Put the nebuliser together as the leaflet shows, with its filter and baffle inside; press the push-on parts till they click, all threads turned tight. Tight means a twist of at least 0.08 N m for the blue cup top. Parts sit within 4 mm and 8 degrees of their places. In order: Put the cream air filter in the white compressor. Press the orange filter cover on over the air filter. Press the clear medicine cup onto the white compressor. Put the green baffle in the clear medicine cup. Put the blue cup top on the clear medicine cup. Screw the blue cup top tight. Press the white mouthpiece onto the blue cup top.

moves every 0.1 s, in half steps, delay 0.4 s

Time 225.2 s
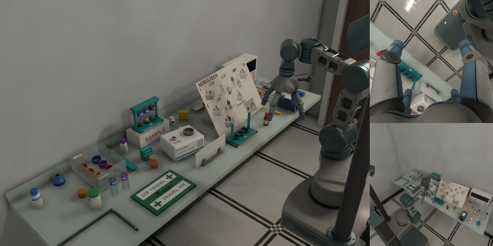C532 R594693586500600500429500429160t500407658i593500658m500593658r407500658e646637542

hold
R500494500
R500482500e500482500
R500464500e498464499
R498450499e503454502
R501444498e508452505
R502444501e506454502
R500452500e500456500
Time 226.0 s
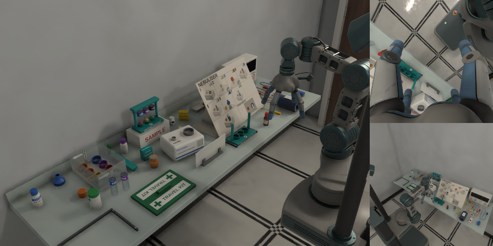C532 R594690586500600500429500429160t500407658i593500658m500593658r407500658e646635542

R498460499e495456497
R500472500e490464494
hold
hold
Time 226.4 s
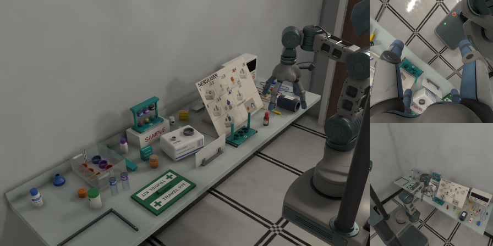C532 R594679586500600501429501429160t500407658i593500658m500593658r407500658e647625542

hold
hold
hold
B500500501
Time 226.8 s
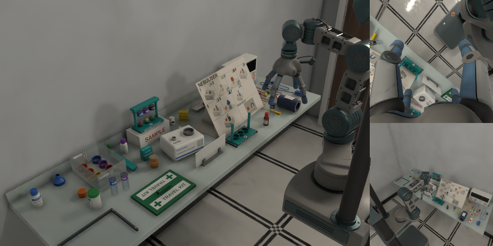C532 R593674586500600500429500429160t500407658i593500658m500593658r407500658e646618542

B503500506
B506500515
B510500526
B514500535
R498498499 B518501543
R497500500 B521501551
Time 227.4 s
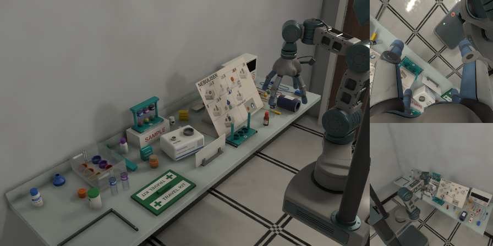C532 R593674586500600500430500429160t500407658i593500658m500593658r407500658e645618542

B524501558
B526502563
B528502569
R499500499 B530502572
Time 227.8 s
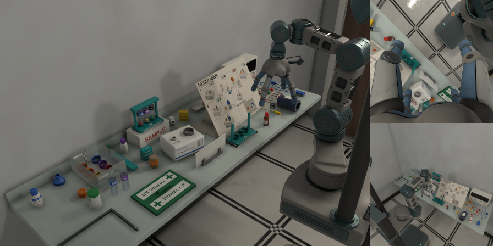C532 R580674585500600500437500422160t500407658i593500658m500593658r407500658e636618547

B532502574
B533502578
R499498498 B533503579
B532503579
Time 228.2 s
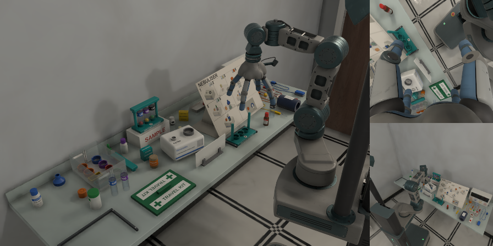C532 R555674580500600500454500411160t500407658i593500658m500593658r407500658e618618553

B532503576
R500500500 B531502573
B530502570
B528502566
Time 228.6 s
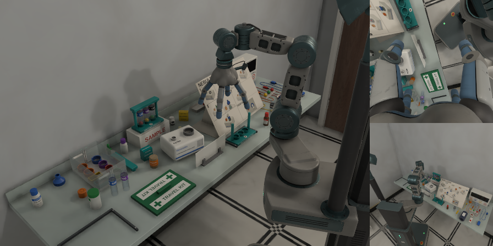C532 R526674567500600500476500403160t500407658i593500658m500593658r407500658e594618556

B525502561
B522502553
B520501546
B516501537
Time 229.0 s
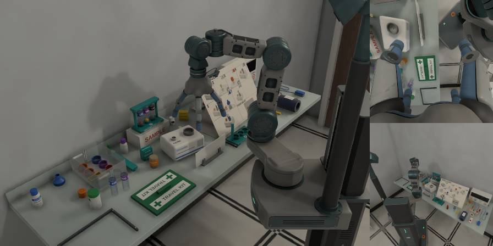C532 R502674548500600500499500400160t500407658i593500658m500593658r407500658e571618553

R500500502 B512501530
B509501522
B505501513
R500500502 B502501507
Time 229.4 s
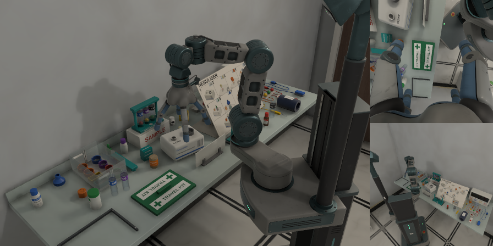C532 R488674531500600500516500401160t500407658i593500658m500593658r407500658e554618548

B503501511
B508501524
R498500496 B512501538
B516501548
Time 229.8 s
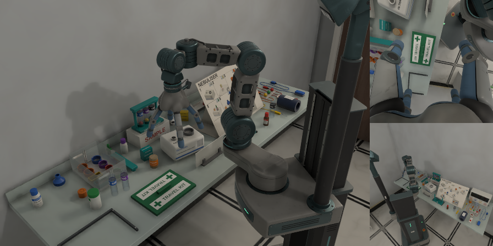C532 R483674524500600500523500403160t500407658i593500658m500593658r407500658e548618545

R500500498 B519502556
B522502562
B524502566
B524502567
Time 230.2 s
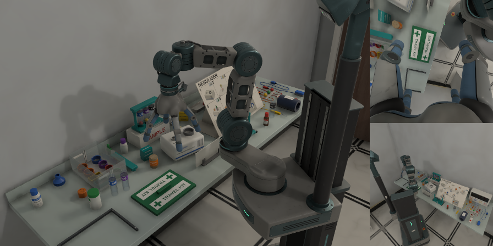C532 R479674516500600500530500405160t500407658i593500658m500593658r407500658e543618542

B524502568
B523502566
B521502562
B518502555
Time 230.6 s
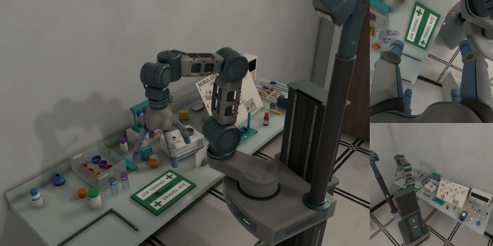C532 R472674492500600500548500412160t500407658i593500658m500593658r407500658e529618531

B515501545
B511501533
B507501521
R501500503 B503501510
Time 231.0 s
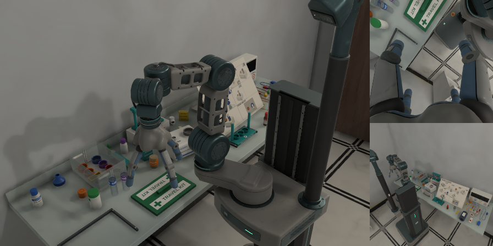C532 R469674467500600500566500425160t500407658i593500658m500593658r407500658e517618516

hold
hold
hold
R500500500
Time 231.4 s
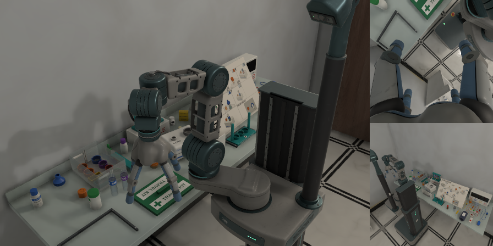C532 R470674453500600500573500432160t500407658i593500658m500593658r407500658e512618507

hold
hold
hold
hold
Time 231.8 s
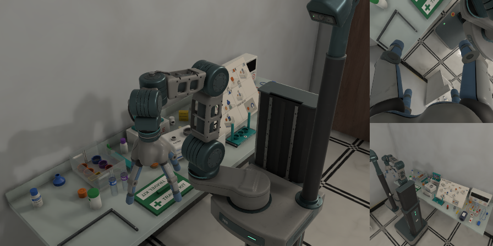C532 R470674453500600500573500432160t500407658i593500658m500593658r407500658e512618507

R476506510500510500500t500506500i494500500m500494500r506500500e518504481 B500500500
R451512522500522500500t500512500i488500500m500488500r512500500e535508456
R434516527500530500500t500511500e535508439
R427514534500534500500t500511499i489500499m500489499r511500499e516502443
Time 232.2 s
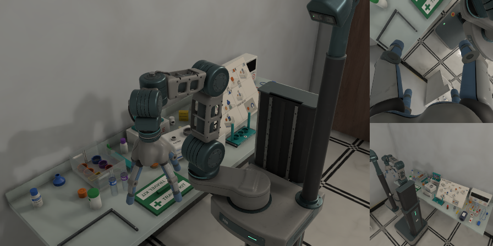C532 R470674453500600500574500432160t500407658i593500658m500593658r407500658e512618507

R419512543500536500500t500511500i489500500m500489500r511500500e487496456
R410512549500538503500t500511500i489500500m500489500r511500500
R403518552500538503500t500512500i488500500m500488500r512500500
R402522553499538502500t500511500i489500500m500489500r511500500
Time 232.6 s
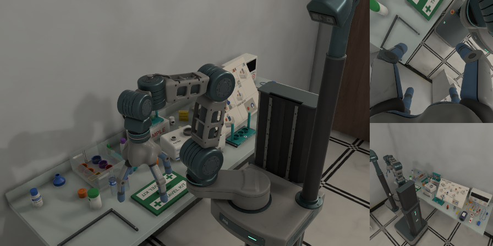C532 R461677457501600499564499423147t500417658i583500658m500583658r417500658e517619500

R401524555499538502500t500512500i489500500m500489500r511500500
R401526558500538503500t500512500i489500500m500489500r511500500
R403526559500536503500t500512500i489500500m500489500r511500500
R404526560499536502500t500512500i488500500m500488500r512500500
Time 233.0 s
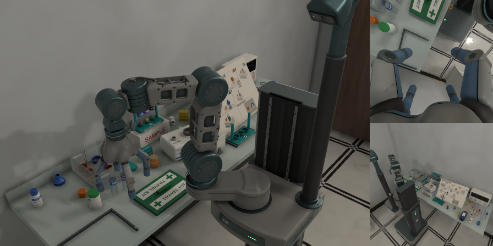C532 R442681467501600499541499409121t500431658i571500658m500571658r429500658e509618493

R407526567499536502500t500512500i488500500m500488500r512500500
R409526571500534503500t500512500i488500500m500488500r512500500
R416526575500534503500t500513500i488500500m500488500r513500500
R419526580499536502500t500512500i487500500m500487500r513500500
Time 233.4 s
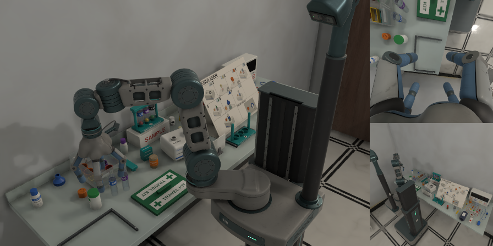C532 R422687478501600498515498401092t500446658i558500658m500558658r442500658e492619492

R433524589499538502500t500506500i487500500m500487500r513500500
R448524598499538502500t500504500i494500500m500494500r506500500
R475518605500538503500m500497499
R502512609500538503500t500505499i494500498m500494498r506500498
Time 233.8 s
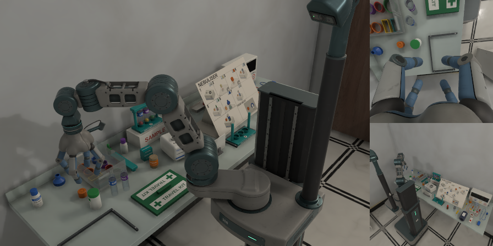C532 R403692493500600498490498401063t500462658i544500658m500544658r456500658e474625496

R533504603499538502500t500501500i497500500m500497500r503500500
R552502597499538502500i498500500r502500500
R566498590499538502500t500498500
R576496583500540500500
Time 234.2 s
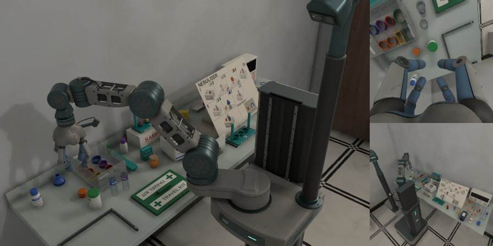C532 R392697513500600497463497407045t500469658i533500658m500533658r467500658e463633505

R581494579500540500500
R582492575500538500500
R583492573500538500500
R583492570500538500500
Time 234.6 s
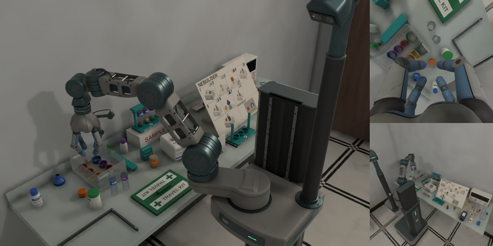C532 R402698535497600496438495422041t500470658i531500658m500530658r470500658e471629514

R581492569500538500500
R578492569500538500500
R574494569500538500500
R572494572500538500500
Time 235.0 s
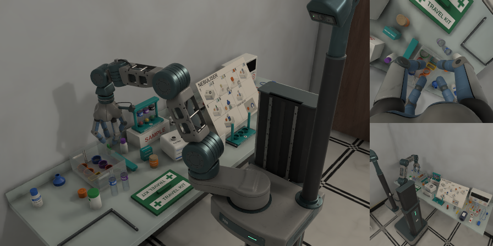C532 R419697551496600497418495443042t500469657i531500658m500531658r470500658e484623517

R568494577500538500500
R564496579498536499500
R559496587500532497500
R556498595501526498500
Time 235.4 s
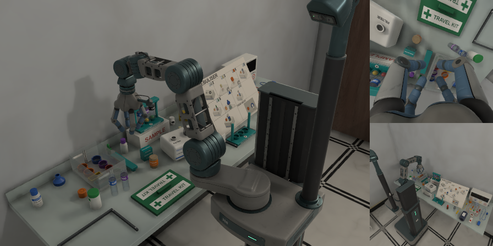C532 R436695566494600498405494469042t500469657i531500658m500530658r470500658e494621520

R549500600502522501500
R546502605500520500500
R543506606500520500500
R543510603500520500500
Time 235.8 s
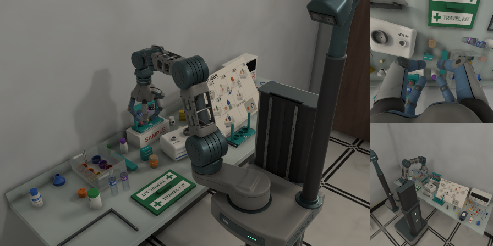C532 R450694584494600499400494495042t500469657i531500658m500530658r470500658e498621528

R552514590502518501500
R561518574502516501500
R554514545502514501500
R542510520503510500500
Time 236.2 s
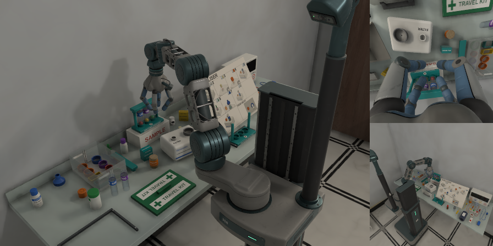C532 R460695606494600500401494511042t500469657i531500658m500530658r470500658e500626544

R523504502
R507500497
hold
hold
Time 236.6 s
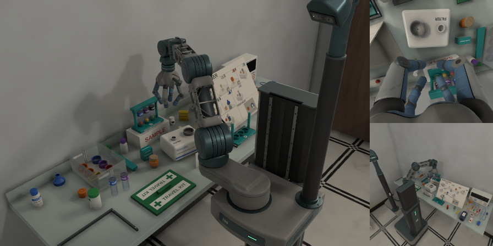C532 R472698622494600501403494523042t500469657i531500658m500530658r470500658e504631555

hold
R500500500
hold
hold
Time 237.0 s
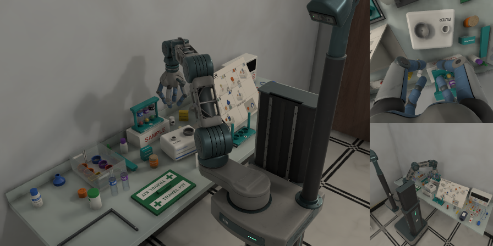C532 R475699622494600502403494525042t500469657i531500658m500530658r470500658e505630554

R507520517498500499500
R515542538
R521562557497498500500
R524570563497496500500
R526580564
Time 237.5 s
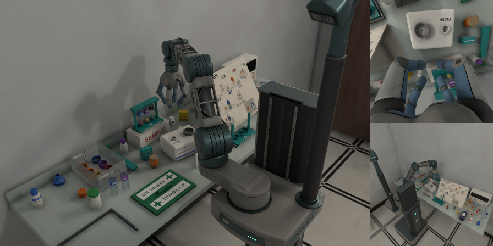C532 R475699623494600502403494524042t500469657i531500658m500530658r470500658e505630554

R524584560500498500500
R517588546500498500500
R513586531500498500500
R506570516e501528523
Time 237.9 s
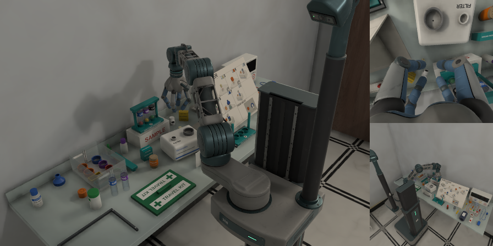C532 R480713634495600499403495523042t500469657i531500658m500530658r470500658e506638565

R501548506e500512510
R502524501
R500508500
hold
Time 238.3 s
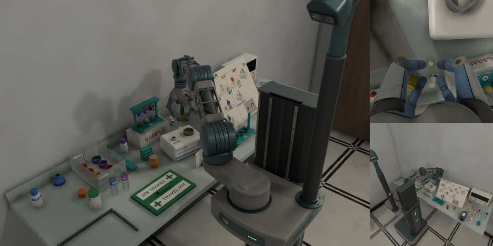C532 R484731643495600498402496522042t500469657i531500658m500530658r470500658e507650577

hold
hold
hold
hold
R498520499502502501500t500502500i496500499m500496499r504500499
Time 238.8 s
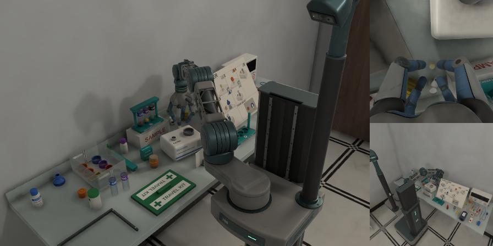C532 R484736644495600499402495522042t500469657i531500658m500530658r470500658e507652578

R498538496503504500500t500505498i492500497m500491497r508500497
R498540496t500501500i497500499m500497499r503500499
R500532500500502500500i501500501m500502501r498500501
R502526501
R502522501m500503501
R498512499
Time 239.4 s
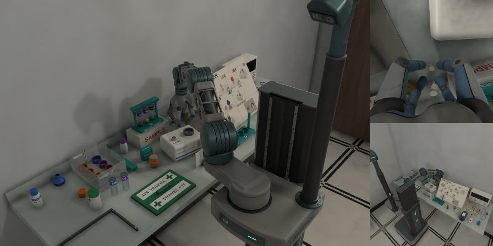C532 R483740644495600499403495523037t500471657i527500657m500527657r473500657e506652578

R501504498i501500500
hold
R500500500t500504500i495500500m500495500r505500500
Ri495500500
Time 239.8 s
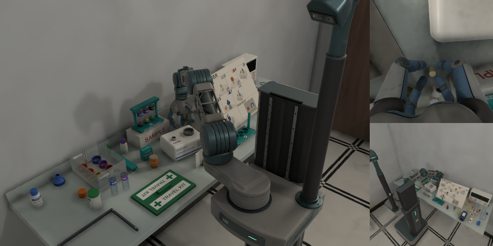C532 R483746644495600499403495524038t500471657i528500657m500528657r471500657e506655579

Rt500505500i495500500m500495500r505500500
Rt500504500i495500500m500495500r505500500
Rt500504500i495500500m500495500r505500500
Rt500505500i495500500m500495500r505500500
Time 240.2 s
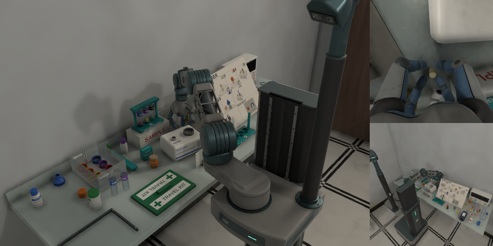C532 R483747643495600500403495524037t500472657i528500657m500528657r472500658e506655579

Rt500505500i495500500m500495500r505500500
Rt500505500i495500500m500495500r505500500
Rt500505500i495500500m500495500r505500500
Rt500505500i499500500m500499500r501500500
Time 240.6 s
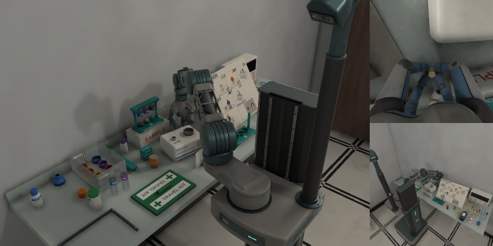C532 R483747643495600500403495524025t500478657i521500658m500522658r478500658e506655579

Rt500502498i495500497m500495497r505500497
Rt500504497i490500495m500490495r510500495
Rt500507496i486500493m500486493r514500493
R497500500i488500494m500488494r513500494
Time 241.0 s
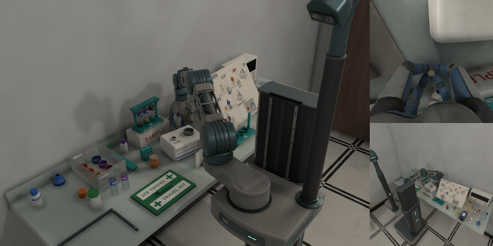C532 R483747643495600500403495524015t500483658i517500658m500517658r483500658e506655579

R496500502
R494500501
R494498501
hold
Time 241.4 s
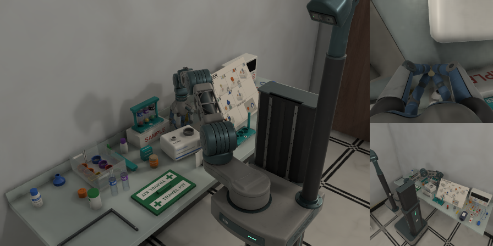C532 R483747643495600500403495524013t500484657i516500657m500516657r484500658e506655579

hold
R500500500
hold
hold
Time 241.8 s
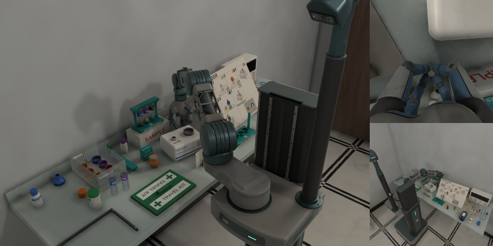C532 R482747644495600500403495524013t500484657i516500657m500516657r484500658e505656580

R500470500
R500438497
R503414485501500496500
R505406469500500490500
R506410443
R506422421501502496500
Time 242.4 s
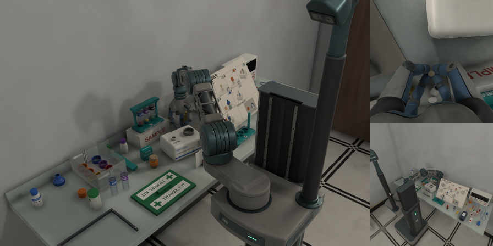C532 R482742644495600500403495524013t500484657i516500657m500516657r484500658e505655579

R503436405500504497500
R493448398
R484462394
R478472392498498499500
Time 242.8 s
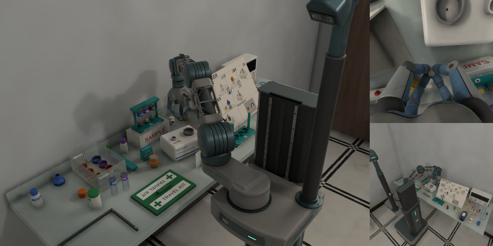C532 R483724635499600500403499524013t500484657i516500657m500516657r484500658e504643570

R474480394498492499500
R474486404498488499500
R481490426498488499500
R486494451498492499500
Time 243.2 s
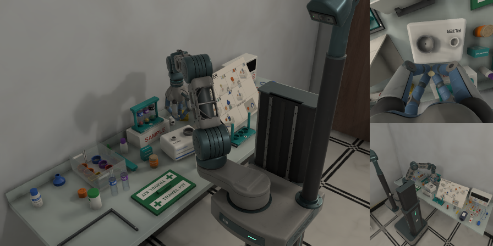C532 R481714614499600501403499525013t500484657i516500657m500516657r484500658e504628550

R493498475
hold
hold
hold
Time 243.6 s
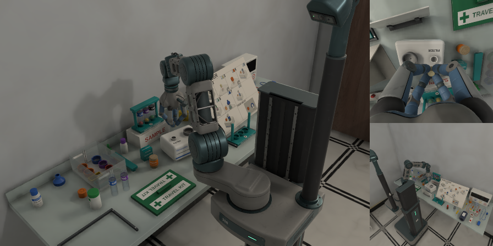C532 R477710595500600501402499518013t500484657i516500657m500516657r484500658e503622533

hold
hold
hold
R500522500499498502500
R500544500498498503500
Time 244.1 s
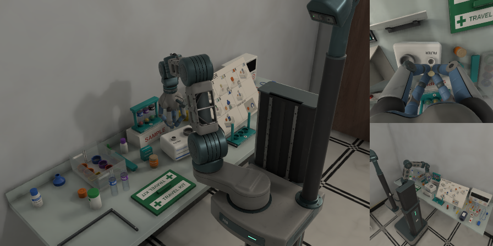C532 R476710594500600500401500517013t500484657i516500657m500516657r484500658e502621531

R502552501
R502546501
R501534498
R500524497
R500518500
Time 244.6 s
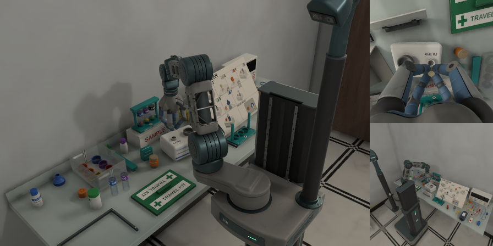C532 R476715594499600499401499516013t500484657i516500657m500516657r484500658e502622533

R500516500
R500510500
hold
R500500500
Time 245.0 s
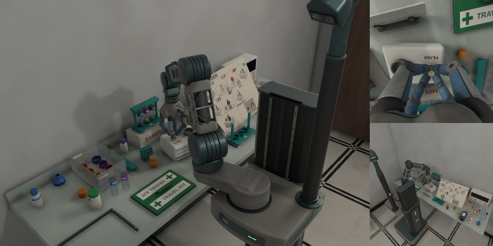C532 R476723594499600499401499516013t500484657i516500657m500516657r484500658e501623536

hold
Rt500505497i491500495m500491495r509500495
Rt500502499i497500498m500497498r503500498
Rt500499500i501500500m500501500r499500500
Rt500497500i503500500m500503500r497500500
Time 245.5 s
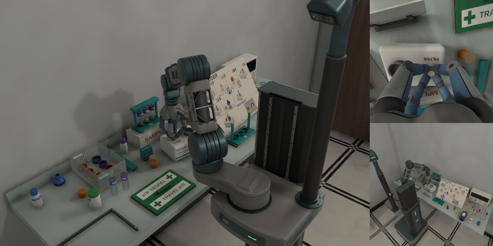C532 R476725594499600499401499516013t500484657i516500657m500516657r484500657e501624537

Rt500495500i505500500m500505500r495500500
Rt500492500i508500500m500508500r492500500
Rt500495500i506500500m500506500r494500500
Rm500503500r497500500
Ri501500500
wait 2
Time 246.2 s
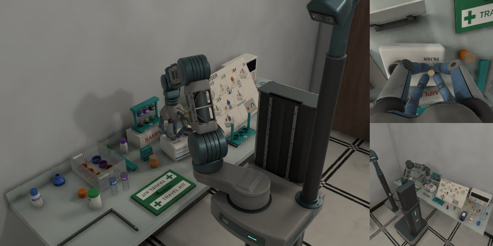C532 R476725594499600499401499516024t500478657i521500657m500521657r479500658e501624537

hold
R498468499500502500500t500488501i512500500m500512500r488500500
R493438495
R473422479t500490500
R450426463501498498500
R429446445500494497500
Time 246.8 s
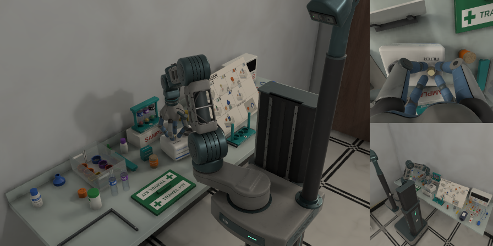C532 R476725594499600499401499517030t500475657i525500657m500525657r475500658e501624537

R415470436500492497500
R410490433500490500500
R409500431500488500500
R409504431500488500500
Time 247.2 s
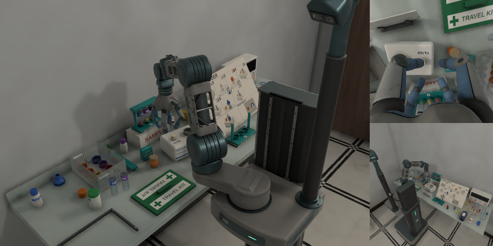C532 R469709588499600500401499516053t500464657i536500657m500536657r464500658e501621528

R410504430500488500500
R410506430500490500500
R410506430499492502500
R410508430499492502500
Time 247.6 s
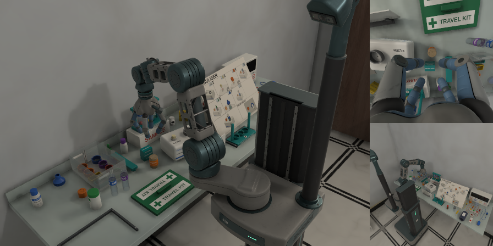C532 R450707574500600500400500508054t500463657i536500657m500536657r464500658e494621521

R412510431500492500500
R410512430500492500500
R410514430499492502500
R411518433500494503500
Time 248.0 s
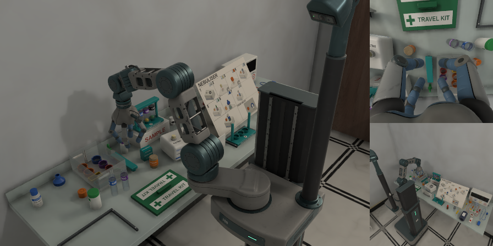C532 R430708559500600500400500502054t500463657i536500657m500536657r464500658e486623516

R412522434500496503500
R411530435
R414538442
R424554454
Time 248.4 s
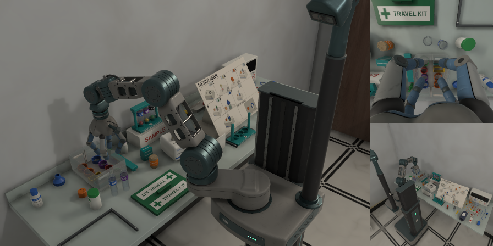C532 R411711544501600500400501496054t500463657i536500657m500536657r464500658e474628512

R440566468
R464558485
R482542497
R495522504
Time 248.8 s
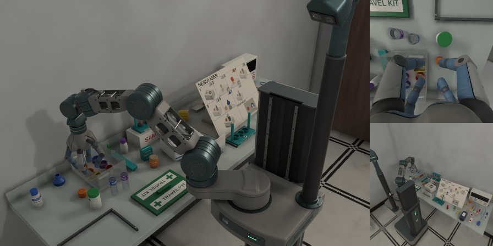C532 R392718530500600500400500495054t500463657i536500657m500536657r464500658e460637508

hold
hold
hold
hold
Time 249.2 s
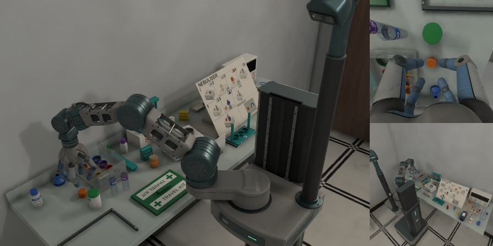C532 R385729527500600500400500495054t500463657i536500657m500536657r464500658e452646507

hold
R497520500501500498500t500502499i497500499m500497499r503500499
R494540498t500505499i492500498m500492498r508500498
R493546500t500501500i498500500m500498500r503500500
R496540499t500503500i495500499m500495499r506500499
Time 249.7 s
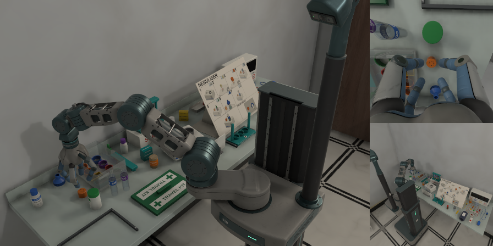C532 R385730527500600500400500495054t500463657i536500657m500536657r464500658e452646508

R500536500t500500501i500500501m500500501r501500500
R498534499i502500501m500502501r498500501
R500530500
R500524500r497500501
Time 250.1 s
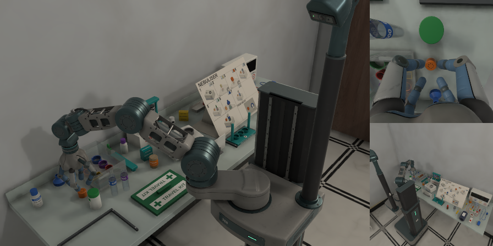C532 R384736527501600500400501495046t500467657i532500656m500532656r468500657e450650508

R503520500
R500518500
R500510500
hold
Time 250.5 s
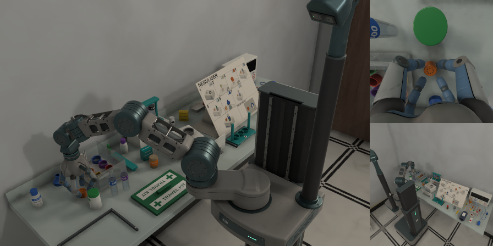C532 R384744527500600500400500495047t500467658i533500657m500533657r468500657e448653508

R500500500
Rt500505500i495500500m500495500r505500500
hold
Rt500505500i495500500m500495500r505500500
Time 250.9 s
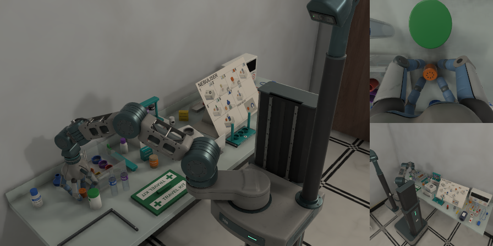C532 R384747527500600500400500495048t500467658i534500657m500534657r467500658e448654508

Rt500505500i495500500m500495500r505500500
Rt500505500i495500500m500495500r505500500
Rt500505500i495500500m500495500r505500500
Rt500505500i495500500m500495500r506500500
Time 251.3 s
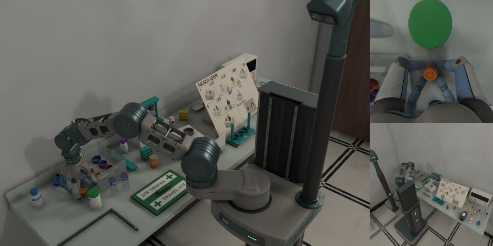C532 R384747527500600500400500495040t500471658i530500657m500530657r471500658e447654508

Rt500502499i498500499m500498499r503500499
Rt500504498i493500497m500493497r507500497
Rt500507496i489500494m500488494r512500494
Rt500508496i487500494m500487494r513500494
R502500501i488500495
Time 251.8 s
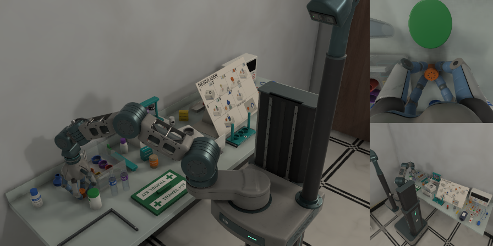C532 R384747527500600500400500495031t500476658i525500658m500526658r475500658e448654508

hold
R503498502
hold
R500500503
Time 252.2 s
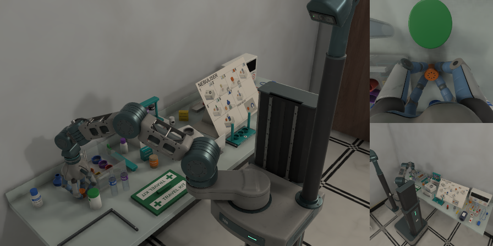C532 R384747527500600500400500495029t500477657i524500657m500524657r476500658e447654508

hold
R500500500
hold
hold
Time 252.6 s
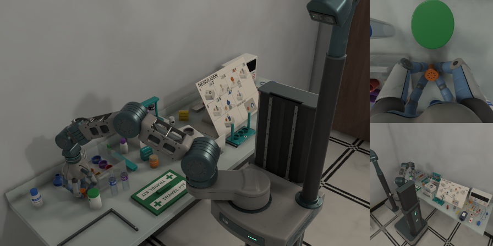C532 R384747528500600500400500495028t500477657i524500657m500524657r476500657e448654509

hold
R500472500
R502440501
R506414502
R512402504501502498500
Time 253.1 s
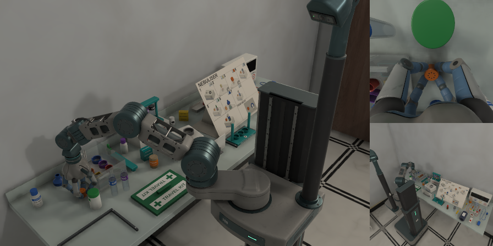C532 R384747528500600500400500495028t500477657i524500657m500524657r476500657e448654509

R530400509501504498500
R550408516500506500500
R572426526500508500500
R585444532498510499500e569438509
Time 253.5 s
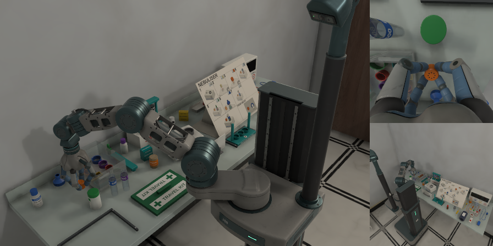C532 R385734528500600500400500495028t500477657i524500657m500524657r476500657e450649508

R593460538498512499500e572444512
R597472546500512497500
R598480549500514497500
R595488552500516497500
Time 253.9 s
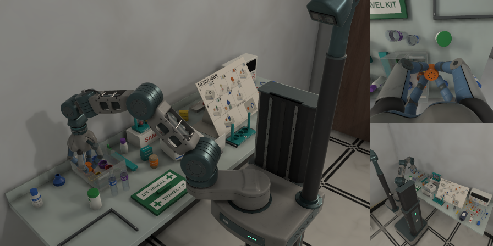C532 R397716532499600501400499500028t500477657i524500657m500524657r476500657e461636507

R595492559498520499500
R593494563498520499500
R589496565501522498500
R585498567501522498500
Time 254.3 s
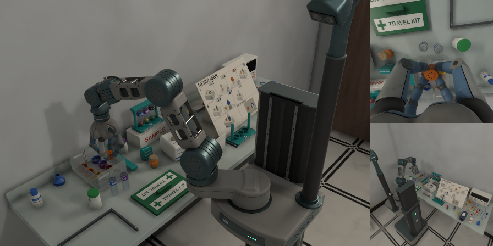C532 R417710542500600500400500510028t500477657i524500657m500524657r476500657e477625509

R583500570500524500500
R582500575498524499500
R579500575500524497500
R578500577501526498500
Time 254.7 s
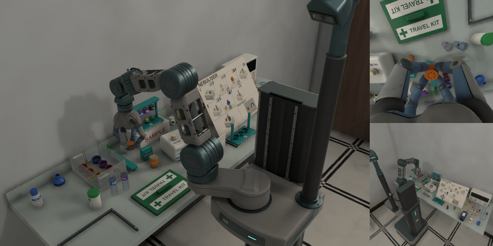C532 R437709555500600500403500525028t500477657i524500657m500524657r476500657e489621511

R578500577500526500500
R578498577500524500500
R572498575500524500500
R563498566501522498500
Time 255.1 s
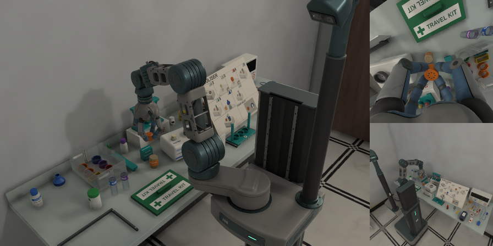C532 R454709571500600500409500542028t500477657i524500657m500524657r476500657e495620516

R548500550501516498500
R530500533500510500500
R515500518
hold
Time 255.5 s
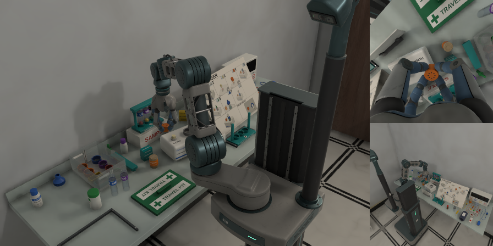C532 R470708587500600500419500558028t500477657i524500657m500524657r476500657e500620525

R498500499503500500500
hold
hold
hold
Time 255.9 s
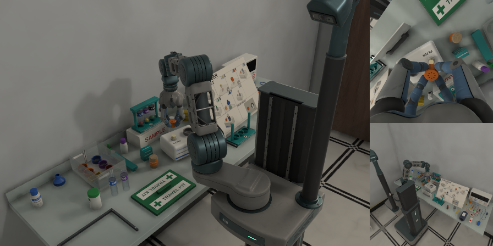C532 R476708594500600499422500563028t500477657i524500657m500524657r476500657e502621530

hold
R501524498
R501548498
R503558500
R503554500
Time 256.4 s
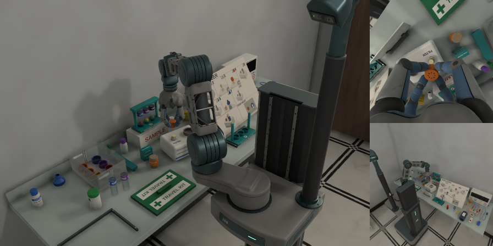C532 R476708594500600500422500563028t500477657i524500657m500524657r476500657e502621530

R501542498t500506498r513500494
R500530500
R500520500
R500516500
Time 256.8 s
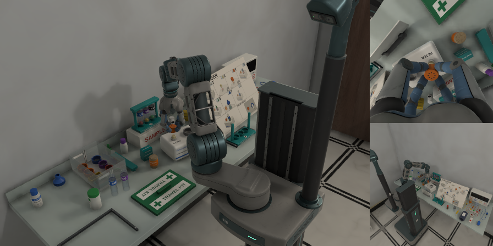C532 R476717594500600500422500563028t500477657i524500657m500524657r476500657e501622532

hold
hold
R500500500
hold
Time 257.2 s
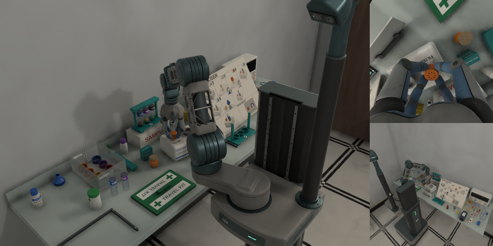C532 R476724594500600500422500563029t500477657i524500657m500524657r476500657e500624535

Rt500509497i486500494m500485494r515500493
R500508500t500513494i479500490m500479489r522500488
R500514500t500514494i479500489m500478489r523500488
R501518498i479500489
R501522498t500513494m500478489
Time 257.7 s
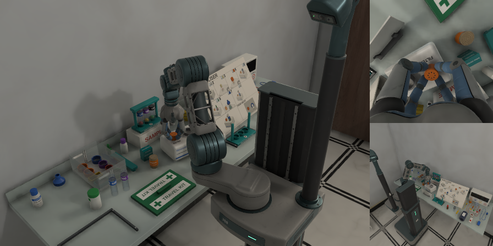C532 R476725594500600500422500563029t500476657i524500657m500524657r476500657e499624535

R501526498
R501526498t500514493i479500489r522500489
R501526498
hold
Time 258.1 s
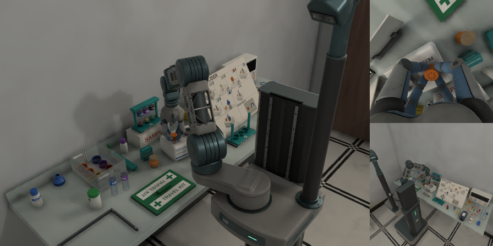C532 R476727594500600501422499563028t500477657i524500657m500524657r477500657e499624536

R501516498
R500506497
R500504497
hold
R501506498
hold
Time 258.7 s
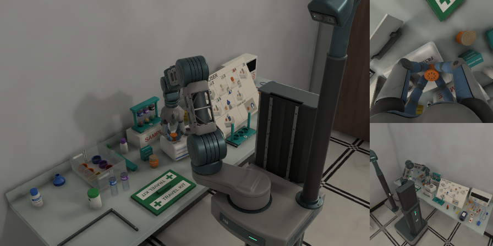C532 R476727594500600501422499563027t500477656i524500656m500524657r477500657e499624536

R501504498
R501500498
R501496498
hold
R501496498
hold
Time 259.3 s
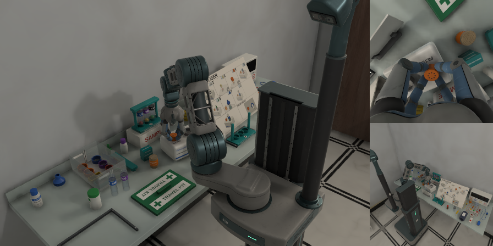C532 R476727594500600501422499563028t500477656i524500656m500524657r477500657e499624536

hold
Rt500507497i489500495m500489495r511500495
R501498498t500501500i500500499m500501500r501500500
Rt500498500i502500500m500502500r498500500
Rt500496500i504500500m500504500r496500500
Rt500492500i507500501m500506500r492500500
Ri507500501m500507500r492500500
Ri504500501m500504500r495500500
Rt500498500i502500500
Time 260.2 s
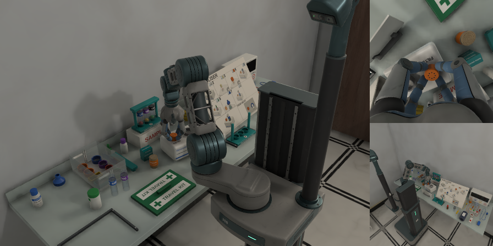C532 R477726594500600501422500563032t500475657i526500657m500527657r475500658e499624536

R500496500t500493500i506500500m500505500r494500500
R500474500t500493500i507500500m500507500r493500500
R500446500500502500500m500506500
R504422498500506500500
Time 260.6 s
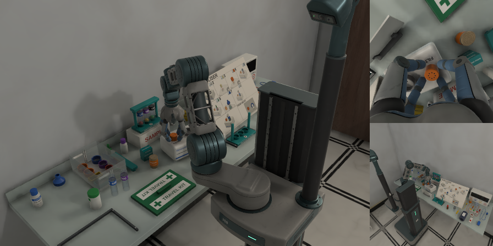C532 R477726594500600500422500563046t500468657i532500657m500533657r467500658e499624536

R512408496498512499500
R532406493498520499500
R548412490500526500500
R559426485499530502500
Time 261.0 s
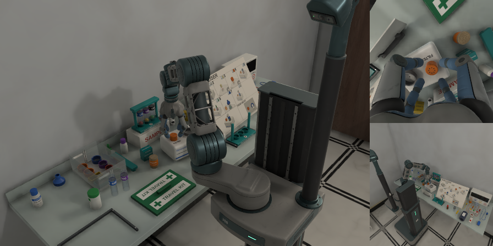C532 R477718593500600501423500564058t500461657i538500658m500539657r461500658e500623533

R563440483497530500500
R554458486498524499500
R537474489498516499500
R517488493
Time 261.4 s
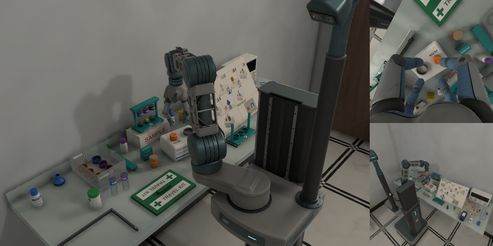C532 R484699592500600501434499575059t500461657i539500658m500540657r460500658e505619525

R507496497
hold
hold
hold
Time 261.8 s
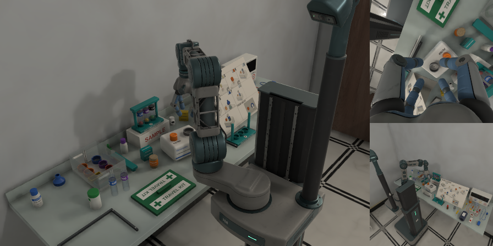C532 R494691589500600500447500585059t500461657i539500658m500540657r460500658e509618519

B497500500
B491500500
B484500500
B477500500
B471500500
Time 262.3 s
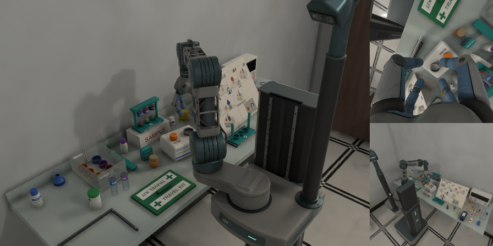C532 R494691589500600499446500584059t500461657i539500658m500540657r460500658e509618519

B466500500
B460500500
B455500500
B450500500
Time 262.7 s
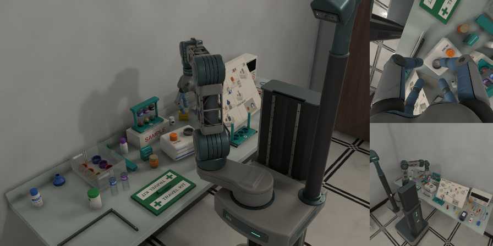C532 R499691593500600500446500584059t500461657i539500658m500540657r460500658e514618523

B446500500
B441500501
B438500501
B435500500
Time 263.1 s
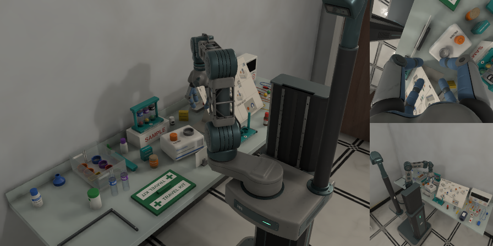C532 R511691606500600500446500584059t500461657i539500658m500540657r460500658e525618536

B433500500
B431500500
B429500500
B429500500
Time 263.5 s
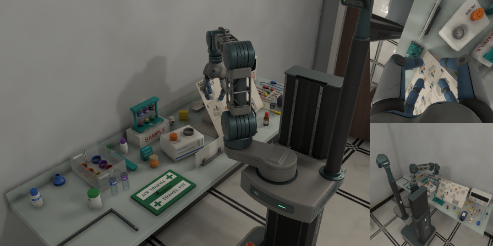C532 R528691625500600500446500584059t500461657i539500658m500540657r460500658e543618555

B429500501
B430500501
B431500500
B432500500
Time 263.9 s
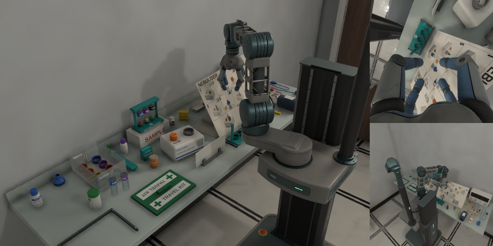C532 R549691648500600500446500584059t500461657i539500658m500540657r460500658e564618578

B435500500
B438500500
B441500500
B445500501
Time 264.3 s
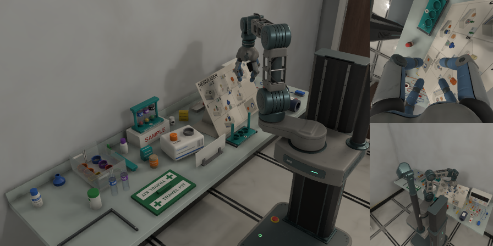C532 R570691671500600499446500584059t500461657i539500658m500540657r460500658e585618601

B450500501
B455500500
B460500500
B465500500
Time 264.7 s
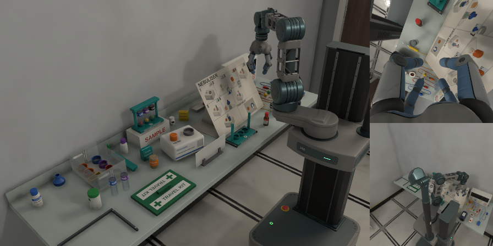C532 R589691692500600499446500584059t500461657i539500658m500540657r460500658e604618622

B471500500
B478500500
B484500500
B490500500
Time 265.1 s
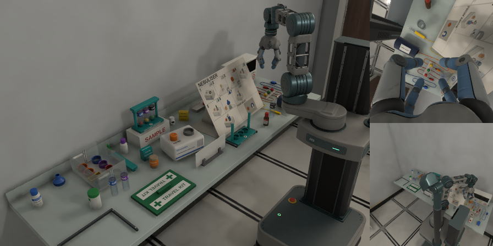C532 R603691707500600499446500584059t500461657i539500658m500540657r460500658e618618637

hold
hold
R499496502
R500478517500502500500
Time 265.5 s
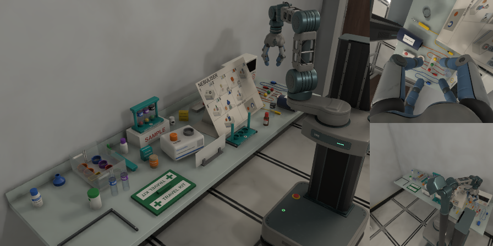C532 R610691715500600499446500584059t500461657i539500658m500540657r460500658e625618645

R501460537500504500500
R500446559500506500500
R499446575500508500500
R494472589500508500500
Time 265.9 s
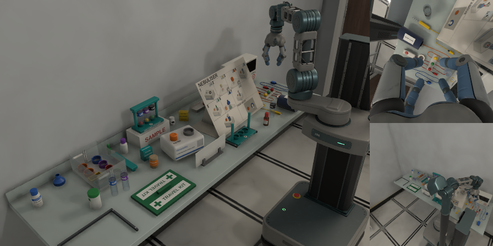C532 R610691715500600500446500584059t500461657i539500658m500540657r460500658e625618645

R489506592502508501500e514522598
R485538577507514507500e535512576
R486556558511522515500e532502537
R481566541515526520500
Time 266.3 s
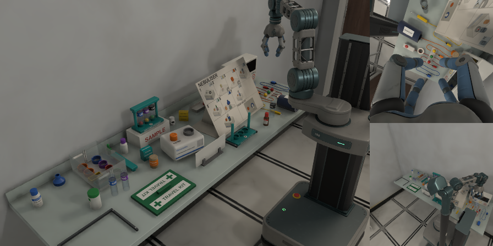C532 R610680727500600499450500586059t500461657i539500658m500540657r460500658e625620657

R477572533517526522500
R476576530518528520500
R479576527519528518500
R477574518518526515500
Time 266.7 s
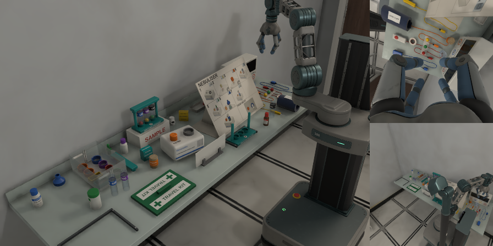C532 R607686743496600503459496591059t500461657i539500658m500540657r460500658e629623672

R479568512517522514500
R485552507515516510500
R492536501510512507500
R497518498
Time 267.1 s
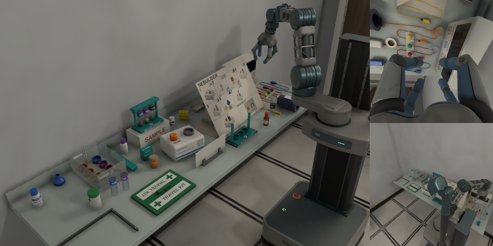C532 R602701750484597517480480596059t500461657i539500658m500540657r460500658e629623671

R497506498503502502500
hold
hold
hold
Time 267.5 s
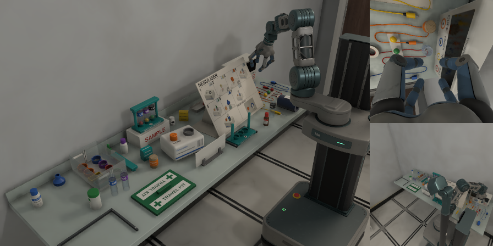C532 R599713753479594528494470595059t500461657i539500658m500540657r460500658e627623670

R492518504491500499500t500503500i497500500m500496500r504500500
R481538506481502496500t500502500i495500499m500495499r505500499
R473554510475502494500t500502500i497500500m500497500r503500500
R471558509473502496500t500502500i496500499m500496499r504500499
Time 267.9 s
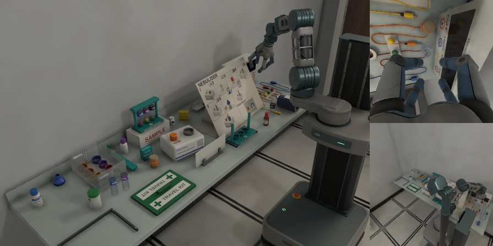C532 R598714752479593530495468595059t500461657i539500658m500540657r460500658e627623669

R478552507480502498500t500499500i501500500m500501500r499500500
R488544504488502499500t500502500i495500499m500496499r505500499
R494540501t500500501i501500501m500501501r499500501
R497540500
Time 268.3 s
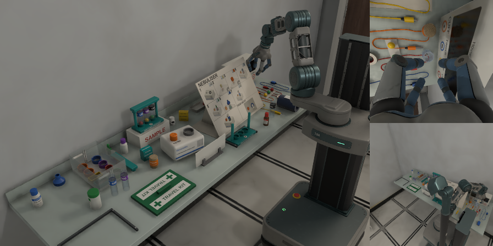C532 R595721753481596519495480598054t500463657i536500657m500536657r464500657e624627678

R500540500
R500538500m500501500r499500500
R500534500i501500500
R500530500
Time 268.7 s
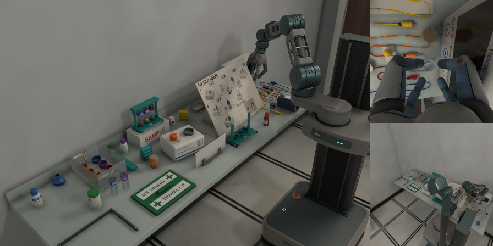C532 R591731754483598509496490599050t500464657i533500657m500534657r466500657e622634688

R500526500
R501522498
R501512498
hold
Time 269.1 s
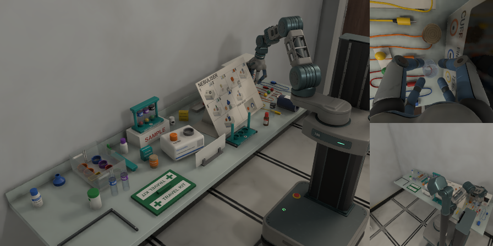C532 R591739754483598509496490599053t500464658i535500658m500536657r464500658e621637690

hold
Rt500506500i494500500m500495500r505500500
hold
Rt500506500i494500500m500495500r505500500
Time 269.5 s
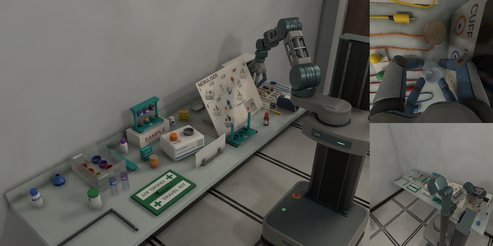C532 R591744754483598509496490599053t500464658i536500658m500536657r464500658e620639692

Rt500506500i494500500m500495500r505500500
Rt500506500i494500500m500495500r505500500
Rt500506500i497500500m500495500r505500500
Rt500504498i495500498m500496498r504500498
Rt500506496i490500495m500491496r509500496
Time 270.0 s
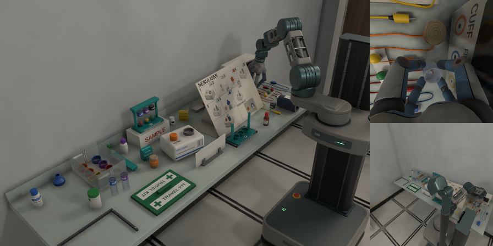C532 R591744754483598509496490599043t500470658i531500658m500531657r469500658e620639692

Rt500509495i486500493m500487494r513500494
Ri487500495
Rt500508497i488500495
R499500502
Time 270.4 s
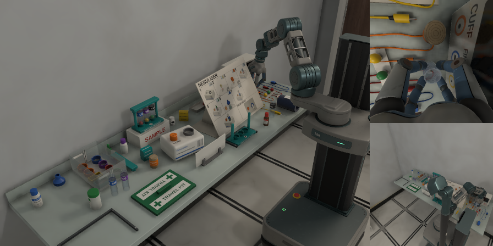C532 R591744754483598509496490599038t500473658i528500658m500530658r471500658e620639692

hold
R499500502
R499500502
hold
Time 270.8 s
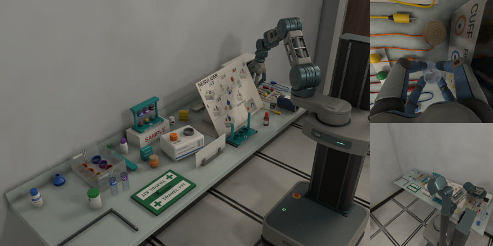C532 R591744754483598509496490599036t500474657i527500657m500529657r472500657e620639692

hold
hold
R500470500
R500440500
R498412499
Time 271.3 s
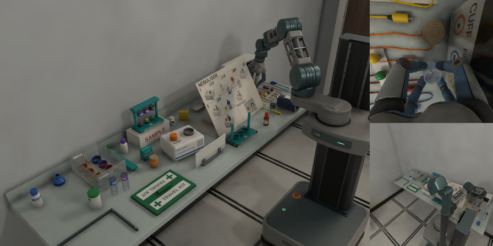C532 R591744755483598509496490599036t500474657i527500657m500529657r472500657e620639692

R498398499
R501392498498502499500
R502390497498504499500
R503390492497508498500
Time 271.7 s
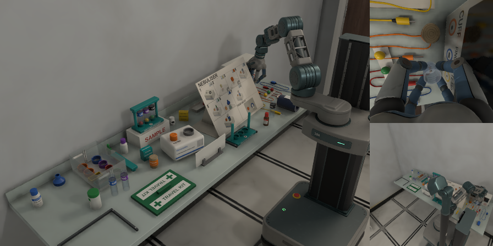C532 R591735755483598509497490599036t500474657i527500657m500529657r472500657e621637690

R504390488495514494500
R507392483494518491500
R513398475496518492500
R529420455495518494500
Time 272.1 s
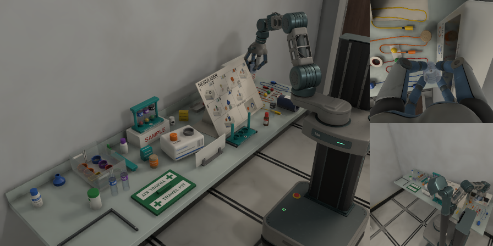C532 R591712754483598509499490600036t500474657i527500657m500529657r472500657e623630683

R548446436493520493500
R568472435493524493500
R586488443493528493500
R598494462492534494500i489501496r512501495e528484456
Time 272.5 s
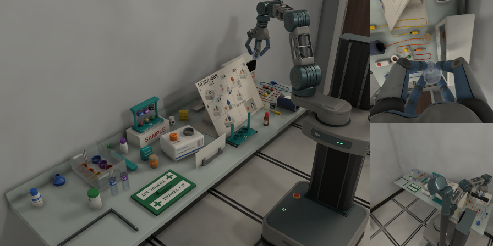C532 R594690749490599508511493599036t500474657i527500657m500529657r472500657e625627678

R603494475492536494500i489501496r513501495e530490475
R600500483492536494500i489501496r513501495
R588508483493532495500i488501496m499487495r512501495
R567512488495526497500t500507498i488501496m499487495r512501495
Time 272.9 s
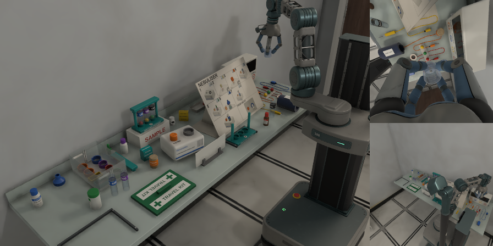C532 R609684737495600505529496596036t500474657i527500657m500529657r472500657e628621665

R546512493495518497500i488501496m499487495r512501495
R524508497t500507497i488501495m499487495r512501495
Ri488501495m499487495r512501495
Ri488501495m499487495r512501495
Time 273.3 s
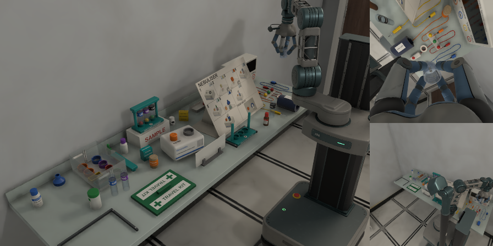C532 R629685733499600501552499586036t500474657i527500657m500529657r472500657e634619660

Ri488501495m499487495r513501495
Ri488501495m499487495r513501495
Ri488502495m499487495r513502495
Ri488502496m499487495r513502495 B501500500
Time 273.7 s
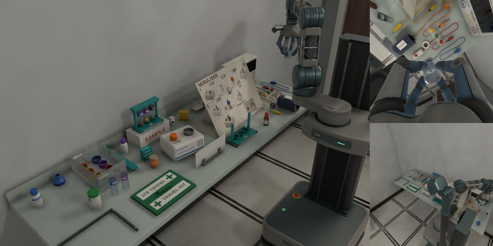C532 R634686732500600500556500583036t500474657i527500657m500529657r472500657e635619660

Ri488502496m499487495r513502495 B508500498
Ri488502495m499487495r513502495 B518500496
Ri488502495m499487495r513502495 B528500493
Ri488502495m499487495r513502495 B536500491
Ri488502495m499487495r513502495 B543500489
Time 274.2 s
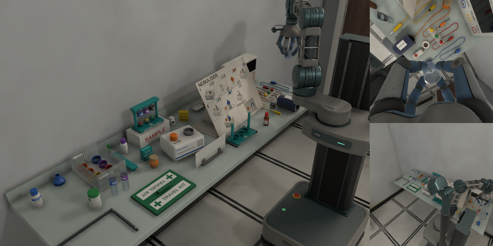C532 R634686732500600500556500583036t500474657i527500657m500529657r472500657e635619660

Ri488502495m499487495r513502495 B550499488
Ri488502495m499487495r513502495 B556499487
Ri488502495m499487495r513502495 B561499488
Ri488502495m499487495r513502495 B565499487
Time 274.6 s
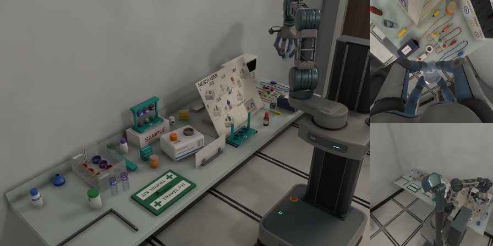C532 R628686724500600500558500582036t500473657i527500658m500529657r472500657e627619652

Ri488502495m499487495r513502495 B567499486
Ri488502495m499487495r513502495 B567499486
Rt500507498i488502495m499487495r513502495 B566499486
Ri488502495m499487495r513502495 B565499486
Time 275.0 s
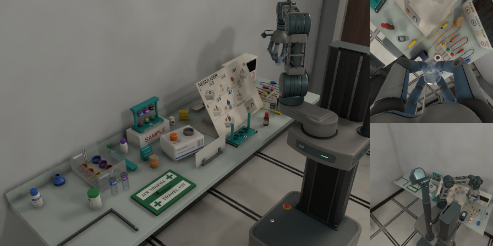C532 R615686708500600500561500579036t500474657i527500658m500529657r472500657e612619636

Ri488502495m499487495r513502495 B562499487
Ri488502495m499487494r513502494 B557499488
Ri488502495m499487494r513502494 B551499489
Ri488502495m499487495r513502495 B544500491
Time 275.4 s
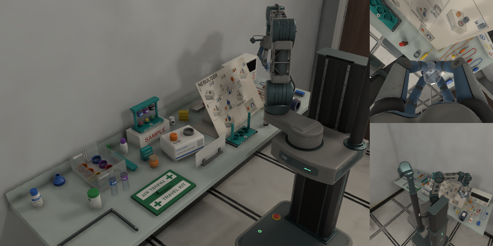C532 R598686689500600500564500576036t500473657i527500658m500529657r472500657e591619617

Ri488502495m499488495r513502495 B537500493
Ri488502495m499488495r513502495 B529500493
Ri488502495m499488495r513502495 B520500494
Ri488502495m499487495r513502495 B510500498
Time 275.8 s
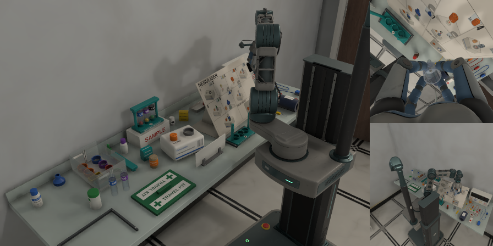C532 R583686673500600500567500574036t500473658i527500658m500529657r472500657e573619602

Ri488502495m499487495r513502495 B504500500
Ri488502495m499488495r513502495 B508500501
Ri488502495m499488495r513502495 B517500503
Ri488502495m499487495r513502495 B527500506
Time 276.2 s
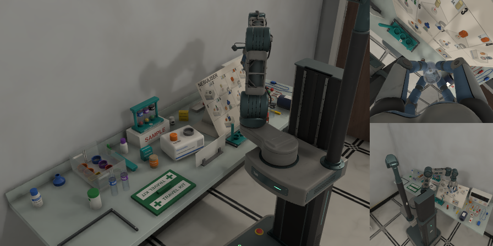C532 R574686665500600500569500573036t500473658i527500658m500529657r472500657e564619594

Ri488502495m499487495r513502495 B536500509
Ri488502495m499488495r513502495 B544500510
Ri488502495m499488495r513502495 B550500511
Ri488502495m499488495r513502495 B556501513
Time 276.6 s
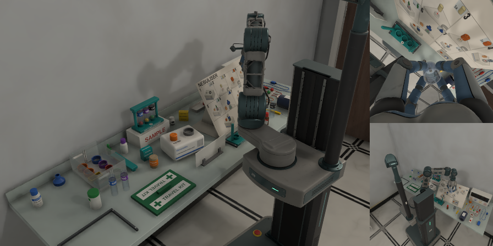C532 R571686663500600499569500573036t500473658i527500658m500529657r472500657e560619591

Ri488502495m499487495r513502495 B561501514
Ri488502495m499487495r513502495 B564501513
Ri488502495m499488495r513502495 B566501512
Ri488502495m499488495r513502495 B568501513
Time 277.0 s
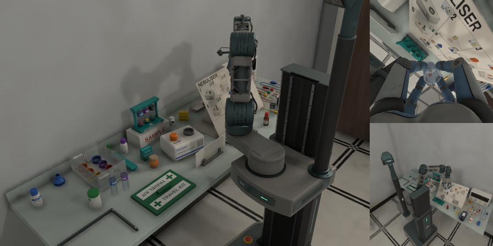C532 R554686650500600500567500574036t500473658i527500658m500529657r472500657e545619579

Ri488502495m499488495r513502495 B567501512
Ri488502495m499487495r513502495 B565501512
Ri488502495m499487495r513502495 B562501512
Ri488502495m499488495r513502495 B557501511
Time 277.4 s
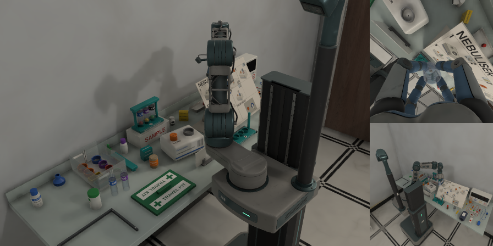C532 R528686630500600500563500577036t500473658i527500658m500529657r472500657e522619559

Ri488502495m499488495r513502495 B552500510
Ri488502495m499488495r513502495 B545500508
Ri488502495m499488495r513502495 B537500508
Ri488502495m499488495r513502495 B529500507
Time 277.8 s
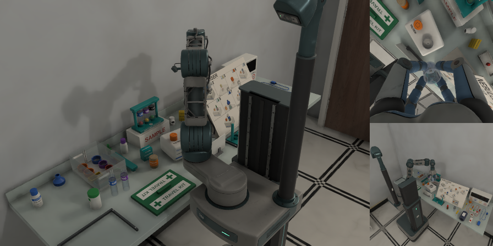C532 R502686609500600500560500580036t500473658i527500658m500529657r472500657e499619537

Ri488502495m499488495r513502495 B521500504
Ri488502495m499488495r513502495 B511500502
Ri488502495m499488495r513502495
Ri488502495m499488495r513502495
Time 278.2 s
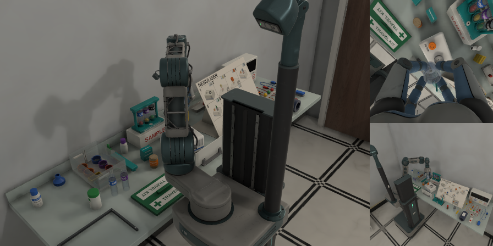C532 R485686593500600500558500581036t500473658i527500658m500529657r472500657e484619521

Ri488502495m499488495r513502495
Ri488502495m499488495r513502495
Ri488502495m499488495r513502495
Ri488502495m499488495r513502495
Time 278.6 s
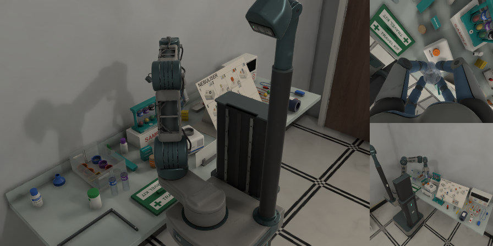C532 R480686589500600500557500582036t500473658i527500658m500529657r472500657e480619517

Ri488502495m499488495r513502495
Ri488502495m499488495r513502495
Ri488502495m499488495r513502495
Ri488502495m499488495r513502495
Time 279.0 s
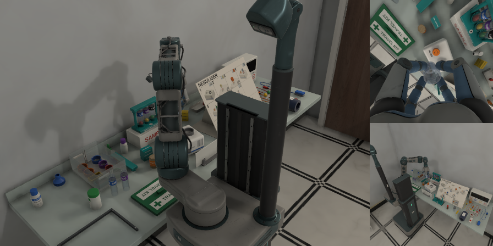C532 R480686589500600500557500582036t500473658i527500658m500529657r472500657e480619517

R502502501i488502495m498488495r513502495
R509512511502508501500i488502495m498488495r513502495
R522526525503516502500i488502495m498488495r513502495
R532542539506524502500i488502495m498488495r513502495
R539550549508528503500i488502495m498488495r513502495
R539550549508530503500i488502495m498488495r513502495
R539546546506528502500i488502495m498488496r513502495
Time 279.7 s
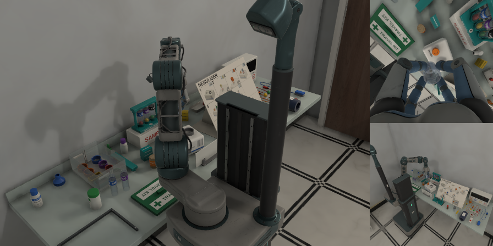C532 R481687590500600500559500581036t500473658i527500658m500529657r472500657e480619518

R530536535507520500500i488502495m498488496r513502495
R519526525506514499500i488502495m498488495r513502495
R509512511i488502495m498487495r513502495
R502502504502502501500i488502495m498487495r513502495
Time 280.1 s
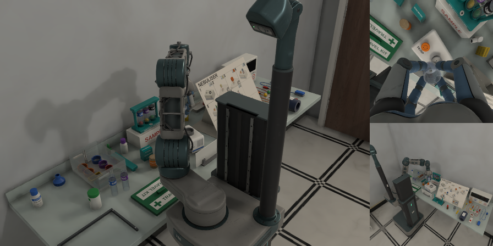C532 R488697599498600504574498567036t500473658i527500658m500529657r472500657e483621525

Ri488502495m498487495r513502495
Ri488502495m498487495r513502495
R500500500i488502495m498488495r513502495
Ri488502495m498488495r513502495
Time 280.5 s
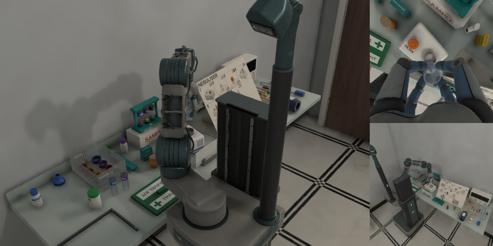C532 R493703605499600507581496558036t500473658i527500658m500529657r472500657e485623530

Ri488502495m498487495r513502495
Ri488502495m498487495r513502495
Ri488502495m498488495r513502495
Ri488502494m498488495r513502494
R500502500i488502495m498488495r513502495
R498524499507500500500i488502495m498488495r513502495
R499548497514500500500i488502495m498488495r513502494
R501560496513500502500i488502495m498488495r513502494
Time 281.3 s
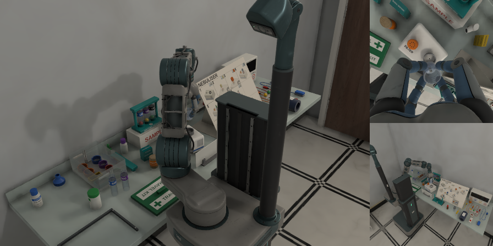C532 R493703605499600508581497558036t500473658i527500657m500529657r472500657e485623530

R501560498511500502500i488502495m498488495r513502494
R500548500i488502495m498488495r513502495
R498532499503500499500i488502495m498488495r513502495
R498524499i488502495m498488495r513502495
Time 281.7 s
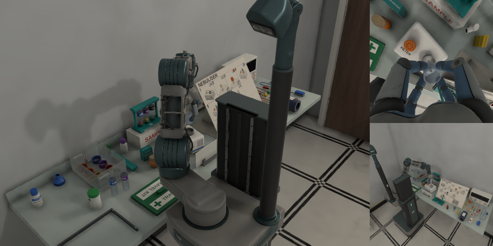C532 R493709605498599514581493558036t500473658i527500657m500529657r472500657e485622529

R500520500i489502495m498488495r513502494
Ri489502495m498488495r513502494
R501502498i488502495m498488495r513502494
Ri488502495m498488495r513502495
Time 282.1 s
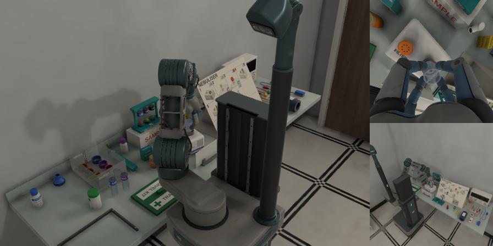C532 R493719605498598518581492558036t500473658i527500657m500529657r472500657e485623530

R500500500i488502495m498488495r513502495
R500502500t500508496i486502494m498485494r515502494
R500510500t500514493i477503489m498478490r523503489
R500520500t500517492i474503487m498474487r527503487
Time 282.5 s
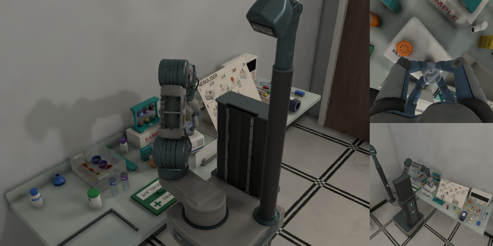C532 R493721605498598518581492558036t500473658i527500657m500529657r472500657e485623530

R500526500i474503487m498473487r527503487
R500528500i474503487m498473487r527503487
R499534502t500517492m500474487r526500487
R499536502
R499538502
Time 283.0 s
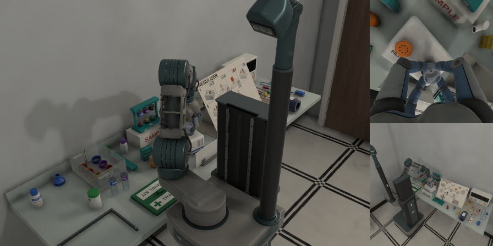C532 R493723605498598518581491558035t500474657i527500657m500528657r472500657e485624531

R499536502
R499524502
R499510502
R500508500
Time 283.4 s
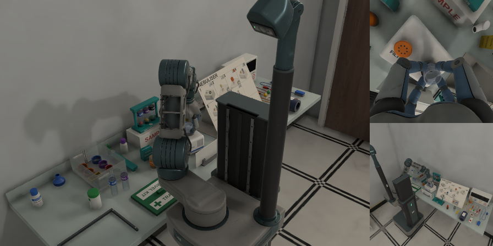C532 R493724605498598519581490558034t500475656i526500656m500528656r472500656e485624532

hold
hold
R500502500
R500496500
R500496500
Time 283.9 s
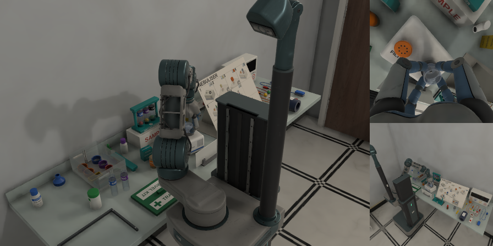C532 R493723605498598518581491558035t500475656i526500656m500528656r472500656e485624532

hold
R500496500
hold
Rt500513494i480500491m500480491r520500491
R500498500t500504499i493500498m500493498r507500498
Rt500499500i501500500m500501500r499500500
Rt500497500i503500500m500503500r497500500
R500500500t500495499i505500499m500505499r495500499
Rt500489500i510500500m500510500r491500500
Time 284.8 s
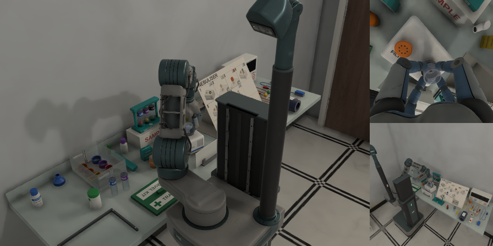C532 R493723605498598518581491558036t500474657i527500657m500529657r471500657e485624531

Rt500491501m500507501
Rm500504501r496500501
hold
R500496500
R500474500
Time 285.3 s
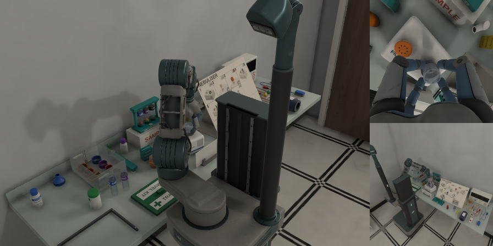C532 R493723605498598518581491558052t500465657i534500657m500536657r464500657e485624531

R498448499t500506500i495500500m500494500r505500500
R491424499496494499500t500512500i488500500m500488500r512500500
R476412500491486499500t500512500m500488500
R450424499488476499500t500502499i498500499m500497499r502500499
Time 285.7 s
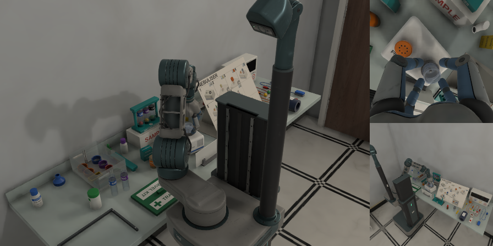C532 R493722605498598518581492558057t500462657i538500657m500538657r462500657e485624531

R423448496488470499500t500507497i489500496m500489496r511500496
R405474491489466498500t500503499i496500499m500496499r504500499
R398492486492464497500t500510497i486500495m500487495r514500495
R397502480494464498500t500513494i481500491m500481491r519500491
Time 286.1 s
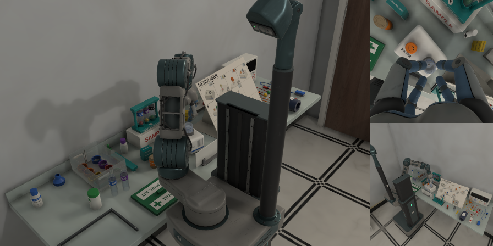C532 R489706605497599514577493563036t500473658i528500657m500528657r472500657e483622527

R402506474494466498500t500498502i502500503m500503503r497500503
R402510469496466499500t500498502i501500502m500501502r499500502
R401512468497464501500t500491505i512500506m500512506r488500506
R401516468498464499500
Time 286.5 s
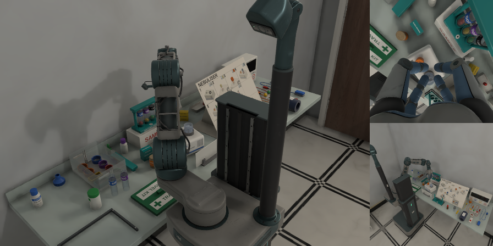C532 R469701603496600506558497581020t500480655i519500654m500519654r481500654e478623528

R403520472500466500500
R403528479499468502500
R403534489499468502500
R406542499499470502500
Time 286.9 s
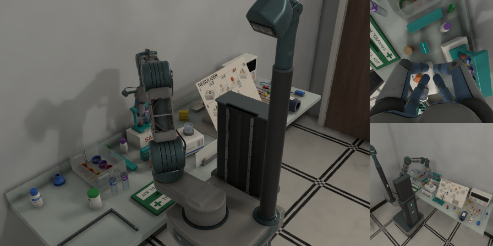C532 R448703596496600502535499594023t500478657i520500656m500520656r480500656e470624526

R409548506496474502500
R414548512496476502500
R424546516499478502500
R443536512499484502500
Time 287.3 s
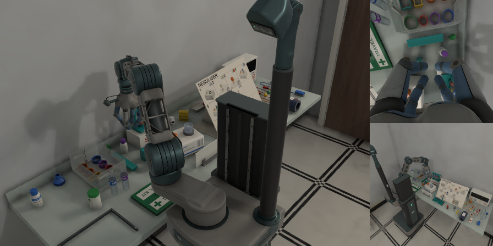C532 R427709592496600501511500599030t500476658i524500657m500524657r476500657e461627528

R463524508499490502500
R483512508
hold
hold
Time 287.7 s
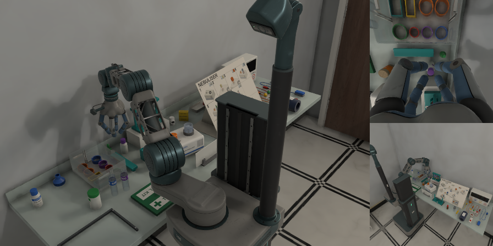C532 R409719595496600497494502600030t500476658i524500657m500524657r476500657e451636537

hold
hold
hold
R485516507499502504500t500505500i496500500m500495500r504500500
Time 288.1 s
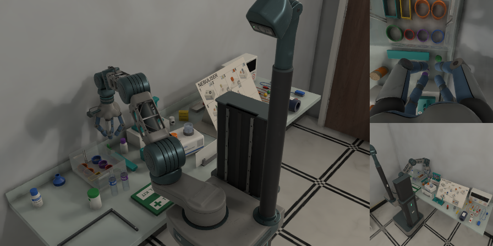C532 R405722596496600497491503600030t500476658i524500657m500524657r476500657e448640540

R472532512502506508500
R469542513502506508500t500506500i496500500r504500500
R474540509502506508500i496500500m500496500r504500500
R487538505t500503498i496500498m500495498r504500498
R496536502t500501500i498500500m500498500r502500500
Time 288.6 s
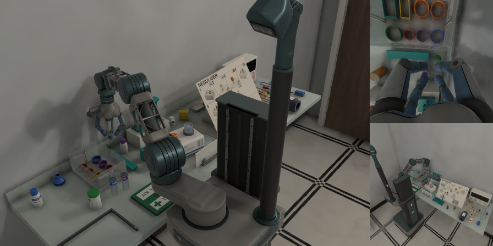C532 R404723596494600497492503600028t500477658i524500657m500524657r476500657e448641540

R500530500
R500526500t500499501
R500522500
R500518500
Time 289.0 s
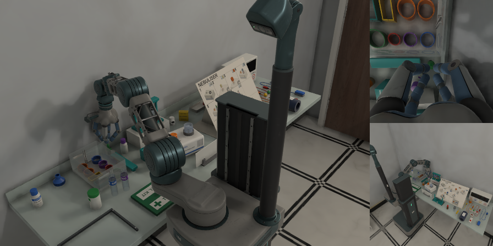C532 R399732598489599498496502600016t500483657i519500657m500518657r481500657e446646543

R500512500
hold
hold
Rt500506500i496500500m500495500r504500500
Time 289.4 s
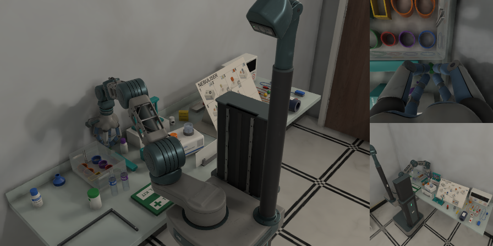C532 R399738599489599498496502600016t500482658i518500657m500518657r482500657e445648544

hold
Rt500506500i496500500m500495500r504500500
Rt500501499i496500500m500500499r504500500
Ri501500500m500500499r505500500
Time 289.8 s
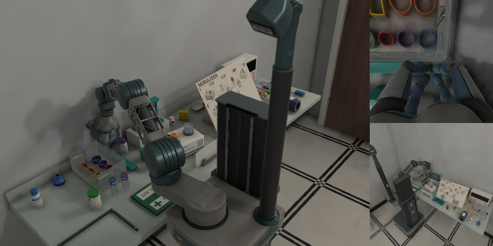C532 R399739599489599498496502600016t500482658i518500657m500517657r482500657e444648545

Rt500504498i498500499m500496498r501500499
Rt500507498i493500497m500491497r505500497
Rt500508497i490500495m500489495r507500495
hold
Ri491500495
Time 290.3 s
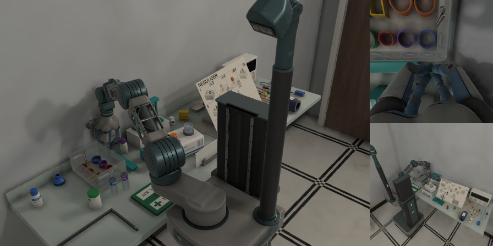C532 R399739599489599498496501600010t500486658i515500658m500516658r486500658e444648545

Rm500490495r507500496
Ri491500495
Rm500489495r508500496
Rt500507496i490500495
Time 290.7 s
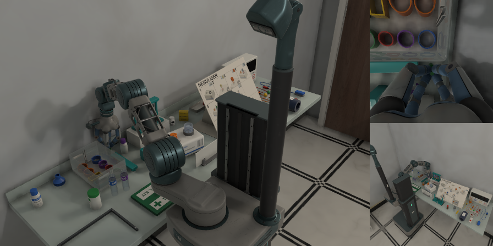C532 R399739599489599498496502600007t500488658i514500657m500514657r487500657e444648545

hold
Rt500508496
hold
R500494500i489500494m501488494r509500495
R500468500
R502440497e513474492
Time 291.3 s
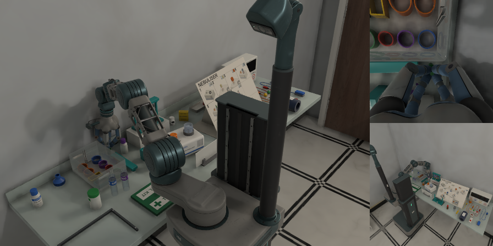C532 R399739599489599498496502600007t500488657i514500657m500514658r487500657e444648545

R519420486502500497500i488500494m501487493e520454477
R537416474502498494500m501487493r510500495
R544426467500486493500t500509496m501487493
R548442469500470493500
R550452473500462493500
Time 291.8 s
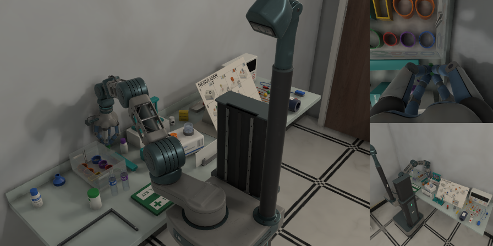C532 R399733598489599498496501600007t500488657i514500657m500514658r487500656e446646544

R551454472500462493500
R555454472502462494500
R559454475502460494500
R565456476502460494500
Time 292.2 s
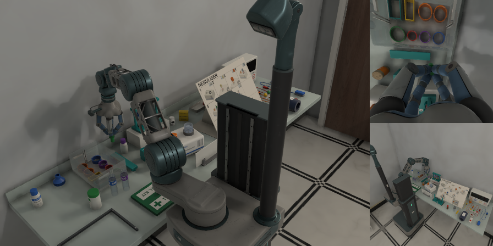C532 R408717593493600499485500599007t500488658i514500657m500514657r488500657e451634535

R568458479501462496500
R576460484502462497500
R585462493501460498500
R594470504499460497500
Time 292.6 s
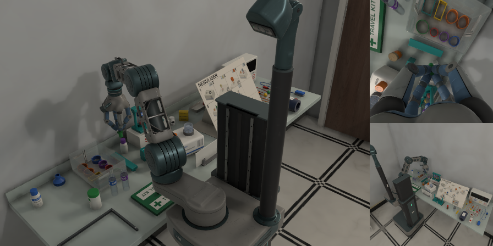C532 R419707587497600499457499591007t500488658i514500657m500514657r488500657e458627527

R601480518498462499500
R605490528498462499500
R607498535497462501500
R605504538494462501500m501487494r510501495
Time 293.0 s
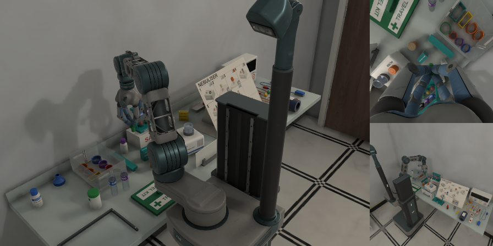C532 R436698583499600501433499574007t500488658i514500657m500514657r488500657e468621519

R604506539493462500500m501487494r510501495
R603506541493462500500m501487494r510501495
R600506542494462501500m501487493r510501495
R589504547494464501500m501487493r510501495
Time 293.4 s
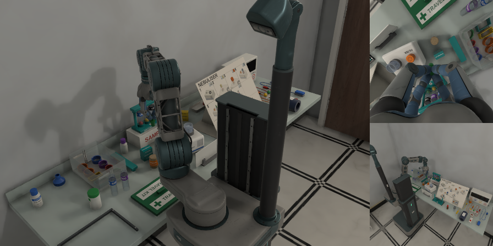C532 R458696589499600500415499552007t500488658i514500657m500514657r488500657e478620520

R575500546493468500500m501487493r510501495
R553500536496476499500m502487493r510501495
R532500524497484501500m502487493r510501495
R514498512498492499500m502487493r510501495
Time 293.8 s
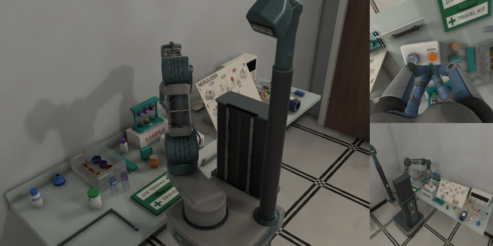C532 R480697597499600494404500526007t500488658i514500657m500514658r488500657e487621530

Ri487501493m502487493
Ri487501493m502487493
Ri487501493m502487493
Ri487501493m502487493
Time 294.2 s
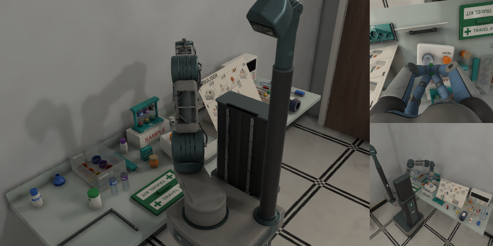C532 R493697605500599490400501508007t500488658i514500657m500514658r488500657e494624540

Ri487501493m502487493
R500500500i487501493m502487493
Ri487501493m502487493r510501495
Ri487501493m502487493r509501495
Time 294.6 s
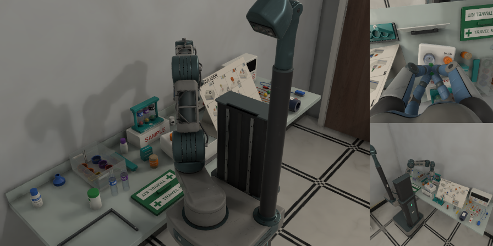C532 R493697606501599489400501507007t500488658i514500657m500514658r488500657e494624541

Ri487501493m502487493r509501495
R500504500502500501500i487501493m502487493r509501495
R503524499506500502500i487501493m502487493r509501495
R504546498509500501500i487501493m502487493r509501495e508492488
R504556498509500501500i487501493m502487493r509501495
R503554499506500502500i487501493m502487493r509501495
R500542500i487501493m502487493r509501495
R500530500i487501493m502487493r509501495
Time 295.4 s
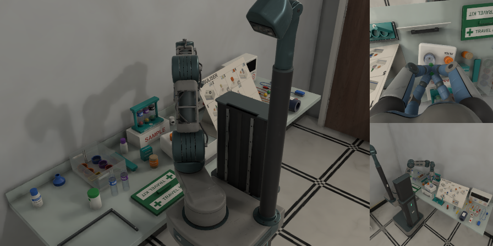C532 R493699606500600491400501507007t500488658i514500657m500514658r488500657e494624540

R502522501i487501493m502487493r509501495
R500518500i487501493m502487493r509501495
R498518499i487501493m502487493r509501495
R500518500i487501493m502487493r509501495
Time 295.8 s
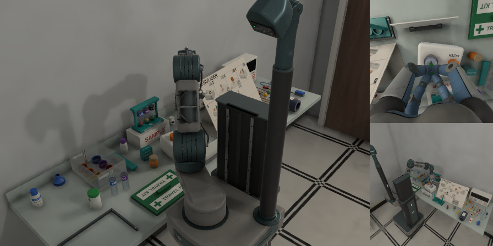C532 R494710606499600495400499507007t500488658i514500657m500514658r488500657e495624540

R500512500i487501493m502487493r509501495
Ri487501493m502487493r509501495
R500500500t501508496i487501493m502486493r509501495
Rt501508496i487501493m502486493r509501495
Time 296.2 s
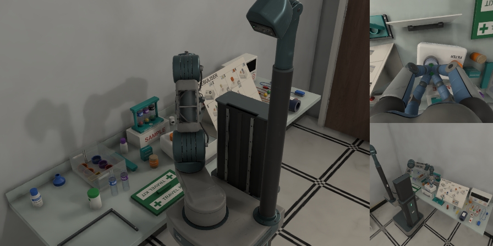C532 R494715606499600496400499507007t500488658i514500657m500514658r488500657e495624541

Rt500506497i490501495m502490495r507501496
Rt500502499i497500498m501497498r502500499
Rt500499500i501500500m500501500r499500500
Rt500497500i503500500m500503500r497500500
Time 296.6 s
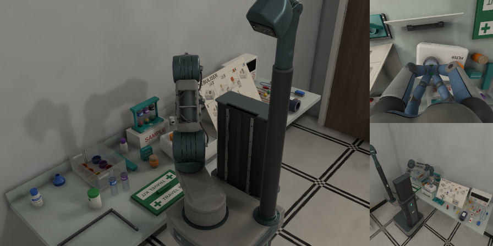C532 R494716606499600496400499507007t500488658i514500657m500514658r488500657e495625542

Rt500495500i505500500m500505500r495500500
Rt500489500i510500500m500509500r491500500
Rt500489499i506500500m500510499r491500500
Rt500489500i503500500m500508500r492500501
Rt500497500m500501500r497500501
Rt500502500i499500500m500498500r500500501
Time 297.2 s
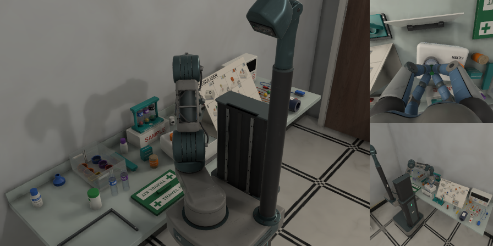C532 R494716606499600496400499507012t500486658i517500657m500516658r485500657e495625542

Rm500497500
Rt500503500
hold
hold
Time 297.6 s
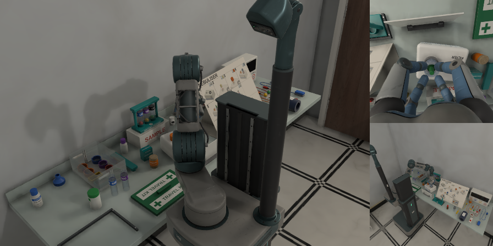C532 R494716606499600496400499507032t500474657i523500657m500525657r476500657e495625542

hold
R498468499500498500500t500494500i506500500m500506500r494500499
R493438495501494498500t500482500i518500500m500518500r483500499
R470424484503486499500t500480500i520500500m500520500r480500499
R442430472503476499500r485500500
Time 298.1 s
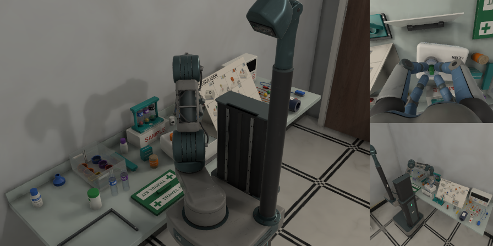C532 R494716606499600496400499507025t500478657i522500657m500522657r477500658e495625542

R418452461501468498500i508500500m500508500
R403476453501464498500
R397494449503462499500
R397502449503462499500
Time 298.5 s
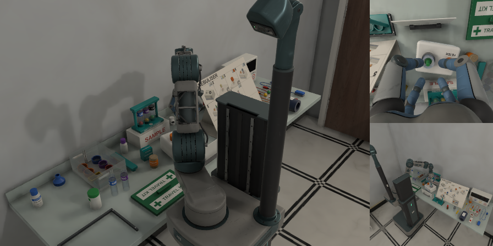C532 R489704604500600497400500500059t500460657i538500657m500538657r461500657e493623537

R398506447503462499500
R401506447502462501500
R402506445502462501500
R403504443502462501500
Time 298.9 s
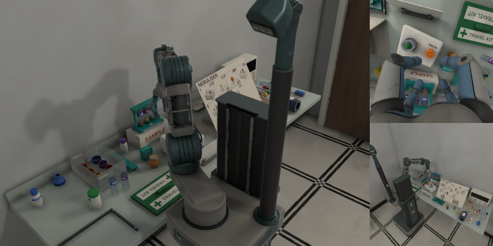C532 R469699594501600500404501473067t500457657i543500657m500543657r457500657e486620527

R401502442503462502500
R403502441503462502500
R403502441503462502500e474500482
R403504441503462502500e472502488
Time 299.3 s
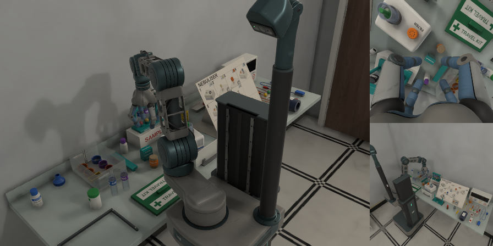C532 R447701582501600502415502447068t500457657i543500657m500543657r457500657e479619519

R403508443503462502500
R402512445502462501500
R401520447502464501500
R401526449502466504500
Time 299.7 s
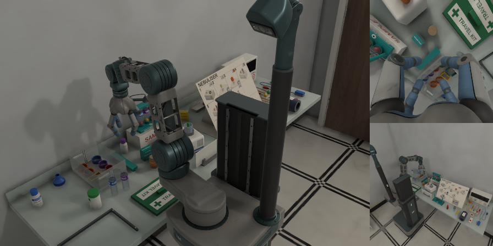C532 R426701570499600504434503425068t500457657i543500657m500543657r457500657e472619514

R405530452502466504500
R405536455502468504500
R405544459502470504500
R405548462502470504500
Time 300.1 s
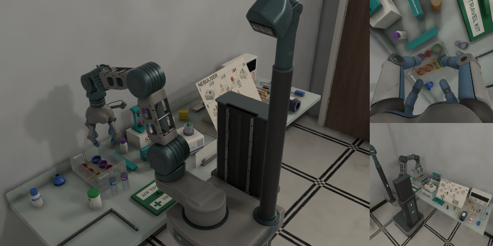C532 R405705558497600506457504410068t500457657i543500657m500543657r457500657e463620512

R406552464502472504500
R407556470502474504500
R412558476502478504500
R419556484501484503500
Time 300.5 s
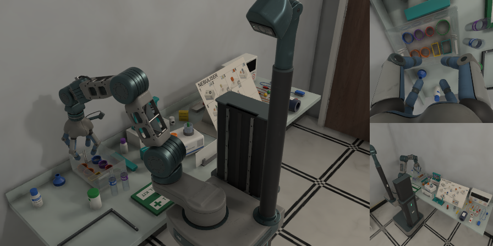C532 R384713548494600506479505402068t500457657i543500657m500543657r457500657e449624512

R438546494501492503500
R462534503
R484516506501500503500
R497504505
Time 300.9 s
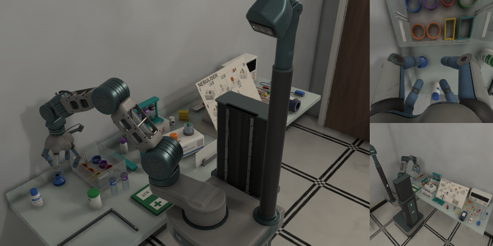C532 R364725542492600506497505400068t500457657i543500657m500543657r457500657e433633512

hold
hold
hold
R498502506t500506500i494500500m500494500r506500500
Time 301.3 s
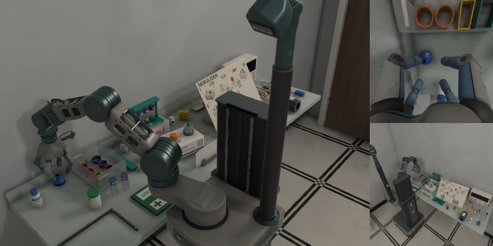C532 R357731542491599505500505400068t500457657i543500657m500543657r457500657e425640513

R495506511501498498500t500512500i488500500m500488500r512500500
R492510519501496498500t500512500i488500500m500488500r512500500
R491512520501496498500t500511500i488500500m500488500r512500500
R491516520503496499500t500503499i495500499m500495499r504500499
R494520515t500503500i496500500m500496500r504500500
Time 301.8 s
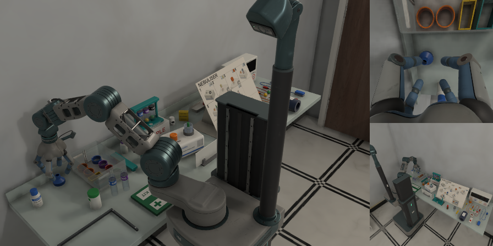C532 R357731543491599506500506400065t500458657i542500657m500543657r458500657e425641513

R495524511501498498500t500502499i497500499m500497499r503500499
R497524508t500506498i492500497m500492497r508500497
R498524503t500501500i498500500m500499500r501500500
R500522500t500502500i496500499m500496499r504500499
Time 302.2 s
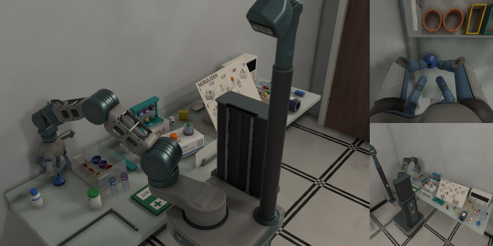C532 R355734547492599506503507400038t500471657i529500657m500529657r471500657e423645515

R500520500t500498501i501500501m500501501r499500501
R500516500t500502500i496500499m500496499r504500499
R500508500t500498501i503500501m500503501r497500501
hold
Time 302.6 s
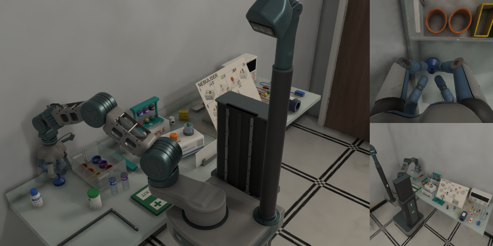C532 R354739549493599507504507400030t500475656i524500656m500524656r476500656e420648516

Rr496500502
Rt500504500i497500501m500498501r502500501
Ri497500501
Rt500505500i496500500m500496500r505500500
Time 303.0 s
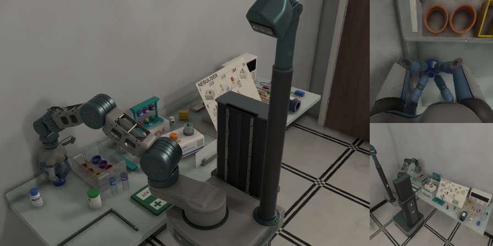C532 R354742549492599507504507400029t500475657i523500656m500523656r477500656e420649517

Rt500504500i495500500m500496500r505500500
Rt500504500i495500500m500495500r505500500
Rt500505500i495500500r505500500
Rt500505500i495500500m500496500r505500500
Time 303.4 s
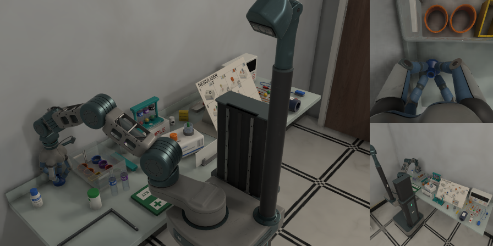C532 R354742549492599507504507400028t500477657i523500657m500524657r476500657e420649517

Rt500500499i498500499m500499499r502500499
Rt500503498i494500497m500494497r506500497
Rt500506496i489500494m500489494r511500494
Rt500507496i487500493m500488494r513500493
R500500500t500507497i488500494r512500494
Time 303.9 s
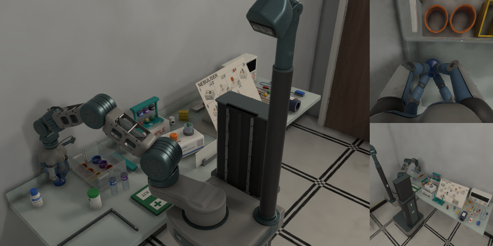C532 R354742549492599507504507400019t500482658i519500658m500520658r481500658e420649517

R497500501
R496500502
hold
hold
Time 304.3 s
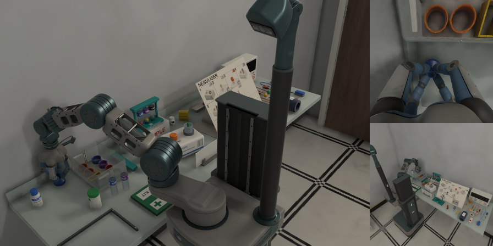C532 R354742549492599507504507400017t500483656i518500657m500519657r482500657e420649517

hold
R500474500
R501446498
R513426487
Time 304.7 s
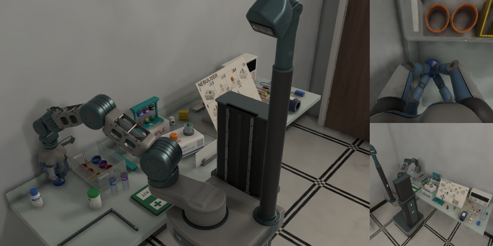C532 R354742549492599507504507400017t500483657i518500657m500519657r482500657e419650517

R527420475500498500500
R539426457500492500500
R551436443499488497500
R555442434498484496500e559444470
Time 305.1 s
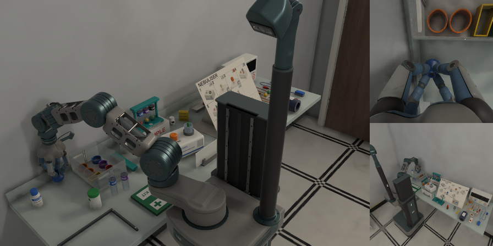C532 R354735549492599507504507400017t500483657i518500657m500519657r482500657e421648516

R553444430496478495500
R550444427496474492500
R546444422496472492500
R543446420496470492500
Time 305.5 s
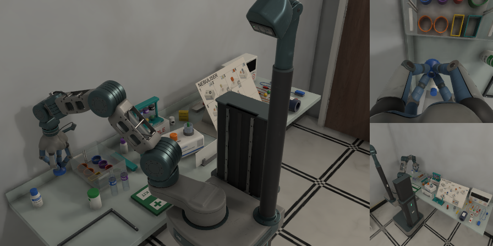C532 R363720539492599507510507401017t500483657i518500657m500519657r482500657e431634510

R545446424496470492500
R542450427496472492500
R536456433497474493500
R527468450499480494500
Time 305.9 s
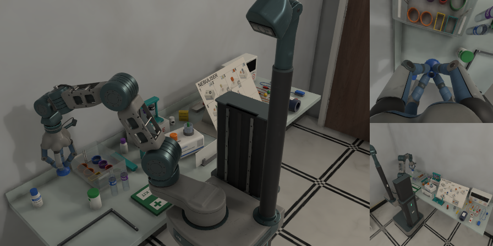C532 R374708523495600503529505404017t500483657i518500657m500519657r482500657e443625503

R517480468498486496500
R509490484
hold
hold
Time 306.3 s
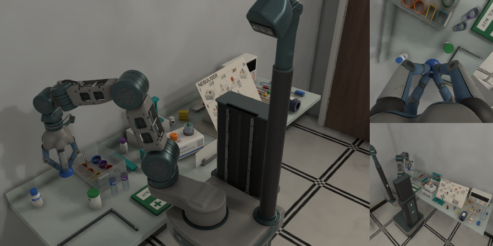C532 R382698508498600501547502412017t500483657i518500657m500519657r482500657e453620497

hold
R500500500 B497500500
B489500498
B477500496
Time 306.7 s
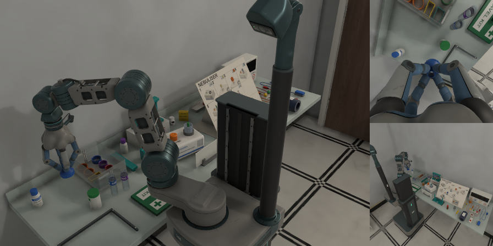C532 R384696505499600500551500414017t500483657i518500657m500519657r482500657e455620495

B465500493
B456500491
B448501490
B442501489
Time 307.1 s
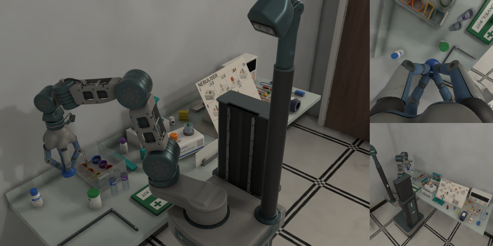C532 R386696508500600500551500414017t500483657i518500657m500519657r482500657e456620497

B438501490
B437501491
B438501490
B442500491
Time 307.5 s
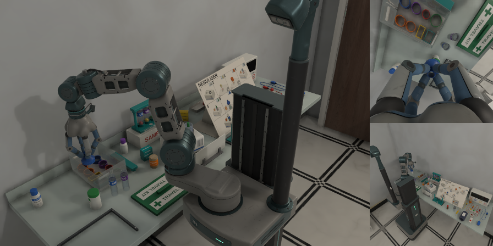C532 R401696527500600500548500412017t500483657i518500657m500519657r482500657e470620512

B448500492
B456500492
B466500493
B477500496
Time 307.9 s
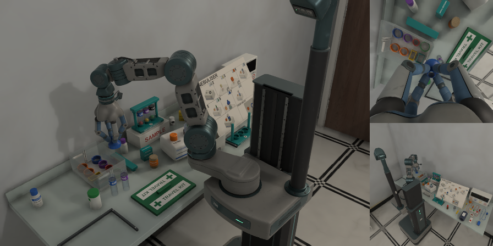C532 R422696550500600500545500411017t500483657i518500657m500519657r482500657e490620533

B489500498
B493500500
B487500503
B475500505
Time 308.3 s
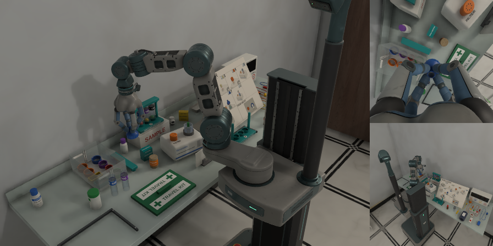C532 R436696565499600500543500410017t500483657i518500657m500519657r482500657e505620548

R504498505500500500500 B463500508
Rt500506497i488501494m500489495r512501494 B454500510
B446499511
B441499512
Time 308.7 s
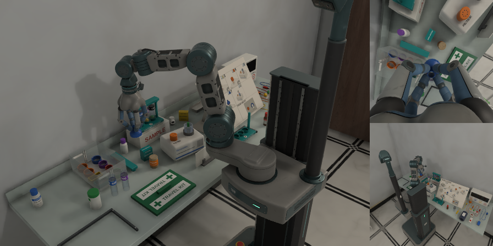C532 R440696568500600500544500410017t500483657i518500657m500519657r482500657e509620552

B438499511
B437499510
B439499511
B444500510
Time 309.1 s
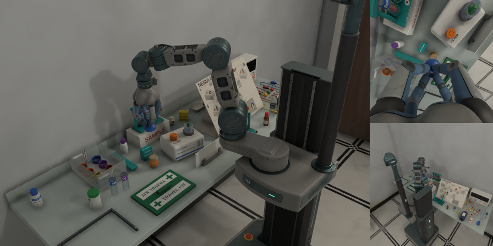C532 R455696579500600500547500411017t500483656i518500657m500519657r482500657e523620564

B451500508
B460500508
Rt500505498i488501494r512501494 B470500507
Ri488501494r512501494 B482500504
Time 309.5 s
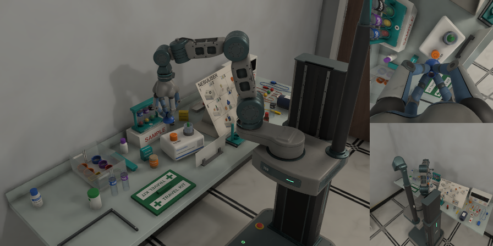C532 R474696594500600500550500413017t500483656i518500657m500519657r482500657e542620581

Ri488501494r512501494 B493500501
Ri488501493r512501494
Ri488501493r512501494
Ri488501493r512501494
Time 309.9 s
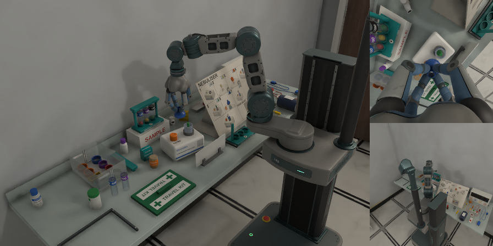C532 R484696603500600500551500414017t500483657i518500657m500519657r482500657e554620593

Ri488501494r512501494
Ri488501494r512501494
Ri488501494r512501494
Ri488501494r512501494
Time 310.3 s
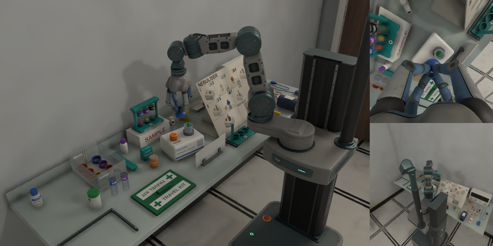C532 R485696603500600500551500414017t500483657i518500657m500519657r482500657e555620594

Ri488501494r512501494
Ri488501494r512501494
Ri488501494r512501494
R515506503501500503500i488501494r512501494
R538514509501500506500i488501494r512501494
R550516512502500508500i488501494r512501494
R543516512503502509500i488501494r512501494
R526512508503502507500i488501494r512501494
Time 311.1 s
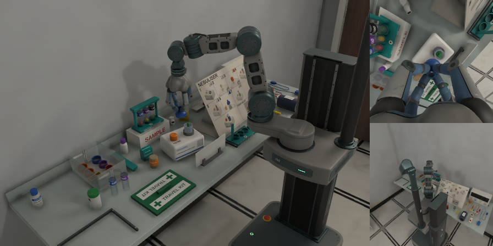C532 R485696604500600500551500414017t500483657i518500657m500518657r482500657e555620594

R511506502501500503500i488501495r512501494
Ri488501495r512501494
Ri488501494r512501494
Ri488501494r512501494
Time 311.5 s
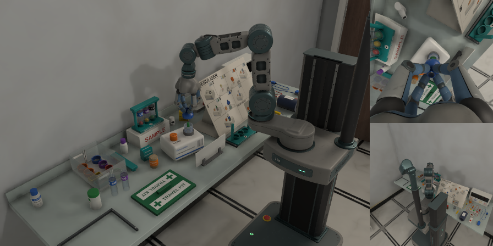C532 R494700606494600502550505414017t500483657i518500657m500518657r482500657e566618594

Ri488501494r512501494
Ri488501494r512501494
Ri488501494r512501494
Ri488501494r512501494
Ri488501494r512501494
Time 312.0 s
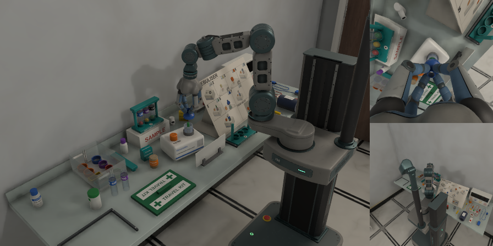C532 R494700606493600502550505414017t500482657i518500657m500519657r482500657e568618594

Ri488501494r512501494
R498514499i488501494r512501494
R493538495i488501494r512501494
R493548495i488501494r512501494
R497540498i488501494r512501494
R500528500i488501494r512501494
R500522500i488501494r512501494
R500514500i488501494r512501494
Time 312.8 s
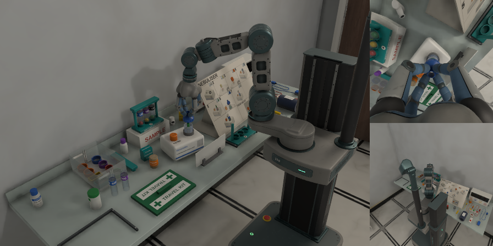C532 R493705606493600502550505414017t500482657i518500657m500519657r482500657e566618595

Ri488501494r512501494
Ri488501494r512501494
Ri488501494r512501494
Ri488501495m501490496r511501495
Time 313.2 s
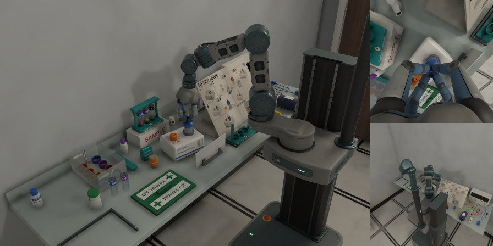C532 R493711606493600502550505414017t500483657i518500657m500519657r482500657e564618595

Rt500503499i494501497m500495498r506501497
R500500500t500499500i501500500m500501500r499500500
Rt500497500i502500500m500502500r498500500
Rt500496500i504500500m500504500r496500500
Rt500488500i513500500m500512500r488500500
Rt500478501i524500500m500523500r477500500
Ri520500500m500519500r481500500
Ri512500500m500512500
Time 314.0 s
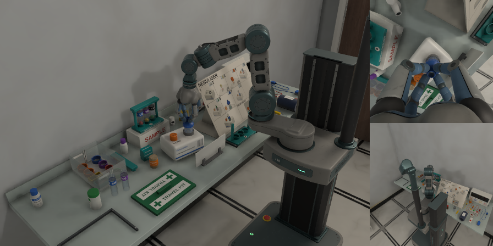C532 R493711606493600502550505414021t500480657i520500657m500520657r480500657e564618595

hold
hold
hold
hold
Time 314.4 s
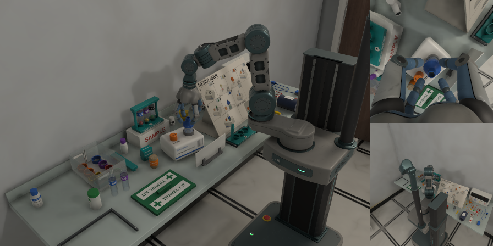C532 R493711606493600502550505414061t500460658i540500658m500540657r460500657e564618595

hold
R498512499498500496500
R498524499498500492500
R497528501500500490500
R499524502498500492500
R500514500
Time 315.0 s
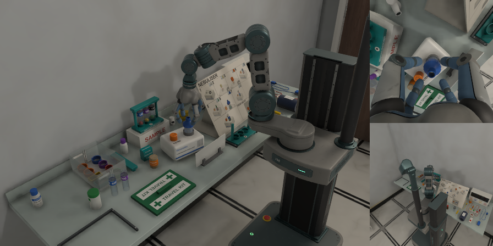C532 R493711606493600502550505414065t500458658i542500658m500542657r458500657e564618595

hold
hold
hold
Rt500501500i499500500
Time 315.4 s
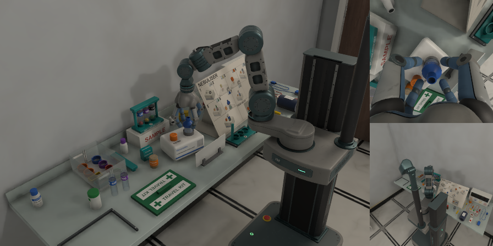C532 R493717606500600500551500414065t500458658i542500658m500542657r458500657e558619596

Rt500504499i494500499m500495499r505500499
Rt500503500i497500500m500497500r503500500
Rt500503499i495500499m500496499r504500499
R500500500500498500500t500499500i501500500m500501500r499500500
R500500500500484500500t500499500m500500501r499500500
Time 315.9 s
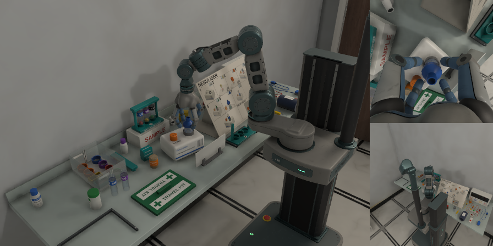C532 R493717606500600500551500414065t500458658i542500658m500542657r458500657e557619596

R500500500500468500500r499500501
R502500501500452500500
R502500501500444500500
R500500500500452500500
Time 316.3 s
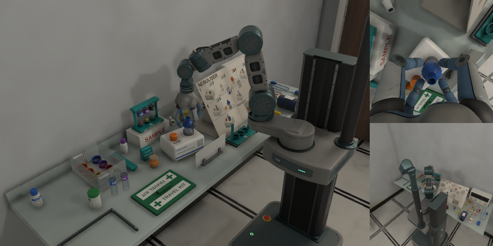C532 R493717606500600500552500415059t500461657i538500657m500539657r461500657e557619596

R498500499500464500500
R500500500500480500500
hold
hold
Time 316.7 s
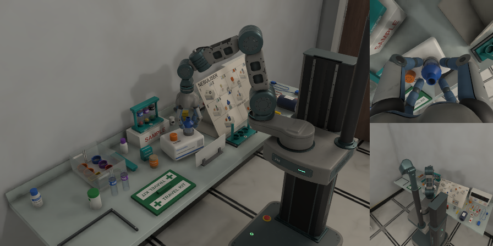C532 R493717606500600500579500438060t500460657i539500657m500539658r460500657e557620597

Rt500504500i496500500m500494500r505500500
hold
Rt500505500i496500500m500494500r505500500
Rt500504500i496500500m500494500r505500500
Rt500504500i496500500m500494499r505500500
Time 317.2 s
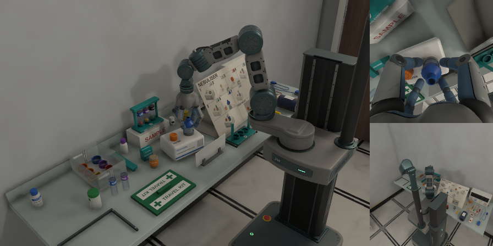C532 R493717606500600500586500449060t500460657i539500657m500539658r460500658e557620597

Rt500504500i496500500m500499499r505500500
Rt500499500i496500500r500500499
Rt500502499i497500499m500494498r505500498
Rt500505498i493500497m500488496r510500496
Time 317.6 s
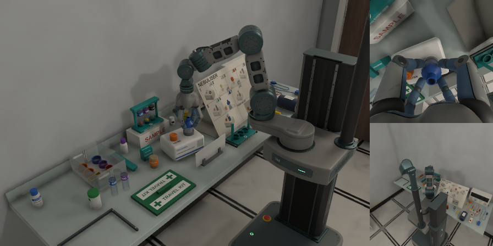C532 R493717606500600500586500448049t500466657i535500657m500534658r466500658e557620597

Rt500509497i488500496m500484495r514500495
hold
Rt500507498i489500496m500486495
hold
hold
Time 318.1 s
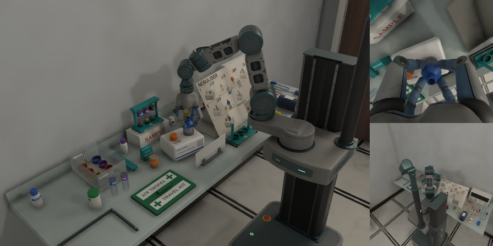C532 R493717606500600500586500448045t500468657i532500657m500532657r468500657e557620597

R500502500t500506498i491500497m500487496r511500496
R500506500500504500500t500505498i492500497m500489496r510500497
R500506500500526500500i493500497
R500506500500554500500t500504499i494500498m500490497r509500498
R499506502500580500500
R499506502500598500500m500491497r508500497
R500506500500604500500t500504499i494500498r508500497
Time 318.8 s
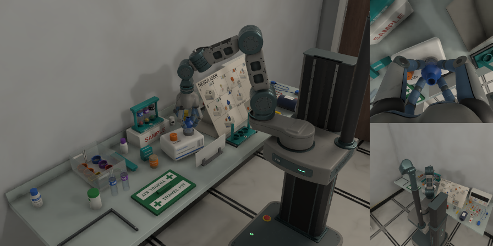C532 R493717606500600500584500446045t500468657i532500657m500532657r468500657e557620597

R500506500500606500500
R499506502498608499500i495500499r507500498
R499504502499608497500
R500504500501606498500
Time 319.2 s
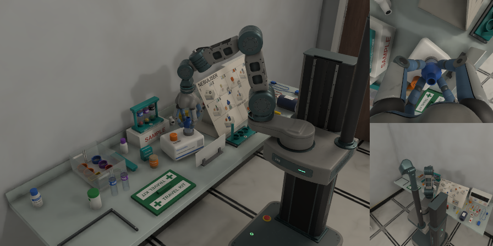C532 R493717606499600500538500407045t500468657i532500657m500532658r468500657e557619595

R500506500500606500500
R500504500500606500500e495500489
R500504500500606500500
R499504502500606500500
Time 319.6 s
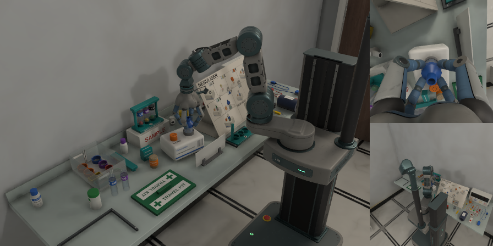C532 R493717606500600500462500408045t500468657i533500657m500532657r468500657e556619592

R500504500500606500500
R500504500500606500500
R500504500500606500500
R500504500500608500500
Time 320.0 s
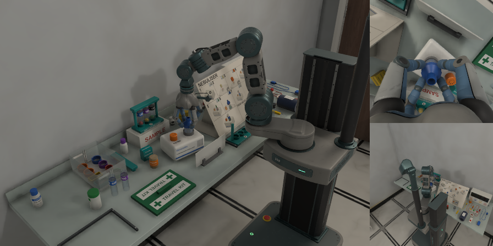C532 R493717606499600500408500461045t500468657i533500657m500532657r468500657e555619589

R499504502500608500500
R499504502500606500500m501491497
R500504500500606500500m501491497
R500504500500606500500t500504499m501491497
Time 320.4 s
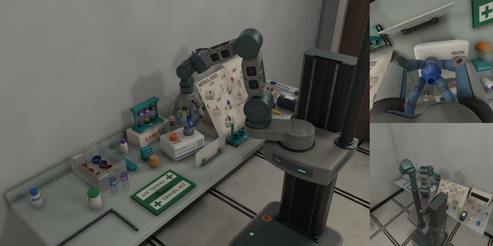C532 R493717606500600500407499537045t500468657i532500657m500532657r468500657e554619585

R500502500500606500500m501491497
R500502500500606500500m501491497
R500502500500606500500m501491497
R500502500500606500500m501491497
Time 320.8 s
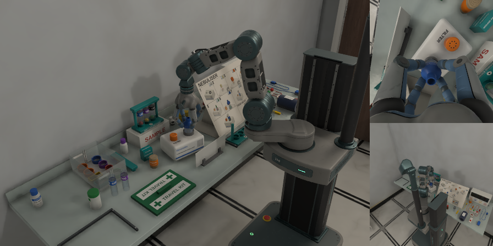C532 R493718606500600500460500592045t500468657i532500657m500532657r468500657e552619581

R500502500500606500500i494499498m501491497r507499498e497502493
R500502500500604500500i494499498m501491497r507499498
R500502500500600500500i494499498m501491497r507499498
R500502500500582500500m501492498r507499498
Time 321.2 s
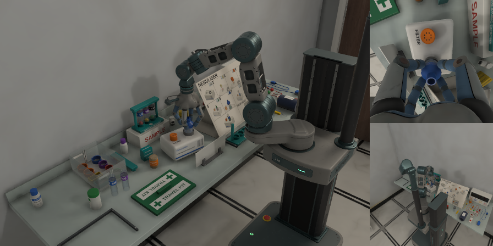C532 R493718606500600500537500593045t500468657i532500657m500532657r468500657e551620578

R500502500500560500500m501491498r507499498
R500502500500532500500m501491498r507499498
Ri494499498m501491497r507499498
Ri494499498m501492497r507499498
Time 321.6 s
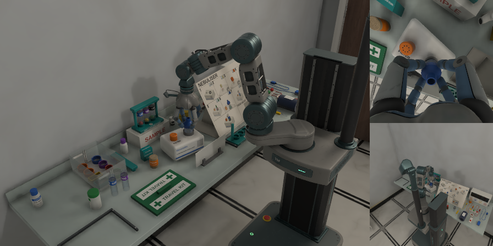C532 R493718606500600500590500543045t500468657i532500657m500532657r468500658e550620576

Ri494499498m501492497r507499498
Rt500503499i496499499m501494498r505499498
R498500499t500501500i499500500m500498500r502500500
R498500499500496500500t500499500i501500500m500501500r499500500
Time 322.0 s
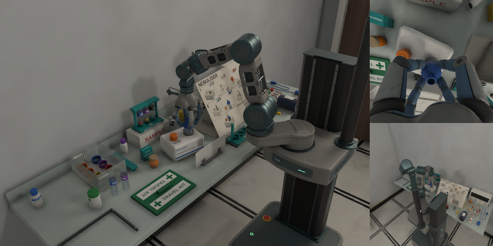C532 R493718606500600500597500524045t500468657i532500657m500532658r468500658e550620575

R500500500500474500500t500497500i503500500m500503500r497500500
R500500500500450500500t500495500i505500500m500505500r495500500
R500500500500426500500t500494500i506500500m500507500r494500500
R500500500500410500500t500496500i504500500m500505500
R500500500500404500500
R499500502500402500500i501500500
R500500500500402500500
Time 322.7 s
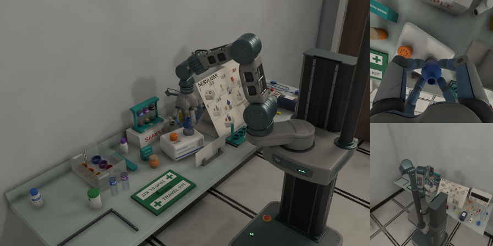C532 R493718606500600500591500541051t500465657i535500657m500535658r465500658e550620575

R500500500500402500500
R500500500500402500500e508496520
R500500500500402500500
R502500501500402500500
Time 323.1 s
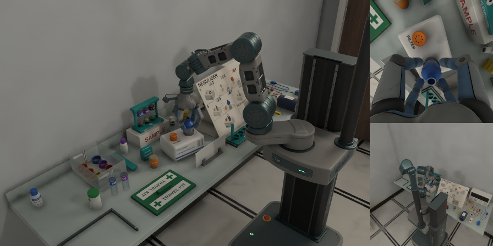C532 R493718606500600500544500590060t500461657i539500657m500540658r460500658e551620577

R501500498500402500500
R500500500498402499500
R499500502498406499500
R500500500500424500500
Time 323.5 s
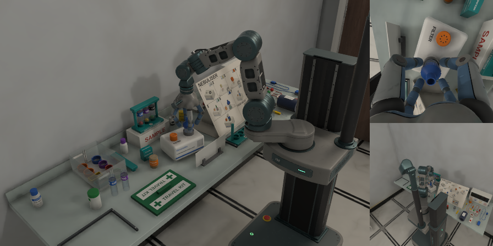C532 R493718606500600501472499596060t500461657i539500657m500540658r460500658e552619581

R501498498500446500500
R500498500500472500500
R499500502500490500500
hold
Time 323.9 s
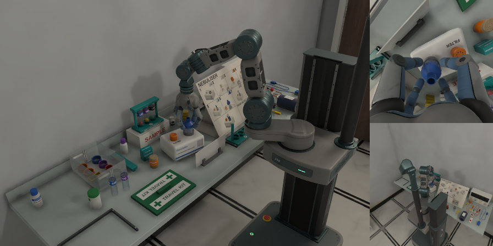C532 R493718606500600500416500554060t500461657i539500657m500540658r460500658e553619584

Rt500505500i495500500m500494499r506500499
hold
Rt500505500m500494500r506500500
Rt500505500i495500500m500495500r505500500
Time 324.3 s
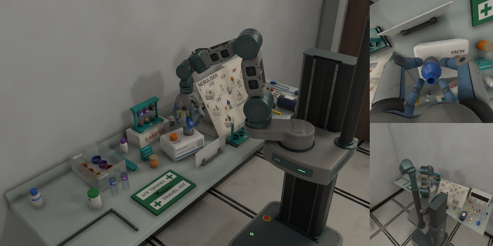C532 R493718606500600500405500530060t500461657i539500657m500540658r460500658e554619585

Rt500505500i496500500m500495500r504500500
Rt500499500i499500500m500495500r505500500
Rt500502499i496500499m500496499r504500499
Rt500506498i492500497m500492497r508500497
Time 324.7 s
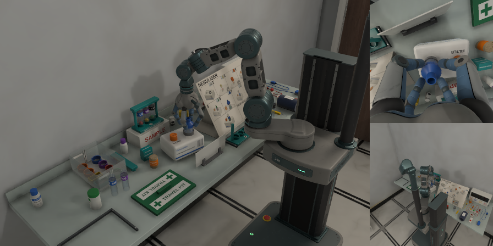C532 R493718606500600500405500530050t500465657i535500657m500535657r465500657e554619585

Rt500510497i487500495m500488495r512500495
Rm500488495
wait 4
R500502500t500507497i490500496m500490496r509500496
R500504500500504500500t500506498i491500497m500491497r508500497
R500504500500526500500i492500497m500492497
R500504500500554500500t500505499i492499498r507499498
R500504500500578500500i493499498m500493498
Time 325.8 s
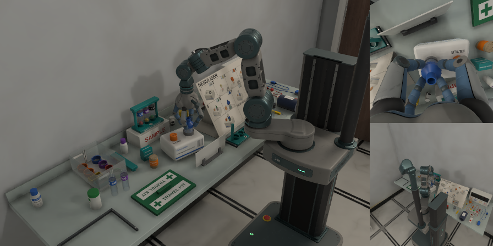C532 R493718606500600500405500530045t500467657i533500657m500531657r469500657e554619585

R500504500500596500500r506499498
R498504499500604500500i493499498r506499498
R498502499500606500500i493499498m500494498r506499498
R498502499500606500500i494499498r506499498
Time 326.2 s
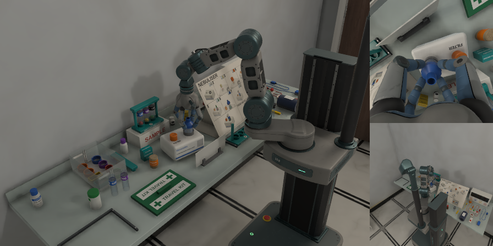C532 R493718606500600500416500554045t500467657i533500657m500531657r468500657e553619584

R498504499500606500500i494499498r506499498
R498502499502606501500t500505498i494499498r506499498
R498502499502606501500
R498502499500604500500
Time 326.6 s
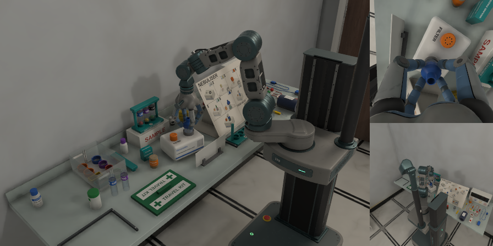C532 R493718606500600500476500597046t500467657i533500657m500532657r468500657e552619581

R497502501500604500500
R497502501500606500500e496502495
R497502501502600501500
R499502502500572500500
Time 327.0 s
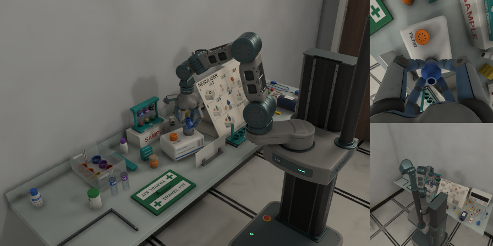C532 R493718606500600500551500586046t500467657i533500657m500532657r468500657e551620577

R500502500500542500500
R500500500500520500500
hold
hold
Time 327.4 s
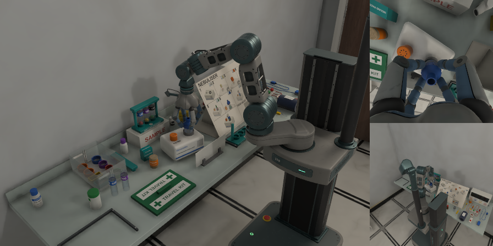C532 R493718606500600500595500530045t500468657i532500657m500532657r468500657e550620575

Rt500502499i497499499m500495498r505499498
Rt500501500i499500500m500498500r502500500
Rt500499500i501500500m500501500r499500500
Rt500497500i503500500m500503500r497500500
Rt500495500i505500500m500505500r495500500
Rt500493500i506500500m500507500r493500500
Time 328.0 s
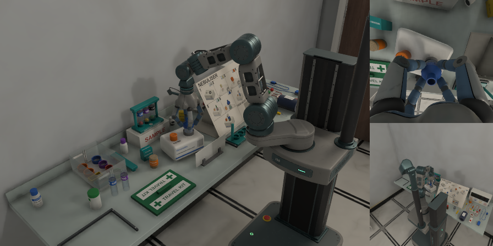C532 R493718606500600500598500518046t500468657i532500657m500533658r467500657e550620575

Rt500495501r495500500
Ri503500501
Rm500501500
hold
Ri501500500
hold
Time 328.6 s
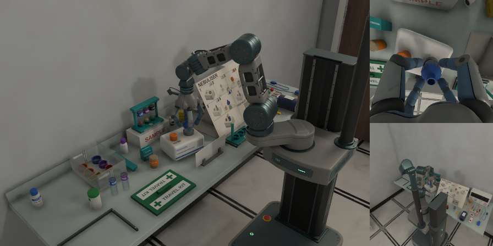C532 R493718606500600500598500518059t500461657i538500657m500539658r461500657e550620575

hold
R500470500
R500438500t500505500i495500500m500495500r504500500
R500420500500494500500
R498420503500488500500i495500500m500495500r504500500
R497438505501478498500t500503499i496500499m500496499r504500499
R497460505499468497500t500505498i493500498m500493498r507500498
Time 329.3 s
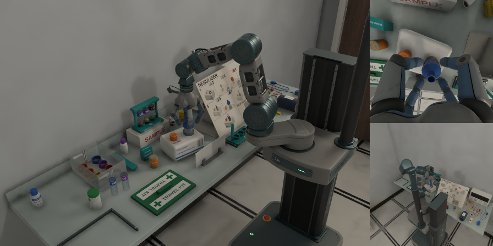C532 R493714606500600500598500517061t500460658i540500657m500540658r460500657e551620574

R495470507499462497500t500501500i499500500m500499500r501500500
R493472510501460498500t500499501i501500501m500502501r499500501
R493472510500462500500i503500501m500503501
R493472510500462500500
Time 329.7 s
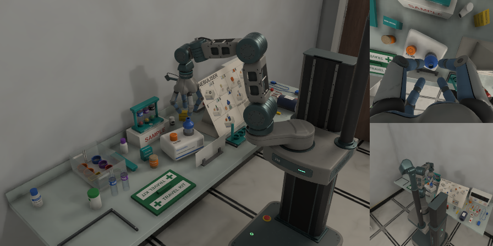C532 R493699606500600501596500529049t500466657i534500657m500534657r465500657e555619572

R491472513500462500500
R490472515500462500500
R490474515500462500500
R490474515500462500500
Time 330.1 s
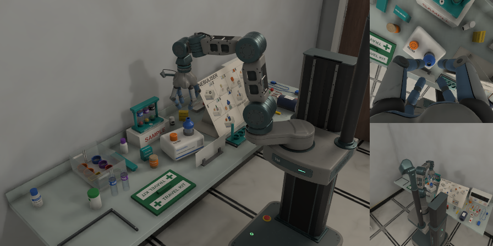C532 R491693608500600501583499555049t500466658i534500657m500534657r466500657e555619574

R489476516498462499500
R489476519498462499500
R487478523500462500500
R487480523500462500500
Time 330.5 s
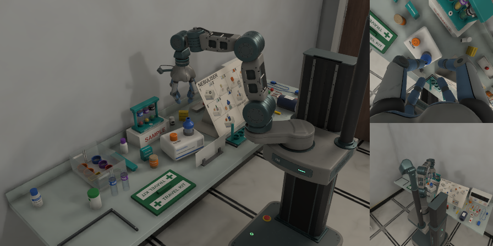C532 R489687611500600501564499577049t500466658i534500657m500534657r466500657e554619577

R487480523500462500500
R486482524499462502500
R486482524499464502500
R487484525498462499500
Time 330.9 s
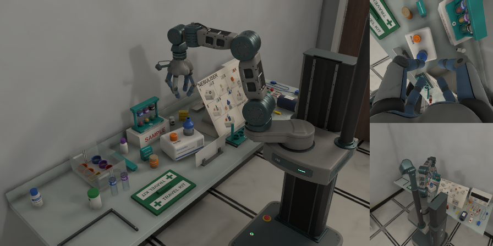C532 R487682615500600501539499592049t500466658i535500657m500534657r466500657e551620581

R486486527500462500500
R485490529500462500500
R487492530500462500500
R487494530500462500500e486510534
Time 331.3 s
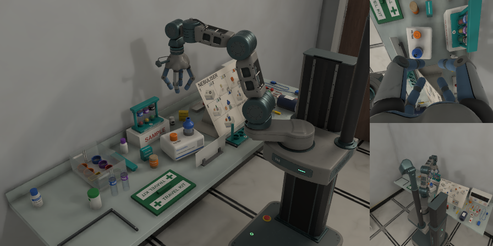C532 R484678621500600500512500599049t500466658i535500657m500534657r466500657e548621587

R487496533500464500500
R489500534500462500500
R490504532499462502500
R493506531499462502500
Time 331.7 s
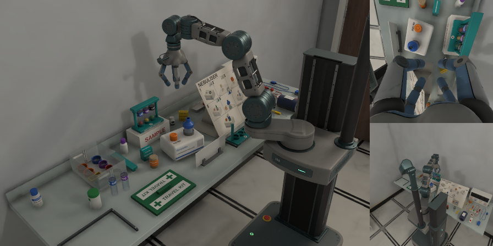C532 R481676627500600500483500599049t500466658i535500657m500534657r466500657e544623593

R496508534500462500500
R497510532500462500500
R498514530500462500500
R501516530502462501500
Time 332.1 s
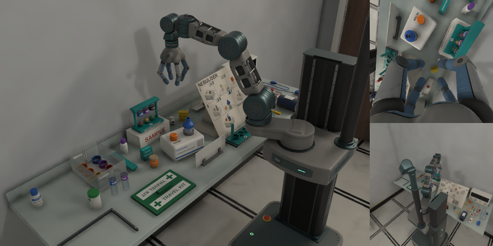C532 R478676634500600500456500590049t500466658i535500657m500534657r466500657e541626600

R502518528502462501500
R503520527500462500500
R503522524500462500500
R504524522500462500500
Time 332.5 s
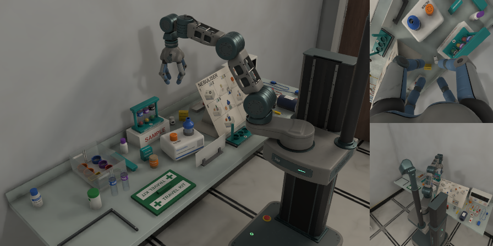C532 R478678641500600500432500574049t500466658i535500657m500534657r466500657e539628605

R504526519500462500500
R502526518499462502500
R500528517501464503500
R501528516501464503500
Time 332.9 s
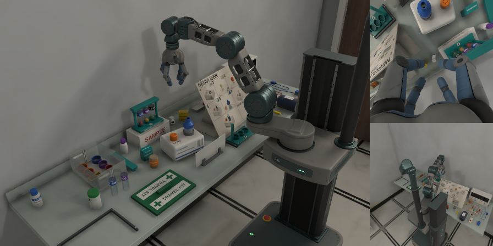C532 R478683646500600500414500551049t500466658i535500657m500534657r466500657e539629609

R500528514502462504500
R498528513502462504500
R498528510502462504500
R496528509499462504500
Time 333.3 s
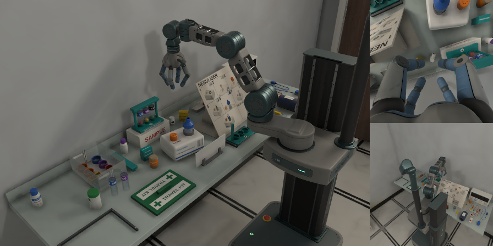C532 R479689650499600500403499525049t500466658i535500657m500534657r466500657e540629613

R496528509499462504500
R498528510498464506500
R494528508498462506500
R496528509498462506500e506506523
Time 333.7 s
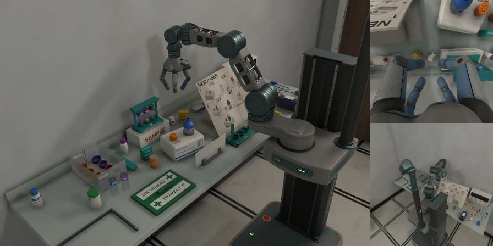C532 R478695653496600500400496497049t500466658i535500657m500534657r466500657e541629614

R494528508498462506500e505506525
R495528507498464506500e503510524
R494530505498464506500e498514523
R493528507495462507500e496516527
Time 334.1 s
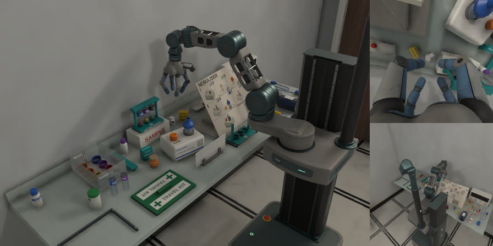C532 R477701655493600497405492469049t500466658i535500657m500534657r466500657e542630617

R494528508495462507500
R493528507495464507500
R492528504494464505500
R493526507494464505500
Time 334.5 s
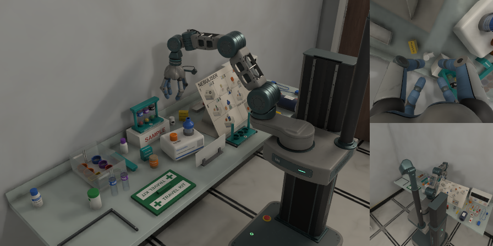C532 R476708656490599493418488444049t500466658i535500657m500534657r466500657e542633622

R493526507494466505500
R494522505494472505500
R498516503496480502500
R499508502497488501500
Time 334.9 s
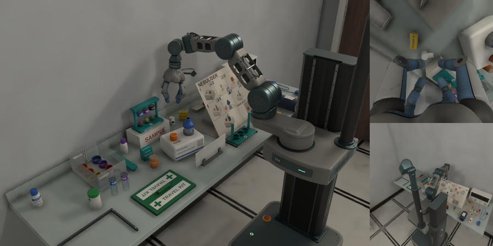C532 R474714657489598486437482424049t500466658i535500657m500534657r466500657e540637629

R498504499497494501500
R500504500499496502500
hold
hold
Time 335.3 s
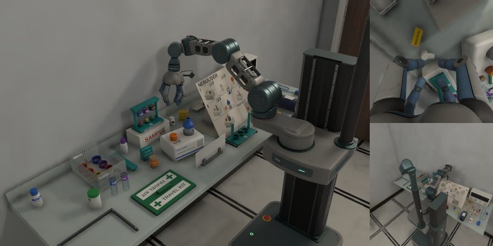C532 R473718658490598481453478414049t500466658i535500657m500534657r466500657e538645635

hold
hold
hold
R492522509501494503500
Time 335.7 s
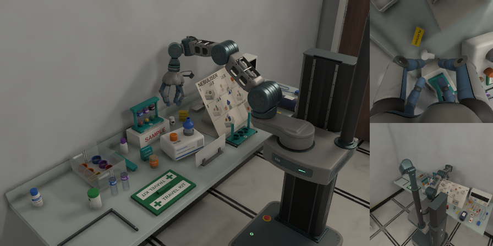C532 R473718659489597480456477413049t500466658i535500657m500534657r466500657e537647637

R484544516501488506500
R485554519503486507500
R490548515503488507500
R493542510
R494540505502498501500
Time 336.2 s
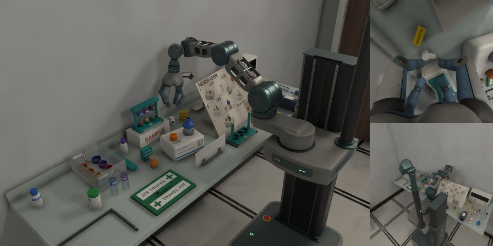C532 R472721660489597480458477412049t500466658i535500657m500534657r466500657e536648637

R497538501
R500536500
R502536501
R500538500
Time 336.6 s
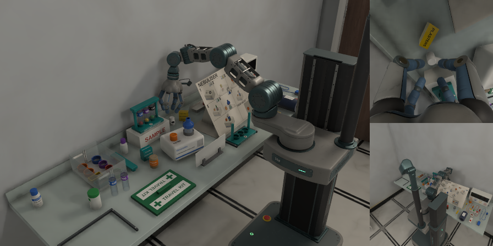C532 R470732662487597480465476409049t500466658i535500657m500534657r466500657e535652639

R500534500
R500528500
R500522500
R500520500
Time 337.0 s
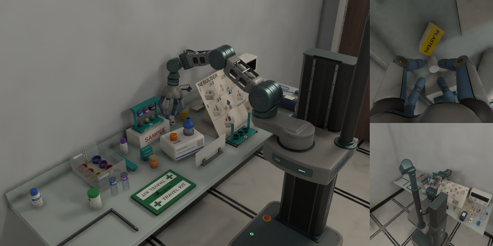C532 R470740662487597480466477409049t500466658i535500657m500534657r466500657e534653639

hold
hold
R500500500
Rt500505500i495500500m500495500r505500500
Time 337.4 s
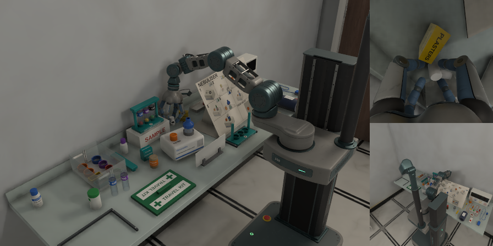C532 R469746662487597480466477409049t500466658i535500657m500534657r466500657e533655639

hold
Rt500505500i495500500m500495500r505500500
Rt500505500i495500500m500495500r505500500
Rt500505500i495500500m500495500r505500500
Rt500505500i495500500m500495500r505500500
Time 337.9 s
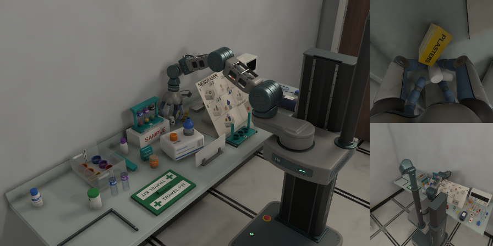C532 R470747662487597480466477409045t500468658i533500657m500532657r468500657e532656639

Rt500506500i501500500m500501500r505500500
Rt500505500i502500500m500502500r505500500
Rt500506500r505500500
Rt500506500r505500500
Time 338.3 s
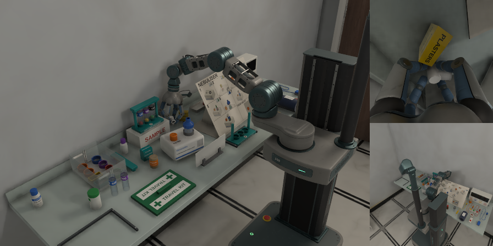C532 R470747662487597480466477409033t500475658i527500658m500527658r474500657e532656639

Rt500506500r505500500
Rt500500499r505500500
Rr502500500
Rt500505498i495500499m500493498r504500498
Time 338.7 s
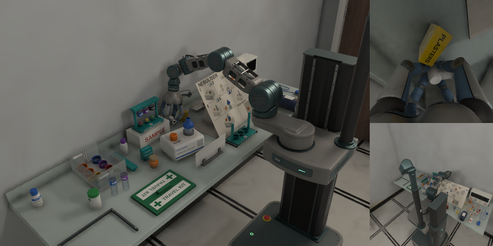C532 R470747662487597480466477409028t500481658i528500658m500528658r479500657e532656639

Rt500509497i490500496m500489496r508500495
Rt500510496i487500494m500486494r511500493
Rt500508497i490500496m500489496r509500496
R502500497t500506497i492500497m500491496r506500497
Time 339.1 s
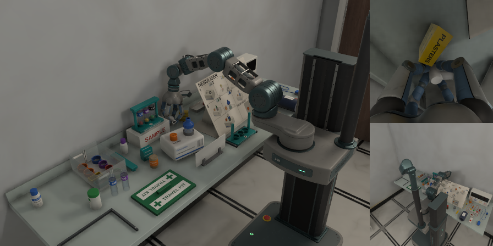C532 R470747662487597480466477409028t500482657i528500658m500529658r483500658e532656639

R506500495
R508498491
R507500493
R505500496
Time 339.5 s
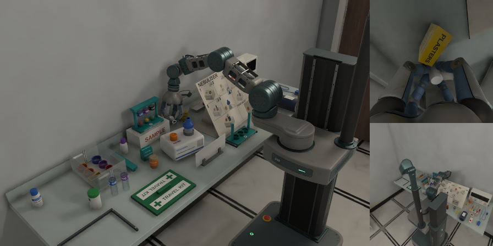C532 R470747662487597480466477409023t500485657i526500657m500527657r484500656e532656639

hold
hold
hold
R500472500
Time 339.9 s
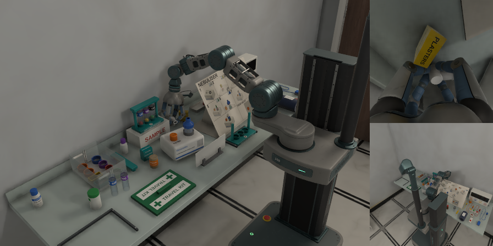C532 R471747661487597480466477409023t500485657i526500657m500528657r484500656e533654638

R499442497e514478497
R503418492505498496500e517464483
R507406486510496492500e514452466
R510402468514494490500e515440450
R515404454515492489500t500507497i490501496m500489496r507501497
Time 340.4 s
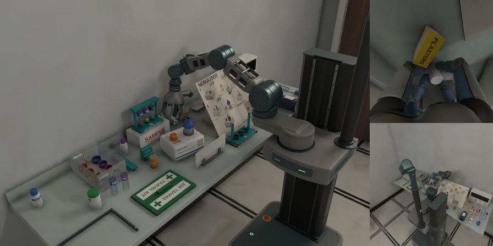C532 R471745661487597480465477409023t500485657i526500657m500528657r484500656e534653638

R522410447514490490500t500508496i489501495m500488495r508501496
R523414438510488492500t500509496i488501495m500487495r509501496
R525422429506486495500i489501495r509501496
R526434421503486495500i489501496r508501496
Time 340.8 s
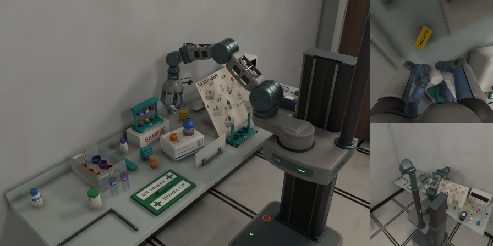C532 R472726658491599487467484407023t500485657i526500657m500528657r484500656e537642632

R527450412501484498500i489501496r508501496
R528464403497480501500i489501496r508501496
R532478401493478500500i489501495r508501496
R537486401490480500500i488501495r508501496
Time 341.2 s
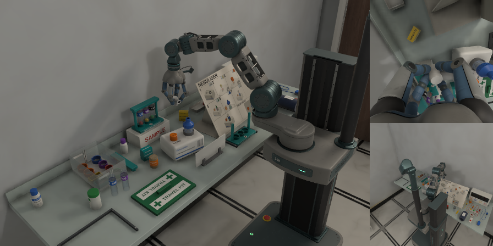C532 R477707645496600494474494404023t500486657i526500657m500527657r485500656e544630619

R541488409489482502500i488502495r508502496
R542486418489482502500i489502495r508502496
R533488438492486502500i489502495r508502496
R522494457493490500500i489502495r508502496
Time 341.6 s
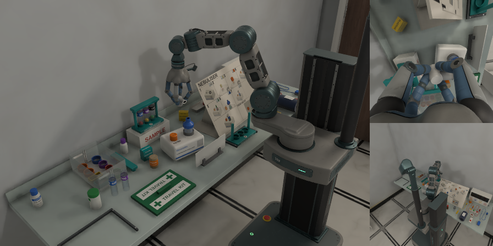C532 R483699625497600493488493401023t500486657i526500657m500527657r485500657e553623609

R512498479i489502495r508502496
R505500493498498499500t500506497i493502497m499491497r504502498
Ri493502497r504502498
Ri492502497r504502498
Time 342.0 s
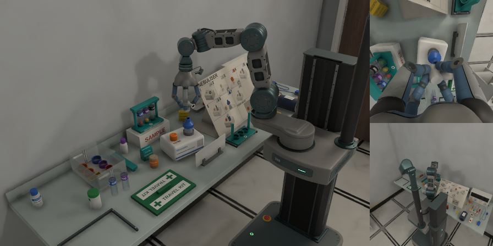C532 R492696608496599487500487401023t500486657i526500657m500527657r485500657e562619603

Ri492502497r505502498
Ri492502497r505502498
Ri492502497m499490497r505502498
Ri492502497m499490497r505502498
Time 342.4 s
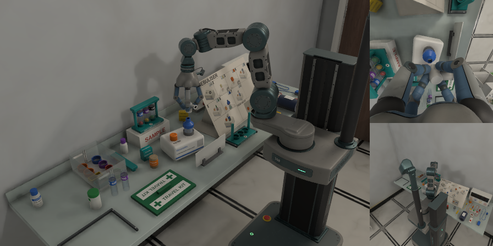C532 R493696606497599485502485401023t500486657i526500657m500528657r484500657e564619602

Ri492502497r505502498
Ri492502497m499490496r505502497
R500500500500502500500i492502497m499490496r505502497
R499506502498508499500i492502497m499490496r505502498
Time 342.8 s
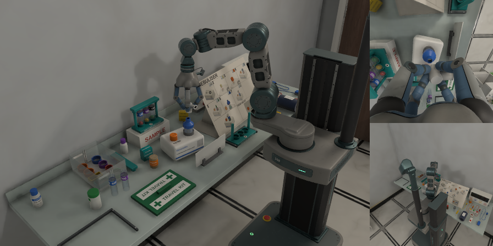C532 R493696606497599485502485401023t500486657i526500657m500528657r484500657e563619602

R498512506498514499500i492502497m499490496r505502498
R497516508499522497500i492502497m499490496r505502498
R499520509498526496500i492502497m499490496r505502497
R497526508497524498500i492502497m499490496r505502497
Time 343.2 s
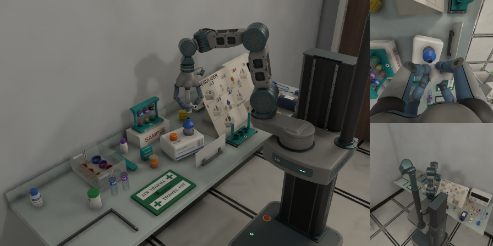C532 R493696606497599485501485401023t500486657i526500657m500528657r484500657e563619602

R498528506498516499500i492502497m499490496r505502498e499504509
R501526503500508500500i492502497m499490496r505502498
R502524501i492503497m499490496r505502498
R498520499i492503497m499490496r505502497
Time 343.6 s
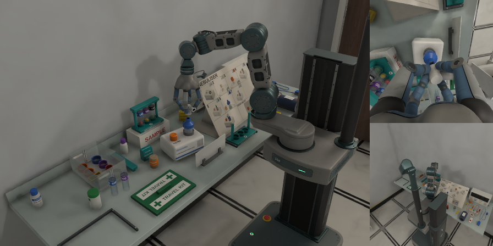C532 R493700607496599484485483403023t500485657i526500657m500527657r484500657e562619603

R500516500i493503497m499490496r505502497
R500508500i493503497m499490496r505502498
Ri493503497m499490496r505502498
R500502500t500507496i491503496m499489495r506502497
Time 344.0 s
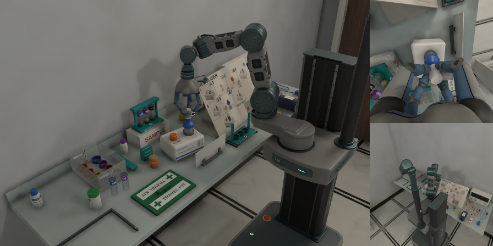C532 R492706608496599483479483404023t500485657i526500657m500527657r484500657e562620604

Rt500508496i490503496m499488495r507502496
Rt500509496i489503496m499486495r508502496
R500508500i489503495m499487495r508502496
R500516500i489503496m499488496r508502497
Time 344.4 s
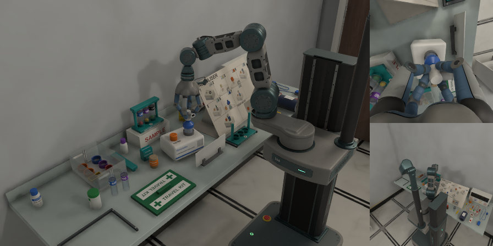C532 R492707608495599483479483404023t500486657i526500657m500527657r484500657e561620604

Ri489503496m499488496r508502497
Ri489503496m499488495r508503496
Ri489503496m499488496r508503496
Ri489503496m499487496r508503496
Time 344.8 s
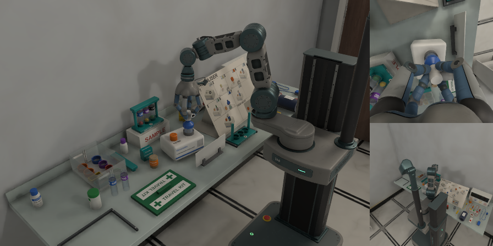C532 R492708608495599484479483404022t500486657i526500657m500527657r485500656e561620604

Ri489503495m499488495r508503496
Ri489504496m499487495r508503496
Rt500506497i492503497m499490497r506502497
R500504500t500502499i497501499m500497499r502501499
R500500500t500499500i501500500m500501500r499500500
Rt500497500i503500500m500503500r497500500
R501502498503500499500t500495500i505500500m500505500r495500500
R502502494512500496500t500477500i518500500m500517500r480500500
R502502487521500495500i515500500m500517499r480500500
R501504484522500493500t500485500i508500500m500508500r485500500
R504504488518500495500i498500500m500498500
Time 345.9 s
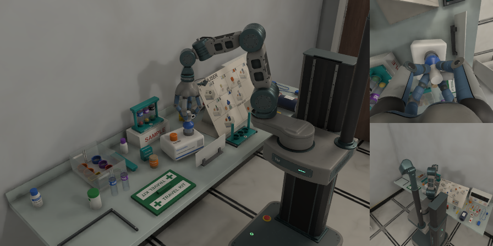C532 R492708608495599484479483404026t500484657i528500657m500530658r483500657e561620604

R502502494511500498500m500493500
R501498498506500499500
hold
Rt500505500i496500500m500495500r504500500
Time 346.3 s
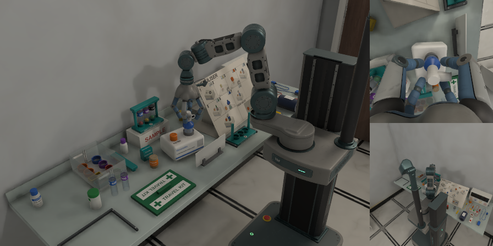C532 R493709606499600495479495402063t500463657i542500657m500545657r465500657e561619600

Ri496500500
Rt500505500i496500500m500495500
Rt500505500i496500500m500495500r504500500
Rt500505500i496500500m500495500r504500500
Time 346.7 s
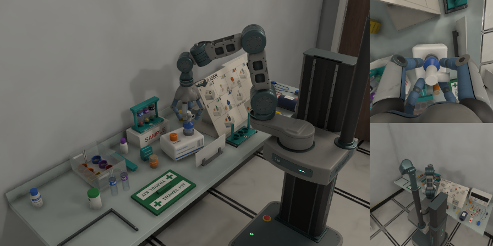C532 R493709606500600500479500402057t500462657i538500657m500538657r463500657e560619598

Rt500505500i496500500m500495500r504500500
Rt500505500i496500500m500495500r504500500
Rt500505500i496500500m500495500r504500500
Rt500505500i496500500m500495500r504500500
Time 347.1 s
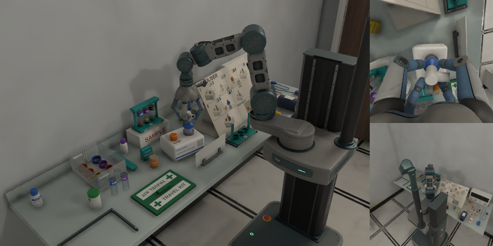C532 R493709606500600500479500402046t500468657i534500657m500533657r467500657e560619598

Rt500505500i496500500m500495500r504500500
Rt500505500i496500500m500495500r504500500
Rt500499500i496500500m500495500r504500500
Rt500499500i496500501m500501500r504500501
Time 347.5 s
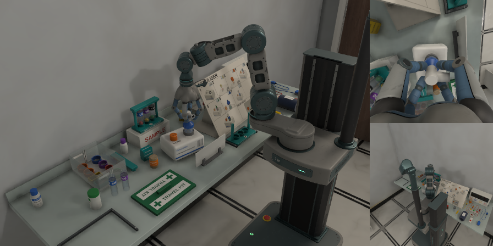C532 R493709606500600500479500402033t500475657i529500657m500527657r472500657e560619598

Ri496500500m500501499r504500500
Ri495500500r505500500
Rt500504498i496500498m500494498r503500498
Rt500507497i492500496m500489497r508500496
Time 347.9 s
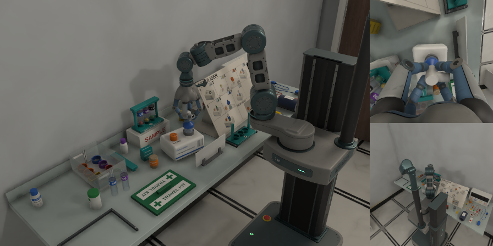C532 R493709606500600500479500402026t500478658i525500657m500523658r476500657e560619598

Rt500509496i488500494m500486495r512500494
Ri488500494r512500494
hold
R500500500
hold
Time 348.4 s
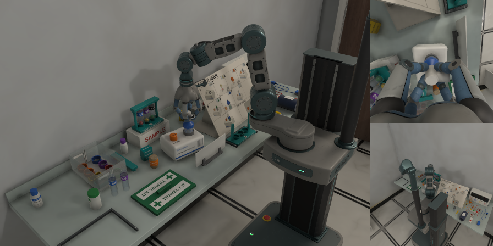C532 R493709606500600500479500402024t500479657i522500657m500522657r479500657e560619598

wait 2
R500508500t500511495i482500491m500481491r517500491
R500518500t500515493i478500488m500476487r522500488
R500526500i478500488
R500530500i478500488
R500532500r522500488
R500528500
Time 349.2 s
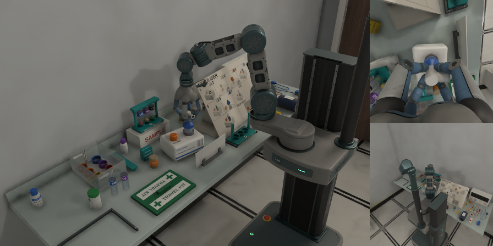C532 R493710606500600500479500402022t500479657i521500657m500521657r480500657e560619598

hold
R500526500
R500516500
R500506500
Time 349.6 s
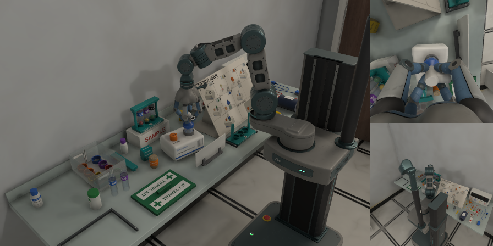C532 R493712606499600500479500402022t500480656i521500656m500520657r480500656e559619598

R500504500
hold
hold
R502500501
R502496501
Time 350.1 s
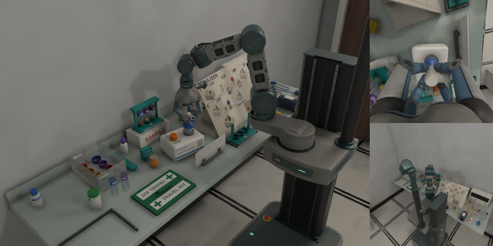C532 R493711606500600500479500402022t500480656i521500656m500520657r480500656e560619598

R500496500
hold
hold
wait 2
R500494500
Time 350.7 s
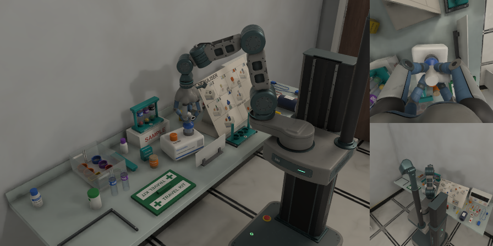C532 R493711606500600500479500402022t500480657i521500657m500521657r480500656e560619598

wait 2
Rt500508497i488500495m500488495r511500495
R500496500t500500499i499500500m500500499r499500500
Rt500498500i502500500m500502500r498500500
Rt500496500i504500500m500504500r496500500
Rt500490500i510500499m500510500r490500500
Rt500484500i517500499m500516499r485500500
Rt500488500i512500500m500512500
Rr492500500
hold
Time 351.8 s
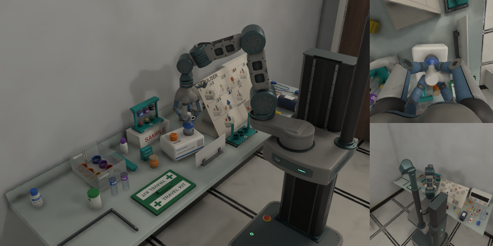C532 R493711606500600500479500402028t500477657i524500657m500524657r477500657e560619598

hold
hold
hold
R502502501
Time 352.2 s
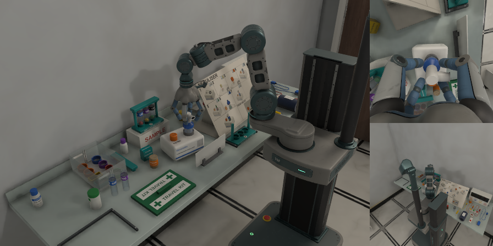C532 R493711606500600500479500402056t500462657i538500657m500537657r463500657e560619598

R500504500
hold
R501500498
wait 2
R500476500
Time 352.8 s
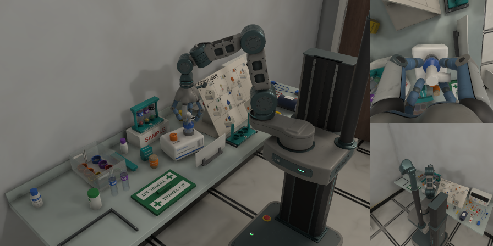C532 R493711606500600500479500402056t500462657i538500657m500538657r462500657e560619598

R500450500
R502426501
R507418505
R521424515
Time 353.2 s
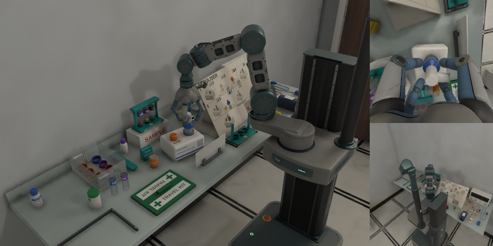C532 R493711606500600500479500402056t500462657i538500657m500538657r462500657e560619598

R537440523500498500500
R539460525
R531480519
R515492510499502497500
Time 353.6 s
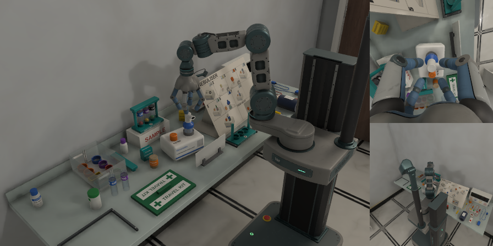C532 R494695606500600500479500402056t500462657i538500657m500538657r462500657e564618597

hold
hold
hold
hold
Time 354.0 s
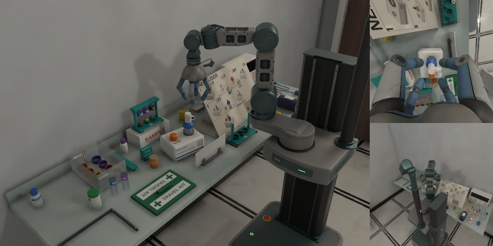C532 R501687611499600500480500402056t500462657i538500657m500538657r462500657e572618598

hold
hold
hold
hold
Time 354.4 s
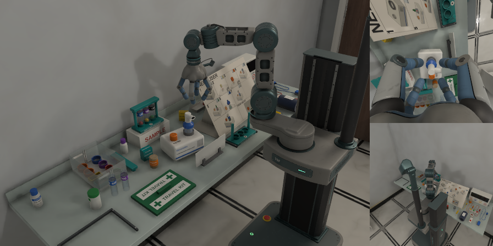C532 R502687611500600500479500402056t500462657i538500657m500538657r462500657e572618598

hold
hold
hold
hold
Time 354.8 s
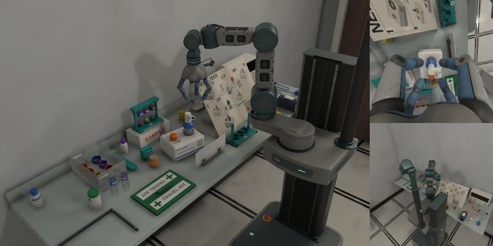C532 R502687611500600500479500402056t500462657i538500657m500538657r462500657e572618598

hold
hold
hold
hold
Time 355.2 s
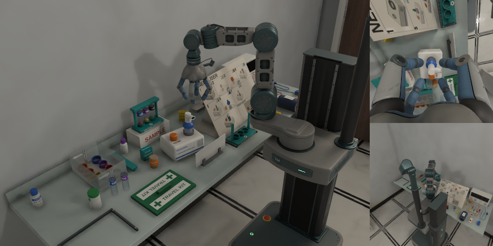C532 R502687611500600500479500402056t500462657i538500657m500538657r462500657e572618598

done
